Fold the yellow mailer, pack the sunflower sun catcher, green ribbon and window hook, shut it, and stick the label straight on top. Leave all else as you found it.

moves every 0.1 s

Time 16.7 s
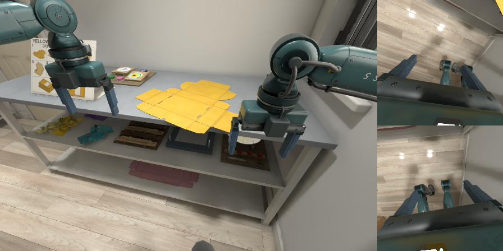C537 R541569313500600500600500492110e608524281 L437556338500600500600500492110e388512281 E505536

hold
B501501500
B504505498
B509510496
B513516494
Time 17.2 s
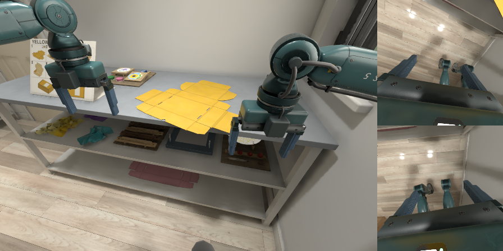C537 R541569313500600500600500492110e608524281 L437555338500600500600500492110e388512281 E505536

B517521493
B521525491
B524529490
B527532489
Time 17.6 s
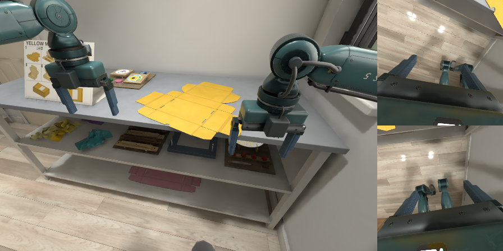C537 R541569313500600500600500492110e607524282 L437556338500600500600500492110e387512283 E505536

B529535488
B531537487
B532538486
B532538486
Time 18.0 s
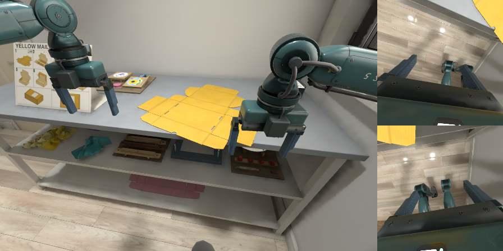C537 R542569313500600500600500492110e609524281 L437556338500600500600500492110e388512281 E505536

B532537486
B531537487
B530535487
B527533488
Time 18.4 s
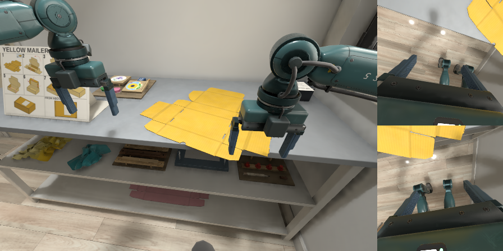C537 R542569313500600500600500492110e609524281 L437556338500600500600500492110e389512280 E505536

B525529490
B521525491
B518521492
B514517494
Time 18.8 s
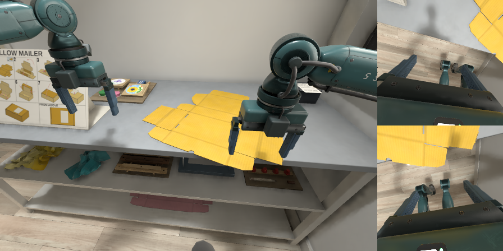C537 R542569313500600500600500492110e609524281 L437556338500600500600500492110e388512280 E505536

B510512496
B505506498
hold
hold
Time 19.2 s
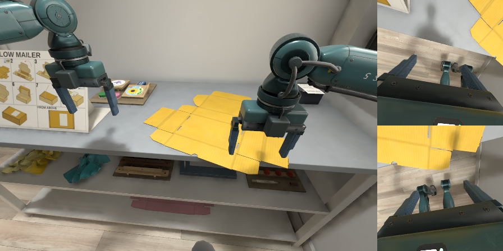C537 R542569313500600500600500492110e608524281 L437556338500600500600500492110e388512280 E505536

hold
hold
R489501502495506511460 L515517529507504501460
R479500504490512523460 L532534559514508501460
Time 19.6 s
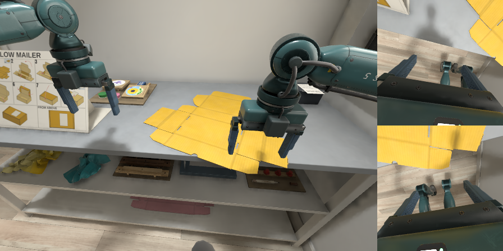C537 R540569313495600498599505489108e609525282 L439558342500600504600500490108e390512283 E505536

R474498508487516529460 L546544577519512499460e538511540
R474492511487518530460 L553542579521514497460e541516538
R475486515488520530460 L558537579524515494460e543523537
R479481521487522530460 L561532579525515492460e543528532
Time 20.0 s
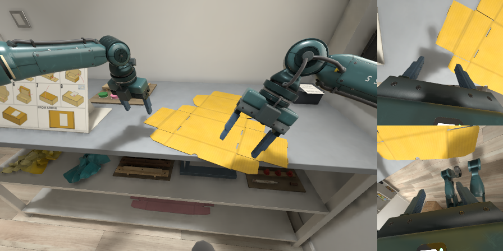C537 R529566318453587488583540461072e613534279 L460575373507595530596501472072e407519299 E505536

R483477526486524530460 L557523575525513490460e541529526
R487473531485526530460 L550515569525511489460e538530521
R494470536483528530460 L538509562523508490460
R500469541482529530460 L525505552521505491460
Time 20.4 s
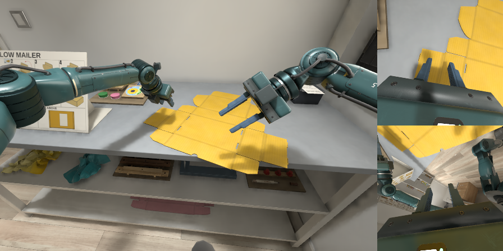C537 R524556330418557497540555427036e616541276 L481582401527578556591500458036e424531308 E505536

R508468546480530530464 L512502532514502494464
R514468549479531530500 L504500513
R522470551477531530500
R530474552475530531500e505507493
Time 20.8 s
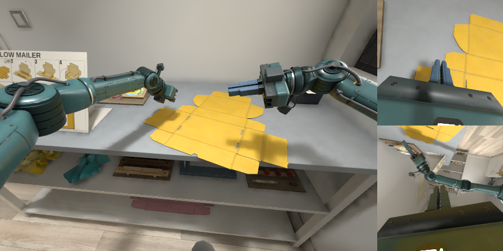C537 R530543350406521526482534408000e618548273 L484582410532569565590500456000e428536310 E505536

R537478553473530532500
R542482552472529532500
R546488550471528533500
R549494547470527535500
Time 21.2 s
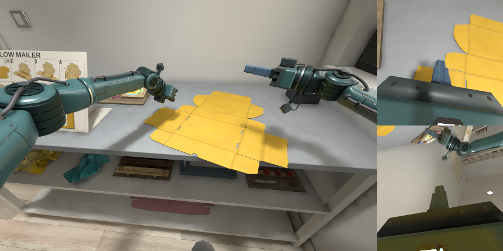C537 R547535372420497560442479422000e620549271 L484582410532569565590500456000e428536310 E505536

R549501543469526536500
R549506538469525537500
R548512533470524539500
R546518528470523540500
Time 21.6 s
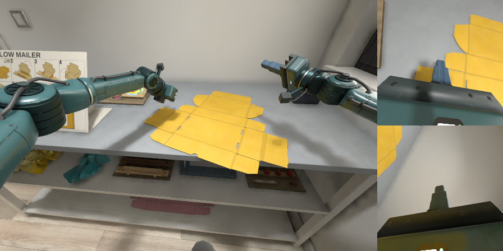C537 R568537388451494587448422465000e621545270 L484582410532569565590500456000e428536310 E505536

R541524522471522541500
R536527517472522542500
R530532511472523542500
R524534506473523542500e495487506
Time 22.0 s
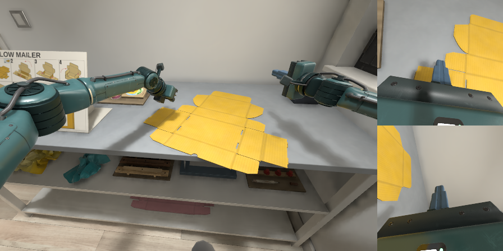C537 R584548395481511598502401511000e620538271 L484582410532569565590500456000e428536310 E505536

R516536499474523541500e495496507
R511537495475524540500e495499506
R505535489476525538500
R500535485476526537500
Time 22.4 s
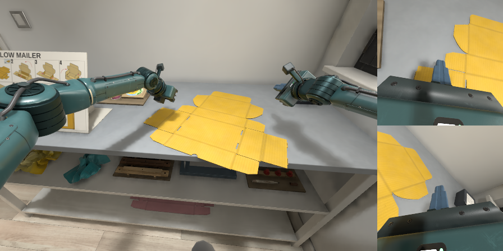C537 R589562394498536593555423531000e618537274 L484582410532569565590500456000e428536310 E505536

R495532480477527534500
R492529476478528531500
R489526473480530528500
R488523470480531525500
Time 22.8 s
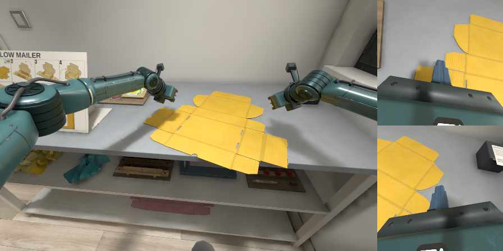C537 R586575383509567573595473513000e615538277 L484582410532569565590500456000e428536310 E505536

R488520467481531521500e492495508
R488515464482531518500
R489511463484532514500
R490508465485530511500
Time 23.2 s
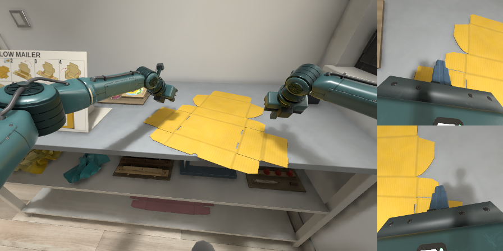C537 R581581371515584551597496477000e612536280 L484582410532569565590500456000e428536310 E505536

R494504477490519506500
R498501491
hold
R500500501500500500500
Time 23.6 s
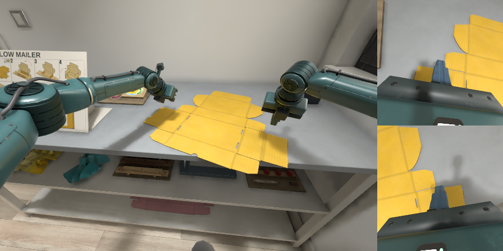C537 R579583363519591538590500456000e611536281 L484582410532569565590500456000e428536310 E505536

hold
hold
Le499507501
hold
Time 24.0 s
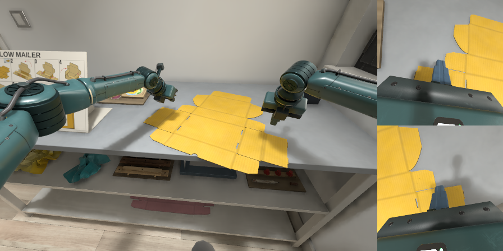C537 R579583363519591538590500456000e611536281 L484582410532569565590500456000e427537310 E505536

Le499508501
hold
hold
hold
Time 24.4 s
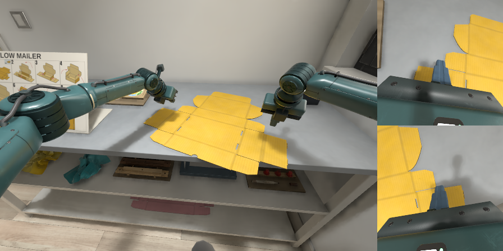C537 R579584363519591538590500456000e611537281 L484583410532569565590500456000e427540310 E505536

R500500500 E502500
E514502
E529505
E535506
E527505
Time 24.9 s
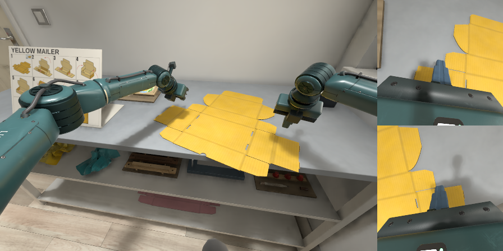C538 R591583356522591536586500448000e616536271 L500583411537569562586500449000e435539316 E509537

hold
hold
hold
hold
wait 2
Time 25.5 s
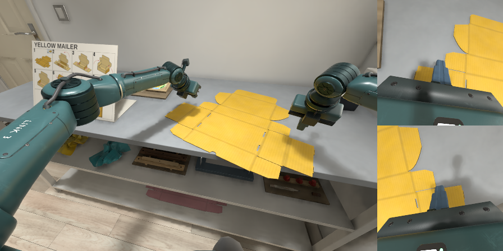C538 R598583351524591535583500444000e618536266 L509582410540569560583500444000e439539319 E512538

R504512505 L504512505504500498500
R507524511 L508524510507501496500
R507529511 L508529510507501496500
R504523507 L505522506505500496500
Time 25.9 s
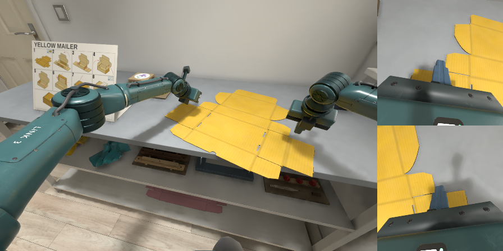C538 R600591354524591534583499444000e617540267 L512590413544563564583500444000e441545319 E512538

R501517501 L501516501503500498500
R499513499 L499513499
R499508498 L499508499
L499507499
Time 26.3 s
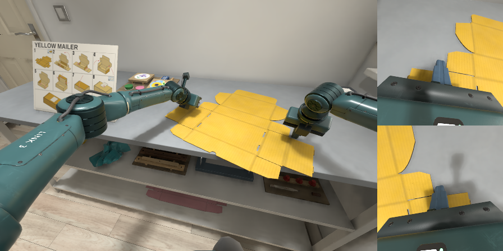C538 R600596355524590535583500444000e617542268 L512594414545560566583500444000e442548319 E512538

hold
hold
R497503497 L494505492498499501500
R494503494499498501500 L489503485496497502500e481487500
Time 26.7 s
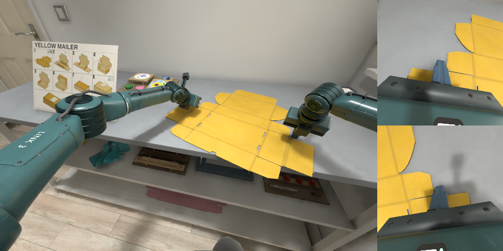C538 R600596355524590536583500444000e617542267 L512594413545559567583500444000e440548319 E512538

R493503494499495501500 L485503478494495503500
R494503496499493501500 L483502475492493504500
R496503499499492500500 L481503474492491505500
R496503500499491500500 L481503474492491505500
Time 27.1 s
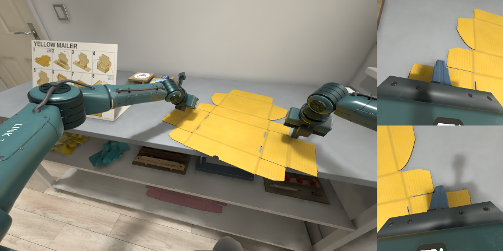C538 R598595354521590538587500451000e618542265 L506593404536567565587500451000e431541318 E512538

R495503501499491501500e501498499 L482504473491491505500
R494503502499491501500 L482504473491491504500
R493502503500491501500 L483503473491492504500
R492502503500491501500 L483503474491492503500
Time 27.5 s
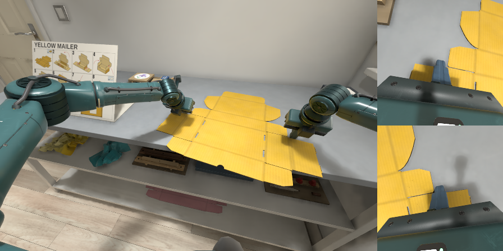C538 R597596354517590539592499462000e619542265 L498594393525576561593500462000e424537317 E512538

R492502503500491501500 L485503473491492503500
R492502502500491501500 L485503473492492503500e490490496
R492502498500492501500 L487502473493493502500
R492502493500494501500 L488501473494494502500
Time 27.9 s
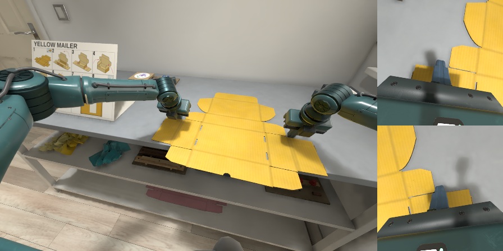C538 R595595354513590541596499472000e619542264 L493594383516582555596500472000e420533315 E512538

R492503485500496501500 L490501472496496501500
R492503479e509498487 L492500474
R495503483 L496500483
L499500494
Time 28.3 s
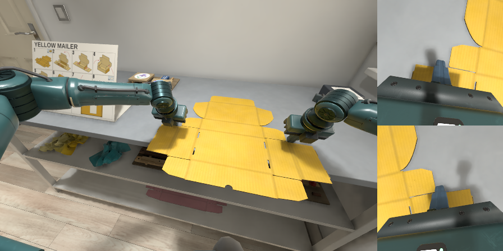C538 R592596348510590542597500476000e622542260 L489595372513585552597500476000e414533313 E512538

hold
L500501501
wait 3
L501501501
hold
hold
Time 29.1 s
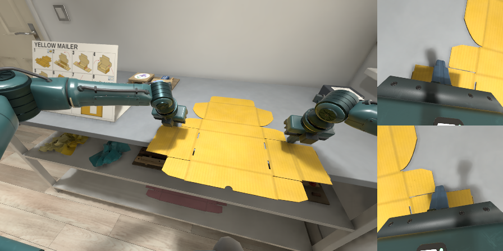C538 R592596348510590542597500476000e622542260 L489595372513585551597500476000e415533313 E512538

R498492502498497499540 L502489499499500500500
R495482505498493499540 L504478495497500499500
R489477508498487499540 L507475481494502496500
R483484507497481498540 L510482465491504494500
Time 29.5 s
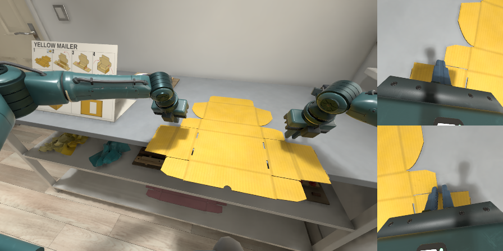C538 R590590350507591541599499486017e621540261 L490588368515587548597497476000e413530312 E512538

R475492508496475497540 L514490447486505491500
R471497508495470497540 L517495434483506489500e484499491
R468499507495468497540e485497518 L519497425481507488500e484501491
R468500506496467497540e484496518 L520498422480508487500e486505492
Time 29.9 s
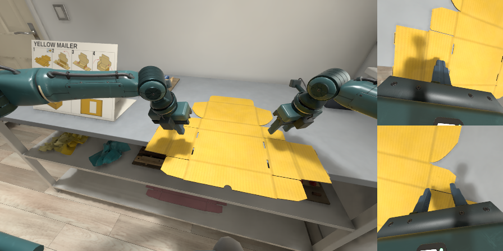C538 R578588353495594534596496526053e616539268 L497584343531592526593477470000e407529308 E512538

R469499506496467496540 L520498421479508487500e486507493
R470500506495467496539 L519499423479507487500
R469500506495468497500 L519501428481505486500
R470501505495468497500 L518507436483501484500
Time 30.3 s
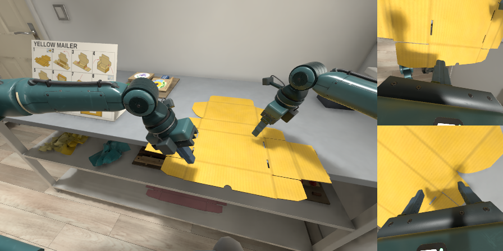C538 R566587356486596523574495567089e607538277 L504583312548587497584453472000e402533306 E512538

R470500505496467497500 L517518453487494480500
R472500505496469497500 L516528470491487478500
R477502504497476497500 L513532485494483479500
R484504503498482498500 L510532495496483481500
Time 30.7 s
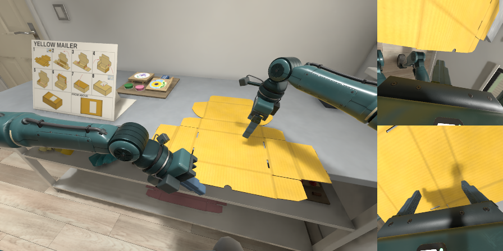C538 R554588358483598510540498592101e596538285 L511593297572569495569428492000e396546301 E512538

R489506502498486498500 L508531500498483482500
R491510502498490499500 L505522500499488488500
R493516501499493499500
R497521501e496506502 L501501501500499499500
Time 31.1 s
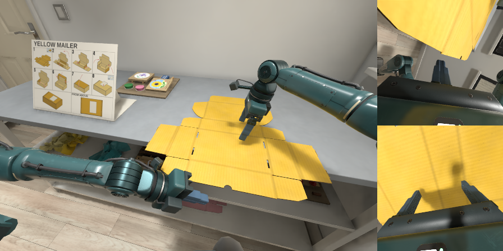C538 R550592358483598504524500597101e590540288 L513601297583556506556417504000e393559296 E512538

R499522501500499500500
R500515501
R500512500
hold
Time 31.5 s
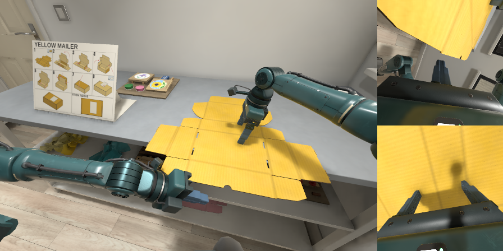C538 R550595359483598504523500597100e589541288 L513602298583556506556417504000e393559296 E512538

hold
L507509514501493496500
L514516526502487492500
L515516528501485491500
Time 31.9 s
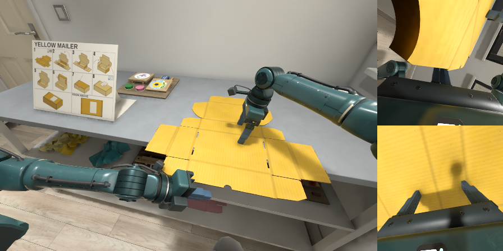C538 R550595359483598504523500597100e589541288 L516605302585551514551414508000e394566294 E512538

L512507523501487493500
L509493515500493499500
L507479506499499503500e508488516
L505470502499502506500e509473524
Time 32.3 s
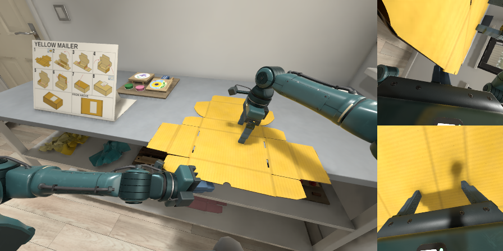C538 R551595359483599504523500597100e589541289 L518601307583549525547413514000e397572293 E512538

L504468503498502508500e510471525
L504468505497502509500e513470524
L504468509497502510500e515467524
L505471515496502513500
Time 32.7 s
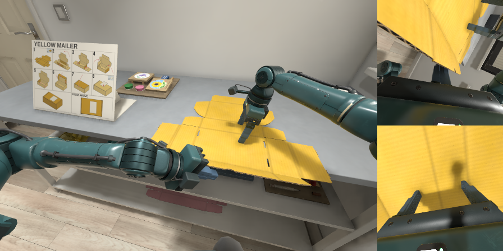C538 R550595359483598503523501597100e589541289 L519589310576561522559421517000e401561302 E512538

L505474519495502515500
L506478522495500517500
L507483526495498518500
L507488530494494519500
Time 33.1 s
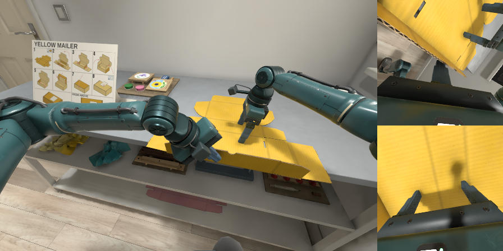C538 R550595359483598503523501597100e589541289 L522582318558580517576439523000e412547312 E512538

L508493532494491518500
L507500532495488515500
L506506530496488512500
L505512525497490508500e524492506
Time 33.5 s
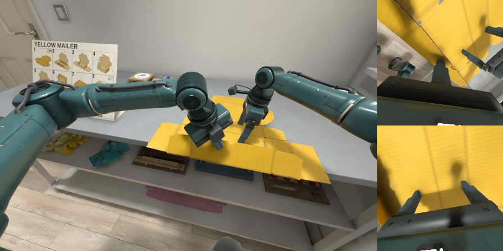C538 R550595359483598504523500597100e589541289 L524583329538591517582459539000e427541318 E512538

L503514519498492506500e516496504
L502516514499494504500
L501519514499495503500
L501524515499495503500
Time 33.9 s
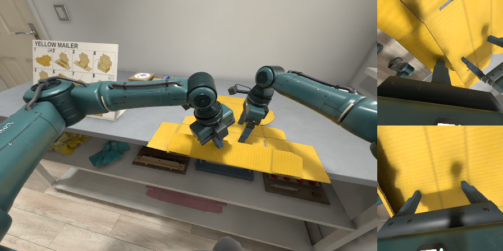C538 R551595360483598504523500597099e589541289 L526586333533593517581463545000e432540319 E512538

L501527516499495503500
L501526515499496503500
L500524514499497502500
L500523513
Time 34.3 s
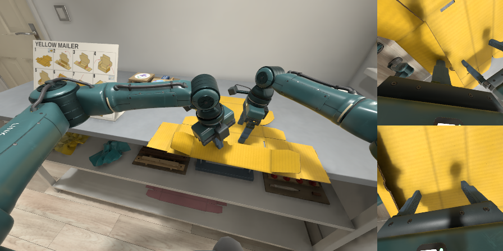C538 R551595360483598504523500597099e589541289 L526588334530594517581465548000e434541320 E512538

hold
hold
hold
hold
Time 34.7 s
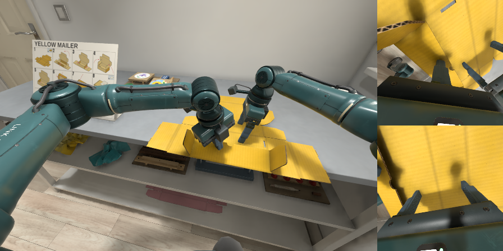C538 R550594360483598504523500597099e589541289 L526589335530594517580466548000e434541320 E512538

hold
hold
hold
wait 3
L493491500501495492540
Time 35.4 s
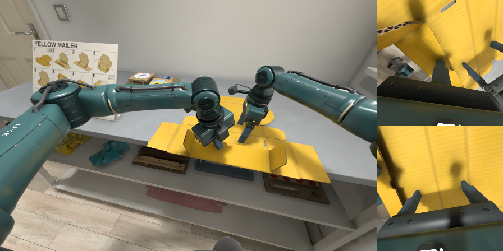C538 R550595360483598504523500597099e589541289 L526590335530594517580466549000e434541319 E512538

L486469492501490484540
L480455492500488478540
R499509499 L481453499497488476540e449498483
R499501497 L480460515492488472540e448506478
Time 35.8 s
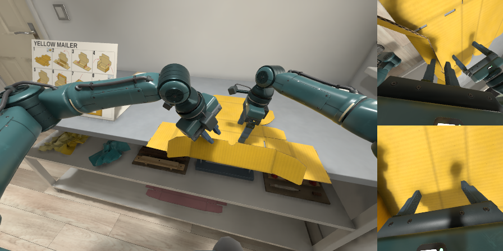C538 R550595359483598504523500597099e589541288 L519575332551583522560447560027e417542314 E512538

R499492492 L478466530487488469540
R499490481 L476474541482486468540
R499491471501501500500 L477478546479484468540
R500497464500502500500 L479487546473481471536
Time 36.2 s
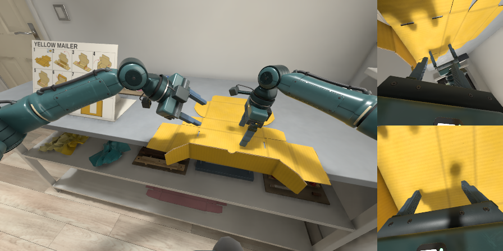C538 R550593352483599505524499597101e596540284 L511563347579558519520446582063e401549305 E512538

R499500464 L479494546468479474500
R499504468 L481500545464478476500
R499508473499501500500e517502487 L483505544461478478500
R499513481e511504491 L488511541459480480500
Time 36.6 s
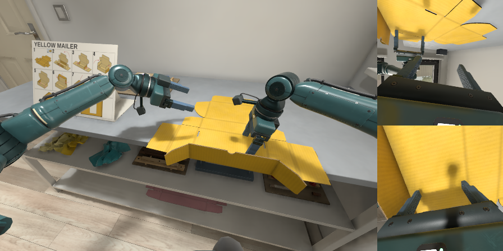C538 R549593338484599505525499597101e606541278 L502562366590538521480494598090e400556303 E512538

R498515488500500500500e507505494 L493516538457482481500
R499510494504500499500 L499522535456485483500
R499508496507500498500 L503527533454488484500
R500507497510500497500 L505529532454489484500e533509516
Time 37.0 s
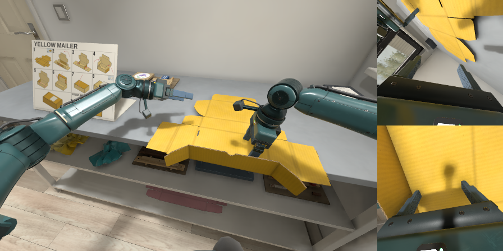C538 R549595336484598509526495596100e609541276 L501568379594529520467551579090e409561307 E512538

R500507498511500497500 L505528530457490485500
R500507498510500497500 L503517520472493491500
R500507498509500497500
R500508498506500498500 L500501502499499500500
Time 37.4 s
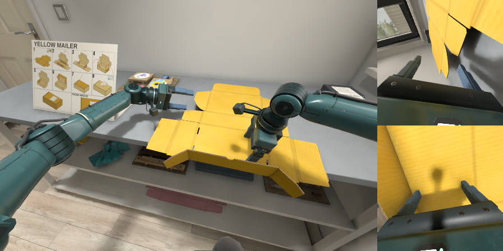C538 R549593336488596526525478594100e612540273 L503576389596522517473588539090e419563311 E512538

hold
hold
hold
L514501504
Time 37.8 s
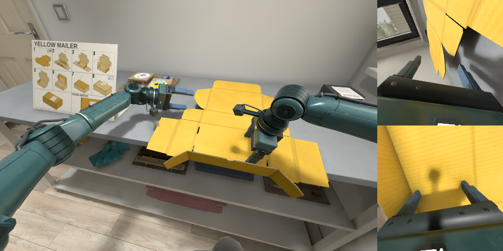C538 R549593335489595528525476594100e612540272 L503577389596522517473588540090e419563311 E512538

L529501507
L538501509
L536501510
L536501509500501500500
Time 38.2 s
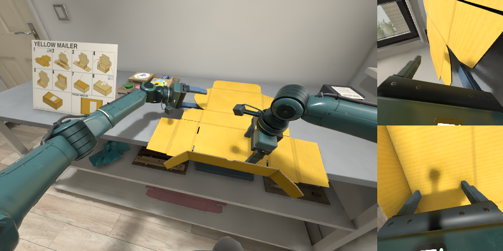C538 R549593335489595528525476594100e612540272 L516577392596522517472587540090e431562315 E512538

L534501508
L522500505
hold
hold
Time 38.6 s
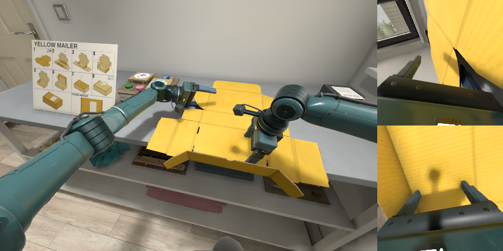C538 R549593335489595528525476594100e612540272 L525577394596522516473587540090e442561317 E512538

hold
L500502501
hold
R500511499496500500500 L500500500501500501493
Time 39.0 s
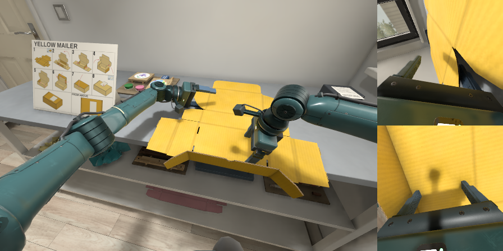C538 R549593335489595527525476594100e612540272 L525577394596522517473587540090e442561317 E512538

R500513499490500502500 L500497499503501501500
R500515499485500503500 L499496498506502501493
R500516499484500504500 L499495497507503501500
R500515499487500503500 L499494496508504501493
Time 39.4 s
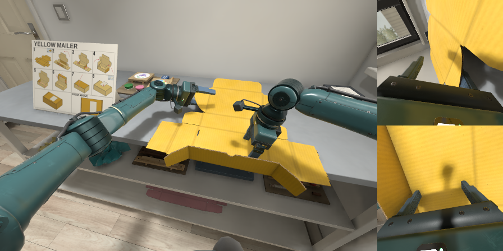C538 R549595336484598509526495596100e609541276 L525576393596523515473583548074e440561316 E512538

R500514499492500502500 L499491495511505500500
L499488492514508500493
L498487489517510499500
R499512498499499500500 L498486487519512499493
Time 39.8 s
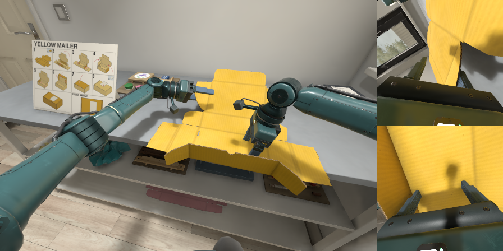C538 R549595336483598506527499596100e607542277 L523571389598519509480571567061e438561316 E512538

L497486485520513499500
L498486483520514498493e498496501
L498487481520514497500e496497500
L497489480520514496493
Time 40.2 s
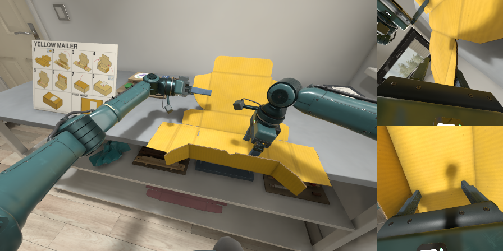C538 R549595336483598506527498596100e608542277 L521565383599515496496549587048e436560316 E512538

L497490479520514495500
L496492478520513495493
L496493477520513494500
L494495476520512494493
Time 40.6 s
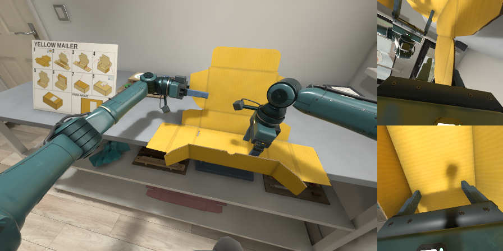C538 R549595336483598506526499597100e607542277 L519561374598511482515521597035e434562315 E512538

L495497475520511494500
L495499476519509494493
L495500477518507495500
L496501485512504497493
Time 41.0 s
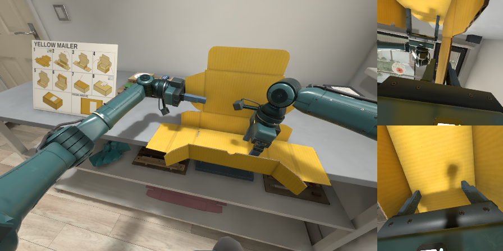C538 R549595336483598505526499597100e607542277 L517560365596509475526496597025e429566313 E512538

L499501498502501500500
L503501509493499502493
L504500514488499503500
L504503513489499503496
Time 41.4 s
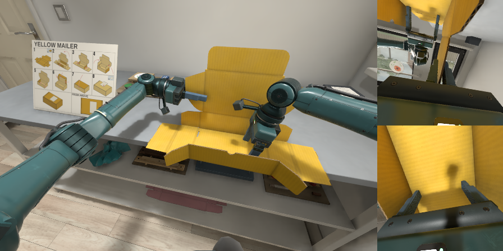C538 R549595336483598505526500597100e607542277 L517560367596509474526503597008e431565314 E512538

L502506507
L501510502498500501497
L500511501499500500500e499501500
L500512500
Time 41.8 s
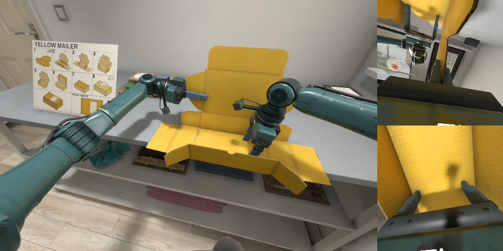C538 R549595336483598505526500597100e607542277 L518561368596509474525506597003e433564315 E512538

L500513500
hold
L500513501498500501504
hold
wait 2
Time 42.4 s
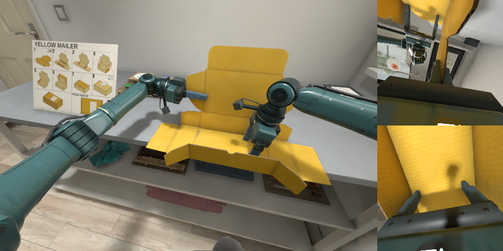C538 R549595336483598505526500597100e607542277 L518561368596509474525506597003e432563315 E512538

R501496498499502500460e502493499
R504481497498506501460
R509470498496514503460
R514471498493522506460 L500513499499500501500
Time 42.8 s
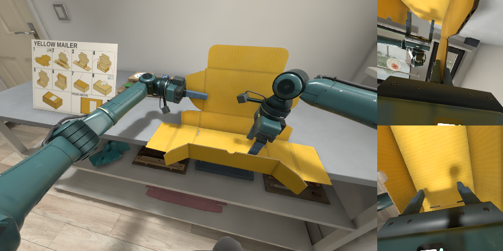C538 R550588334481598503535503594076e609538276 L518561368596508474525506597003e432563315 E512538

R519477497490531509460
R523482496489537510460
R525485495487540511460e520497478
R525486495487541511460
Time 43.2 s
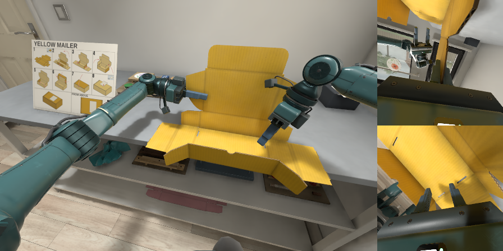C538 R558580333471596502569520570044e615536269 L518561368596508474525506597003e432563315 E512538

R525485496487541511460
R525485497487540511500
R526486500488538512500
R528489503489535512500
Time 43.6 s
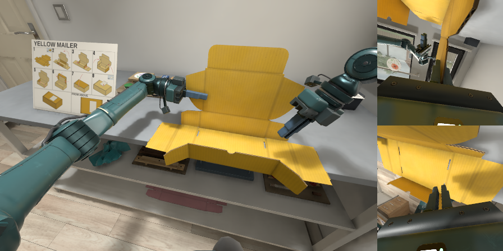C538 R570573331456590507590543509004e623536259 L518560368596508474525506597003e432563315 E512538

R532494512491528512500e509502485
R536500521495519513500e504504493
R540506531499510513500e496507506
R540510535501504512500
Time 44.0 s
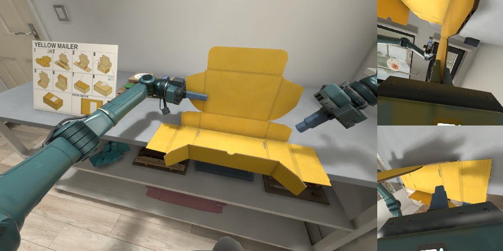C538 R584573338443581515578559479000e624539257 L518561368596508474525505597003e432564315 E512538

R526508525502501508500
hold
hold
hold
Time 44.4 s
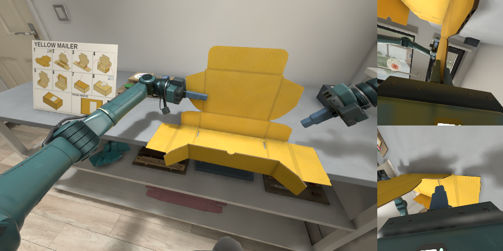C538 R591574344438576517574565480000e622541260 L518561368596508474525505597003e432563315 E512538

hold
hold
R500501502
hold
R500502502
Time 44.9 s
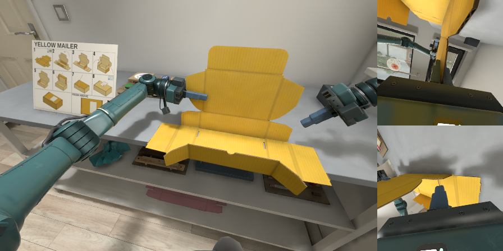C538 R591574344438577517574564480000e622541261 L518561368596508474525505597003e432563315 E512538

hold
hold
hold
R503509517500500504500 L500513499
R505519531501500507500 L500513498
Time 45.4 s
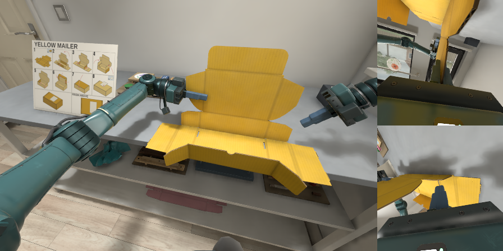C538 R592575346437575518573566480000e620542263 L518561368596508474525505597003e432564315 E512538

R495532528502499506500 L500513498
R484536513502500503500 L499513498
R482525493503500499500
R484509477504501496500e526502466 L500513498
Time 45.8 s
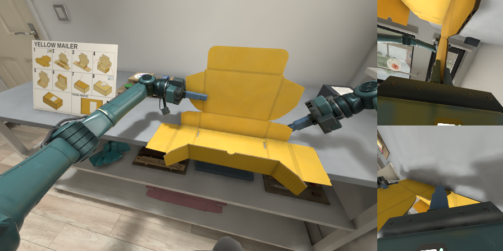C538 R587588352433572519570569482000e616548267 L518561368596508474525505597003e431564314 E512538

R483499470506501493500e529494460 L500513498
R479498472507501491500
R473500478508501488500
R469500483509501486500
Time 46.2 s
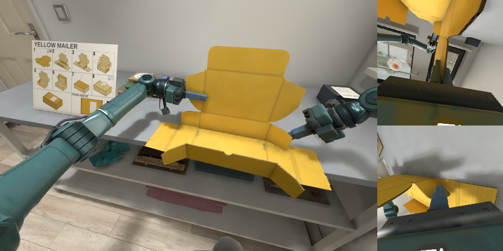C538 R579587341444578528578561488000e626546253 L518561367596508474526505596003e431564315 E512538

R466501491510501486500
R465501500510502488500
R466501511511501491500
R469500520511501494500
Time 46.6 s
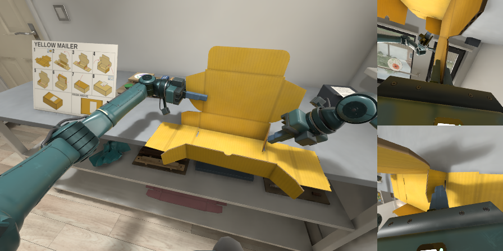C538 R565587340459581542588548494000e626543253 L518561367596508474526505596003e432564315 E512538

R476501528510500496500
R483500531509500498500e488499520
R492501523506500499500
hold
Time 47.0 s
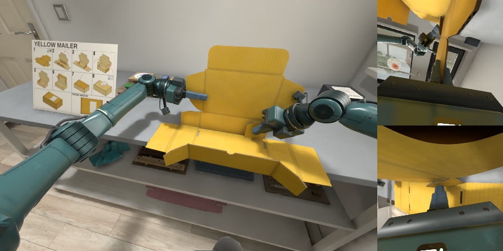C538 R558586351462577552590544500000e621543261 L518561368596508474525505597003e431564314 E512538

hold
R500501501
hold
R501499498499500500500
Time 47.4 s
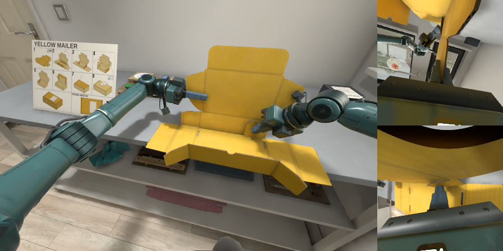C538 R558586351462577552590544500000e621543262 L518561368596508475525505597003e431564314 E512538

R508487481491500502500
R514475462483500504500
R515470449481500505500
R512475444482499505500
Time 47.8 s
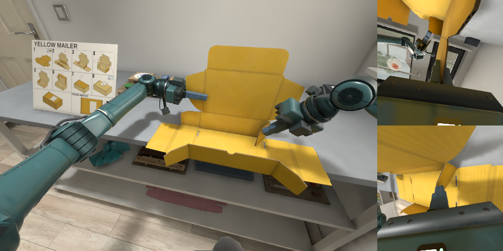C538 R562578338459583538588548491000e625539255 L518561368596508474525505597003e431564314 E512538

R510481440485499504500
R508486438487499503500e515491462
R505492437488500503500
R501498439489500503500
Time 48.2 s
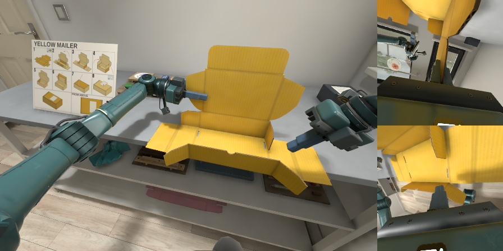C538 R565571313454586523585550483000e632536240 L518561368596508474525505597003e431564314 E512538

R495510443491500502500
R491522450492499502500
R492537472
R498545496497500501500
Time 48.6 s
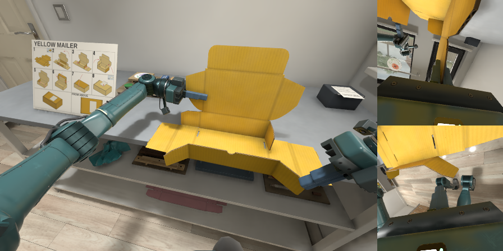C538 R563576294452586515584550478000e634539227 L518561368596508474525505597003e431564315 E512538

R510534514
R523515524
R528504529e499498509
R525504531
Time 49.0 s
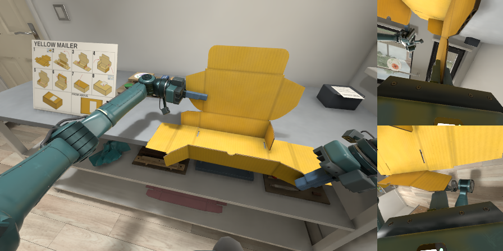C538 R570588302452586513583550477000e634541230 L518561368596508475525505597003e431564314 E512538

R515505534
R506508537
R493509537
R482510536
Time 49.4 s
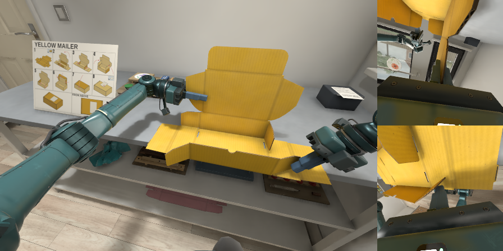C538 R573590316452587513584550477000e631542241 L518561368596508475525506597003e431564314 E512538

R473505528
R468504520
R464503509e489497523
R463502499
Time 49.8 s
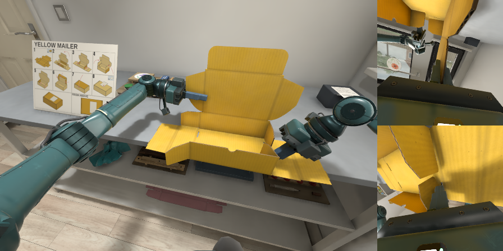C538 R561592324452587513584550477000e626543253 L518561368596508475525506597003e431564314 E512538

R466501489
R472501483
R483501488
hold
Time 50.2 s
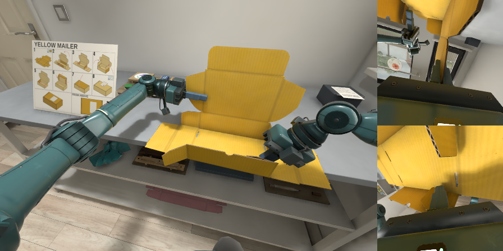C538 R549592319452587514584550477000e625542256 L518561367596508474526505596003e432564314 E512538

R500501500
hold
hold
hold
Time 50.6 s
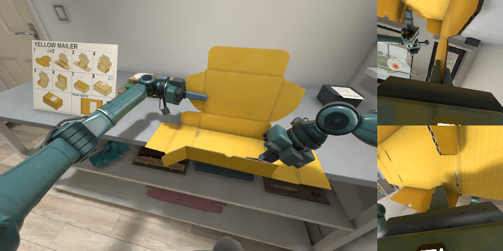C538 R549592319452587514584550477000e625542256 L518561367596508474526506596003e431564314 E512538

R515497509500500500540
R530493516500500500540
R539490515500500500540
R538489506500500500533
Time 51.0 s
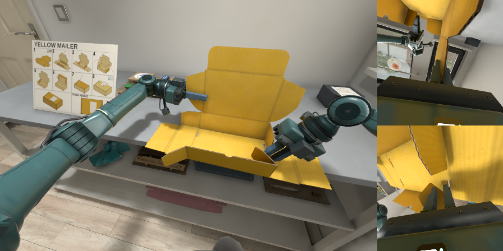C538 R559589323452587513584550477021e626542253 L518561367596508474526506596003e431564314 E512538

R535488493501500499500
R529489480503501496500
R518493466508502492500
R507498458513502488500
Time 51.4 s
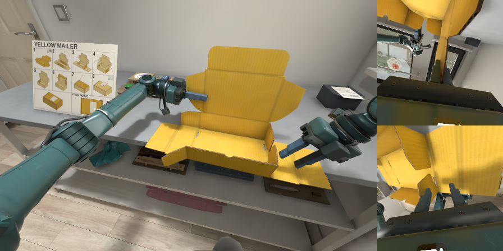C538 R571585315457588519586547479045e631540240 L518561367596508474526506596003e431564314 E512538

R495501458514502487500
R484502466511502489500
R472503483506501494500e499495505 Le499505498
R466504501502500498500
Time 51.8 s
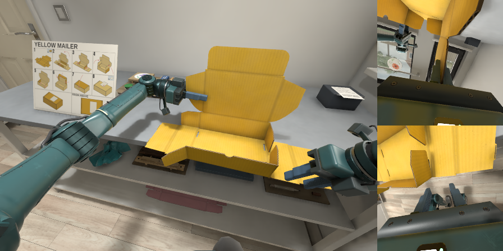C538 R565585302471589535592536483045e634539230 L518561367596508474526505597003e431564315 E512538

R477503516500500499500
R495503520
R515509504502501499500
R528518485504502497500
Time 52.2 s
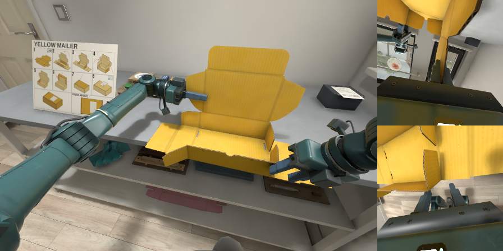C538 R562587306473589536592535483045e632539237 L518561367596508474526506597003e432564314 E512538

R538528481509504491500
R541534490513506486500
R542537497516507483500
R543537500517507482500
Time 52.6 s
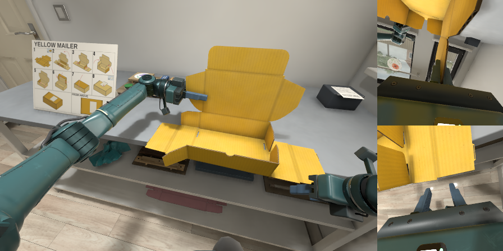C538 R578600301491585552596522481045e635543219 L518561367596508474525505597003e431564314 E512538

R542535502516507483500
R539530504515507484500
R529520512511505489500
R519510520506502494500
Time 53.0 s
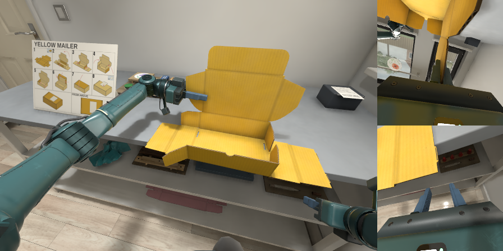C538 R593612302513572568597505476045e634546214 L518561367596508474525505597003e431564314 E512538

R512503527502501497500
R510498527501500499500
R509483517502499501500
R508466505503498502500
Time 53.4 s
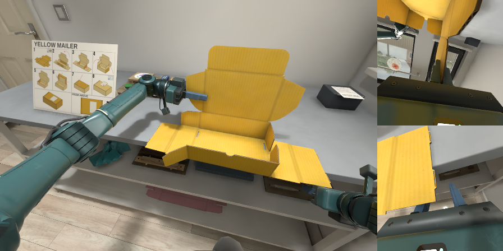C538 R598610311514570570597505476045e634546218 L518561367596508474525506597003e431564314 E512538

R508457498503497502500
R507457499503496502500
R505463502504493505500
R502470505504489509500
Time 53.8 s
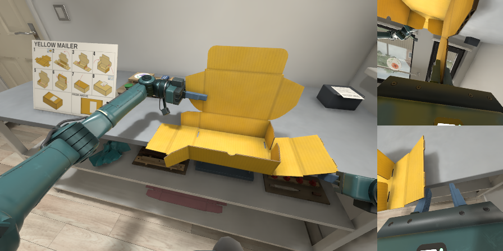C538 R600593311507567574598510482045e634541207 L517561368597507475525506597003e431564314 E512538

R499481508504487512500
R496491510504486513500
R495498511503486513500
R494498511503486513500
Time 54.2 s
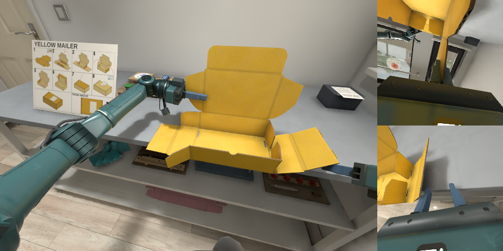C538 R599588314481562576596527502045e634540203 L517561368597507475524506597003e431565314 E512538

R491495510500487514500
R487493509497487515500
R480489507492488515500
R470484503483491515500
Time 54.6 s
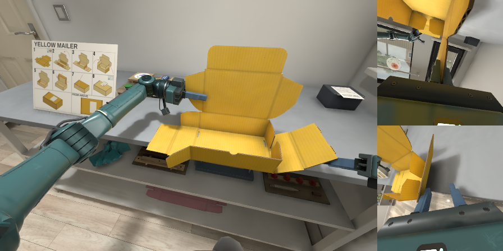C538 R594585318455558568587547517045e634541208 L517561368597507475525506597003e431564314 E512538

R463479499475494513500e502496534 Le501503499
R461479498470498508500
R462481498467501503500
R461483497465503500500
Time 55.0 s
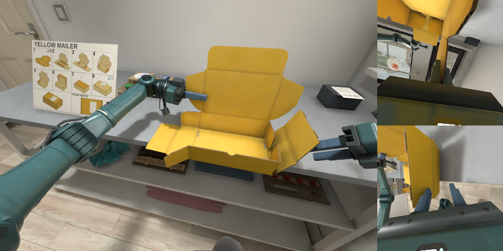C538 R579576317444573540579561498045e634538225 L518561368596508475525505597003e431564314 E512538

R467485498471503498500
R482491499484501498500
hold
hold
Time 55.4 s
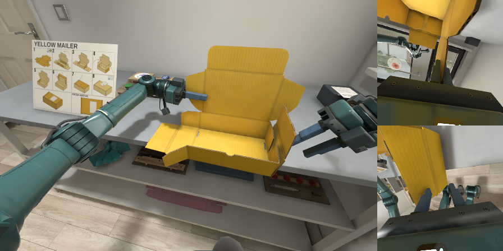C538 R571572316447582520580557480045e632535238 L518561367596507474526506597003e432564314 E512538

R500501501
hold
R496500504498500500500 L500512499
R489498509495500498500 L499512497
R483499514494500497500 L499512495
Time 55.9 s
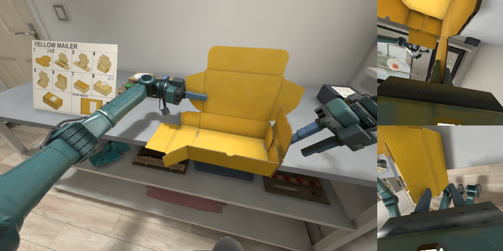C538 R569572318447583518580556478045e631534242 L517561367596508474525505597003e431565314 E512538

R481504515496499498500 L498513494
R484511516e491498521 L499513495
R488517517501500499500e492499517
R492520517503501496500 L500513498
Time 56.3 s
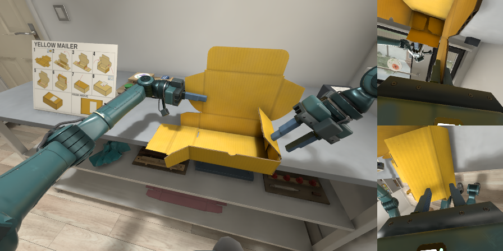C538 R562575324449585514582553478045e627533251 L517561366597508475524505597003e429566313 E512538

R497521517505501493500
R500521517507502490500
R502520516508502485500
R503517513506502485500
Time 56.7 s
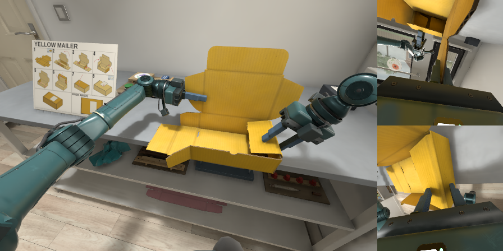C538 R561580329458588521587546481045e625532256 L517561366597508475524505597003e429566314 E512538

R502511509503502491500
hold
hold
R502507506503502492500
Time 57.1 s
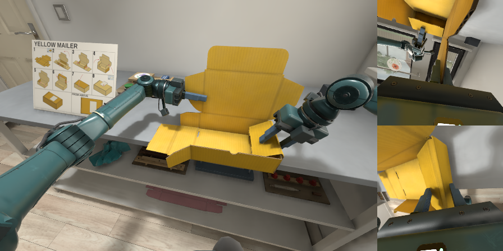C538 R562583331468591525591537481045e623531257 L517561366597508475524505597003e429566313 E512538

R503511510506503486500
R504513512507504483500
R505513513508504483500
R506514512508505483500
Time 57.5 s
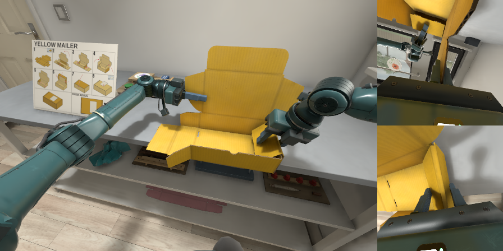C538 R562586335485593534595522479045e620529262 L517561366597508475524505597003e429566313 E512538

R506514512508506484500
R506514511508506485500
R506516509507505487500
R506519505504503491500
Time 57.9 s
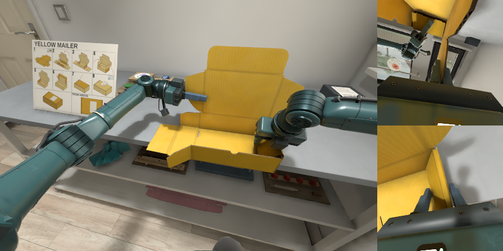C538 R564590339507589545597505474046e615528268 L517561366597508475524505597003e429566313 E512538

R506521503e497504505
R505518501
R505518501
hold
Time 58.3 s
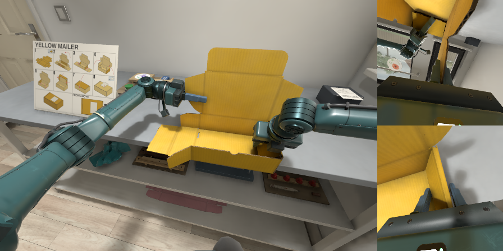C538 R564593340512587547596501474046e615528269 L517562366597508475524505597003e429566314 E512538

hold
hold
hold
hold
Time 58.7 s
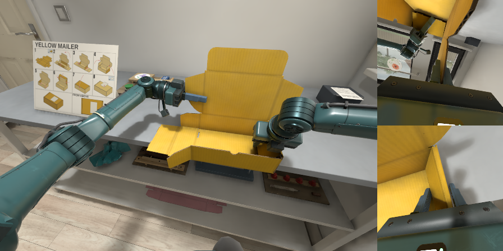C538 R564593340513588546596500473045e614528270 L517561366597508475524505597003e429566314 E512538

hold
R505509502501501499491
R505504502
R507503502
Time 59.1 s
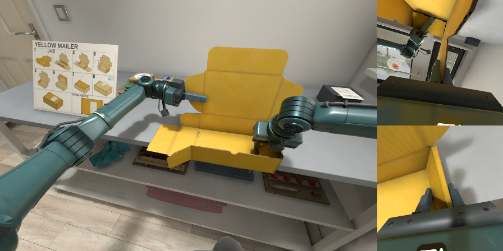C538 R564593339513588545596499473040e614528270 L517561366597508475525505597003e429566313 E512538

R507502502502500500491
R508503501
R509504501502501499491
R510504500
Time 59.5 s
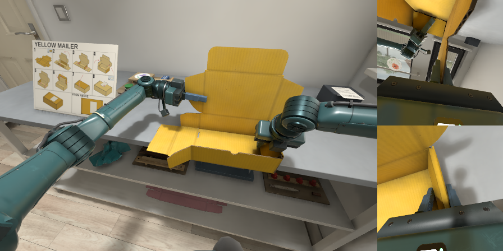C538 R565592339512588546596501473031e615528268 L517561366597507475525505597003e429566313 E512538

R510504500501501498491
R509504500501501498500
R508504501501501498491
hold
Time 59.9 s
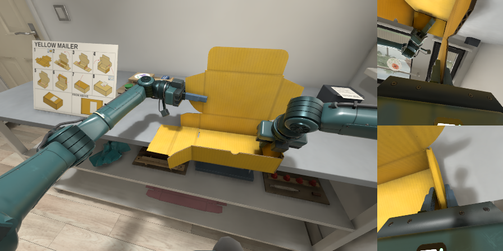C538 R566592339511588546596502473023e616528267 L517561366597507475525505597003e429566313 E512538

hold
R506504501501501497491
hold
R505504501
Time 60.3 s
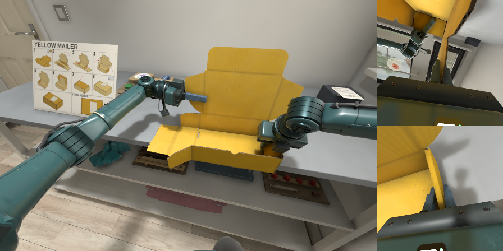C538 R566592339511588546596501474018e616528267 L517561366597507475525505597003e429566313 E512538

R505504501501501498491
R504502501501502498491
R503500501501502498493
R502500502501501498494
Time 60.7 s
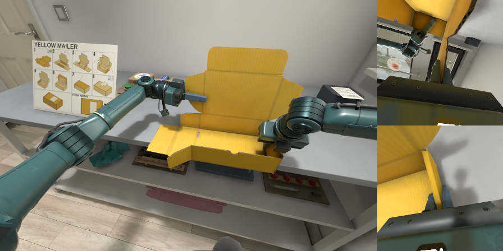C538 R567592339512588546596501473011e616528266 L517561366597507475525506597003e429566313 E512538

R502500503501501498495
R501500503501502499495
R501500503501502499495
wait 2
R501512503501503499508
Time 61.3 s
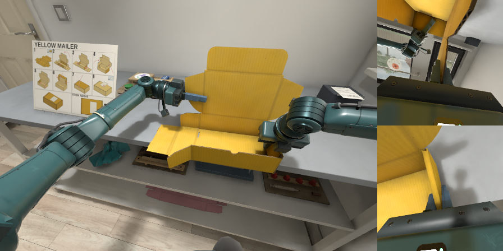C538 R567592339512588546597500475009e617528266 L517561366597507475525505597003e429566313 E512538

R501522503
R501524502
R501523501499502499508
hold
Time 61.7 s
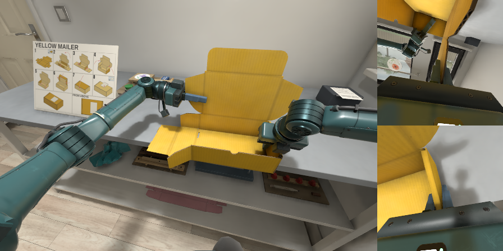C538 R567593340511587547596502473011e617530267 L517562366597508475524505597003e429566314 E512538

R502521502500501498500
hold
hold
hold
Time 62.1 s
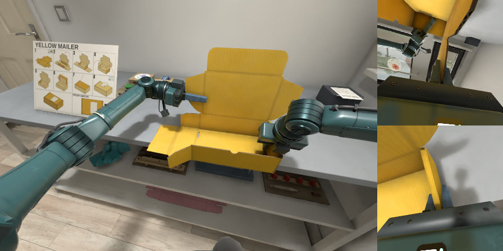C538 R568594339512588546596501473011e617530267 L517561366597508475524505597003e429566314 E512538

hold
hold
hold
hold
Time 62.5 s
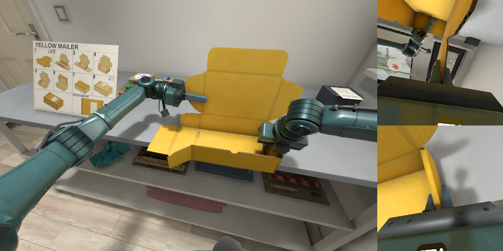C538 R568594339512588546596501473011e617530267 L517561366597508475524505597003e429566314 E512538

hold
hold
hold
hold
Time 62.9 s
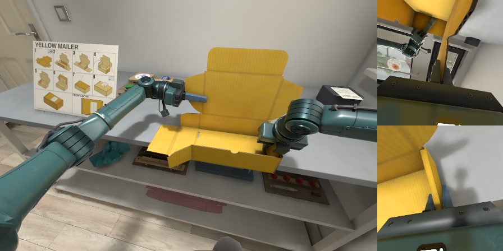C538 R567594339512588546596501473011e617530267 L517561366597508475524505597003e429566314 E512538

hold
R501519503501501498492
hold
hold
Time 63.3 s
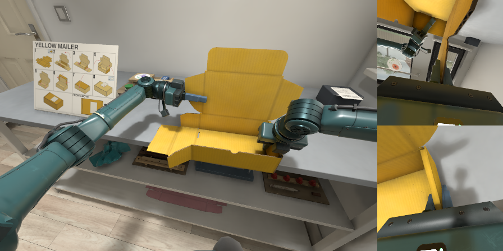C538 R567594339512588546596501473010e616530268 L517561366597508475524505597003e429566314 E512538

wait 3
R502510502
R503502502e500495499
R503500502e500495499
hold
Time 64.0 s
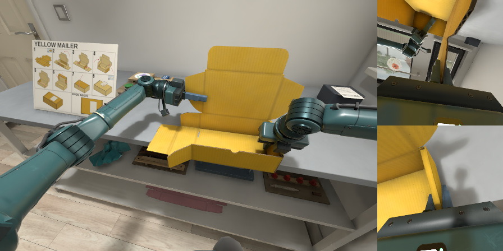C538 R567593339512588546596501473010e616528267 L517561365597507475525506597003e429566313 E512538

hold
hold
R503507502501501499507
R504513502
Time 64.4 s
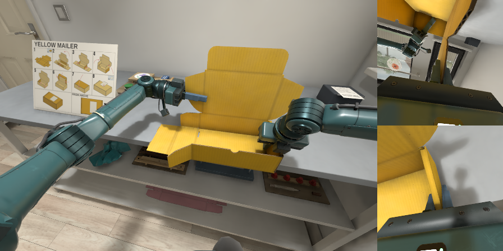C538 R567593339512588546596501473010e616528267 L517561366597508475525505597003e429566313 E512538

R505518501
R506523501
R506525501
hold
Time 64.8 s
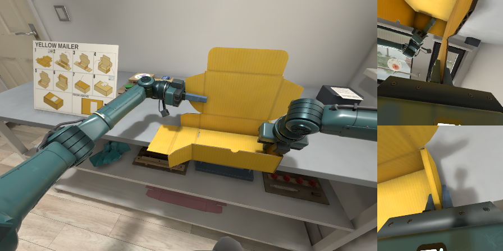C538 R568594339512588546596501473011e617529267 L517561366597508475525505597003e429566314 E512538

R506525501501501499507
hold
hold
R506524501501501498500
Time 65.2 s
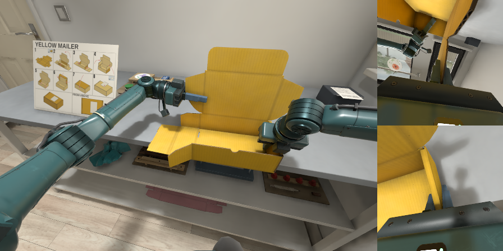C538 R568594339511588546596501473011e617529267 L517561366597508475525505597003e429566314 E512538

hold
hold
R505517502502501498511
R503510502
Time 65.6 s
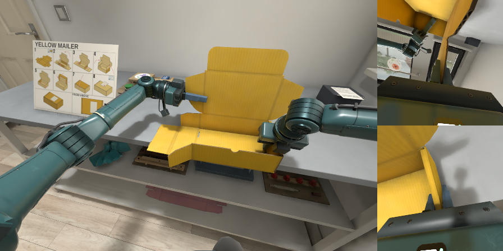C538 R568593339512588545596501473011e617529267 L517561366597508475525505597003e429566314 E512538

R502502502
R500497503
R499496503
hold
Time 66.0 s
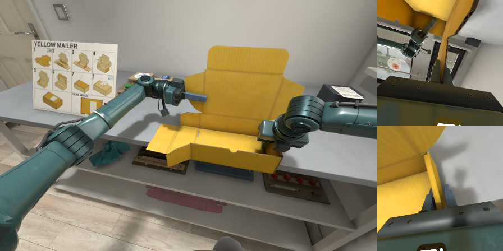C538 R567592339513588546596500473022e616528267 L517561365596508474525506597003e429566313 E512538

hold
R501501501500500500500
hold
hold
hold
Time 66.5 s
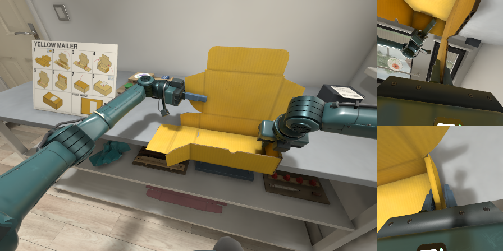C538 R567592339514587547596500473022e616528267 L517561365596508474525506597003e429566313 E512538

R501505501 L500508500499500501519
R501508500 L500502500
R501506500 L500486501
L500479500501500499500
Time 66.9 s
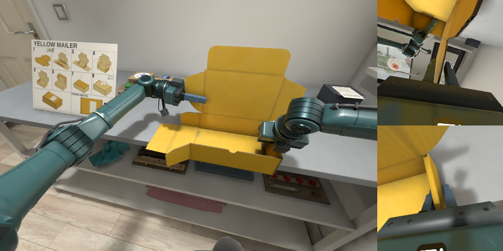C538 R568592339513587547596500473022e616529266 L517561365596508474525507596022e429565313 E512538

L501475500501501498500
L501471500501501497500
L501467499501500497500
L501466499502500497500
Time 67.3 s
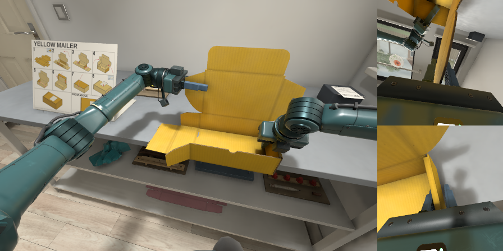C538 R567593339513588546596500473022e616529267 L517548365596505474526504596022e429561314 E512538

L501466499502500497500e499485504
L502466499501501496500
L501467499501501496500
L501469499501501497500
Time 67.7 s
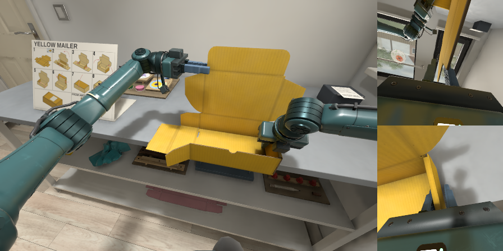C538 R568593339513588546596500472022e616529267 L518534364596501473527501596022e430556316 E512538

L501479500
hold
hold
hold
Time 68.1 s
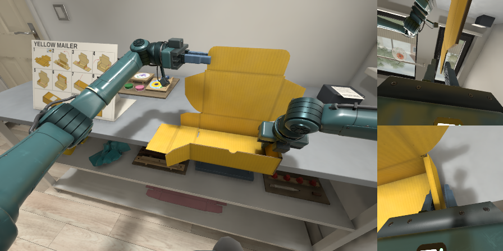C538 R568593339513588546596500472022e616529267 L518529364596500472528500596022e431553317 E512538

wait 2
L500501500
hold
L499501500
hold
L500501500
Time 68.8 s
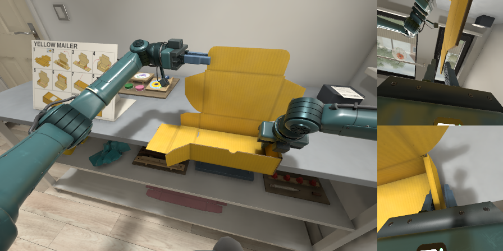C538 R568593339513588546596500472022e616529267 L518529364596500472528500596022e430554317 E512538

hold
R501504500501500500493 L501501500500500500493
hold
L500500500500500500493
R501504500500500499494
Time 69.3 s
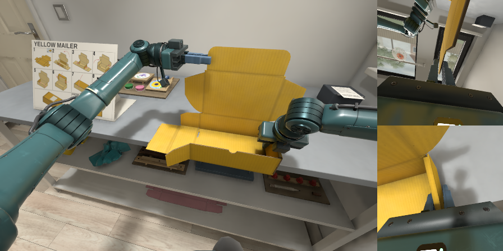C538 R567593339513588547596500472015e616529267 L518529364596500472528500596011e430554317 E512538

L500500501500500500497
R501505500500500500497
L500500501500500500497
R501505500501500500497 L500500500
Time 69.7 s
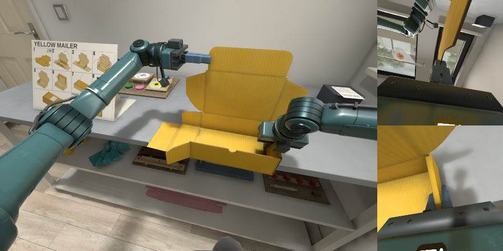C538 R567593339513588546596500473009e616529267 L518529364596500472528500596002e430554317 E512538

R501505500501500500497
L500501500500500500504
R501505500
hold
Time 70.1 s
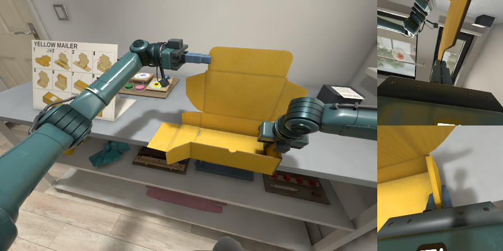C538 R567593339513588546596500473009e616529267 L518529364596500473527500596002e430554317 E512538

hold
hold
L500501498509500497500
L499503493525500493500
L498505490537500490500
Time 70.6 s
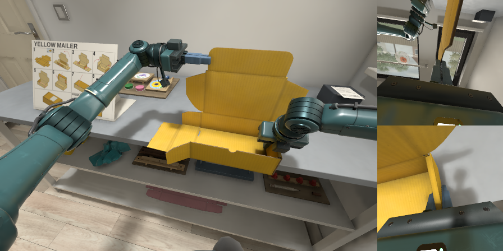C538 R568593339513588546596500473009e616529267 L517529363596500473527484595002e429556316 E512538

L498507489542501488500e492514494
R501504500501500500500 L498509490543501488500
L498511491544501488500
L498512493543500488500
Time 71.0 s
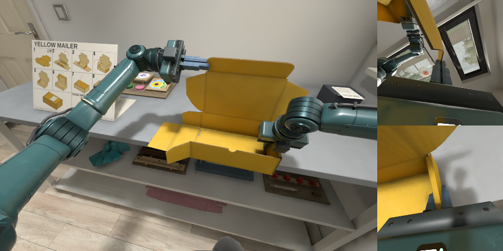C538 R568593339513588546596500472009e616529267 L516531358596500473520435573002e427562314 E512538

L499514494543501489500
L499515496543501489500
L500516498543501489500
L501516500543501489500e505512496
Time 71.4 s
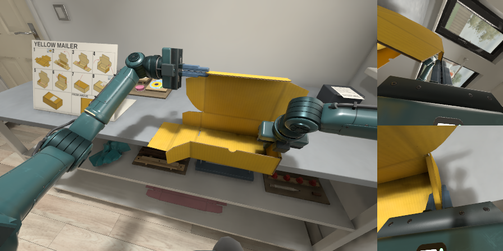C538 R568593339513588546596500472009e616529267 L515536356596499473503401515002e428569312 E512538

L501517501543501489500e505510497
L501517503543501489500
L502516505543501490500
L502516507542501490500
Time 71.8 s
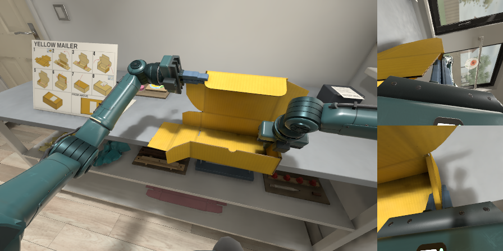C538 R568593339513588546596500472009e616529267 L515541357596499473486412455002e431573311 E512538

L503515508542501490500
L503513507533500492500
L502510504517500497500
L501507502505500500500
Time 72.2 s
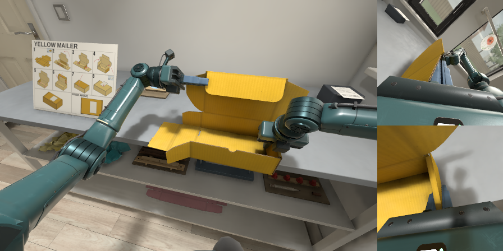C538 R568593339513588546596500472009e616529267 L516544359596499472476443421002e435574311 E512538

hold
L501506502
hold
hold
L500501499482500507518
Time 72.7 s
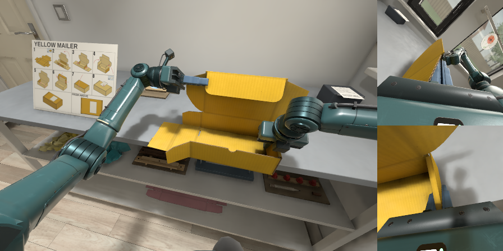C538 R568593339513588546596500472009e616529267 L516544359596499472476442422002e435574311 E512538

L500497496465499511500e488496500
L499493495457499513500
L498489494456500513500
L492488497456500513500
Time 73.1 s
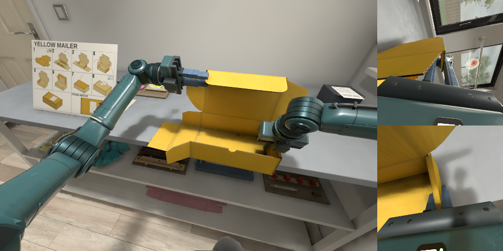C538 R568593339513588546596500472009e616529267 L515540356596500472491405470020e430572311 E512538

L485489500459499513500
L474495504468498516500
R501504501 L466502505481499521500
R501504502501499500500 L466514504498499529500e476466504
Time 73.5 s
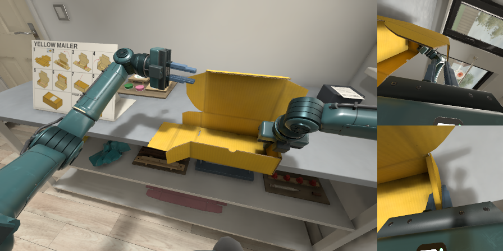C538 R568593339513588546596500472009e616529267 L504540358595515473517402507020e423566311 E512538

R501504504501498500500 L471524502512501534500e480463504
R501504505 L476531503517502534500
R501504505501498500500e499499501 L478536508515501531500
R501504505 L480541514511500525500
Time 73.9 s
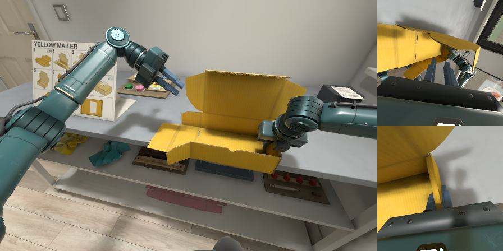C538 R568593340512588546597500475009e616529267 L494553360577561480559421487020e416553313 E512538

R501504504501498500500 L483546519508500519500
R501504504 L487550523505500515500
L490548523503500512500
L494532515
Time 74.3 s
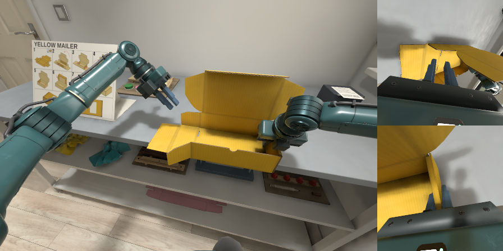C538 R568593341511588546597500476009e616528267 L489573368563576484574435482020e419553314 E512538

hold
L500501501
hold
L500500501500500501500
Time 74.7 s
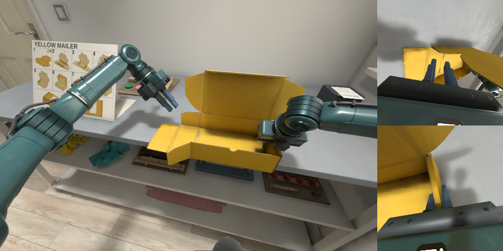C538 R568593341511588546597500476009e616528267 L489574369563576485574435482020e420554314 E512538

hold
L505505508500500498480
L513513523499500494500
L520524524498500493500
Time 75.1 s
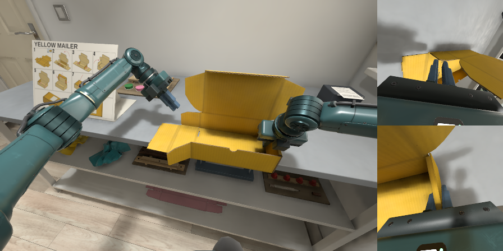C538 R568593341511588546597500476009e616528267 L492577375566573484571432483006e424554315 E512538

L523534511498500495500
L517532493501499498500
L508517478506499501500
L502502469510499503500e459514485
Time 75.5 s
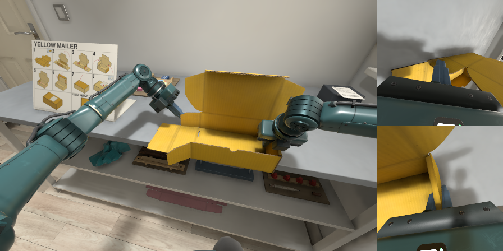C538 R568593341511588546597500476009e616528267 L498586370568572488570431480000e426561314 E512538

L504498466511499505500
L511498467512499507500
L517499471514499508500
L523499476515499507500
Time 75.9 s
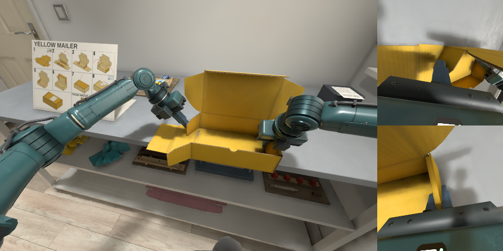C538 R567593341511588546597500477009e616528267 L502586357560580504577443470000e414563309 E512538

L528500483515499506500
L533499492514499504500
L536499501513499501500
L535500509512500499500
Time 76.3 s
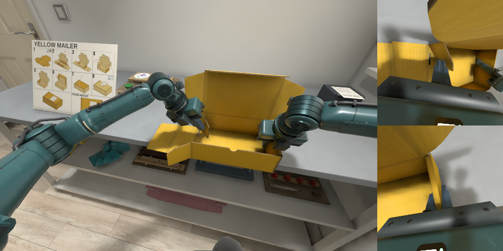C538 R568593341511588546597500477009e616528267 L516585355557580521580453461000e418563311 E512538

L531501517511500498500
L522500518508500498500
L511500510
hold
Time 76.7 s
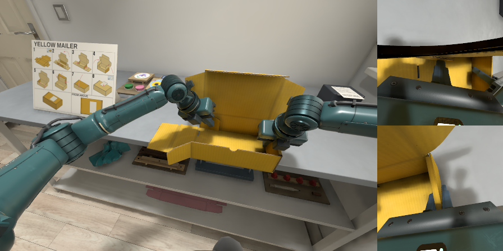C538 R568593341512588546597500476009e616528267 L523585360558576528579456457000e425564313 E512538

hold
hold
hold
L485486487491500502500
L470473473482500504500
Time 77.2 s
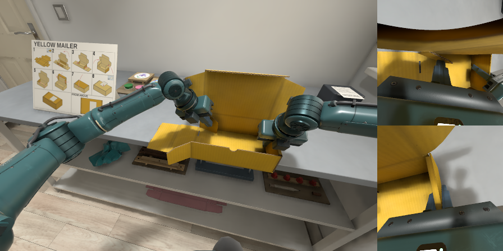C538 R568593341512588546597500476009e616528267 L519582356557579522579454461000e424563313 E512538

L462468463480500504500e476479498
L463474458482500504500
L464480454485500504500
L465485450487500503500
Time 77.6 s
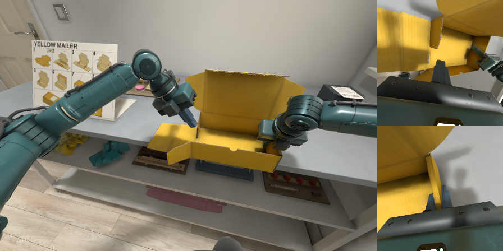C538 R568593341512588546597500476009e616528267 L506572341553585505582451471000e413556311 E512538

L467492447489500503500
L470498446490500503500
L476509448490501502500
L482521454491501502500
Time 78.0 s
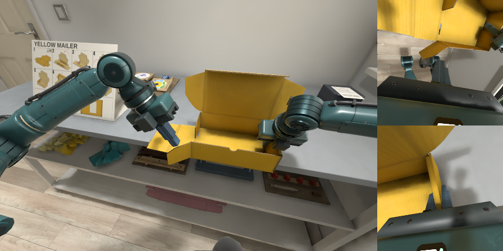C538 R568593341512588546597500476009e616528267 L492573318550586491584450478000e401556303 E512538

L492537473
L499545494
L497534516
L491516531e500501499
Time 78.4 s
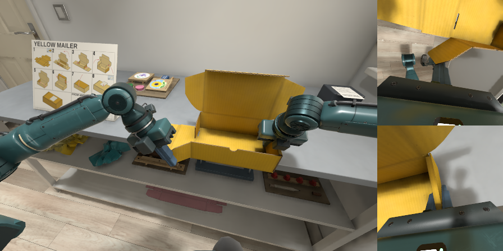C538 R568593341512588546597500476009e616528267 L491586317549586489584449480000e396562298 E512538

L490505538e504497504
L494506538e509498508
L504507536499500501500
L513509534
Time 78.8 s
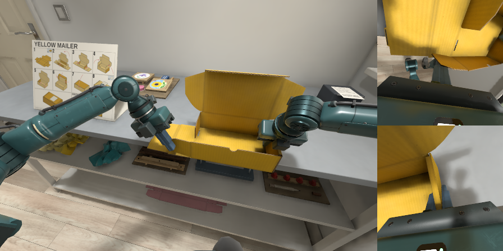C538 R568593342512588547597500476009e616528267 L489587331549586489584450479000e399561301 E512538

L524510529
L532507522
L536503511
L537503502
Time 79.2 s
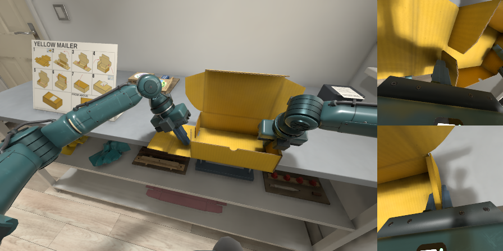C538 R568593341512588546597500476009e616528267 L503590340548587488584450480000e412563308 E512538

L536503491
L532502482
L525501474
L517500473
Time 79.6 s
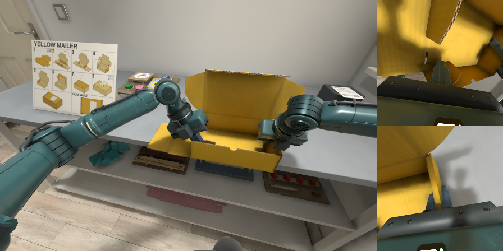C538 R568593341511588546597500476009e616528267 L514591331548587488584450480000e420565311 E512538

L509500482500500499500
hold
L501501498
hold
L498500502500500500540
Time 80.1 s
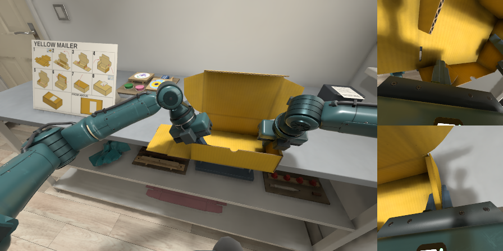C538 R567593341511588546597500478009e616528267 L516591328549586489584450480000e421565311 E512538

L490497514500500500540
L480493527499500500540
L472490529499500500538
L468488522
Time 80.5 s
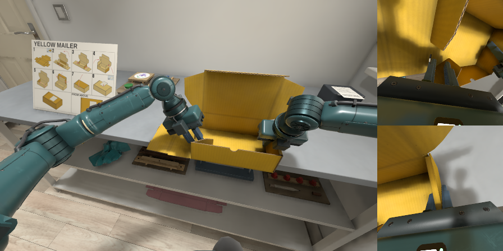C538 R568593341511588546597500477009e616528267 L511589335549586488584449480021e418563310 E512538

L463488511503500501500
L459490500507499502500e464489485
L456497488515498503500
L454503480522497504500
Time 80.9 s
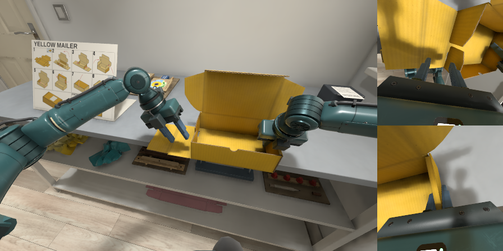C538 R568593341511588546597500477009e616528267 L492584338547588499585454476045e403560304 E512538

L454507475527496505500
L455510476528496507500
L461520482527494508500
L468530491526493509500
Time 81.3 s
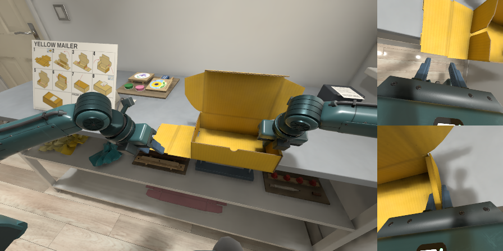C538 R568593341511588546597500477009e616528267 L474590329538585536591473468045e382555285 E512538

L475538500524492510500
L481540507523491510500
L489532515517493507500
L496519522511496504500
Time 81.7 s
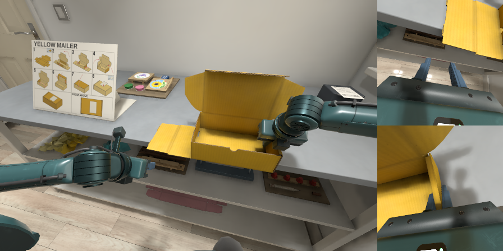C538 R568593341511588546597500476009e616528267 L466605330523573564596493473045e380560278 E512538

L501509528505498502500
L504502529
L501487522501500499500
L496471511502502498500
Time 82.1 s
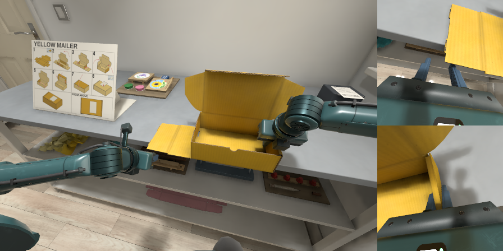C538 R568593341511588546597500476009e616528267 L467605341521570568597495475045e383563281 E512538

L492461504502504496500
L491460502502505495500
L497468507500509492500
L505479511498515487500
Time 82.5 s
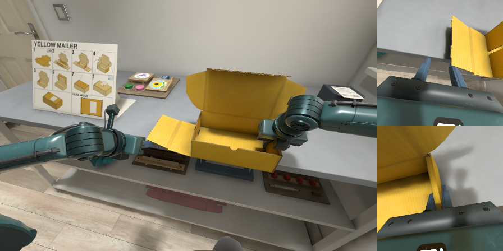C538 R568593341511588546597500476009e616528267 L464591342529567568595491469045e377553276 E512538

R500504501501499499500 L511489514496518484500
L513494515495518483500
L515496514495518484500
R499504500501497499504 L518494509490515485500
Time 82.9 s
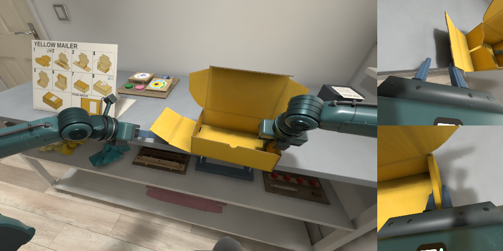C538 R568593342512588546597500474010e616528267 L469586348562560551577466446045e375550274 E512538

L524489502484513488500
L529483492477509493500e517509528
L532480484473506498500e522505534
L533480480471502505500e528501540
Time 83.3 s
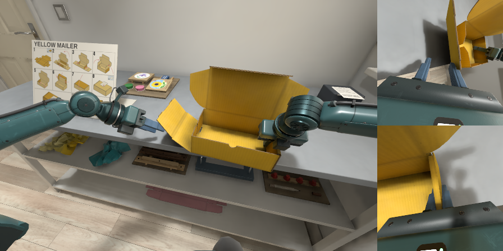C538 R569593341513588546597499474010e616528267 L479580346574562524565443450045e381553284 E512538

L533483480471499511500e536499545
L532483481471497515500e542492547
L530484482473496516500
L520489487482497512500
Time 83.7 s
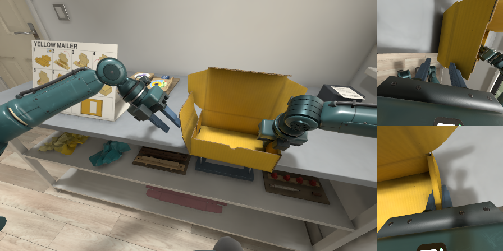C538 R568593342511588547597500476010e616528267 L492572338561579497576440475045e397550301 E512538

hold
hold
L500501500500500500500
hold
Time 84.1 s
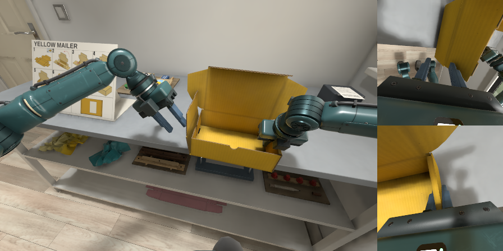C538 R568593342511588547597501476009e616528267 L494571337557582492579443480045e400549304 E512538

L503500501499501501500
L511498504498503502500
L519496506497504504500
L523499507498504504500
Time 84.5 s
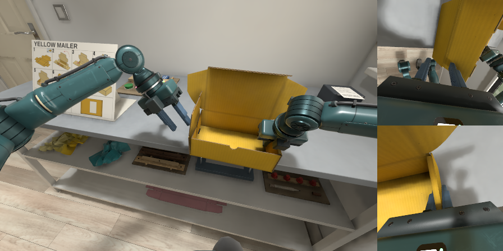C538 R568593342511588547597500476009e616528267 L498570338554583488580445478045e406548308 E512538

L523504507498503503500
L521511507499501502500
L520516509501500501500
L516520511504499501500
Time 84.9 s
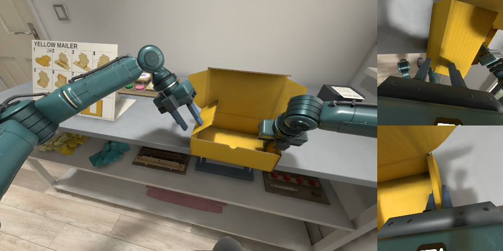C538 R568593342513588546597499474009e616528267 L506573341551585486581447476045e415549313 E512538

L512521513507499502500
L508520514511498506500
L506519516514498509500
L505516515516497511500
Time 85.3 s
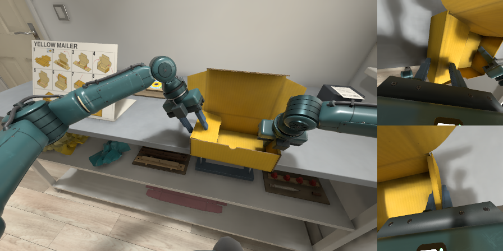C538 R568593342513588546597499474009e615528268 L510580345547588495584454472046e419550314 E512538

L504514515517496512500
L504513515517496512500
L503513515517495512500
L502513514517494511500e512492504
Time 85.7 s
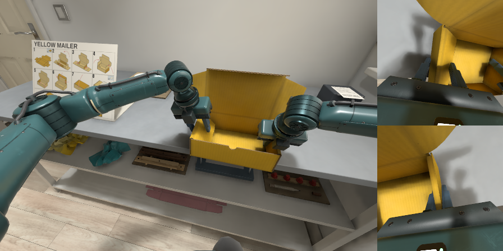C538 R568593342513588546597499475009e615528268 L513585351531593521592477467046e425547316 E512538

L501513513517494511500
L500514512516495510500
L500515511514495508500
L500517507509497505500
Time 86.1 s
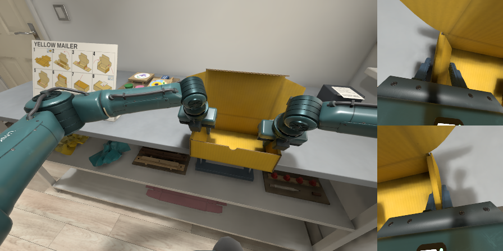C538 R568593342512588546597499476009e615528267 L513590355517589541595495471046e430546318 E512538

L500517503
L500511501501499501500
hold
hold
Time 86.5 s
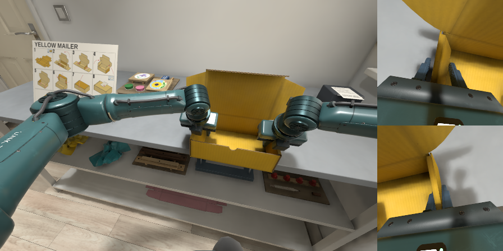C538 R568593342512588546597499476009e616528268 L513593357513588546596500473046e431547318 E512538

L500510500500500500460
L500506501501500500460
L499502501501500500460
L498501502501500500465
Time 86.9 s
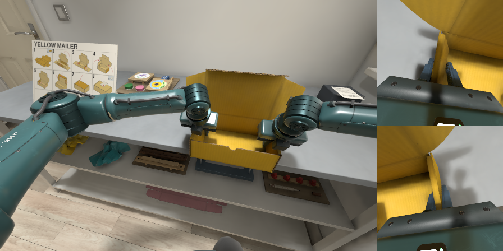C538 R568593342512588546597499476009e615528268 L513593356513588545596500472031e431547318 E512538

R500504500 L496502503
L496503502
L496503502
L496504502503501501500
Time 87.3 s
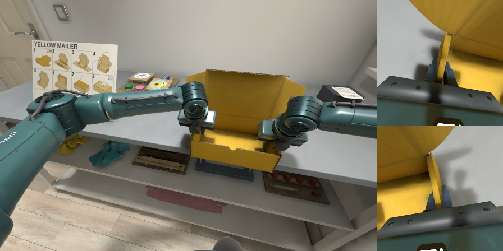C538 R568593342513587547597499475009e616528267 L512592357514588545597498474017e430547318 E512538

L496504502
hold
hold
hold
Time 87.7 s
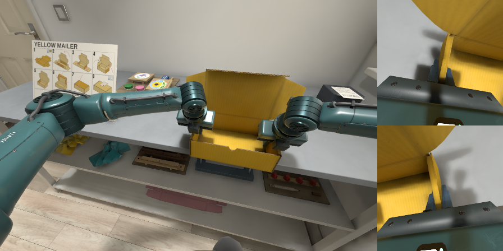C538 R568593342513587547597499475009e616528267 L511592357513588545597499474009e429547318 E512538

L498516502502501500497
L497526502
L496528502
L496527501502501501507
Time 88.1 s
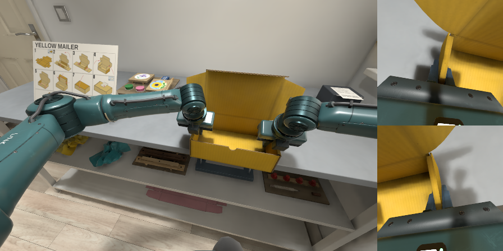C538 R568593342513588546597499475009e615529268 L511593358514588546596499474009e429548318 E512538

L496527501
hold
hold
hold
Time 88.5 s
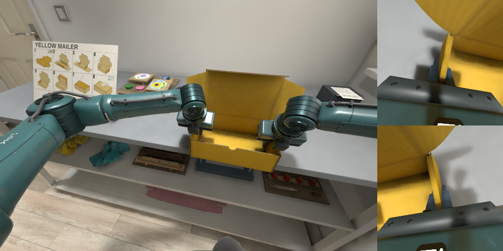C538 R568593342513588546597499475009e615529268 L511593358514588545596499473009e429548318 E512538

R500509501501498500507 L497521501
R501514501 L497516501e496502499
R501519500 L498510501
R502524500 L499506501
R502525500500498501507 L499505501
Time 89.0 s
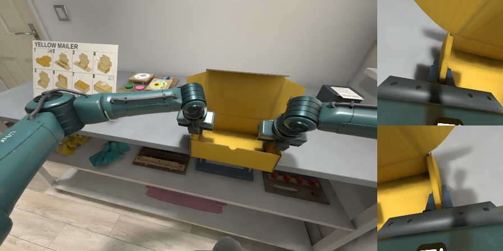C538 R568593342512587547597499475010e616529268 L511593358513588545596499473010e429546318 E512538

hold
L500505502
hold
hold
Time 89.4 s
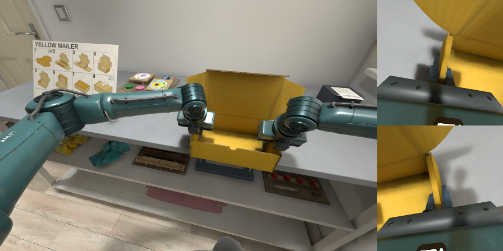C538 R568593342512588547597500476010e616529268 L511593358513588545596499474009e430546318 E512538

R502514500500499500504 L500501502502501500504
R503505501 L500496501501501500500
R506497502501500500500 L504493502
R511491503501501500500e504494494 L510491504
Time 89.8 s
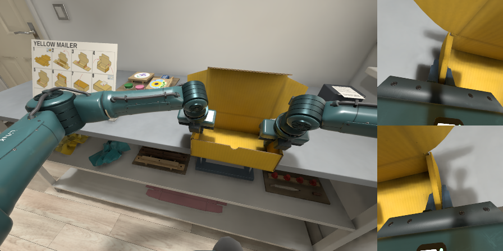C538 R569592341512588546597500475010e616529266 L512591357513588546596500474009e430545317 E512538

R521489504500503499500e506492491 L521493507499503499500
R531493506500504500500e509497488 L531496511499504500500
R538498508500504500500e511501486 L540499514499505500500
R542499508501505500500 L543500515500505500500
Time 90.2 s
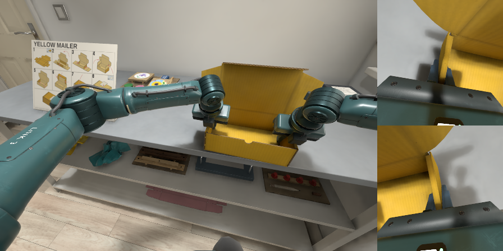C538 R582590344514588545596499471009e619527262 L525590362515588544595499470009e441545319 E512538

R542499508501505500500 L544501516500506500500
R542499508501505500500 L544501516500506500500
R539501507501505501500 L541502515500506501500
R534503506501505501500 L536504513500505501500
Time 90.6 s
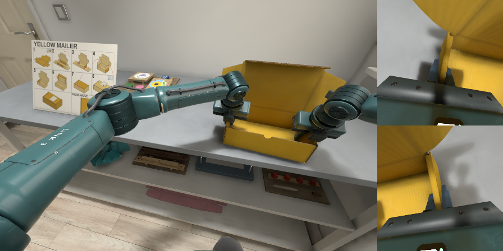C538 R598591346517588544594499465009e623529257 L543590368518588544593499463009e460545318 E512538

R524507505 L525509509500504500500
R514510503501502500500 L514513505
R506508502e500501500 L505511502
R502504501
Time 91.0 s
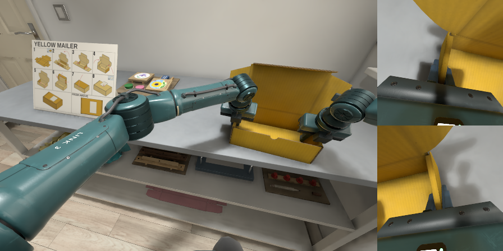C538 R603593347518588543593499463009e624531257 L549592370519588543592499462009e469546316 E512538

hold
hold
R501498500502501499525 L499501499501502500525
R500495498 L499497498
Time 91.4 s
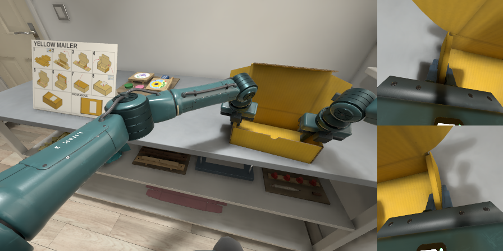C538 R604593347518588544593499463014e624530256 L548592370518589543592500461018e469546315 E512538

R499488496 L498491496e493493503
R496485494 L498486494
R497489496 L498488496500500499500
R499497498
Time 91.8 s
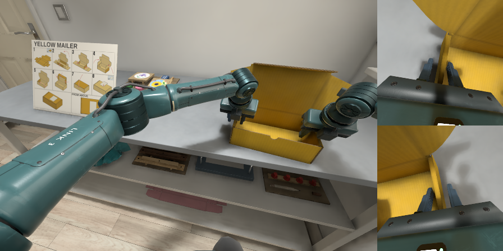C538 R603588345519588545593499462034e625529254 L547588368519588543592499461034e467543316 E512538

L501500500
R500500500
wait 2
R500500499
hold
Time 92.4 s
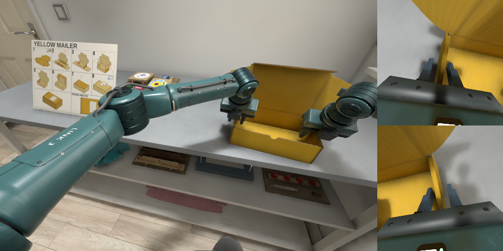C538 R603588345519588545593499462034e625529254 L548588368519588543592499461034e467543316 E512538

hold
hold
R500498500 L500498500
R500492500e500491500 L500492500e499491500
R500483500e500482500 L500483500e499482500
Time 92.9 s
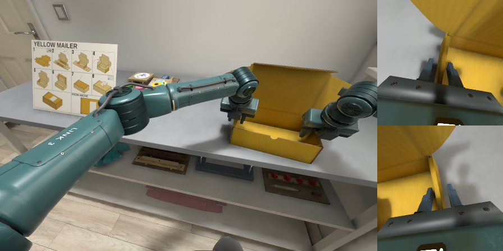C538 R603588345519588544593499462034e625528254 L548588368519588543592499461034e467543316 E512538

R500476500e500476500 L500476500e500476500
R500473500e500476500 L500473500e500475500
R500474500e500476500 L500474500e500476500
R500476500e500476500 L500475500e500477500
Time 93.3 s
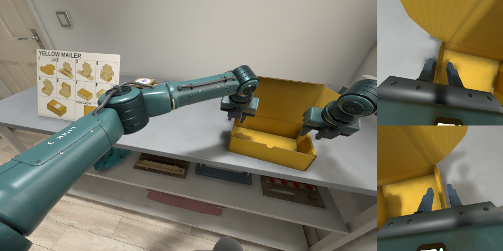C538 R603586345519587545593499463034e625528254 L548587368519588543592499461034e467542316 E512538

R500479500e500477500 L500478500e500478500
R500484500e500479501 L500483500e499480500
R500492500e500488501 L500492500e499488500
hold
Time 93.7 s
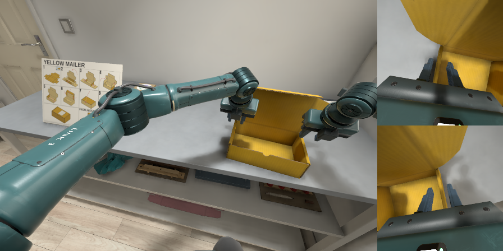C538 R603588345519588545593499462034e625529254 L548588368519588543592499461034e467543316 E512538

R500500500
hold
hold
E499500
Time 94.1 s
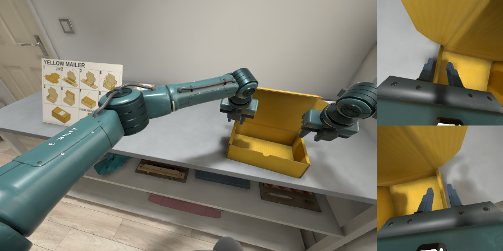C538 R603588345519588545593499463034e625529254 L547588368519588543592499461034e467543316 E512538

E487499
E461498
E426497
E394496
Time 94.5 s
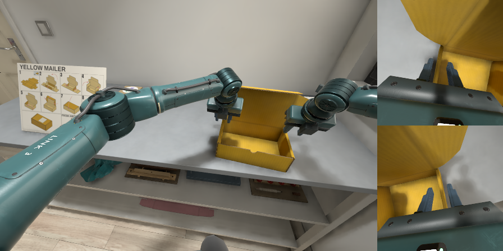C538 R587588357513588547597499474034e620529269 L529589373514588545596499473034e456543311 E505537

E372496
E366496
E375496
E400497
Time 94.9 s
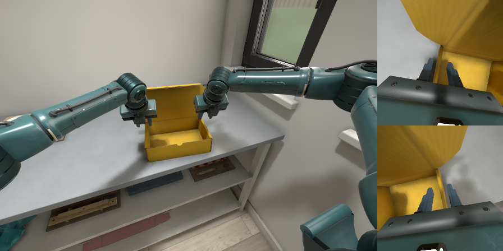C537 R508589382488588547596499527034e581529324 L450589367489588546597499525034e418544276 E475536

E436498
hold
hold
hold
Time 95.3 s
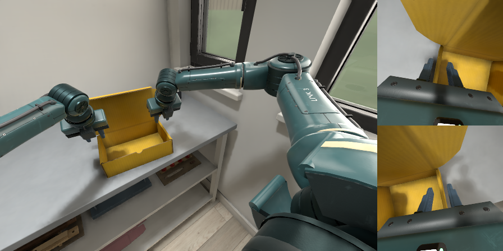C537 R474589380478588543588499547034e557529339 L420589353480588542589499545034e408544258 E462536

hold
hold
hold
R517487510499500501495 L498491478500503500500
R535474520498500502500 L495483456501506500500
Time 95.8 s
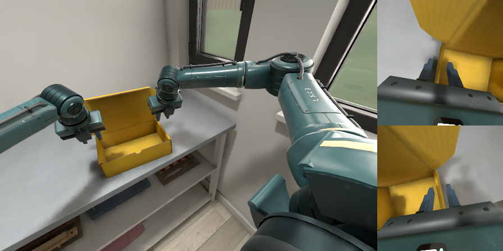C537 R474588381477588542588500548030e559529338 L420588349480588542589499545034e405544254 E462536

R545465526498501502500 L490479444502513500500
R543466527498501502500 L487482445502520499500
R541467529498501502500e524495490 L483486446502526499500e456499440
R540466530498501502500 L481488446502530499500
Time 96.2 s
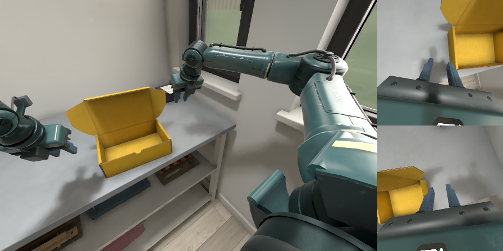C537 R495572394475588539588505546029e572528334 L413580324495587550599497515034e385543232 E462536

R539465531 L481488445502533499500
R538465532499500501500 L481489444502533499500
R536465533499500502500 L481489444502533499500
R534467531499501502500 L480488443502534499500
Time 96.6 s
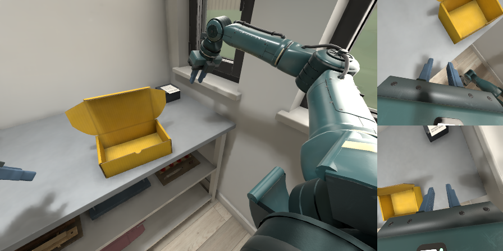C537 R510557407472588538588508546029e575526333 L405575301519585550595497470034e375545206 E462536

R521479520 L480487443503534499500
R507492508 L480488442503534499500
L480488442503533499500
L481489445502531499500
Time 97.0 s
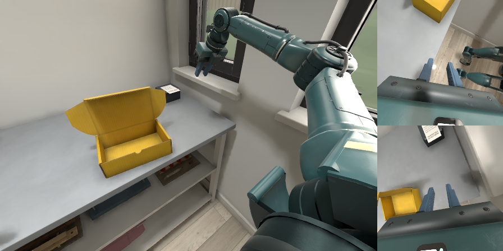C537 R514553411472589537589509546029e573525333 L397570278541582540571499430034e375546185 E462536

L489492464501521499500
L496497486
L499499498500502500500
L499500500
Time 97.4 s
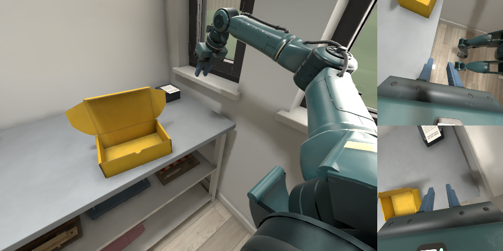C537 R514554411472589537589508545029e573525333 L395569272546582535562499421034e375546180 E462536

hold
hold
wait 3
L500499500
hold
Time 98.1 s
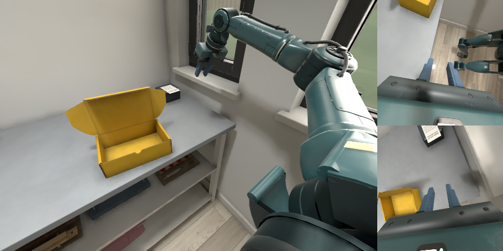C537 R514554411472589538589508545029e573525333 L394569272546582535562499421034e375546180 E462536

hold
hold
B501501502
B504504508
B510509516
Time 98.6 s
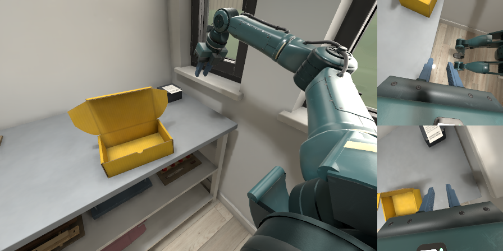C537 R514554411472588538589509545029e574525332 L394568272546582535562499421034e375546181 E462536

B516515525
B521520533
B525525541
B528529548
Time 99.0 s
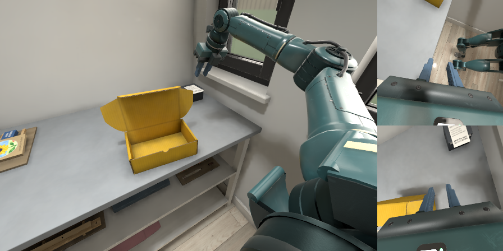C537 R514554411472588537589509545029e577525331 L394569272546582535562499421034e377546182 E462536

B532533555
B534536559
B537539563
B538540566
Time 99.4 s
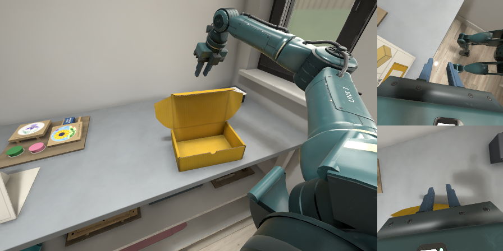C537 R514554411472589537589509545029e579525331 L394569272546582535562499421034e377545183 E462536

B539541568
B539541567
B539541566
B538540565
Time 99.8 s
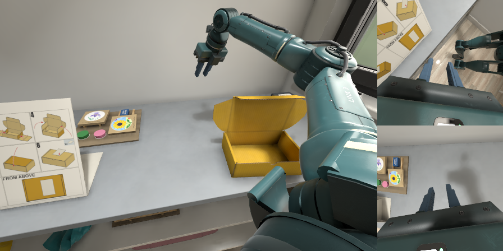C537 R514554411473589537589508545029e579525331 L394569272546582535562499421034e377545183 E462536

B536538562
B533535557
B530531551
B527527545
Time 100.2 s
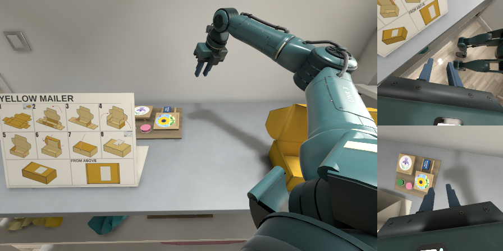C537 R514554411473589537589508545029e577525332 L394569272546582535562499421034e377546182 E462536

B523522538
R501500500 B518518531
B513513522
B508508513
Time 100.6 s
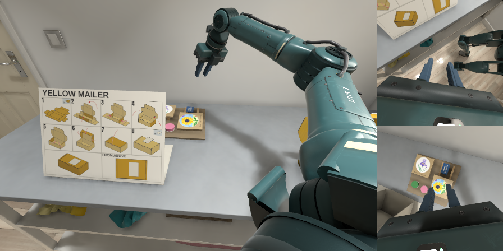C537 R514554411473589538589508545029e574525333 L395569272546582535562499421034e376546181 E462536

hold
hold
hold
hold
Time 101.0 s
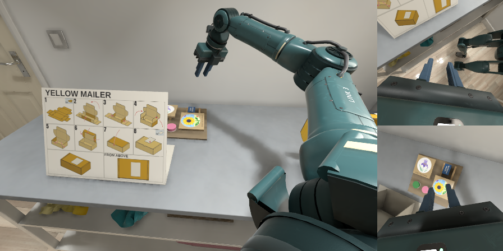C537 R514554411472589538589508545029e573525333 L394569272546582535562499421034e375546180 E462536

hold
R506526501493504509500
R513552502486508519500
R517567504481511526500
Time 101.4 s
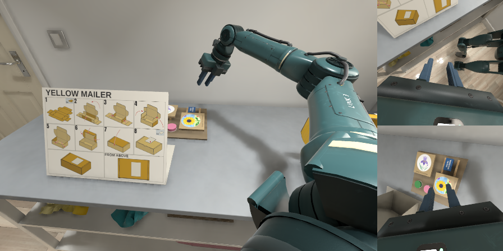C536 R516564411463588531589523539029e577530332 L394569272546582535562499421034e376546180 E462536

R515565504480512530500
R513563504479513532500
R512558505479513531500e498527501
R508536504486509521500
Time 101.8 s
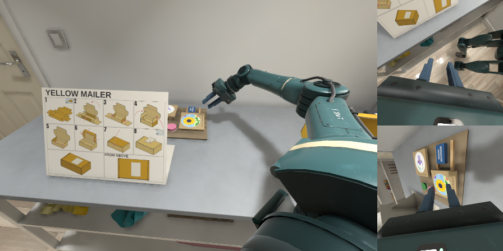C537 R523592412430570516571570507029e579542331 L394569272546582535562499421034e375545180 E462536

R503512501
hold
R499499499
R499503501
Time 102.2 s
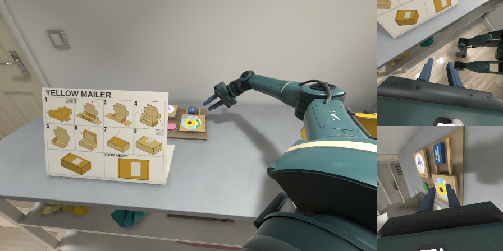C537 R523593412428567516569573505029e579544332 L394569272546582535562499421034e375546180 E462536

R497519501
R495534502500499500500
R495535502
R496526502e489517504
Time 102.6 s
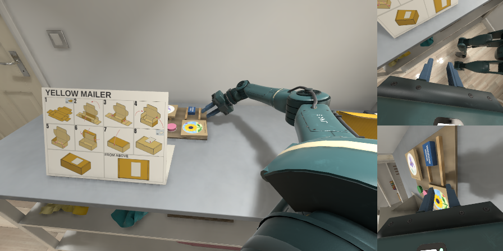C537 R522604413428567515569573506029e575549333 L394569272546582535562499421034e375546180 E462536

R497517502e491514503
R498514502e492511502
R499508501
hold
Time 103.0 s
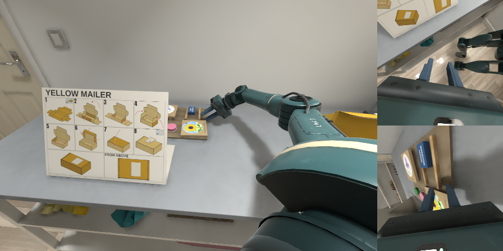C537 R521609414427567515568573506029e572553334 L394569272546582535562499421034e375546180 E462536

hold
hold
R498495502502502492500
R495489504505505483500
R492488504509509477500
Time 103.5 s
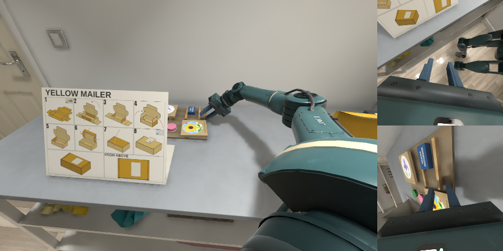C537 R520607415436574520576564506029e574549333 L394569272546582535562499421034e375545180 E462536

R491494503510510473500
R490499503511510470500
R490500504511511469500
R490500504512512468500
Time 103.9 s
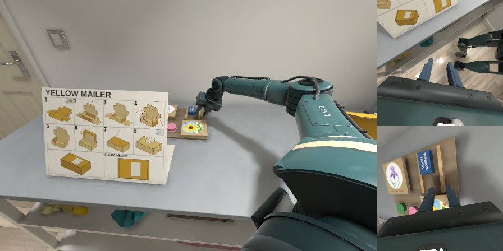C537 R516606416474588539596528501029e572541335 L394569272546582535562499421034e375546180 E462536

R492498504511511470500
R495498503508507481500
hold
R502500501
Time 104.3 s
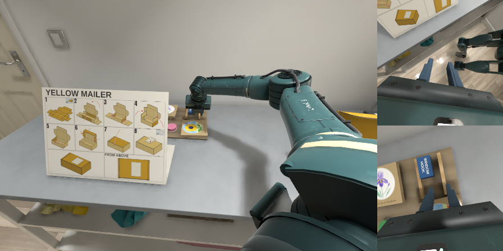C537 R513605417504586550600500492029e563539338 L394569272546582535562499421034e376545180 E462536

hold
R500501500500500499539
R499503500502500499500
R498505500503500500500
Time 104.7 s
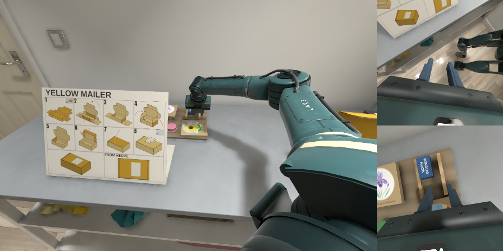C537 R513605417504586551600500492039e562539338 L394569272546582535562499421034e375546180 E462536

R498510500503500500500
R498513499503500500500
R498515500e496503502
R500514500e496502502
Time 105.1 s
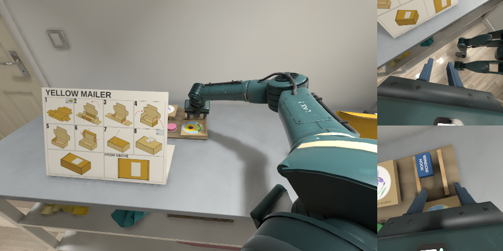C537 R512610417504584554600500492068e562540339 L394569272546582535562499421034e375546180 E462536

R500509500
R500504500
hold
hold
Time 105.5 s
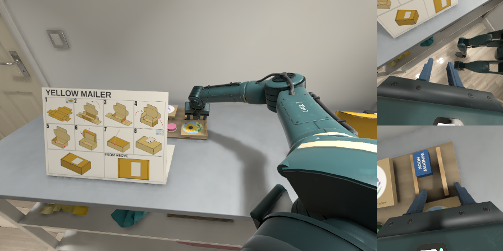C536 R512612417504584554600500492068e561540339 L394568272546582535562499421034e375545180 E462536

R498500497500497500500
R496498493500493500500
R496498487
R499498482
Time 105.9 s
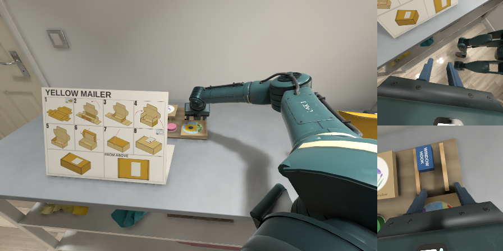C537 R511611414501584555600500498068e564540338 L394568272546582535562499421034e375545180 E462536

R499500473
R500500466
R500501460
R500501458
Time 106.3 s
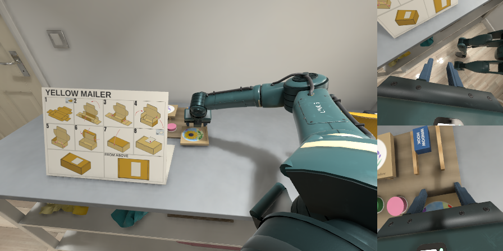C537 R511611399501584555600500498068e571540336 L394568272546582535562499421034e375545180 E462536

R500501459
R500501462e513496493
R500501467
R500501472
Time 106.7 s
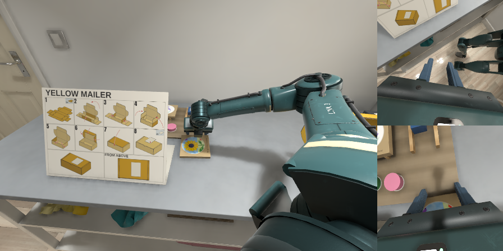C537 R511612384501583555600500498068e577539333 L394569272546582535562499421034e375546180 E462536

R500504477
R500505480499500500500
R500506477497500500500
R501506472495500499500
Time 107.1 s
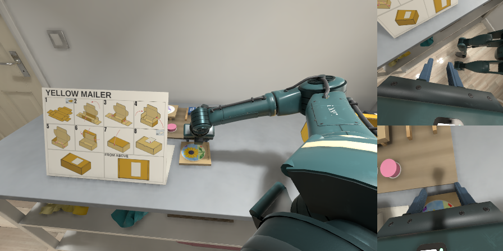C537 R511613375501585553600501498068e579540332 L394569272546582535562499421034e375546180 E462536

R500504465491499499500
R500502460487500500500
R499502456484500500500
R499502453482500500500
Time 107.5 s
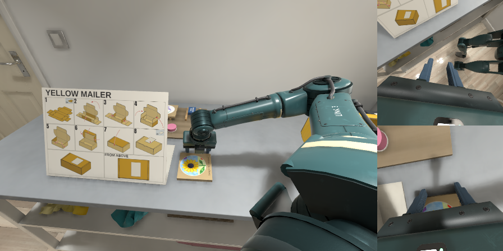C537 R510614360501592539600500498068e581540331 L394569272546582535562499421034e375546180 E462536

R500502452481500500500
R500501452482500500500e503497498 Le500501500
R500501456484500500500e502496499
R499501460486500500500
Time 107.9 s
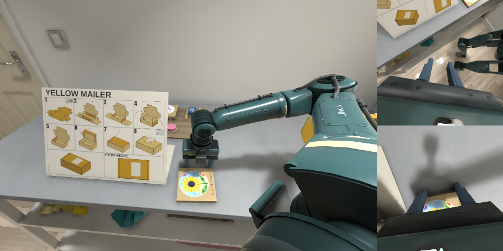C537 R510614339500599513600500498068e582539330 L394569272546582535562499421034e375546180 E462536

R500501467489500500500
R500501473493500500500
R500500480496500500500
R500500485
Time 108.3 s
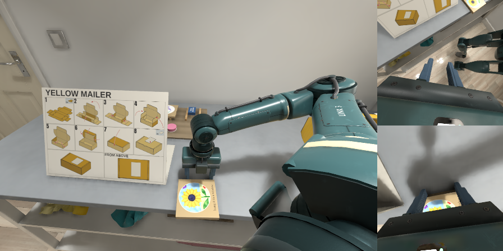C537 R510615329500600504600500498068e582539330 L394569272546582535562499421034e375546180 E462536

R500500492
hold
hold
R502492518
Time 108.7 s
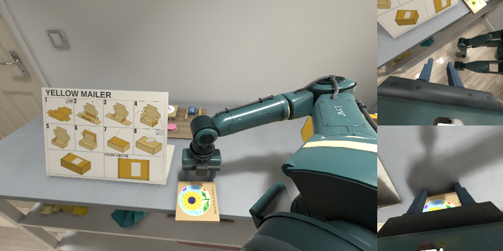C537 R510615327500600504600500498068e582540330 L394569272546582535562499421034e375546180 E462536

R504482536500498501500
R497476549502488502500
R487476551505475504500
R477476554508465506500
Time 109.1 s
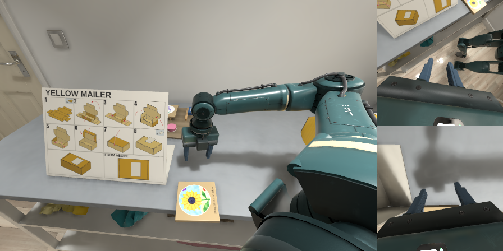C537 R507605347495600507598504521068e583538329 L394569272546582535562499421034e375546180 E462536

R474476555509459508500e489492506
R473476555508456509500e487492507
R473476555508455509500e485495508
R472476554509455509500e479495510
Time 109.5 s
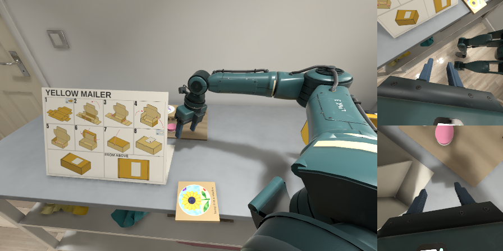C537 R496595370477597509566509575068e577535332 L394569272546582535562499421034e375546180 E462536

R472478553510456510500
R467484549511458512500
R461494543511463514500
R455511536508475510500
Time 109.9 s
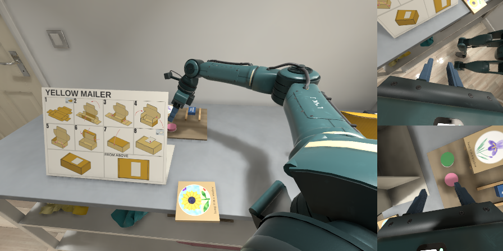C537 R482590389457590503515504599068e564536338 L394568272546582535562499421034e375546180 E462536

R455523530506487505500
R469520517
R488509506502499501500
hold
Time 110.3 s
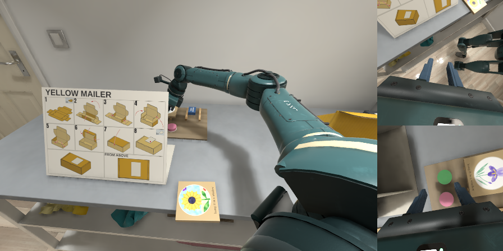C537 R472596396454589503508500600068e549541341 L394568272546582535562499421034e375546180 E462536

hold
hold
hold
R493511507e486502501
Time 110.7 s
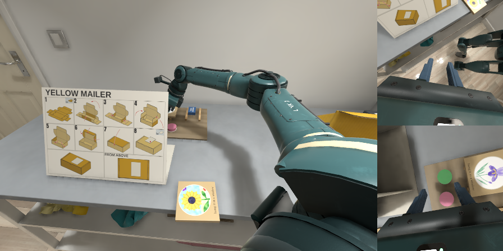C537 R472596396454589504508500600068e550541341 L394568272546582535562499421034e375546180 E462536

R486521514
R482527512
R485525506
R488521502
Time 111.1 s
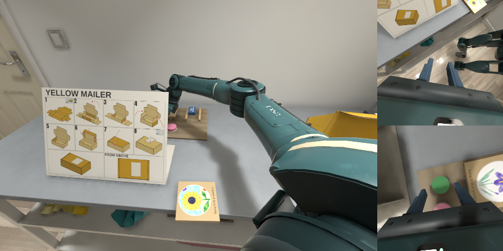C537 R466606400455589503508500600068e539546341 L394569272546582535562499421034e375546180 E462536

R491518501
R494511501
hold
R500500500
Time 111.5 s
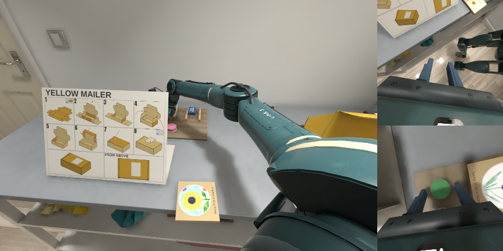C537 R464611400455589503508500600068e534548340 L394569272546582535562499421034e375546180 E462536

hold
hold
hold
R500500500500500500497
hold
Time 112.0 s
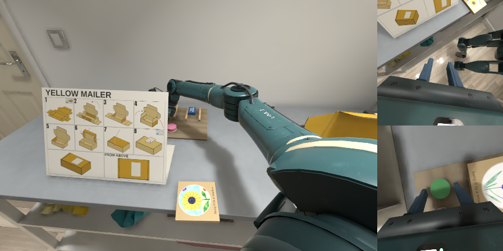C537 R464611400455589504508500600065e535548340 L394569272546582535562499421034e375546180 E462536

R500500500500500500497
hold
R500500500500500500497
hold
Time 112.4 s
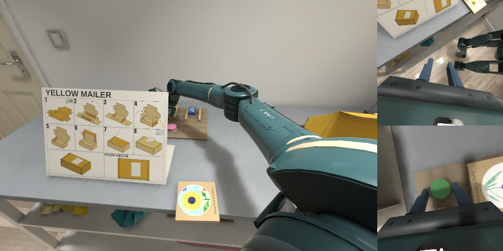C537 R464611400455589504508500600059e535548340 L394569272546582535562499421034e375546180 E462536

R500500500500500500497
hold
R500500500500500500497
hold
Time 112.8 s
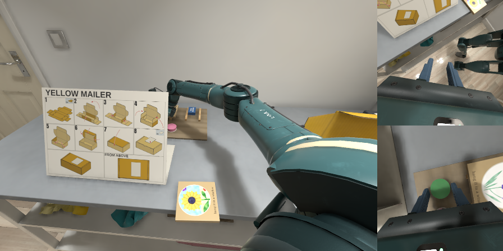C537 R464611400455589504508500600053e535548340 L394569272546582535562499421034e375546180 E462536

R500500500500500500497
hold
R500500500500500500497
hold
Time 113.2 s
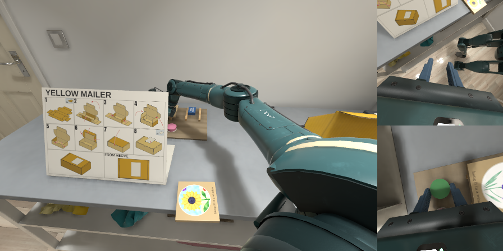C537 R464611400455589504508500600047e535548340 L394569272546582535562499421034e375546180 E462536

R500500500500500500497
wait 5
R501486500 L504505507501488493512
R503472499 L508509515501476486500
R510460496500501500500 L510512518501470482500
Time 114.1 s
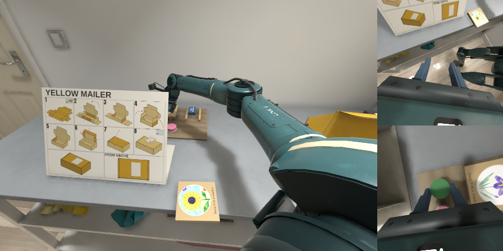C537 R465603400455589504508500600047e537546341 L397571276547576545576490436046e376547178 E462536

R519461491500502499500e533476502 L509511519502470482500
R529468486500505499500e546477498 L509512519502470482500
R535477480499506499500e552483494 L508511518502470482500
R536483476499507499500e551488491 L508512518502470482500
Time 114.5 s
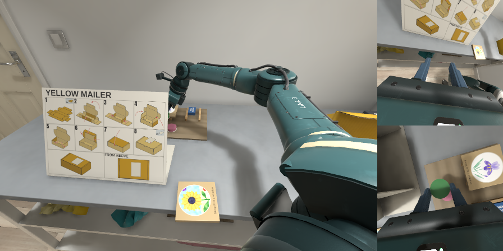C537 R477591393456590507515500599047e554537340 L400576283541563566591469473046e378550172 E462536

R532482475499507499500 L507511518502470483500
R527482473499508499500 L506512518501470483500
R522482473499508498500 L505511517501471483500
R519483473499508498500 L505511515502473483500
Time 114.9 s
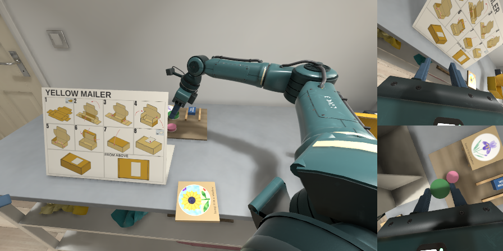C537 R487583382459590512527500596047e571534335 L403581290525554581584447509046e378551171 E462536

R516483474499508498500 L505510514502474484500
R516483473499508499500 L505511514502473484500e503528512
R517482471499509499500 L504511515502471484500e506540517
R514485476499507499500 L503513515502469482500
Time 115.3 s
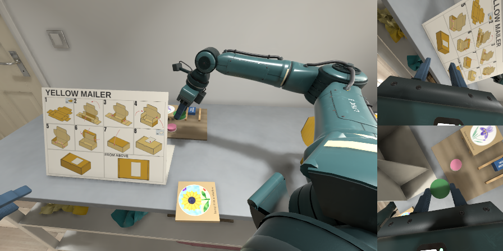C537 R494576371462591516539500592047e581533330 L405586296504549587561429537046e379561175 E462536

R507492488500504499500 L503512516502469482500
L503513515502469482500
L503513514502469482500
L504514513502469482500
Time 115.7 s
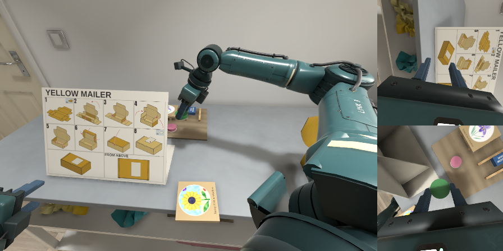C537 R495575369463591517541500591047e583533329 L407591302479550584520418553046e385580188 E462536

L505514512502469483500e526537540
L506515512502470483500e528532541
L506515512502470482500e531529541
L505513509501476486500e527521532
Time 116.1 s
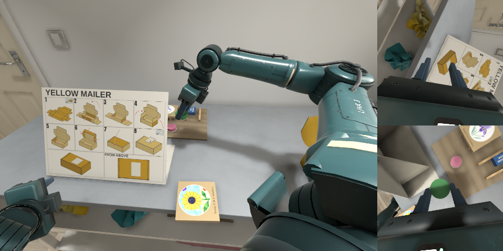C537 R495575369463591517541500591047e583533329 L409597307459556572475417551046e397594204 E462536

L503506504500487493500
hold
hold
hold
E509500
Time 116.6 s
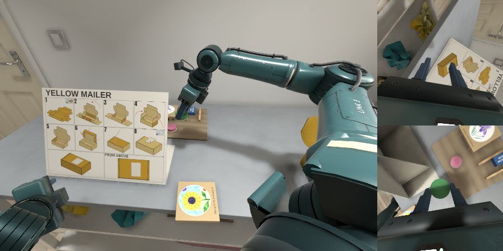C537 R495575369463591517541500591047e583533329 L410598308456558569469418549046e401596209 E462536

E532500
E562500
E584500
E586500
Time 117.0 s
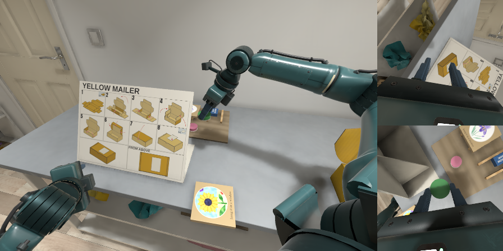C537 R523575367467591524557500582047e602533311 L428598324471558576480418554046e400596228 E473536

E565500
hold
hold
hold
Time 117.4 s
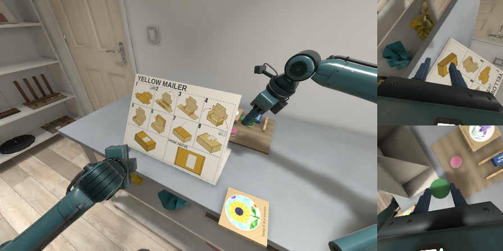C537 R554575359473591530574500567047e618533287 L451598337488558581492418557046e403596250 E486536

hold
hold
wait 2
B496499495
B487498485
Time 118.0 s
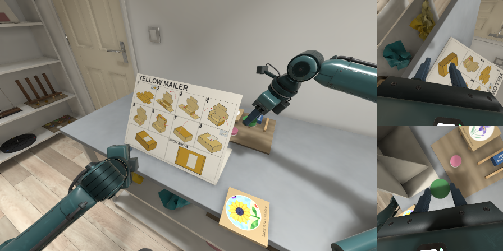C537 R555575358473591530574500567047e618533287 L452599337488558581492418557046e403596250 E486536

B475498470
B464497456
B454497444
B446496435
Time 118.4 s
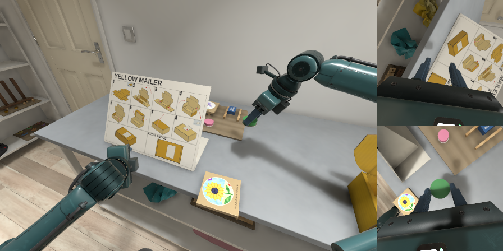C537 R555575359473591530574500567047e619533286 L452598337488558581492418557046e403596250 E486536

B440497428
B437497424
B436497422
B438497424
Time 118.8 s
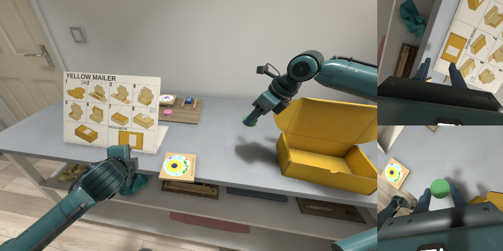C537 R554575359473591531574500567047e615533292 L452598338488558581493418557046e401596251 E486536

B441497428
B447497436
B456497446
B466497458
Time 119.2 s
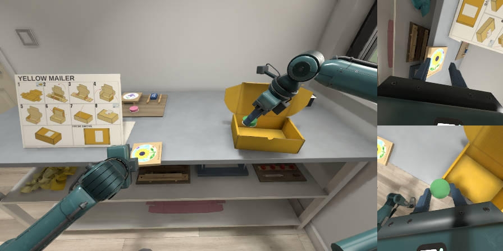C536 R554575359472591531574500567047e617533290 L452598338488558581493418557046e402596251 E486536

B477498471
B488499485
hold
hold
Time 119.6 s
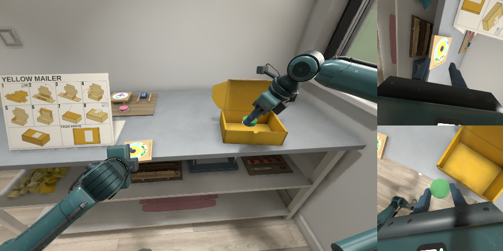C537 R554575359473591531574500567047e619533286 L452598338488558581492418557046e403596251 E486536

hold
hold
hold
hold
L501516509
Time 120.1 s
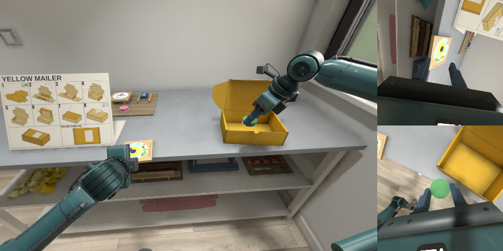C537 R554575359473591531574500567047e619533286 L452598338488558581492418557046e403596251 E486536

L503530518
L502533521
L501526520e505502503
L499520518
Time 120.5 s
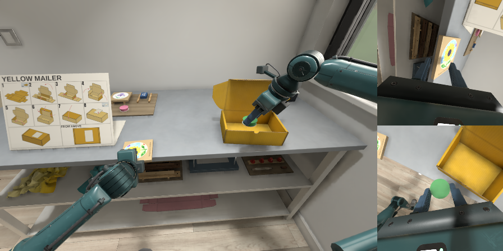C537 R554575359473591531574500567047e619533286 L453610345488558581492418557046e406599251 E486536

L498515517
L499508511500501500500
L499502504
hold
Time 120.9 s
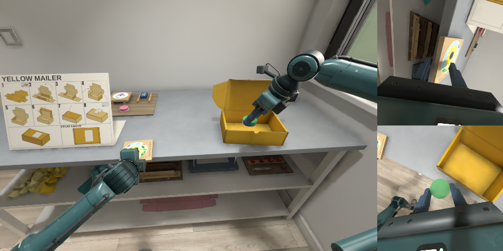C537 R554575359473591531574500567047e619533286 L452614350489558581493418557046e407598252 E486536

hold
L500500500500500500497
hold
L500500500500500500497
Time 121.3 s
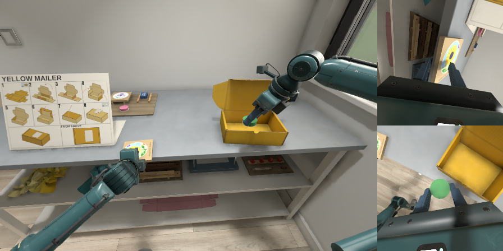C537 R554575359473591531574500567047e619533286 L452614350489558581493418557041e407598252 E486536

hold
L500500500500500500497
hold
L500500500500500500497
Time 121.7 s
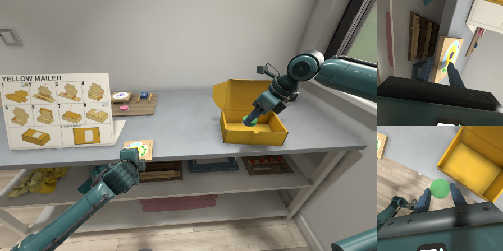C537 R554575359473591531574500567047e619533286 L452614350489558581493418557035e407598252 E486536

hold
L500500500500500500497
hold
L500500500500500500497
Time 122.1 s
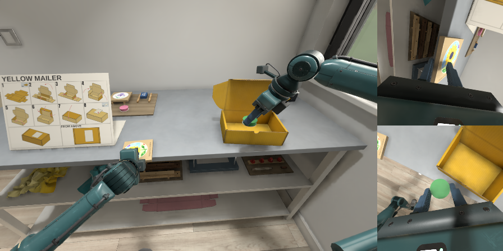C537 R554575359473591531574500567047e619533286 L452614350489558581493418557029e407598252 E486536

hold
L500500500500500500497
hold
L500500500500500500497
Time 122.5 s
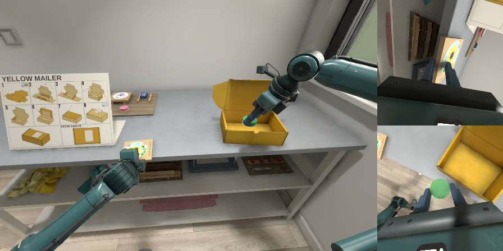C537 R554575359473591531574500567047e619533286 L452614350489558581493418557024e407598252 E486536

hold
L500500500500500500497
hold
L500501500500500500497
hold
L500501500499500500497
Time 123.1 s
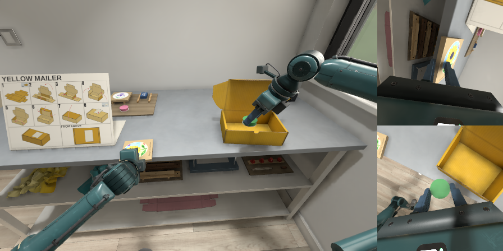C537 R554575359473591531574500567047e619533286 L452614350489557581492418557023e407599252 E486536

hold
hold
L499494500500500501493
L499487501
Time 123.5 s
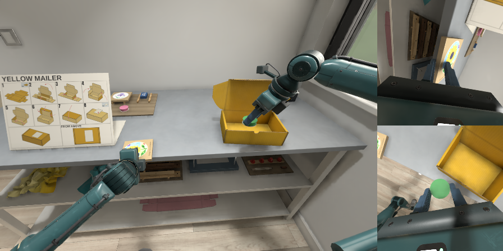C537 R554575359473591531574500567047e619533286 L452613350489557581492418556022e407598252 E486536

L498482502499500500500
L499479504499500500493
L499475508499501500500e498488514
L499473510499501500493e498486517
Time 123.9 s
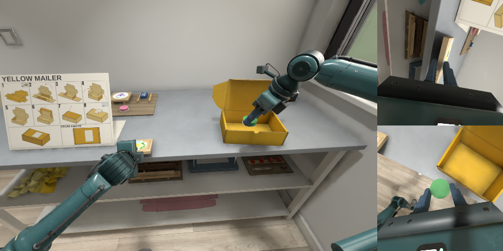C537 R554575359473591531574500567047e619533286 L452604352489557581493418557015e407596256 E486536

L498466511500502501500e497484517
L501463509500505501495e496484516
L504460506501510502500e493482513
L507463504501514502500e490483510
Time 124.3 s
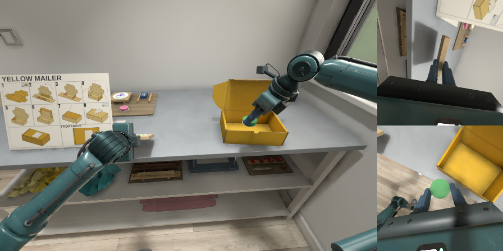C537 R554575359473591531574500567047e619533286 L452592355493557582497418557011e405589262 E486536

L514470501502519503496e488484505
L521479499503523504500e487487501
L526485496503527505500
L528488495503529505500
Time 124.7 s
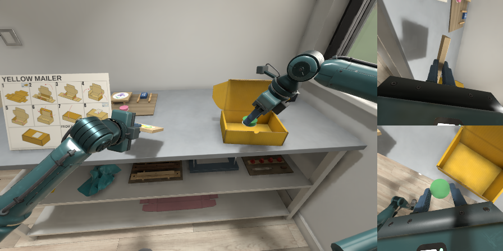C537 R554575359473591531574500567047e619533286 L460580355517554582521416551011e400583263 E486536

L529489494503530505500
L529490494503529505500
L529489493503529505500
L528489492503530505500
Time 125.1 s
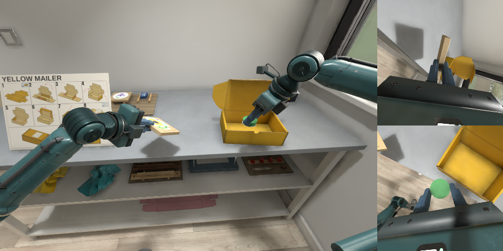C537 R554575359473591531574500567047e619533286 L472575352546553571545417533011e397578265 E486536

L527490492503530505500
L527490491503530505500
L528490490503530506500
L526490491503528505500
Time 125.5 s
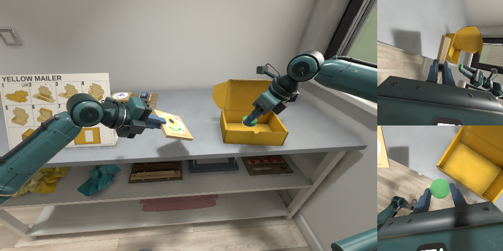C537 R555575359473591531574500567047e619533286 L483571348568554549560420506011e398572270 E486536

L516494494502518503500
L506497497
hold
L500500500
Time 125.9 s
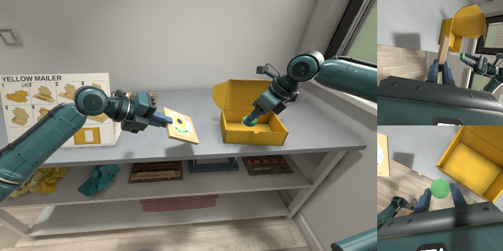C537 R554575359473591531574500567047e619533286 L487569347574555539562422495011e401570273 E486536

hold
hold
L499501500
hold
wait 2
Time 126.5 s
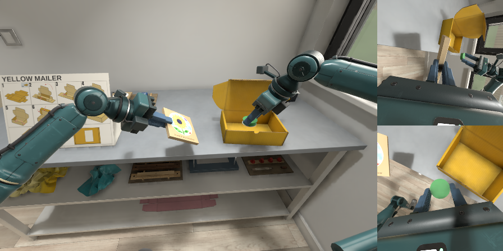C537 R554575359473591531574500567047e619533286 L487569347573555539562422495011e401570273 E486536

B503498496
B511493485
B522484469
B532476454
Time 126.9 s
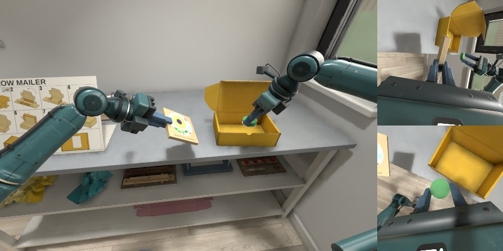C536 R555575359473591531574499567047e617533286 L487569347574555539562421495011e400570270 E486536

L502501502 B539469442
B544465434
B545464432
B543466435
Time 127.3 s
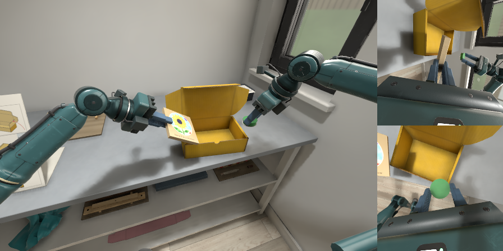C537 R555576359473591530574500567047e616533286 L487569347573556539562422495011e399570268 E486536

B538470443
L499499499501500500500 B530477454
B520485469
B509493486
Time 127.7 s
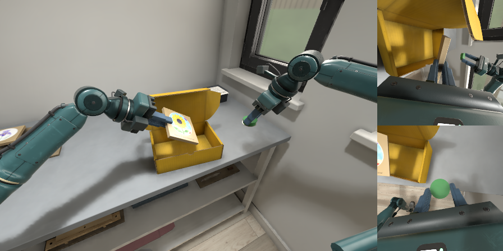C537 R554576358472591530574500567047e618533286 L487570347573556539562422495011e401570273 E486536

hold
hold
hold
hold
hold
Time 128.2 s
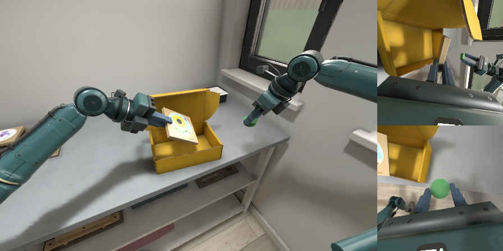C537 R554575359473591531574500567047e619533286 L487569347573555539562422495011e401570273 E486536

hold
L508513507500498500500
L517527513499497500500
L522535516497497499500
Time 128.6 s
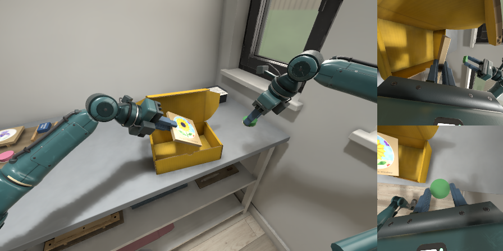C537 R554575359473591531574500567047e619533286 L491576350572556540562422497011e404572274 E486536

L520533515494497499500
L519531514491498499500
L517529513490499499500
L515524510491500499500
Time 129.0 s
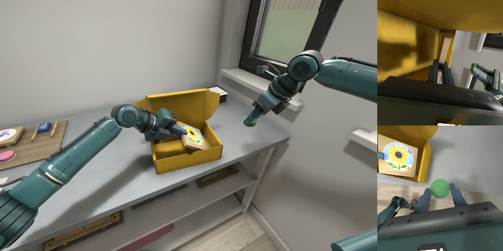C537 R554575359473591531574500567047e619533286 L498588356572559536561421507011e414575278 E486536

L512520508491500499500
L510517507491500499500
L509515506492499498500
L506509503495499499500
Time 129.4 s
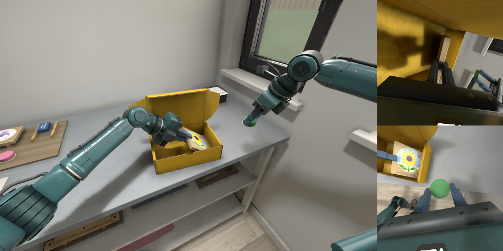C537 R554575359473591531574500567047e619533286 L503596359574562528559421518011e422575281 E486536

hold
L500501500
hold
L500501500500500500540
L500501500500500501540
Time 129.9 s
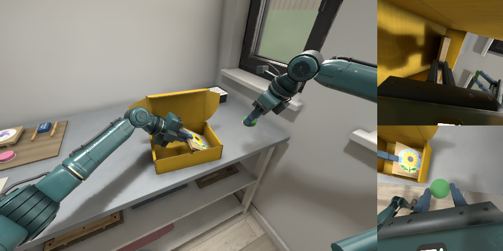C537 R554575359473591531574500567047e619533286 L503596359574562527559421519016e423576281 E486536

L500501501501500502540
L500502500501500502540
L500503499501500502540
L500503499501500503540
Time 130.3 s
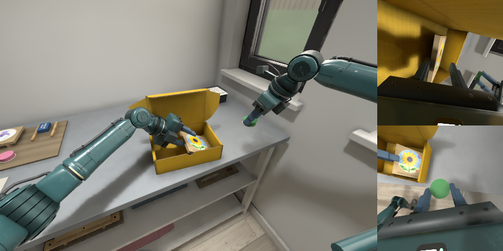C537 R554575359473591531574500567047e619533286 L503597359572563528561423518052e423575281 E486536

L500503500502500504540
L501503500502500504540
L501503499502500504540
L500503499502500504500
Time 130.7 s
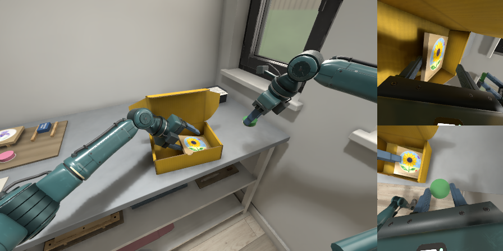C537 R554575359473591531574500567047e619533286 L504598359569566530565426516088e423575282 E486536

L499504499502500504500
L498504499501500504500
L498504498501500504500
L498504498502499504500
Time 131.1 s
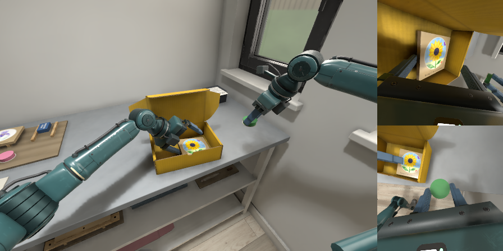C537 R554575359473591531574500567047e619533286 L503600358565569531569429515110e422574282 E486536

L498503498502499504500
L496501499500500503500
L495498499499500503500
L496498499
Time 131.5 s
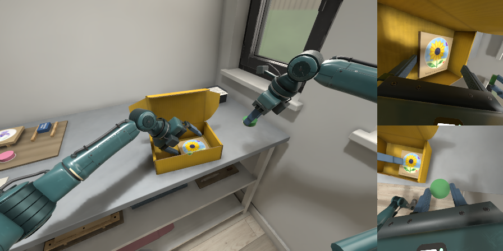C537 R554575359473591531574500567047e619533286 L502601358561572532572432514110e421574282 E486536

hold
hold
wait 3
L501499499
hold
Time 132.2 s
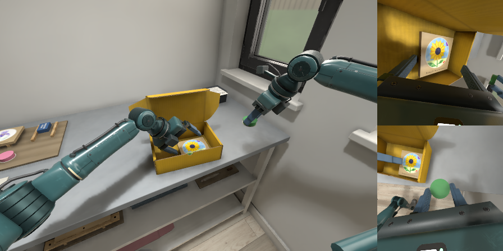C537 R554575359473591531574500567047e619533286 L501600357560573532573433515110e421573282 E486536

hold
hold
L499485491e490493500
R497501500 L496469483
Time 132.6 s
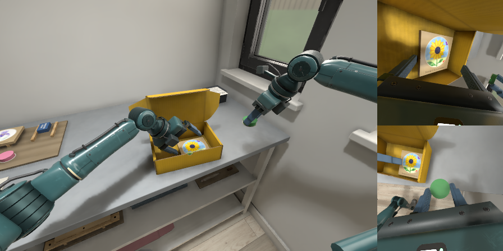C537 R554575359473591530574500567047e619533286 L501598356560573532573433515110e419572282 E486536

R481504498499503499500 L487458476
R464508496498507497500 L478457473501501500500
R454510495497509496500 L469460471502504502500
R453510495497509497500 L462465471504509505500
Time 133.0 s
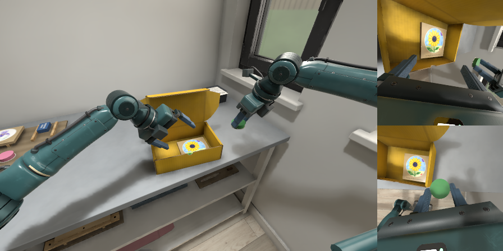C537 R542578358478593530579499561047e612531294 L493581345560573533574434512110e408567279 E486536

R453510495498509498500e469490529 L453476470509518511500
R453510495499509498500e466489528 L444485470514527515500
R453509495500508498500e463491527 L439491470516533517500
R454510496500508499500e462496525 L437493470516536516500
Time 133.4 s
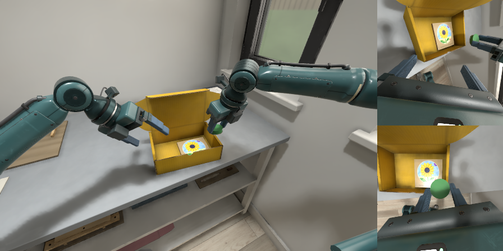C537 R525582356484594531586497552047e598527306 L475574334557578528582446482110e392562269 E486536

R454510496500509500500e460498523 L437494470516537514500
R453510495500509501500e457498521 L436494470516537512500
R452509495501508501500e457498518 L437494470517537510500
R453510495501508502500e457499515 L437495470517538508500
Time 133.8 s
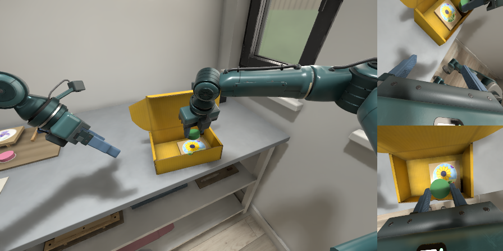C537 R503586354489594533592497539047e580526315 L446571321553582519564476427110e378558253 E486536

R453510495502508503500 L438495470517538505500
R456509495501508503500 L442495472516535503500
R471506497501505502500 L462496482511522502500
L485498493505509501500
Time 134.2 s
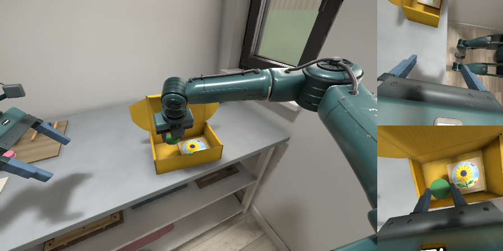C537 R486590352489593536595500530047e565527319 L424569310556582513526498403110e371557239 E486536

L499500500
hold
R499502501
R495512508
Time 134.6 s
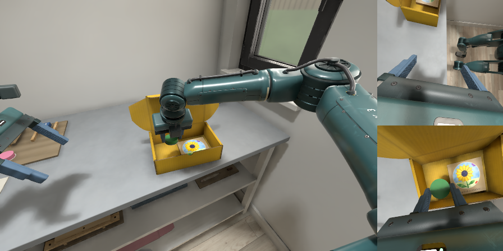C537 R486590353489593536596500530047e565528319 L423569310556582513524499403110e371557238 E486536

R492524516
R491530520
R492530519
R493527517
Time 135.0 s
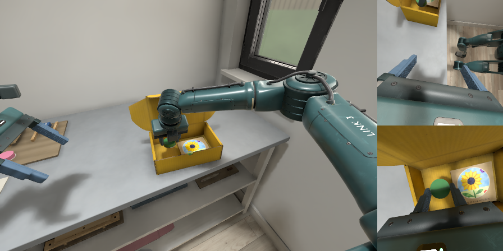C537 R483601360489593536595499530047e559535320 L423569310556582513524498403110e371557238 E486536

R494524515e488511501
R496520512
R498517508
R499510504
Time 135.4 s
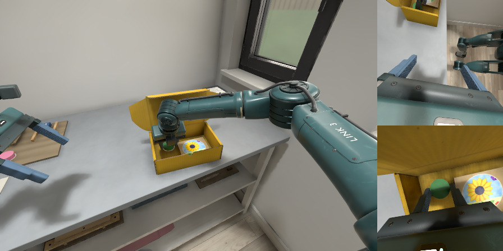C537 R481609364489593536595500530047e555539321 L423569310556582513524499403110e371557238 E486536

R500504501
hold
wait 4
R499499500
hold
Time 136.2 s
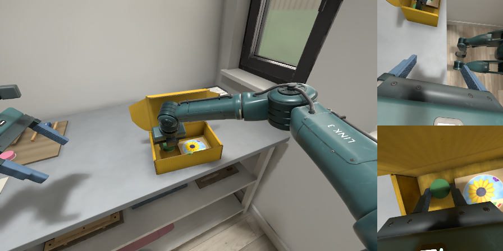C537 R481611365489593536595499530047e555540321 L423569310556582513524498403110e371557238 E486536

hold
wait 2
R500502500
R500504500
R500505500
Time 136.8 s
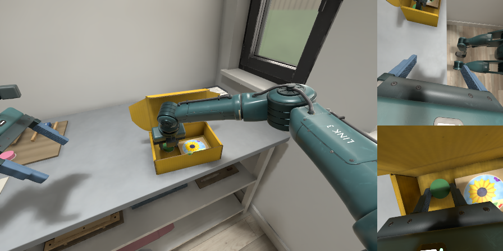C537 R481612365489593536595500530047e554540321 L423569310556582513524499403110e371557238 E486536

R500500500
hold
hold
hold
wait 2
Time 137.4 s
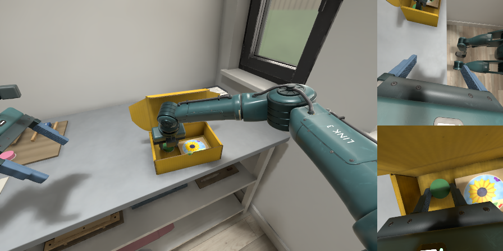C537 R481612365489593536595499530047e554540321 L423569310556582513524498403110e371557238 E486536

R500500500500500500511 L500500500500500500460
R500500499 L500500500500500500460
L500500500500500500460
L500500500500500500460
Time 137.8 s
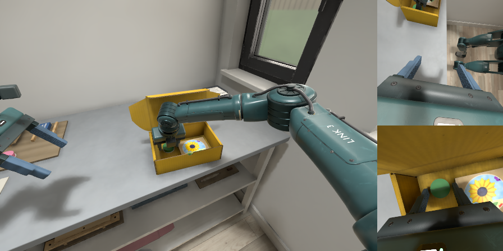C537 R481612365489593536595500530058e554540321 L423569310556582513524498403084e371557238 E486536

L500500500500500500460
L500500500500500500460
L500500500500500500463
hold
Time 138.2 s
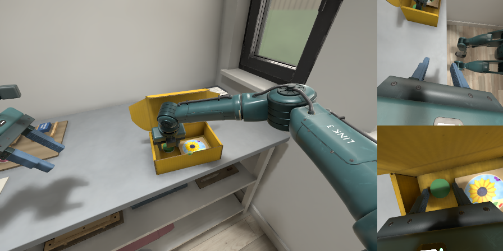C537 R481612365489593536595499530058e554540321 L423569310556582513524498403048e371557238 E486536

hold
hold
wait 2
R500499500
R501491496
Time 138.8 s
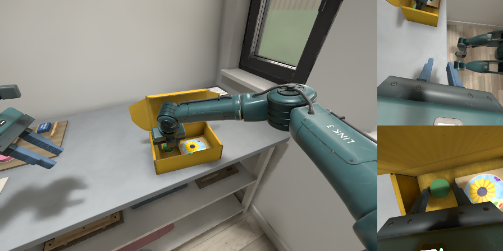C537 R481612365489593536595499530058e554540321 L423569310556582513524498403034e371557238 E486536

R504480490499501501500
R507466481
R510457475
R518455476500499499500e525472495
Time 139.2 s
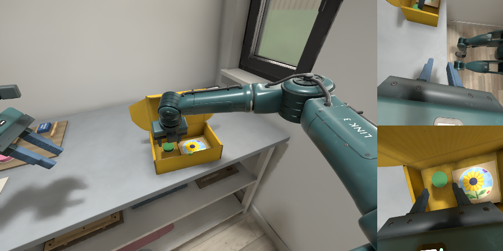C537 R483599358488593536596501529058e561534320 L423569310556582513524498403034e371557238 E486536

R529459481e533473492
R544467489500497498500
R557474497499496498500
R564477502499496498500
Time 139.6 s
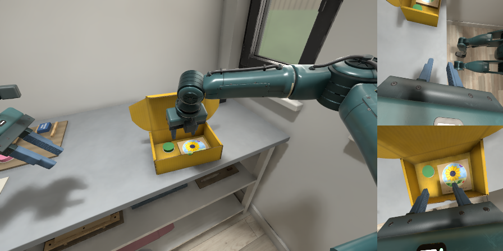C537 R500585353489593535595499533058e578526316 L423569310556582513524498403034e371557238 E486536

R565477505499496498500e555496475
R564477507499495497500e550496472
R564476509499495497500e546498470
R563475512499495497500e540502471
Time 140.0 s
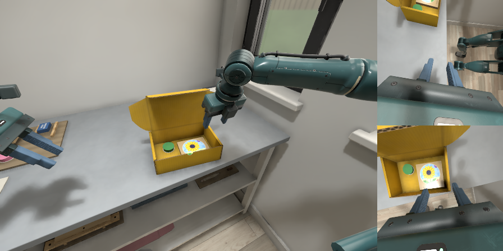C537 R526575355489594534592497539058e599524304 L423569310556582513524498403034e371557238 E486536

R562474514499495497500e533502473
R560473516499495497500e526501476
R559472518500495497500e520499479
R558472521500495497500
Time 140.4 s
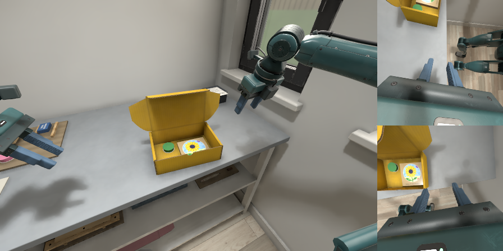C537 R548565360490594532589495545058e611525294 L423570310556582513524498403034e371557238 E486536

R557471523500495497500
R555470526500495497500
R554469527500494497500
R553469529500494497500
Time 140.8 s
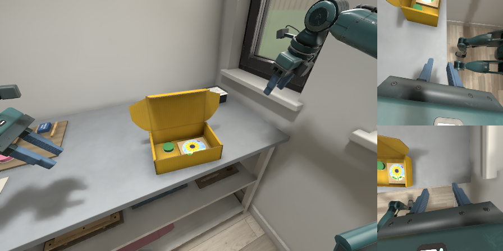C537 R572553370491595530586492551058e612524292 L423569310556582513524498403034e371557238 E486536

R551469529500495497500
R535479521500496497500e486486509
R515491509
hold
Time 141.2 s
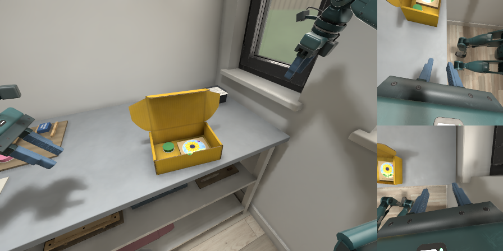C537 R590543379491595529581490557058e608519295 L423569310556582513524499403034e371557238 E486536

hold
R499500501
hold
B500501502
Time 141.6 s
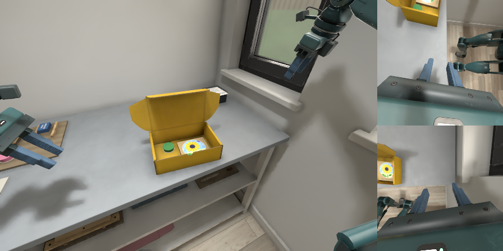C537 R590543379492595529581489557058e608519296 L423569310556582513524498403034e371557238 E486536

B501505512
B503510528
B505516545
B506522558
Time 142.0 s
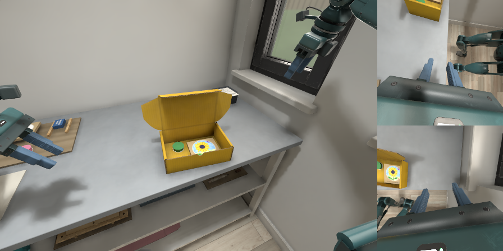C537 R590543379492595529581489557058e605519298 L423569310556582513524499403034e369557236 E486536

B507526567
B507527572
B507527573
B506525569
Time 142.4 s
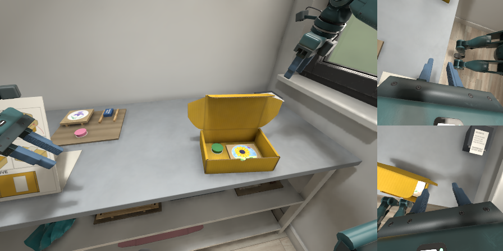C537 R590543379492595529581489557058e604519298 L423570310556582513524498403034e369557235 E486536

B506522560
B505518548
B503512533
B501506516
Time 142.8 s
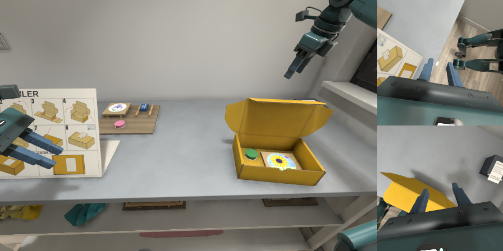C537 R590543379493595529581489557058e608519295 L423570310556582513524498403034e371557238 E486536

B502503510
B506505518
B510510535
B513515551
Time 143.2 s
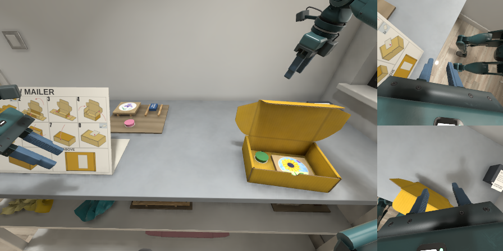C537 R590543379492595529581489557058e607519296 L423569310556582513524499403034e371557238 E486536

B516518563
B518521571
B519522574
B518521572
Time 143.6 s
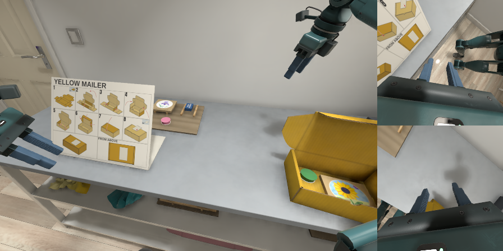C537 R590543379492595529581489557058e607519295 L423569310556582513524498403034e371557238 E486536

B517519565
B514516555
B511512542
B506507526
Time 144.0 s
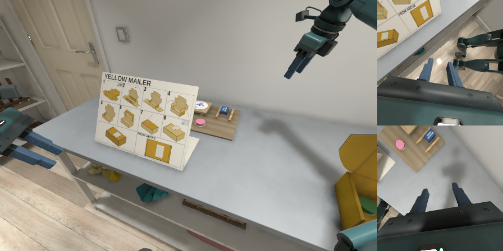C537 R590543379493595529581489557058e608519295 L423570310556582513524498403034e371557238 E486536

B503503512
B504501511
B508503524
B514506542
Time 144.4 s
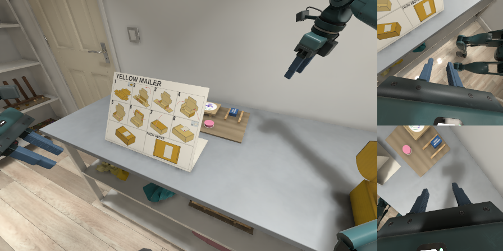C536 R590543379492595529582489557058e607519296 L423569310556582513524499403034e370557238 E486536

B519509556
B523510566
B524511572
B524511574
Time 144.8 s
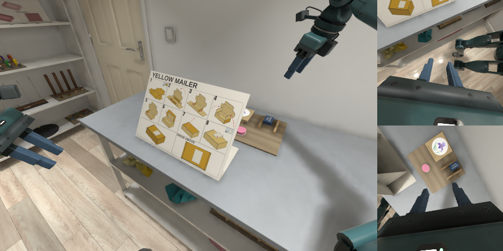C537 R590543379492595529581489557058e604519300 L423569310556582513524499403034e370557236 E486536

B523511571
B521510565
B518508554
B514506540
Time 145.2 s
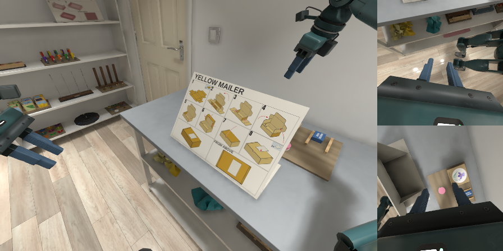C537 R590543379492595529581489557058e608519295 L423570310556582513524498403034e371557238 E486536

B508503523
hold
hold
hold
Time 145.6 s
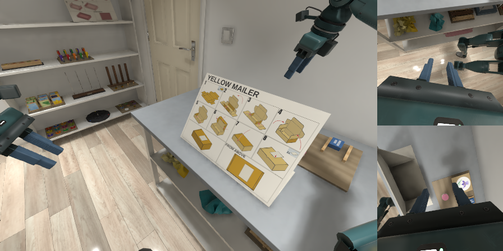C537 R590543379492595529581489557058e607519296 L423569310556582513524499403034e371557238 E486536

hold
hold
hold
R522518497500499499520
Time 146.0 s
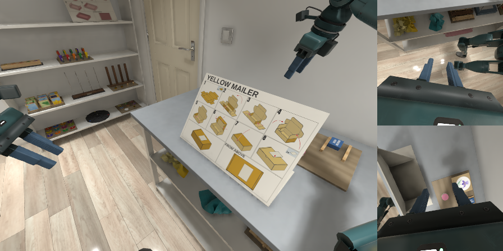C537 R590543379492595529581489557058e608519296 L423569310556582513524498403034e371557238 E486536

R544536495500497499500
R558547492500497499500
R556545492501497499500
R553544490501497498500
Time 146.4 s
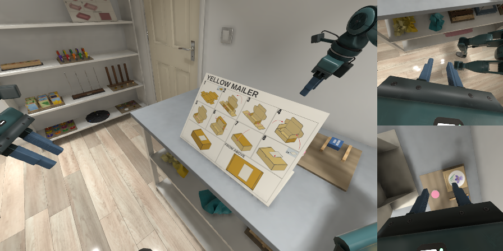C537 R610559376493595529579488560058e616528289 L423569310556582513524499403034e371557238 E486536

R553543489501497498500
R553543488
R552542487501498499500
R551542486501498498500
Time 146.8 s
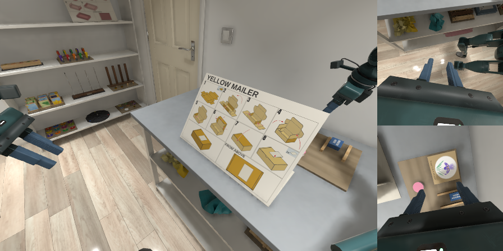C537 R629575372493595529577486563078e621535282 L423569310556582513524499403034e371557238 E486536

R552541485500498498500
R551541484
R547538484501499499500e499506502
R530524489
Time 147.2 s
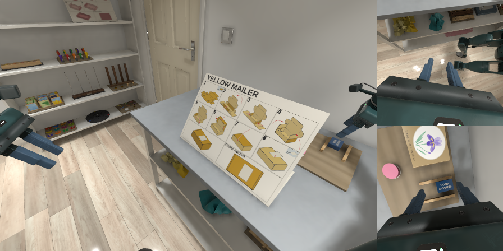C537 R652594364494595529574485565078e622539280 L423570310556582513524498403034e371557238 E486536

hold
R500500500
hold
R500502501499500500494
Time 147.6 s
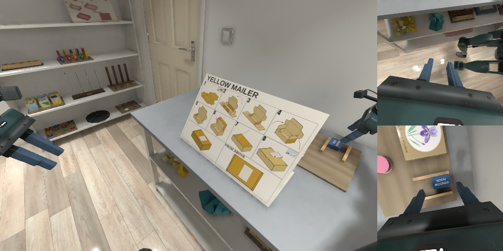C537 R655597363495595530574484565078e623540280 L423570310556582513524498403034e371557238 E486536

R501515503499501500500
R501529505499502501500
R501533506499502501500
R500527506
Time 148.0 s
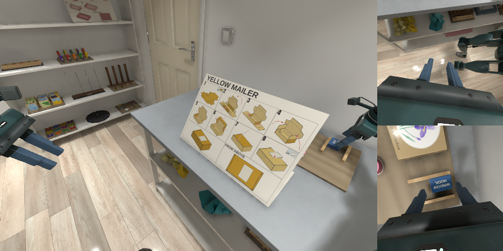C537 R656606364494596529575485564072e619543285 L423570310556582513524498403034e371557238 E486536

R499519505
R499513504
R500507502
hold
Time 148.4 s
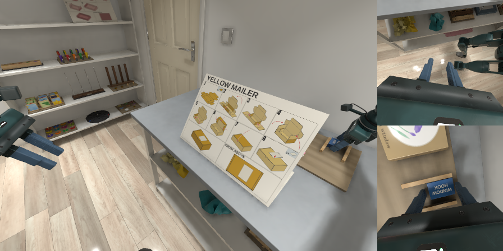C537 R655612366494596529576485564072e616546289 L423570310556582513524498403034e371557238 E486536

hold
hold
R500500500500500500497
hold
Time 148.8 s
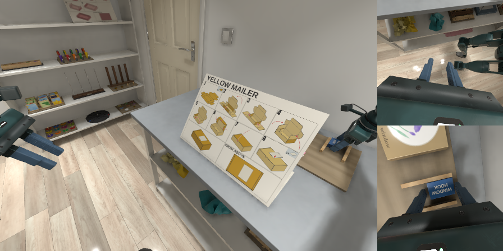C537 R655612366494596529576485564069e616546289 L423570310556582513524498403034e371557238 E486536

R500500500500500500497
hold
R500500500500500500497
hold
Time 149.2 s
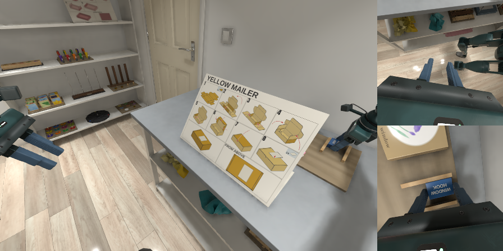C537 R656612366494596529576485564063e616546289 L423570310556582513524498403034e371557238 E486536

R500500500500500500497
hold
R500500500500500500497
hold
R500500500500500500497
R500500500500500500497
R500500500500500500497
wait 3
R500499500
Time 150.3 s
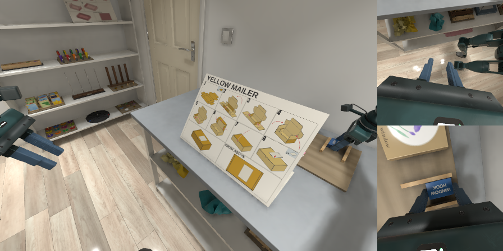C537 R656612366494596529576485564060e616546289 L423570310556582513524498403034e371557238 E486536

R500495500e501495501 L500495500
R500487500e500486501 L500488500e500490501
R500479500e500479500 L500479500e500481501
R500473500e501475499 L500473500e500476501
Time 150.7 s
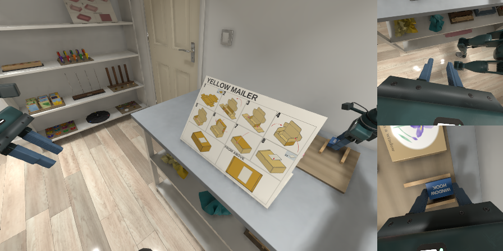C537 R655610366494596529576485564060e617545289 L423569310556582513524499403034e371556239 E486536

R500475500e501477499 L500475500e500477501
R500478500e500479500 L500478500e500479501
R500481500e500480500 L500480500e500480500
R500482500e500481500 L500482500e500481499
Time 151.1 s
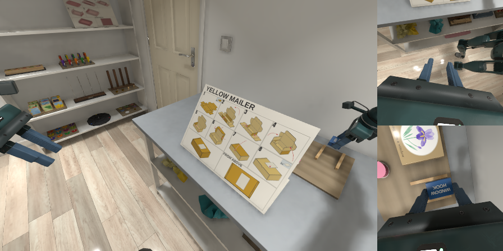C537 R655609366494596529576485564060e617543289 L423567310556582513524498403034e371555239 E486536

R500482500e500481500 L500483500e500481499
R500486500e499483502 L500486500e500482498
Re498490502 Le500489498
hold
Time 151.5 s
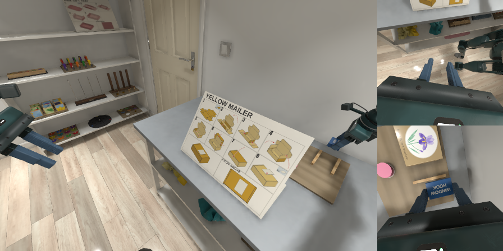C537 R656611366494596529576485564060e616545290 L423569310556582513524499403034e371556238 E486536

hold
hold
hold
R484490502499501500500
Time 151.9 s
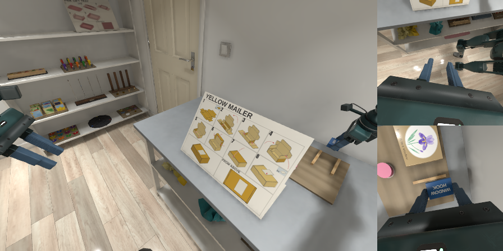C537 R655612366494596529576485564060e616545290 L423570310556582513524498403034e371557238 E486536

R468481505499503499500
R459474506499504499500
R453471507498504499500
R446468508498505499500
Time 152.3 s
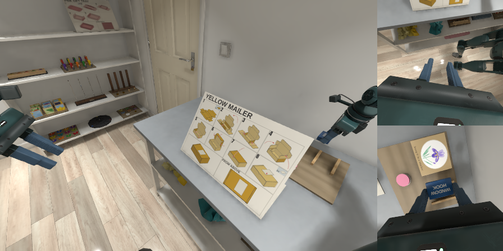C537 R640603369497596527578485560060e621540282 L423570310556582513524498403034e371557238 E486536

R441466508498505499500
R441465508498506499500
R441466508497506498500
R441466508497506498500e487484517
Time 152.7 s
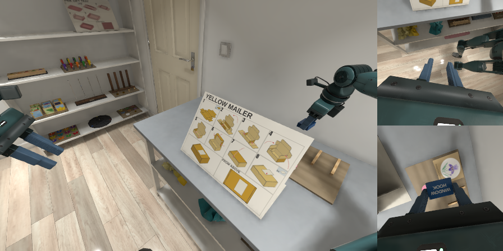C537 R616588372502597525583484554060e620536284 L423570310556582513524498403034e371557238 E486536

R441466507497506498500
R442465506497506499500
R441466506497506499500
R442466506497506498500
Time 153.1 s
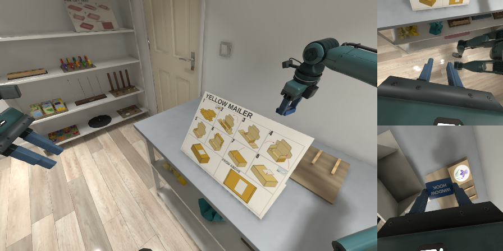C537 R595575375506597522586484548060e612528294 L423569310556582513524498403034e371557238 E486536

R442466505497507498500
R442466505498507498500e463476526
R441466505498507498500e457476526
R445468504497506498500e455477522
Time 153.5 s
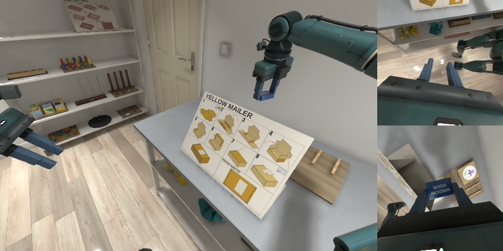C537 R567559378512598517591482539060e597519305 L423569310556582513524499403034e371557238 E486536

R465480502498504499500
R487492501
hold
hold
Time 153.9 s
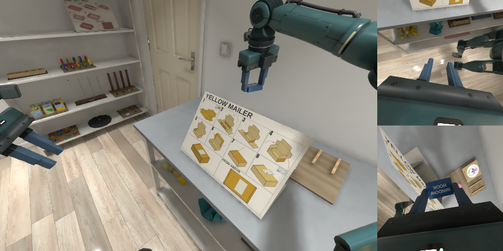C537 R558554379513598515592482535060e589515308 L423569310556582513524499403034e371557238 E486536

hold
hold
R501501500
R501501501
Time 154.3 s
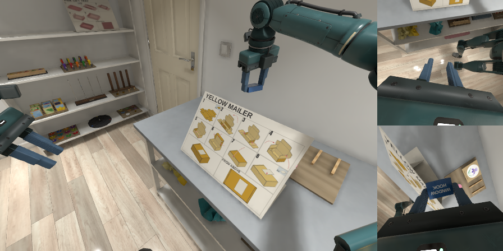C537 R558554379513598515592482536060e589516308 L423569310556582513524498403034e371557238 E486536

hold
hold
hold
B499500499
B495498491
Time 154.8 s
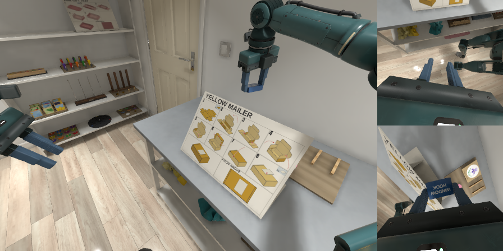C537 R558554379513598515592482536060e589516308 L423569310556582513524498403034e371557238 E486536

B488494477
B478490460
B470486446
B464484435
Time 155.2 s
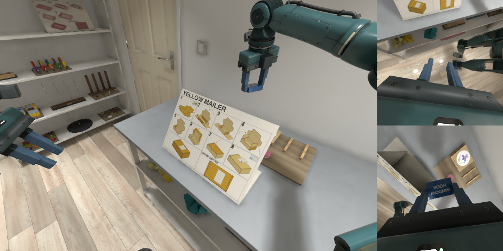C537 R558554379513598515592482536060e589516308 L423569310556582513524498403034e371557238 E486536

B461483429
B460483428
B462484432
B466486439
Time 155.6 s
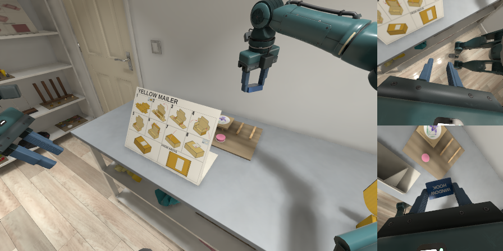C537 R558554379513598515592482536060e585516312 L423569310556582513524498403034e369557237 E486536

R499500500 B473489451
B482492466
B491496483
L498501501 B496496489
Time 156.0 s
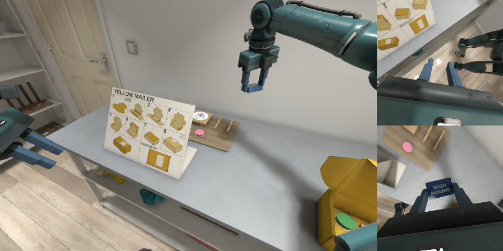C536 R558554379513598515592482536060e589516308 L423569310556582513524499403034e371557238 E486536

B493492482
B486484466
B479477450
B473472437
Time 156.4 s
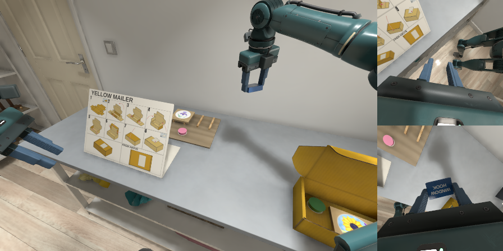C537 R558554379513598515592482536060e585516311 L423569310556582513524498403034e369557236 E486536

R501500500500500500497 B470469430
B469469428
B470470431
B473473437
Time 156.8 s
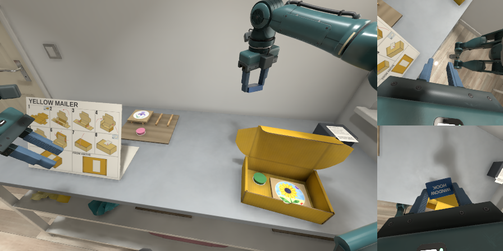C537 R558554379513598515592482536060e585516311 L423569310556582513524498403034e368557236 E486536

B479477449
B486484464
B493492481
B497496491
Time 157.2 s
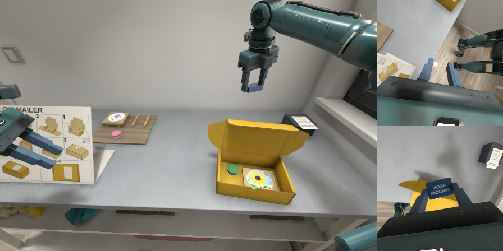C537 R558554379513598515592482536060e588516308 L423569310556582513524498403034e370557238 E486536

B498494488
B496487477
B494479463
B491472453
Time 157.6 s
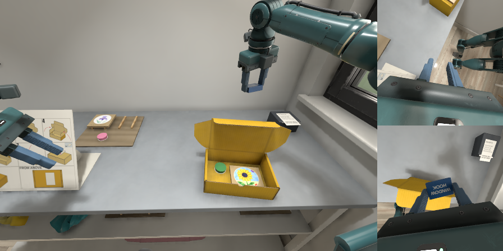C537 R558554379514598515592482536060e589516308 L423569310556582513524498403034e371557238 E486536

B489468446
B488466441
B488465439
B488466440
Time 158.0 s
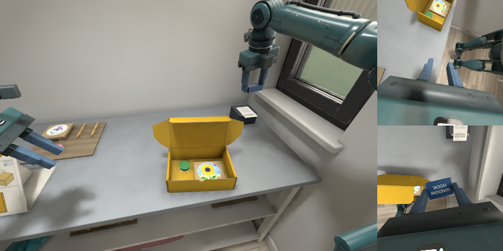C537 R558554379513598515592482536060e585516310 L423569310556582513524498403034e369557235 E486536

B489468443
B490472449
B492476458
B495482469
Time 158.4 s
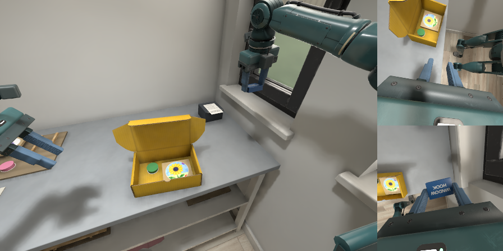C537 R558554379513598515592482536060e586516309 L423569310556582513524498403034e369557237 E486536

B497489481
hold
hold
hold
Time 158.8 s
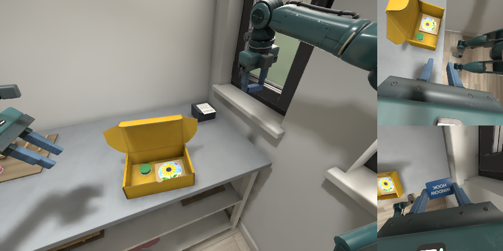C537 R558554379513598515592482536060e589516308 L423569310556582513524498403034e371557238 E486536

hold
hold
hold
hold
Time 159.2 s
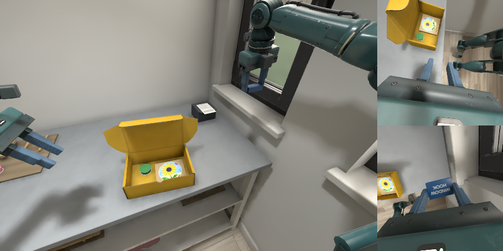C537 R558554379514598515592482536060e589516308 L423569310556582513524498403034e371557238 E486536

R481511483501501501500
R463522466501502503500
R453528459502502504500
R452528461502503504500e503505500
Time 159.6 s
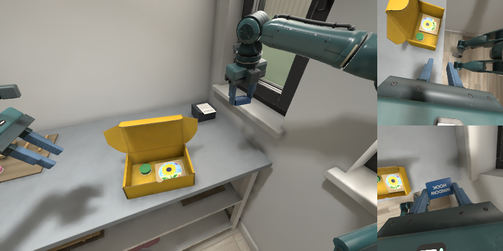C537 R544563367510598518593484533060e592518307 L423569310556582513524498403034e371557238 E486536

R450529464501503504500e495503504
R449529467501502504500e488504508
R449530470502502504500e482505511
R449530472502502503500
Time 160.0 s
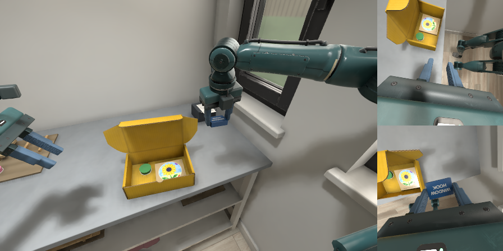C537 R523575353506598520595488529060e588520310 L423569310556582513524498403034e371557238 E486536

R448530475501502503500
R447530478501502504500
R446530481501502504500
R445530484502501503500e456509513
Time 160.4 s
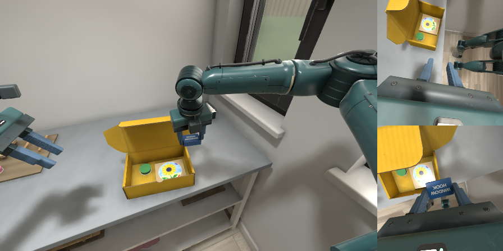C537 R503586346503598522596491527060e574524316 L423569310556582513524498403034e371557238 E486536

R444531487502501503500e451511511
R444531489501502503500e450514508
R443531492501502504500e448519505
R442531494502501503500e446522501
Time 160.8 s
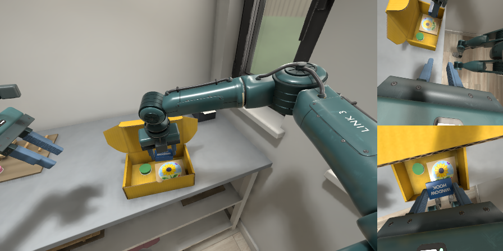C537 R477600341499597524597495524060e553530320 L423569310556582513524498403034e371557238 E486536

R442532495502501503500e444522496
R446530496502501503500
R466519498
R487506500
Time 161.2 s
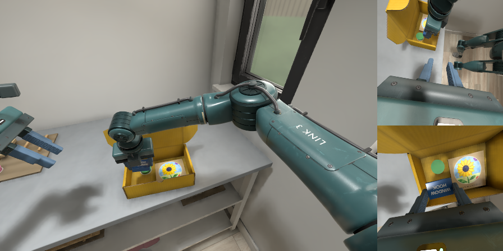C537 R459610339497597526597497523060e533538317 L423569310556582513524498403034e371557238 E486536

hold
R501499501500500501500
R500502501
R500514499
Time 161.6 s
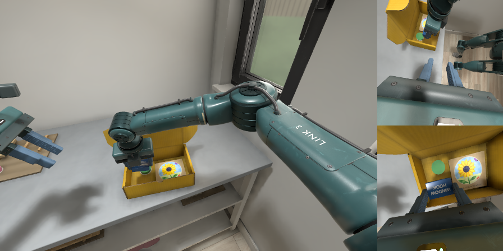C537 R459611339496596526597498523060e533538318 L423569310556582513524498403034e371557239 E486536

R500528496
R500535495
R501533495
R501527496e496513498
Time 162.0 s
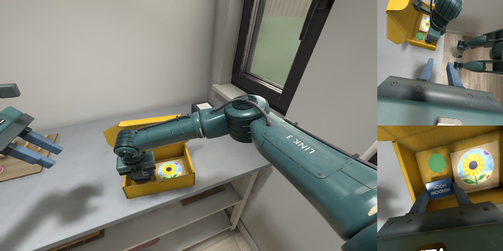C537 R459623337496597526597498523060e531545317 L423569310556582513524498403034e371557238 E486536

R501523496e497510498
R500519497e496509498
R501516498
R500508500
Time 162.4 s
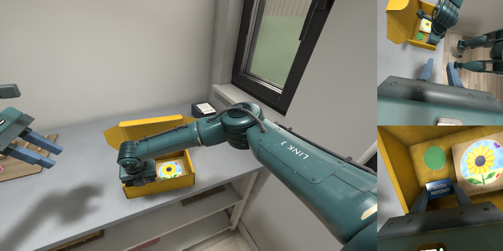C537 R459632336496597526597498523060e530549316 L423569310556582513524498403034e371557238 E486536

hold
R500501500
hold
R500501500500500500507 L500501505
L498506528500500497500
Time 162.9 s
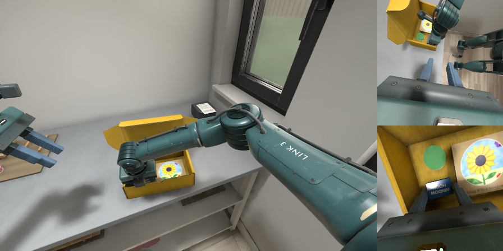C537 R459632336496596526597498523062e530550316 L423569311556582513524499403034e371557239 E486536

L497511553499500494500
R500500501 L497514568499500495500
R500498501 L497514571500499498500
R500488501 L497514570502497503500
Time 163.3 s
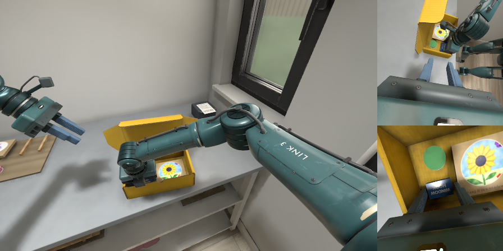C537 R459632336496596526597498523067e530550316 L422575339561578512525496403034e382558259 E486536

R500476503 L497513566503496507500
R499462506 L499508543503497507500
R500451507500499500500e506471504 L500503517
R506446502499493500500
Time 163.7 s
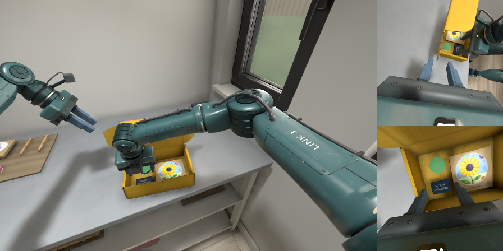C537 R459615338496596526597498524067e532542317 L421578354555582516527501404034e392554272 E486536

R516446497497486500500
R529449492495478500500
R536450487494472500500 L500500501
R540451485493469501500e554479501
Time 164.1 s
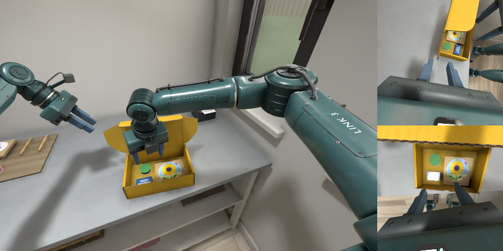C537 R469596335489598518587500550067e548531320 L421578354555582517528501404034e392554272 E486536

R541452487493467502500e553483497
R542454496493464505500e553491494
R542458507494461508500e553500491
R541464522499462512500e551507489
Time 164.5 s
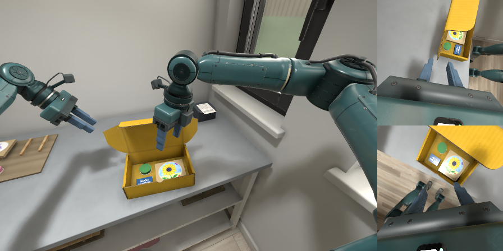C537 R486577333478597501551511585067e571527318 L421578354555582517528501404034e392554272 E486536

R541470534506465516500e548512487
R540474540509468518500e543516486
R538478542510470519500e532516488
R533487542509474516500e518515493
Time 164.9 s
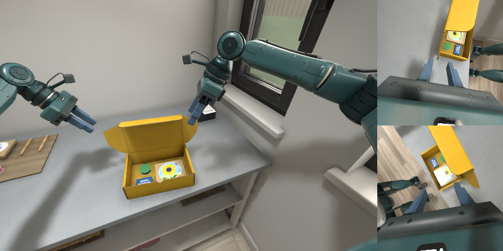C537 R505565351453588494500507600067e589532312 L421578354555582517528501404034e392554272 E486536

R527497542508478513500e504514499
R519509543506484510500e493513505 L500500500e498497499
R513521544504489507500e483512509
R507533546502494504500
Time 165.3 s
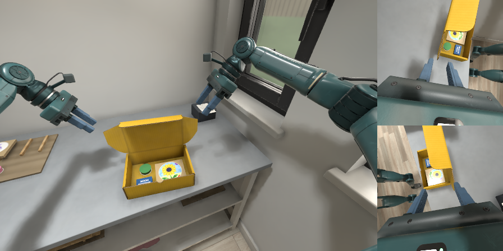C537 R513570368444582489478499598067e587538314 L421578354555582517528501404034e392553272 E486536

R502540543500498501500
R500529527
R499512510
R500501501501500499500
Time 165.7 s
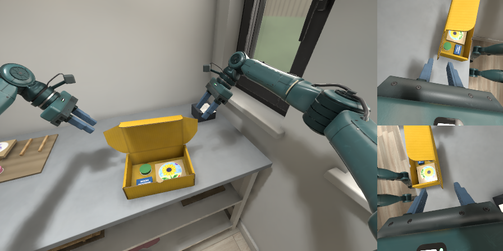C537 R513580377443581487477499597067e577542317 L421578354555582517528501404034e392553272 E486536

hold
hold
hold
hold
R499499500
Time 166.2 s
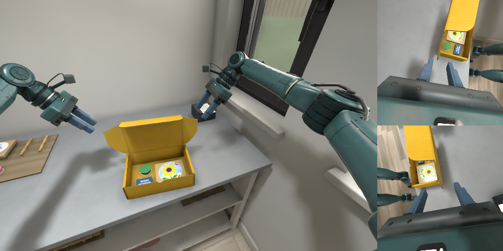C537 R513580377444582488477499597067e576542317 L421578354555582517528501404034e392553272 E486536

R499499501 L500500501
hold
hold
hold
R494509498500501500465 L505508502
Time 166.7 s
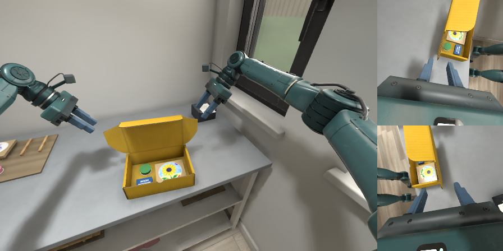C537 R513579378444582488477499597067e576542318 L421578354555582517528501404034e392553272 E486536

R488518497 L510517504
R485523497499501500500 L514522505
R485522498499501500500 L513522505499499499500
R486522498 L513522505
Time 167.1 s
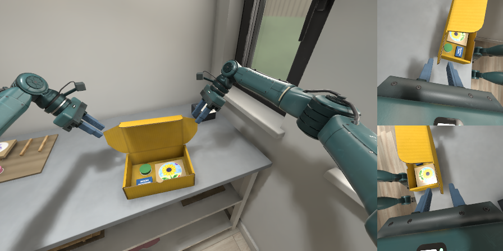C537 R507587376444582488479500598038e574546318 L426586356555582517528500404034e394557273 E486536

R487521498500501500500 L512520505
R492513498 L508512503
R497505499 L503505501
hold
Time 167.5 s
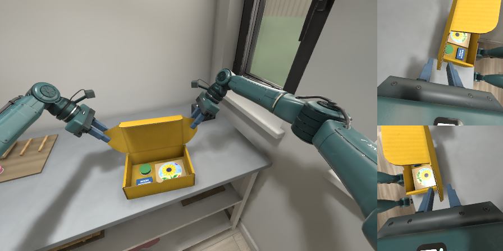C537 R504593376444582488480500598032e573549318 L429592357555582516529500404034e396560274 E486536

hold
R500500500500500500494 L500499500500500500494
hold
R500500500500500500494 L500500500500500500494
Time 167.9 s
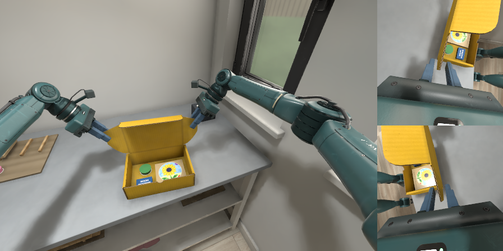C537 R504593376444582488480500598026e573549318 L429591357555582516529500404028e396560274 E486536

L500500500500500500494
R500500500500500500494 L500500500500500500494
L500500500500500500494
R500500500500500500494 L500500500500500500494
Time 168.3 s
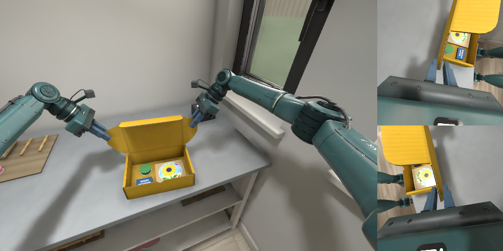C537 R504593376444582488480500598015e573549318 L429591357555582516529500404016e396560274 E486536

L500500500500500500494
R500500500500500500497 L500500500500500500496
L500500500500500500497
R500500500500500500497
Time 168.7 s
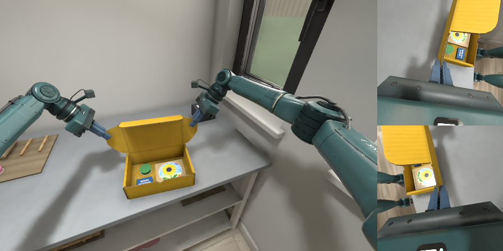C537 R504593376444582488480500598003e573549318 L429591357555582516529500404003e396560274 E486536

L500500500500500500497
hold
R500500500500500500504
L500500500500500500504
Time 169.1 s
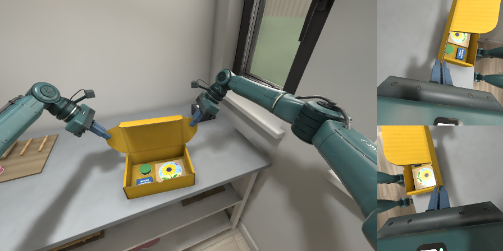C537 R504593376444582488480500598002e573549318 L429591357555582517529500404002e396560274 E486536

hold
hold
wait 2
R500500496500515500500e523496495 L502500497500486501500
R499500490500529500500 L505500493500473501500
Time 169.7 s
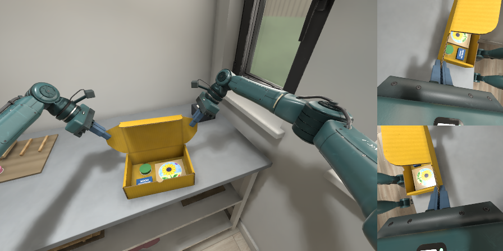C537 R504593375443582492487500599002e576548317 L430591357554582520535500406002e394561272 E486536

R499500485499536500500 L508500489501466500500
R497501486499536500500 L509500490501466500500
R495501487499535500500 L509500492501466500500
R494502486499534500500 L510500493501466500500e491502487
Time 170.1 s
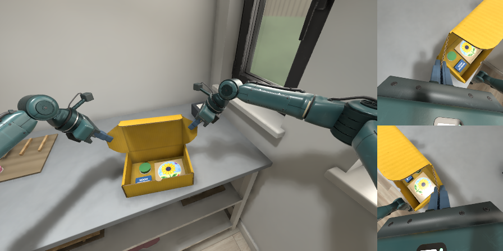C537 R503592370446581523537499593002e591545311 L433591353538581544575501434002e386566260 E486536

R493503486499534500500e503499498 L511500493502465500500
R492503486500535501500e496504502 L512501493503465500500
R492505487501535502500e488506506 L513501494504465500500
R491506488502535502500 L513503495506465499500
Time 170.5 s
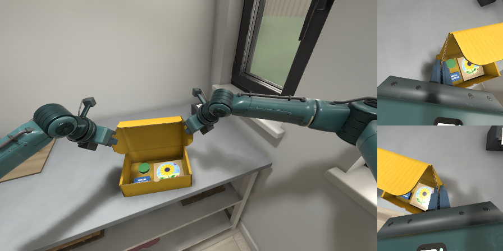C537 R500592365462579549578498563003e591545312 L438591349512580559598501478002e386568259 E486536

R491508487505534504500 L513504493509466499500
R492511485509531506500 L513507491514469500500
R496517483516525509500 L511511487520476502500
R499522482522517510500 L509516484526483503500
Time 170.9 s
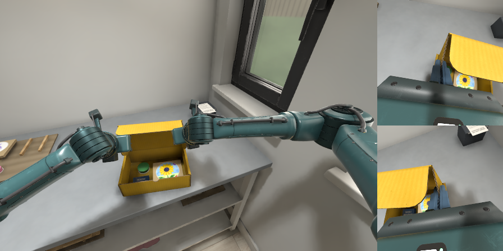C537 R497594360481568570596499528003e581552315 L442593346487569571598500518003e393577262 E486536

R502526483526509510500 L506521483530491505500
R504528485526504509500e495537491 L504522484530497507500
R504527489524501507500e495532491 L502522486526500508500
R504525493521501505500e493529491 L501520490522500508500
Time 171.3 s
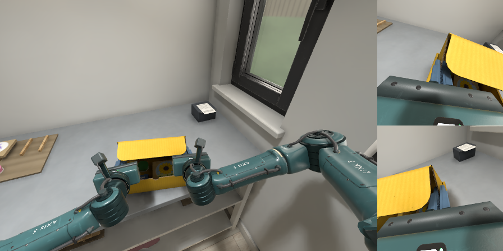C536 R498603351481528594598504519003e579567312 L445603338475529592596495527003e393589250 E486536

R504523494519500504500e492527491 L501519493521500507500
R504521495518500504500e490524491 L502517493519500506500
R503515496512501503500e492516494 L501511495512500504500
hold
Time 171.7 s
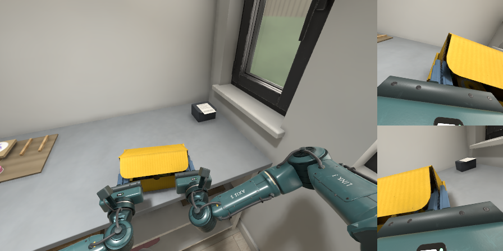C537 R499611348479501598598505521003e575576309 L446610335474502597597496526002e396594244 E486536

L500500500500500500500
hold
hold
R502505499501501500518
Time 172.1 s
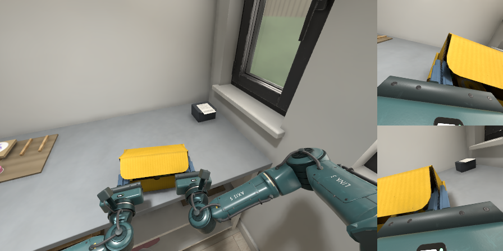C537 R499611348479500598598505521003e575576309 L446610335475501597597496526002e396594244 E486536

R503507495503501500500
R504505483
R508502472502500500500
R518501475e513503494
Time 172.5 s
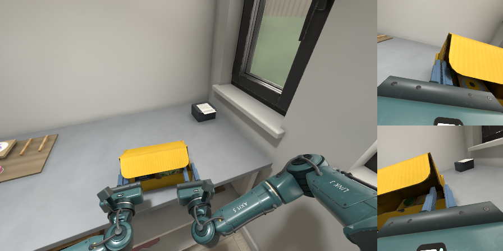C537 R501613340479497598598504521021e576580306 L446610335474502597597496526002e396594244 E486536

R527499487499500499500e522493496
R531491505493498495500e536475499
R529483518486495491500e545457500
R521475525479492486500e547443499
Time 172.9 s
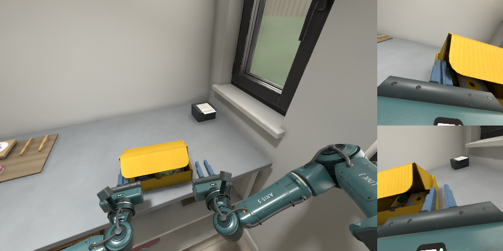C537 R513608343475513596597499525021e589570306 L446610335474502597597496526002e396594244 E486536

R514472526475491484500e544443493
R507477517481492489500e530462490
R502489506491496495500e513485494
hold
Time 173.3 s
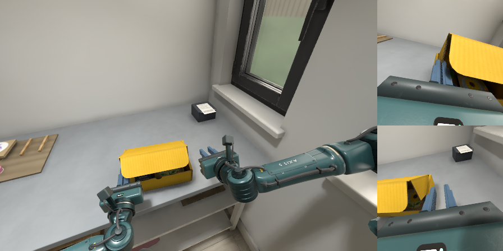C537 R516601349471537588594492534021e602554303 L446610335474502597597496526002e396594244 E486536

hold
hold
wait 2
R501501501
hold
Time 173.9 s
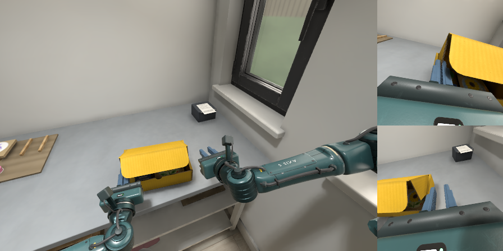C537 R516601349471537588594492534021e602555303 L446610335474502597597496526002e396594244 E486536

hold
hold
R493488502493491492540
R485476503487482484540
R481469503485478480540
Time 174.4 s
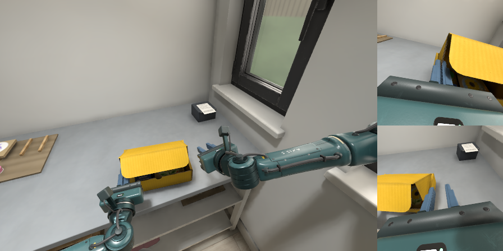C537 R513597350466548581588486546030e603547303 L446610335474502597597496526002e396594244 E486536

R479473500485477480540
R477475499485476481540
R471479494486473481540e476453511
R458486485487466481540
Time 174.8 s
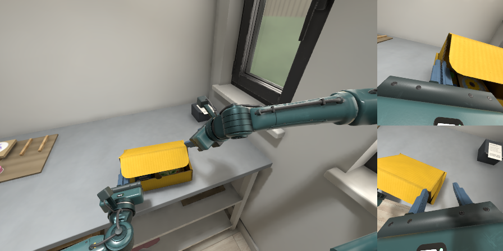C537 R503586350459573555561477576066e597528307 L446610335474502597597496526002e396594244 E486536

R449496478487462480540
R450506474486463476535
R457513473486466472500
R464517473486470469500
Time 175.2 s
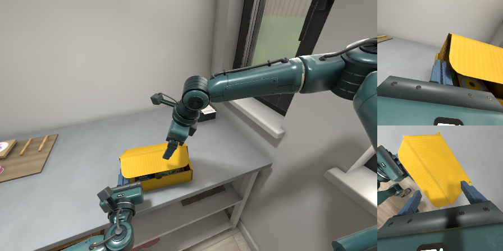C537 R486586342465591523515481597098e572519315 L446610335474502597597496526002e396594244 E486536

R472520476487475470500
R481523483491482477500
R489526491495489487500e460512501
R496529497498496495500
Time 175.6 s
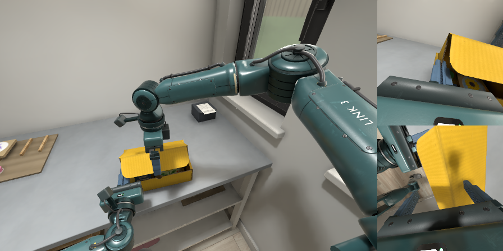C537 R475596333499600500478500598110e546522318 L446610335474502597597496526002e396594244 E486536

R499526500
R501518499500500500500 L501497501
hold
hold
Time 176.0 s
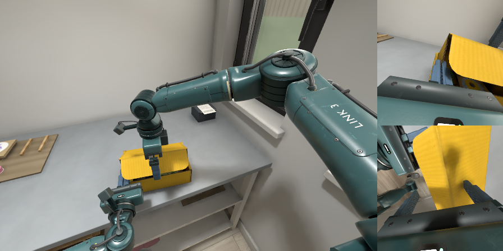C536 R474601334499600503477497597110e545524318 L446611335473503596596496527002e396595244 E486536

hold
R502510497 L501495501502501500516
hold
L500500500
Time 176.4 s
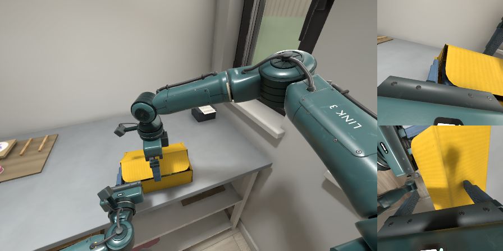C537 R474602334499600503477497597110e545525319 L446609335474501597596496526010e396595245 E486536

hold
L501503494
L505502480
L504502470498500500500e493501487
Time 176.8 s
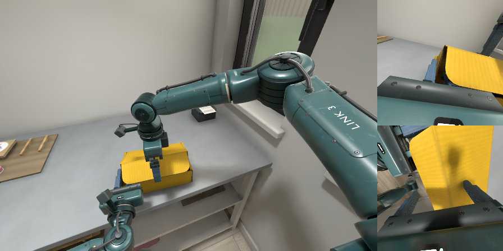C537 R474603333500600501477499597110e544525318 L447609332474501597597496526018e396595243 E486536

L494503473494501500500
L484504485492502501500
L480504500493502501500
L483506509495501501500
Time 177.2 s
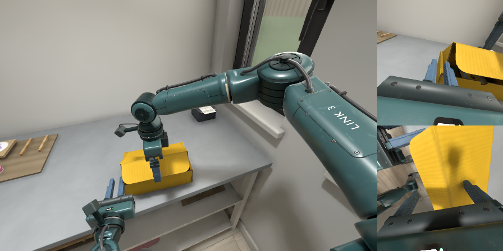C537 R474603333500600500477500597110e544525319 L442611325477509597597499524018e389591237 E486536

L490510511
R499502503 L496511508499501500500
R497504510 L499507504
R495507516
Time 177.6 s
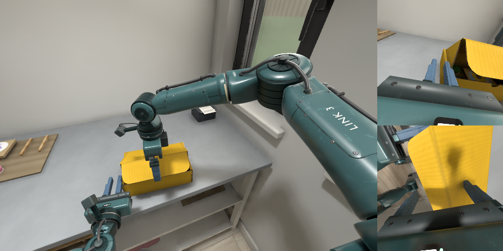C537 R474603335500600500477500597110e543526319 L440614328478512597597500522018e388590238 E486536

R493507519
R493507519
R494508518
R495509518e488508499
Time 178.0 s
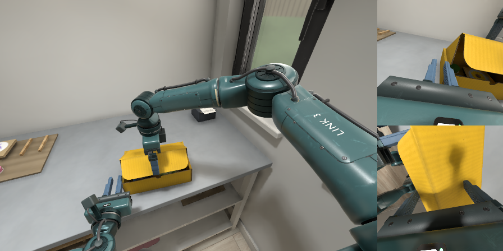C537 R471606341500600500477500597110e539531319 L440614328478512597597500523018e388590238 E486536

R496511517
R496512514
R498513509 L500501500
R499513504
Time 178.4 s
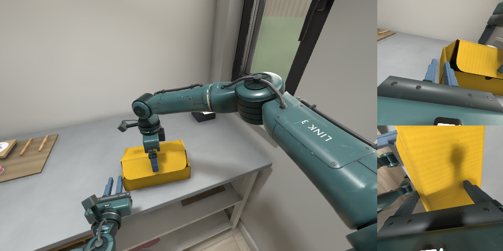C537 R470610348500600500477500597110e535534318 L440614328478512597597500523018e388591238 E486536

R500512500
R501512498
R501512497
R501511497
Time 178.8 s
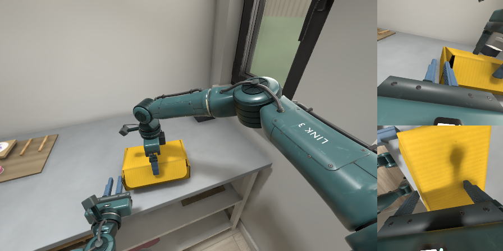C536 R470614348500600501477499597110e535537318 L440614328478512597597500523018e388591238 E486536

hold
hold
hold
L500497506
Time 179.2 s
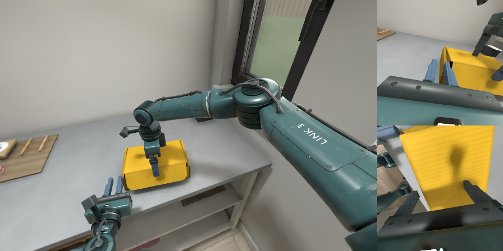C537 R470615347500600501477499597110e535537318 L440614328478512597597500523018e388591238 E486536

L500495511
L499497514500499500500
L498502513
L498506509e502499507
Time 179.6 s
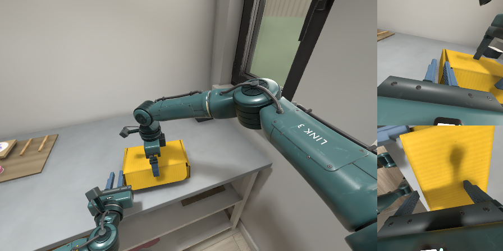C537 R470615347500600501477499597110e535537318 L439614334477511597597500523018e390591240 E486536

R501501499 L499508504
R502496497 L500507501
R503490494
R502485493
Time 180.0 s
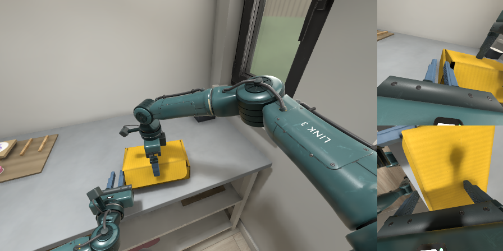C536 R471613346500600500477500597110e536536319 L439614334477510597597500523018e390590241 E486536

R502484493e505486500
R502483494
R502483494
R501483495
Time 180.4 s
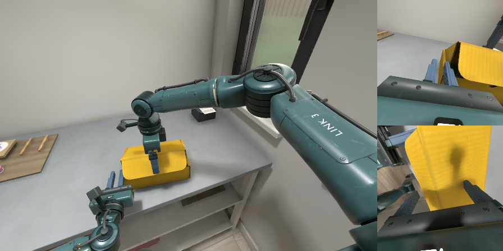C536 R471605343500600500477500597110e539530319 L439614334477510597597499523018e390590241 E486536

R500485496
R500491498
R500497500
hold
hold
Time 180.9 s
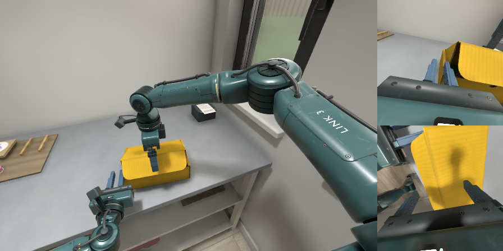C536 R471602342500600500477500597110e540528318 L439614334477510597597499523018e390590241 E486536

hold
R500504499507500501500 L500507499
R501508497514500503500 L500508499
R501510496516500504500
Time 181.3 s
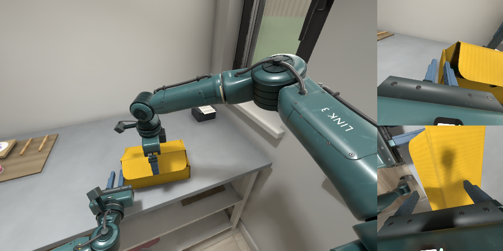C536 R471604341497599513477487597110e542526319 L439614335477509597597499523018e390591242 E486536

R500509497515500504500e503487498
R499509499513500503500
R499508502511500503500
R499508507
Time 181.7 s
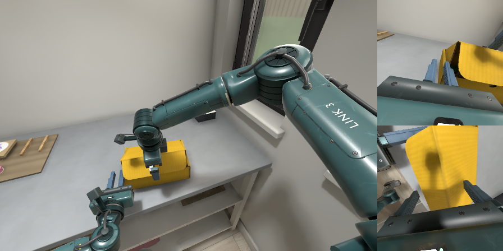C536 R471607341493595529478470593110e542522318 L439614335477509597597499523018e390591242 E486536

R498506511501500500500
R497505513498500499500
R496504513
R496503514497500499500
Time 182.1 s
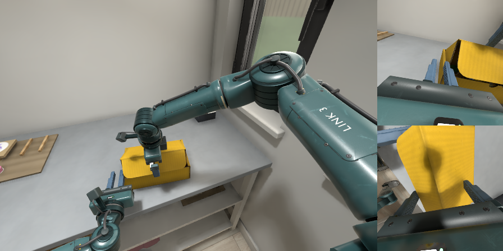C536 R470609346493596528478471593110e541525318 L439614335477509597597499524018e390591241 E486536

R496503513496500499500
R496503512495500499500
R496503511494500499500
R497503510493500499500
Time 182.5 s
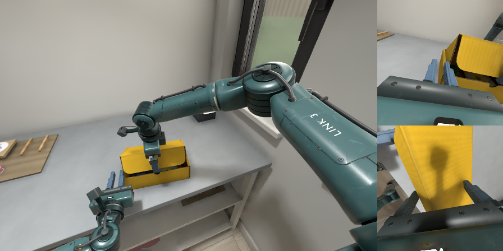C536 R469610350495598521478478595110e539530319 L439614335477509597597499524018e390591241 E486536

R497502510493500499500
R497501509493500499500
R497501508493500499500
R498501505496500499500
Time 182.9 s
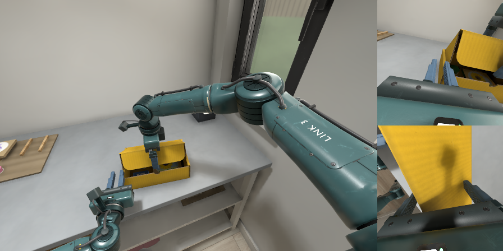C536 R468611353497599510477490597110e535534318 L439614335477509597597499524018e390591241 E486536

hold
hold
hold
R500503501497500499500
R500506501493500498500e491506497
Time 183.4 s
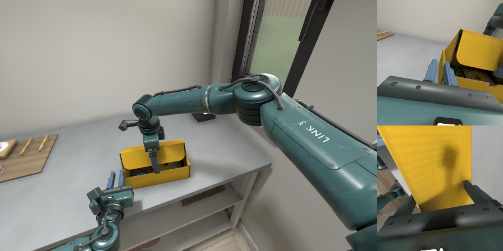C536 R468611354498600509477491597110e534535318 L439614335477509597597499524018e390591242 E486536

R500508500492500498500
R500510498494500499500
R501514496495500499500
R501516495
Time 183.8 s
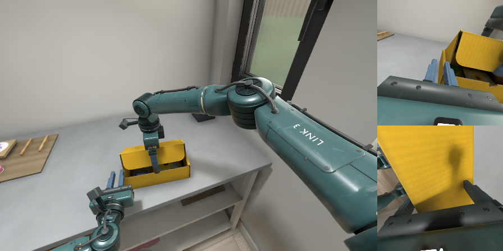C536 R468612354499600503477496597110e531537318 L439614335477509597597499524018e390591242 E486536

R501514496
hold
hold
hold
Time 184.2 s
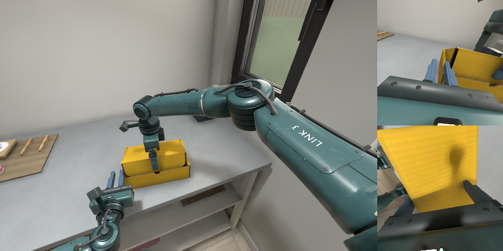C536 R468613353499600503477497597110e531537318 L439614335477509597597499524018e390591242 E486536

L500491499
L500473499
R501507498 L503460501e492487506
L508463503e497489511
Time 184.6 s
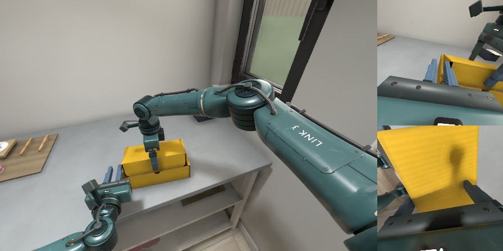C536 R468614353499600503477497597110e532537318 L439605334477511597597500523018e388588242 E486536

L520475506
L533486509
L535499510
R496509491 L529508510
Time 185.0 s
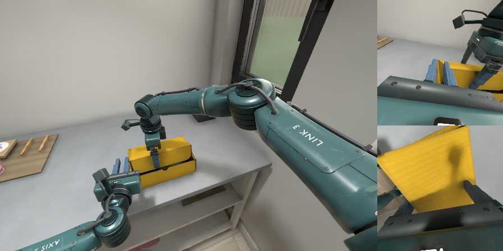C536 R470613355500600504478496598110e532537318 L447599336476512596597501525016e394590249 E486536

R496507488 L518516508e514508508
R498501487 L510519507
R501493485 L504519505
R503484485 L502518503
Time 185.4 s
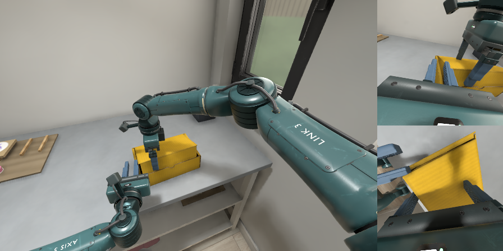C537 R469612351500600501477499597110e533536317 L453605337477511597597500524018e398593250 E486536

R503477488498500500500 L501518500
R502476491 L500519499
R502476496 L500521499
R501478499 L500520500e503503499
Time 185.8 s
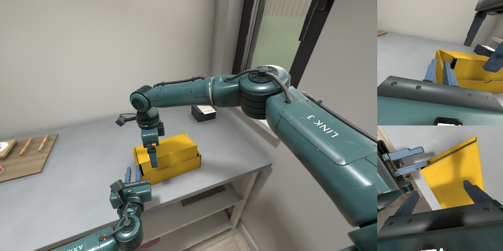C537 R470603347500600500477500597110e537530318 L453613337477511597597500523018e400595248 E486536

R500485500 L500513500
hold
hold
hold
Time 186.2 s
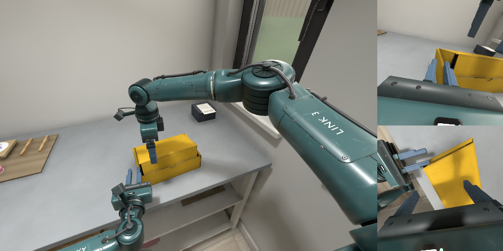C536 R470599347500600500477500597110e537528318 L453614338477509597597499523018e400596249 E486536

hold
hold
hold
R499501502
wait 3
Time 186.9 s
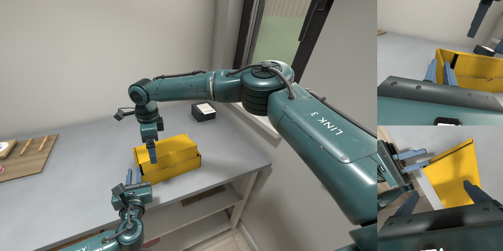C536 R470599347500600500477500597110e537529318 L453614338477509597597499523018e400596249 E486536

R505501516502494501500e502498500 L499508500
R510501532505489502500 L499507500
R513501539507487502500
R512504535507489502500 L499505500
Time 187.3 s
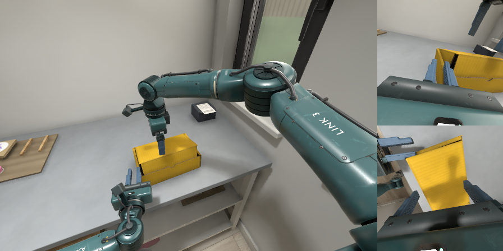C536 R473599357498600505465494594110e538529318 L453614338477509597597499523018e400596249 E486536

R509509528506493502500 L498499499
R506515520505497502500 L497492497
R504518510 L496485492
R503519501502500501500 L495483488499500500500
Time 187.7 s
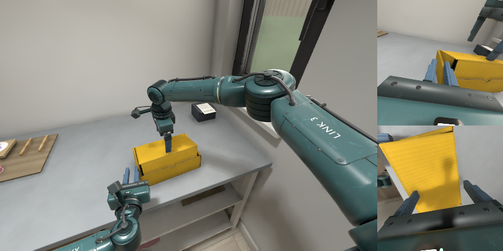C537 R476605366495599512459487590110e540533319 L452610335477511597597500523018e398595248 E486536

R502520498 L494485484
R501520498e501505500 L493487484
R501519499 L495492489
R500517499 L498497496
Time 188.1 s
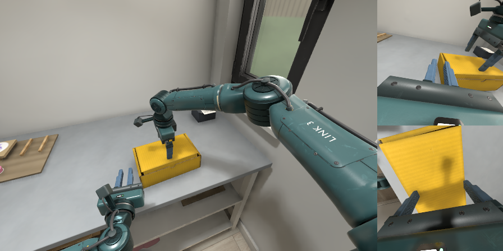C537 R477613365494599512460487590110e541536319 L450606330477512597597500523018e394593244 E486536

R500516500
R500513500
R500508500
hold
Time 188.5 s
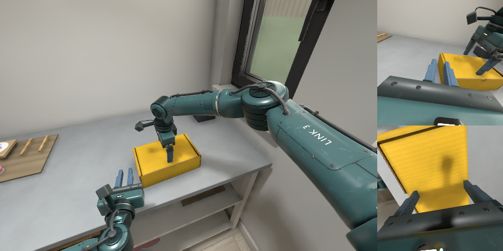C537 R477617364494599512460487590110e540539319 L450606330477512597597500523018e394593244 E486536

hold
R499488501 L478499511487499514512e487483509
R499473500 L455497522474498528500e477467516
R497460496 L442494527468497534500e478459520
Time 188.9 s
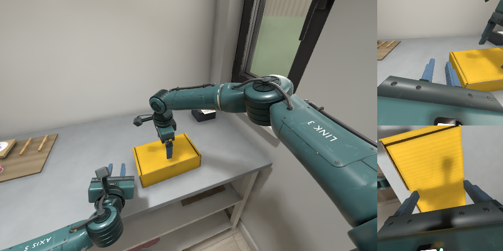C537 R477611364494599512460486590110e541536319 L441605334473523593595523522027e389586247 E486536

R494457489 L443496526467495533500e487463522
R489453482500500501500 L441496526466493532500e495466526
R484451476499501501500 L440496527466491531500e502470529
R482449473 L439496527466489528500
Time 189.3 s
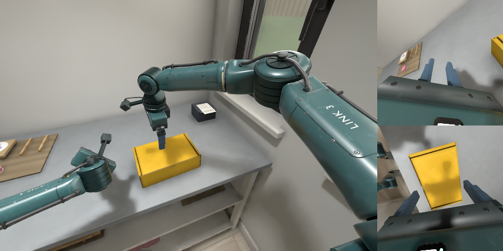C537 R471589356493599512461486591110e542524318 L413603347445546570567574504030e386572257 E486536

R482449472e493470491 L439496527467487524500
R483452474e491472490 L441496526471486518500
R483454475e489475489 L445496525475486514500
R483454475500499499500e487477488 L462498517483490509500
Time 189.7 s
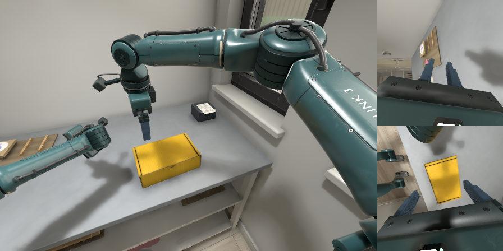C537 R464569346493599512461486591110e539513314 L390602358422551537548586483030e394563271 E486536

R483452474e484476486 L484499507492495504500
R487464481500499499500e487482488
R494483491e493492494
R499498499e498499499 L501501501
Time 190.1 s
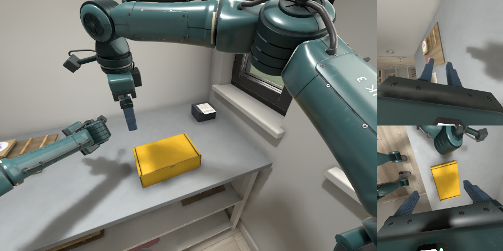C537 R460557340494599512459486590110e534506310 L388601359421550534547586481030e397562274 E486536

Re500501501
hold
hold
hold
B501500495
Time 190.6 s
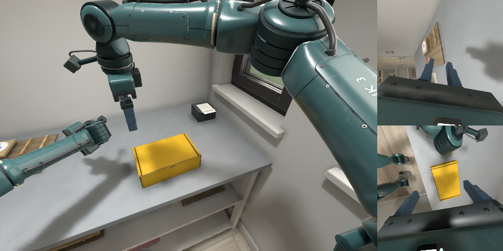C537 R460557340494599512459486590110e534506310 L388602359421550534547586481030e397563274 E486536

B505499482
B509497465
B513495449
B515494438
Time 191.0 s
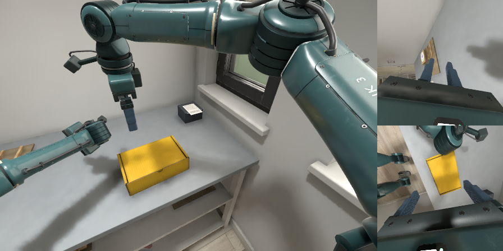C537 R460557340494599512459486590110e534506310 L388602359421550534547586481030e397563274 E486536

B517494430
B517494427
B517494429
B516494436
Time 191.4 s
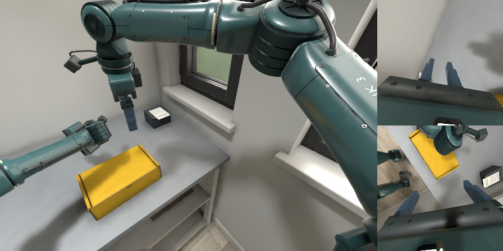C537 R460557340494599512459486590110e532506309 L388602359421550534547586481030e396563270 E486536

B513495446
B510497459
B506498475
hold
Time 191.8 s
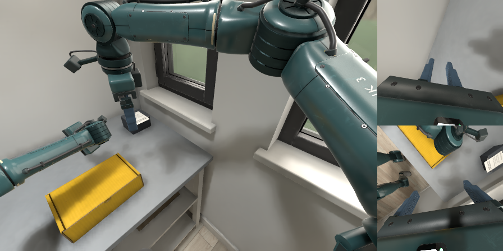C537 R460557340494599512459486590110e534506309 L388602359420550534546586481030e397563273 E486536

B500500499
B500500499
B501500496
B501499494
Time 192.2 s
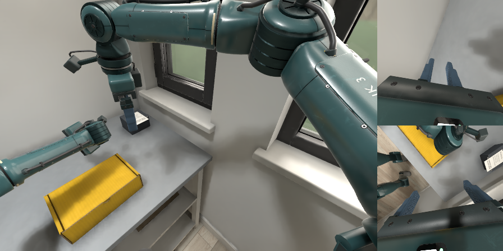C537 R460557340494599512459486590110e534506310 L388602359421550534547586481030e397563273 E486536

B502499493
B502499491
B503500489
B503499488
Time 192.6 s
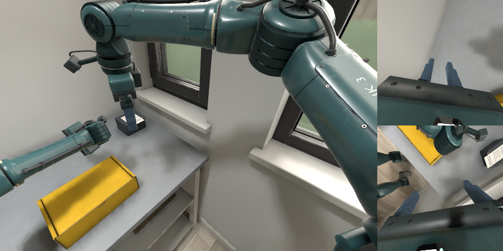C537 R460557340494599512459486590110e534506310 L388602359421550534547586481030e397563273 E486536

B503499487
B503499486
B504499485
B504499485
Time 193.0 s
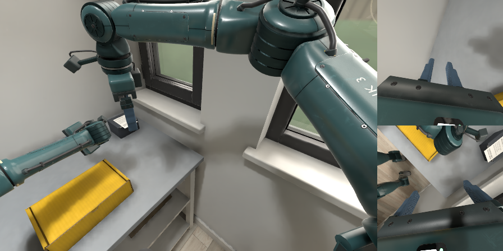C537 R460557340494599512459486590110e534506310 L388602359421550534547586481030e397563273 E486536

B504499484
B504499483
B505498482
B505498481
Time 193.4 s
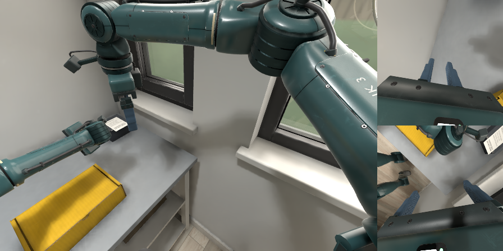C537 R460557340494599512459486590110e534506310 L388602359421550534547586481030e397563273 E486536

B505498481
B504499481
B504499482
B504499482
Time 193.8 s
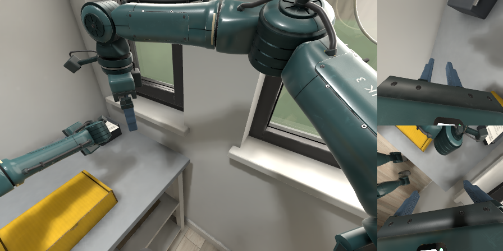C537 R460557340494599512459486590110e534506310 L388602359421550534547586481030e397563273 E486536

B505498482
B505498483
B504499483
B504499484
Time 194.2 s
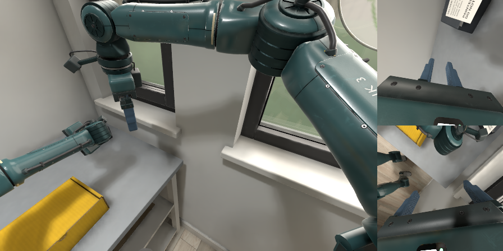C537 R460557340494599512459486590110e534506309 L388602359421550534546586481030e397563274 E486536

B504499485
B503499486
B503499487
B503499488
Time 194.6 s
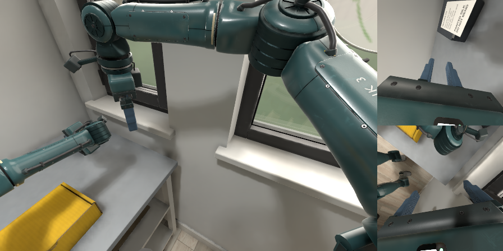C537 R460557340494599512459486590110e534506310 L388602359421550534547586481030e397563273 E486536

B503499489
B502499490
B502499492
B501500494
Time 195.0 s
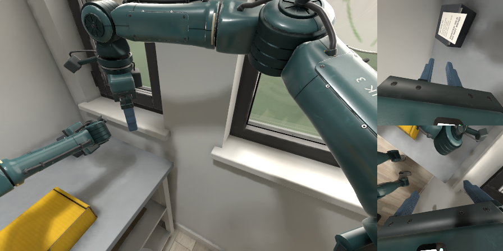C537 R460557340494599512459486590110e534506310 L388602359421550534546586481030e397563273 E486536

B501500496
B501500497
hold
hold
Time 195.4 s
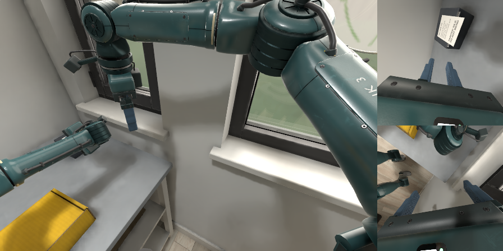C537 R460557340494599512459486590110e534506310 L388602359421550534547586481030e397563274 E486536

hold
hold
hold
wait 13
L509503513500505501500
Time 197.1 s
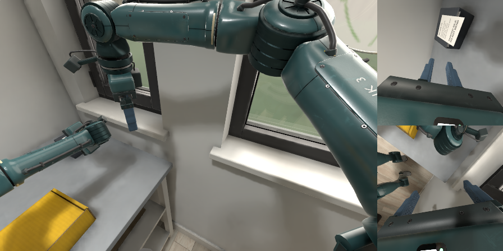C537 R460557340494599512459486590110e534506310 L388602359421550534546586481030e397563274 E486536

L519506527501511502500
L525508534501514502500
L522508531501513502500
L514505519501509501500
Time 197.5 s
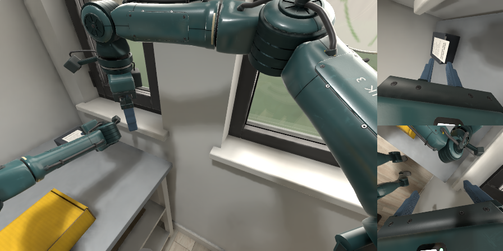C537 R460557340494599512459486590110e534506310 L397605372427547549540588474030e404564278 E486536

L506502507
hold
L500500500500500500500
L499502500500500501500
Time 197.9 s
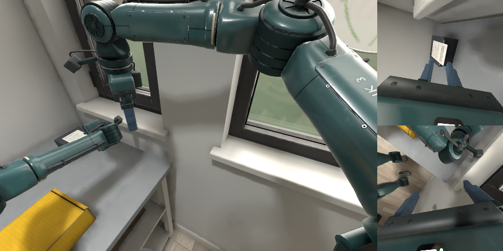C537 R460557340494599512459486590110e534506310 L398605373427547550539588474030e405564278 E486536

L493511503504500506500
L488522507508501511500
L485526508508501513500
L484521508508501512500
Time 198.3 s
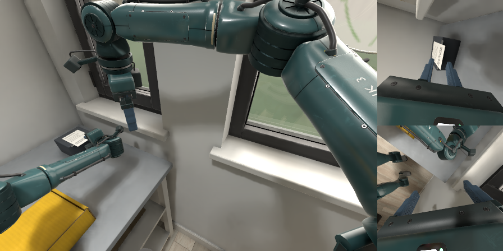C537 R460557340494599512459486590110e534506310 L394612375423534554528594481030e410569279 E486536

L484513508506501508500
L483508509503501504500
L482503510501500502500
L482503508501500502500
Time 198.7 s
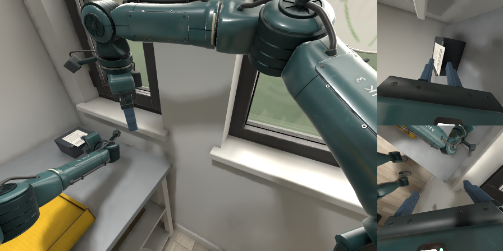C537 R460557340494599512459486590110e534506310 L386616379420524556520597487030e416572280 E486536

L489502505
hold
hold
hold
L500500500500500500494
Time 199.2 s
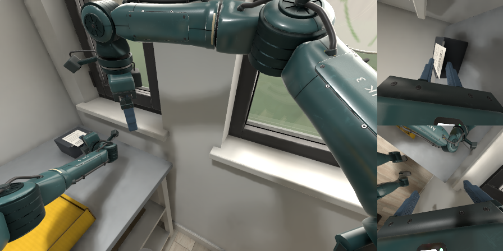C537 R460557340494599512459486590110e534506310 L384617380421523556519597487030e418573281 E486536

hold
hold
L500500500500500500494
hold
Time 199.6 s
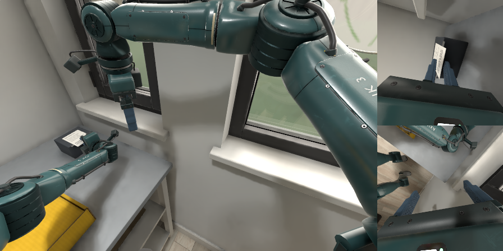C537 R460557340494599512459486590110e534506310 L384617380421523556519597487018e418573281 E486536

L500500500500500500494
hold
L500500500500500500496
hold
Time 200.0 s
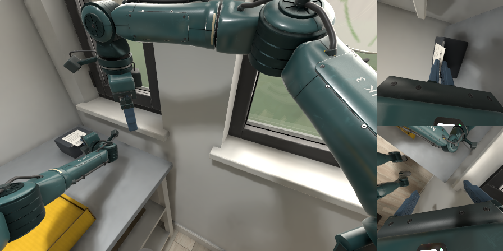C537 R460557340494599512459486590110e534506310 L384617380421523556519597487007e418573281 E486536

L500500500500500500497
hold
hold
L500503499
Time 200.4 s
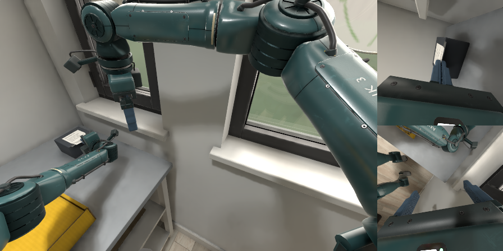C537 R460557340494599512459486590110e534506310 L384616380420522556519598488001e418573281 E486536

hold
hold
L500494500499500500500
L498485501
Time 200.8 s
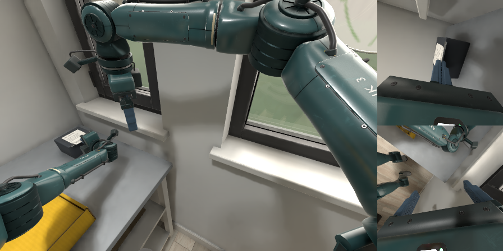C537 R460557340494599512459486590110e534506310 L384615380420522556518598488000e417572281 E486536

L495475503500500501500
L492471504
L491467505e484481500
L489464505e484479500
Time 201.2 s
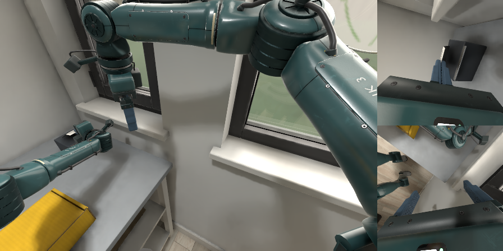C537 R460557340494599512459486590110e534506310 L381602382420521556517598488000e411567281 E486536

L490462505e486480500
L492464504e488482499
L495476502
L498491501
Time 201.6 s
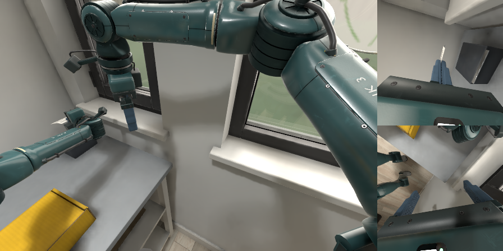C537 R460557340494599512459486590110e534506310 L378590383420521556517598488000e406559281 E486536

hold
hold
hold
hold
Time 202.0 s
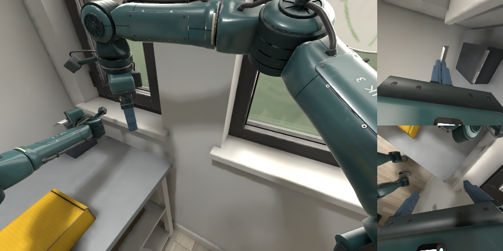C537 R460557340494599512459486590110e534506310 L378590383420521556517598488000e406559281 E486536

B500500502
B499499510
B497498521
B496496533
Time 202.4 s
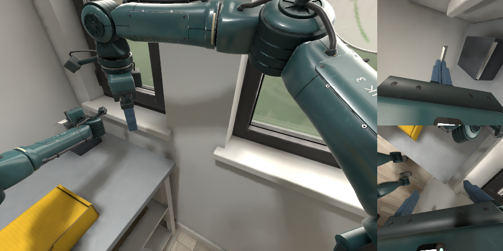C537 R460557340494599512459486590110e535506309 L378590383420521556517598488000e407559282 E486536

B494495543
B493494553
B492493562
B492492569
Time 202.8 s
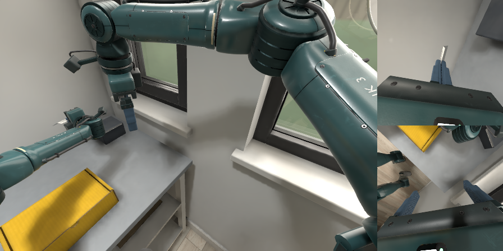C537 R460557340494599512459486590110e536506309 L378590383420521556517598488000e407559283 E486536

B491492575
B491491579
B490491582
B490491583
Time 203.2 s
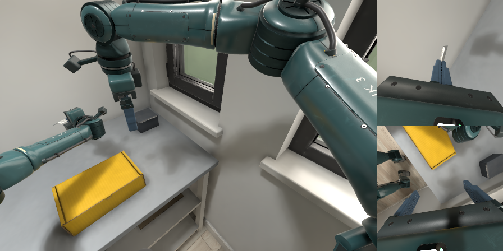C537 R460557340494599512459486590110e536506309 L377590383420521556517598488000e407559284 E486536

B490491582
B490491580
B491491576
B491492571
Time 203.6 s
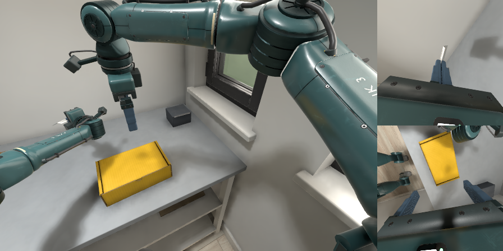C537 R460557340494599512459486590110e536506309 L378590383420521557517598488000e407559283 E486536

B492493564
B493494555
B495495546
B496496536
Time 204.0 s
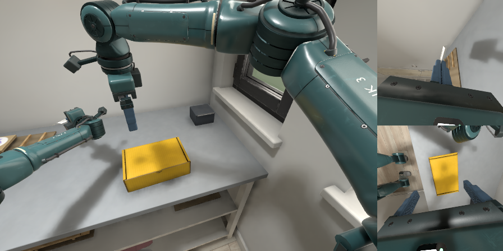C537 R460557340494599512459486590110e535506309 L378590383420521557517598488000e407559282 E486536

B497497525
B498499513
hold
hold
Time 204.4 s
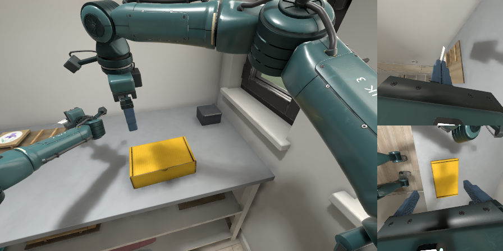C537 R460557340494599512459486590110e534506310 L378590383420521557517598488000e406559281 E486536

hold
hold
hold
R513514514499518503460 L523500487499502499500
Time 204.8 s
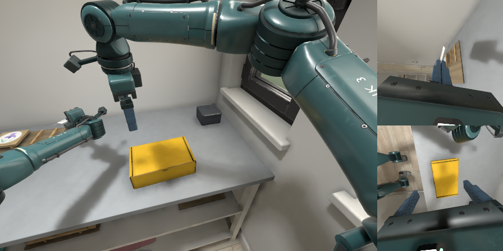C537 R460557340494599512461486591110e534506310 L378590383420521556517598488000e406559281 E486536

R526528528498537506460 L547500474499504499500
R534536536497546508460e528513512 L560500467499507500500
R533535536497547508460e525511509 L560500467499509501500
R532535535497547507460e522512508 L559502467499512501500
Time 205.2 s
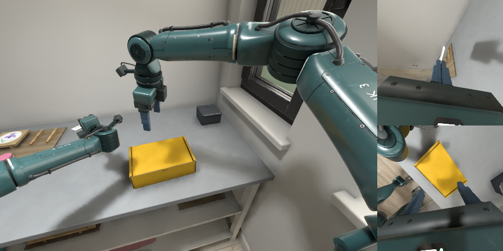C537 R474572354492599513526489596077e544511314 L402590369427522565516597484000e398560275 E486536

R532535536497546507460e519515508 L560502467500514502500
R533535536498546506460e516516507 L560501468500515503500
R534535536498547506467e513516506 L561502468500516503500
R533535536498547505500 L561502469500516502500
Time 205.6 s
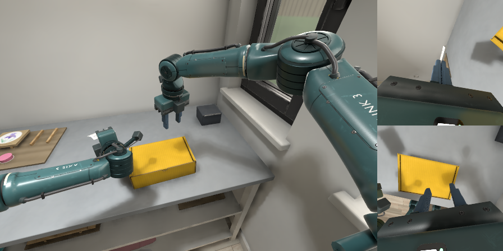C537 R488587369493599515580497559041e551517317 L427591356443520579509598481000e396562273 E486536

R532534535498544505500 L563503471500517502500e508504505
R520522522499528503500 L566503478500517500500e515504510
R508508508 L568504486500518499500e521505513
R500499500501501500500 L568508495499517498500e527508515
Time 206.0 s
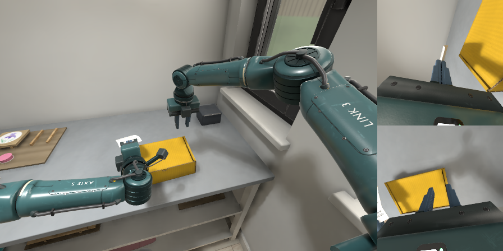C537 R495595376494599516596501530031e552523319 L450592348461520590504598480000e401564276 E486536

R499499500 L567512503499517497500e530509515
L565519512500515497500e535512514
L558523516501513498500e536513512
L536517512500508499500
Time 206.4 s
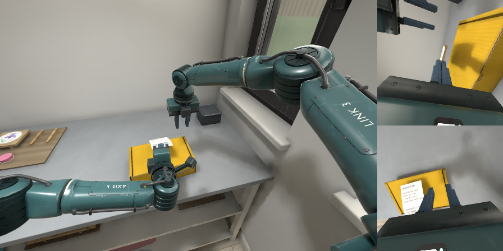C537 R495594376495598517595500530031e552523319 L479599352483521596503598479000e415569282 E486536

L513506505
hold
L499500500
hold
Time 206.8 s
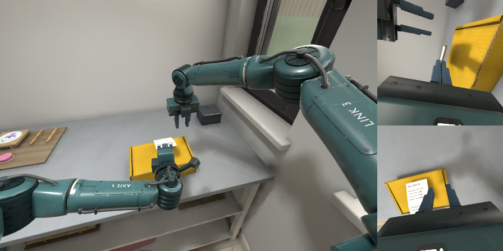C537 R495594376495598517595500530031e552523319 L480600352484521596503598479000e417569282 E486536

hold
R501500499
R501499499
hold
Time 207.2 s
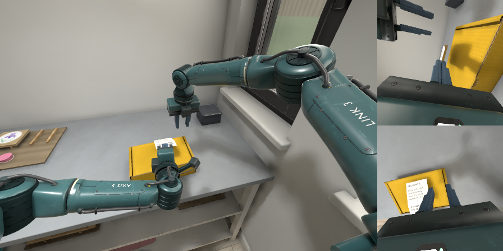C537 R495594376495598517595500530031e552522319 L480600352484522596503598479000e417569282 E486536

hold
hold
R484503500 L500508500501501498500
R468506501 L500516499501501497500
R459509501 L499519498
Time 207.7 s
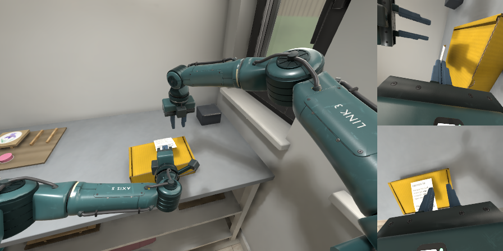C537 R489595376494598517595500530031e546525319 L480603352485521597505598479000e417571282 E486536

R462510501 L500517497500501499500
R469512499 L502516496
R476515498e474512494 L501515496
R486520497 L502515496
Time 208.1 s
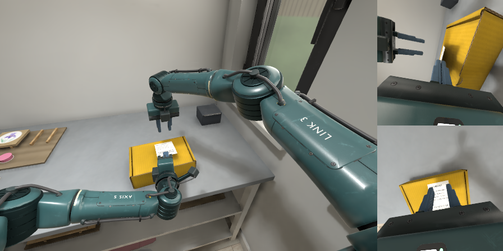C537 R476600376495598517595500530031e532531317 L480610351486521597506598479000e418575280 E486536

R493524495 L501514496
R499527494 L501509497
R501526495 L501503499
R502522496
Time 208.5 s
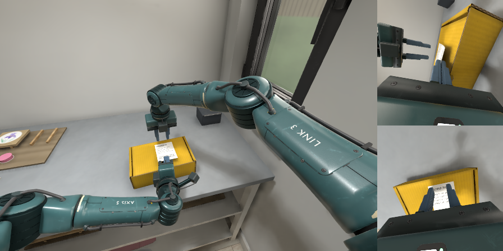C537 R474611374495598517595500530031e531536317 L481614350486521597506598479000e419577279 E486536

R501517497
R501513498
R500512499
R500507500
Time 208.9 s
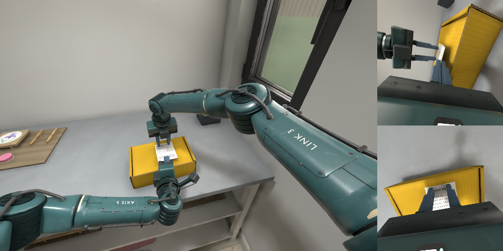C537 R474617373495598517595500530031e531540317 L481614350486521597506598479000e419577279 E486536

hold
R500503500
hold
L500500500500500500513
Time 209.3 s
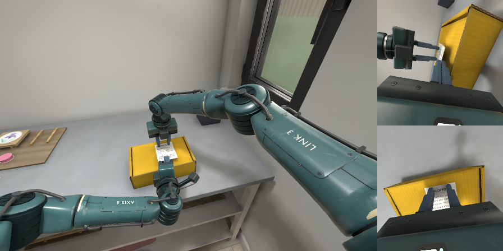C537 R474617373495598517595500530031e531540317 L481614350486521597506598479002e419577279 E486536

L500499500
L500498500501499499500
R500504500 L501497499
L501497498
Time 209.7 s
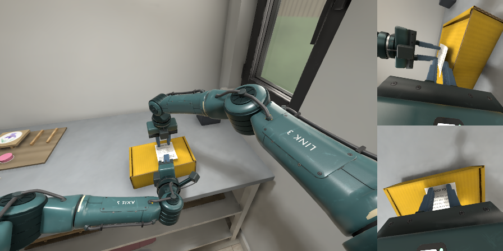C536 R474617373495598517595500530031e531540317 L481613350486520597507598480013e419577279 E486536

L503497491
L503498482e499500500
R500505500 L494498479
R500504500 L480496481
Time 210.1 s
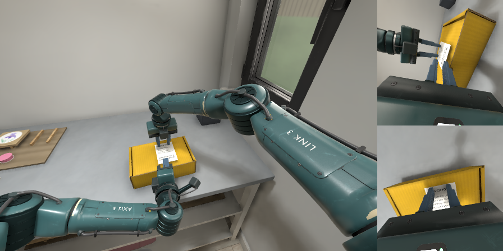C536 R474617373495598517595500530030e531540317 L481611344486520597507598480013e417577279 E486536

R500497499 L466495483
R501491495e507487502 L458493483e459488484
R506490481e519476504 L453491483e457483481
R511496468e526473505 L453491483e457482478
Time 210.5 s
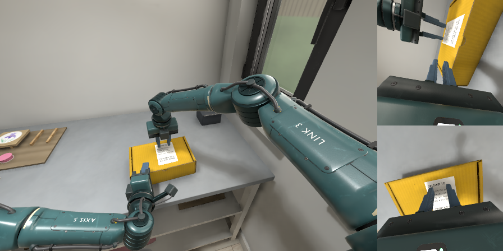C537 R476614368495598517595500530031e535535318 L462608335486521597507598480013e402573272 E486536

R509507475 L453492484e459483474
R504515490 L456493485e463484472
R500512499 L472495491
R500504500 L490499497
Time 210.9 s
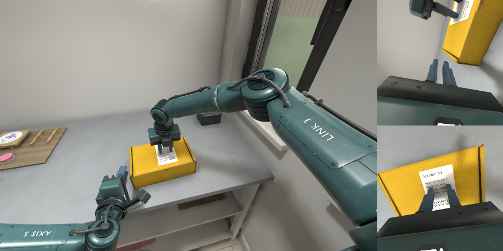C536 R478617364495598518595500530031e539533319 L448606330486521597507598480013e387567262 E486536

R500497499
R501490495 L500501501
R506489482
R510496470
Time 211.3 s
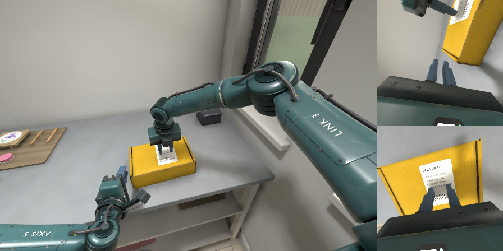C537 R479614359494598517595500530031e541529319 L448606330485521597507598480013e387567262 E486536

R508507477
R503514491
R500511499
R500505500
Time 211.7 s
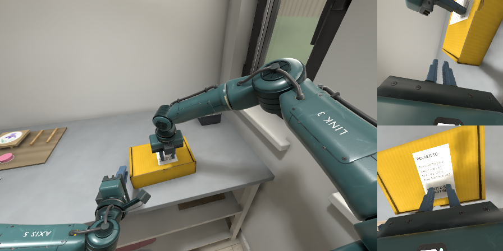C537 R480618355494598517595500530031e544528319 L448606330485521597507598480013e387567262 E486536

L500500500
hold
R501501500499500500540 L498500501500500500540
R504490501 L491498502500500500540
R509476504 L482495502500500500540
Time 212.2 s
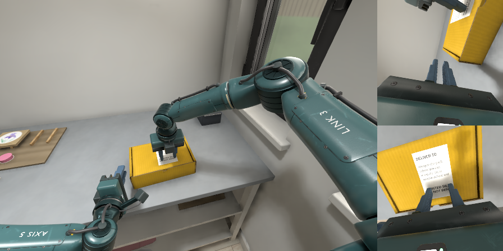C537 R481617354495598516595500530040e545528319 L446606331485521597507598480013e386566261 E486536

R520467509 L474491503500500500540
R533468514 L468489504500500500540
R542471518500500500500 L464488506500500501540e479479478
R547472519e539485494 L463488506500500501538e479478476
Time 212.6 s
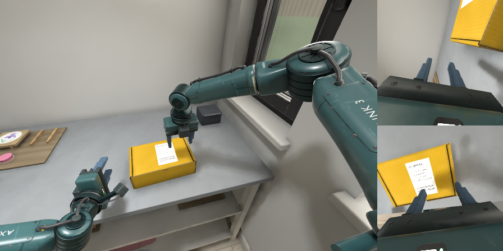C537 R493603360494598517595500530071e558521318 L434602332485521597507598480041e378559253 E486536

R548472520e538486492 L462488506e481480474
R545473518e534489491 L464488505e484483474
R529483512 L477492504
hold
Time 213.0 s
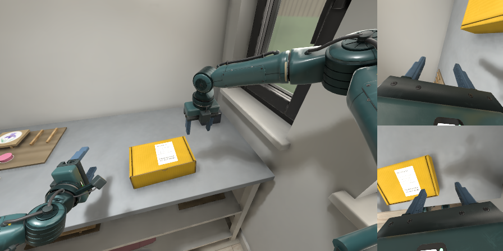C537 R511593367494598516595501530071e571516315 L420597335485520597506598480070e372552244 E486536

L499501500
hold
hold
L500500500
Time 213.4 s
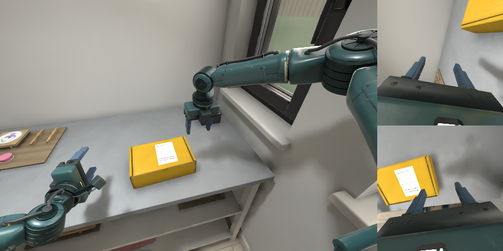C537 R510593367494598517595500530071e571516315 L420597335485520597506598480070e372552243 E486536

hold
hold
hold
hold
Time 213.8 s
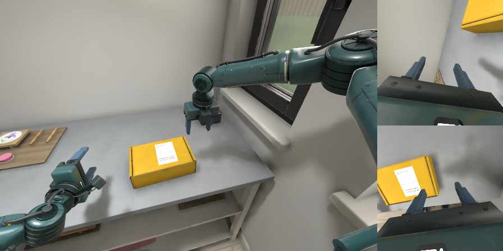C537 R510593367495598517595500530071e571516315 L420597335485520597506598480070e372552243 E486536

hold
hold
hold
hold
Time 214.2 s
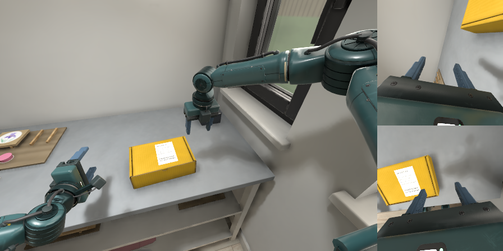C537 R510593367495598517595500530071e571516315 L420597335485520597506598480070e372552243 E486536

done
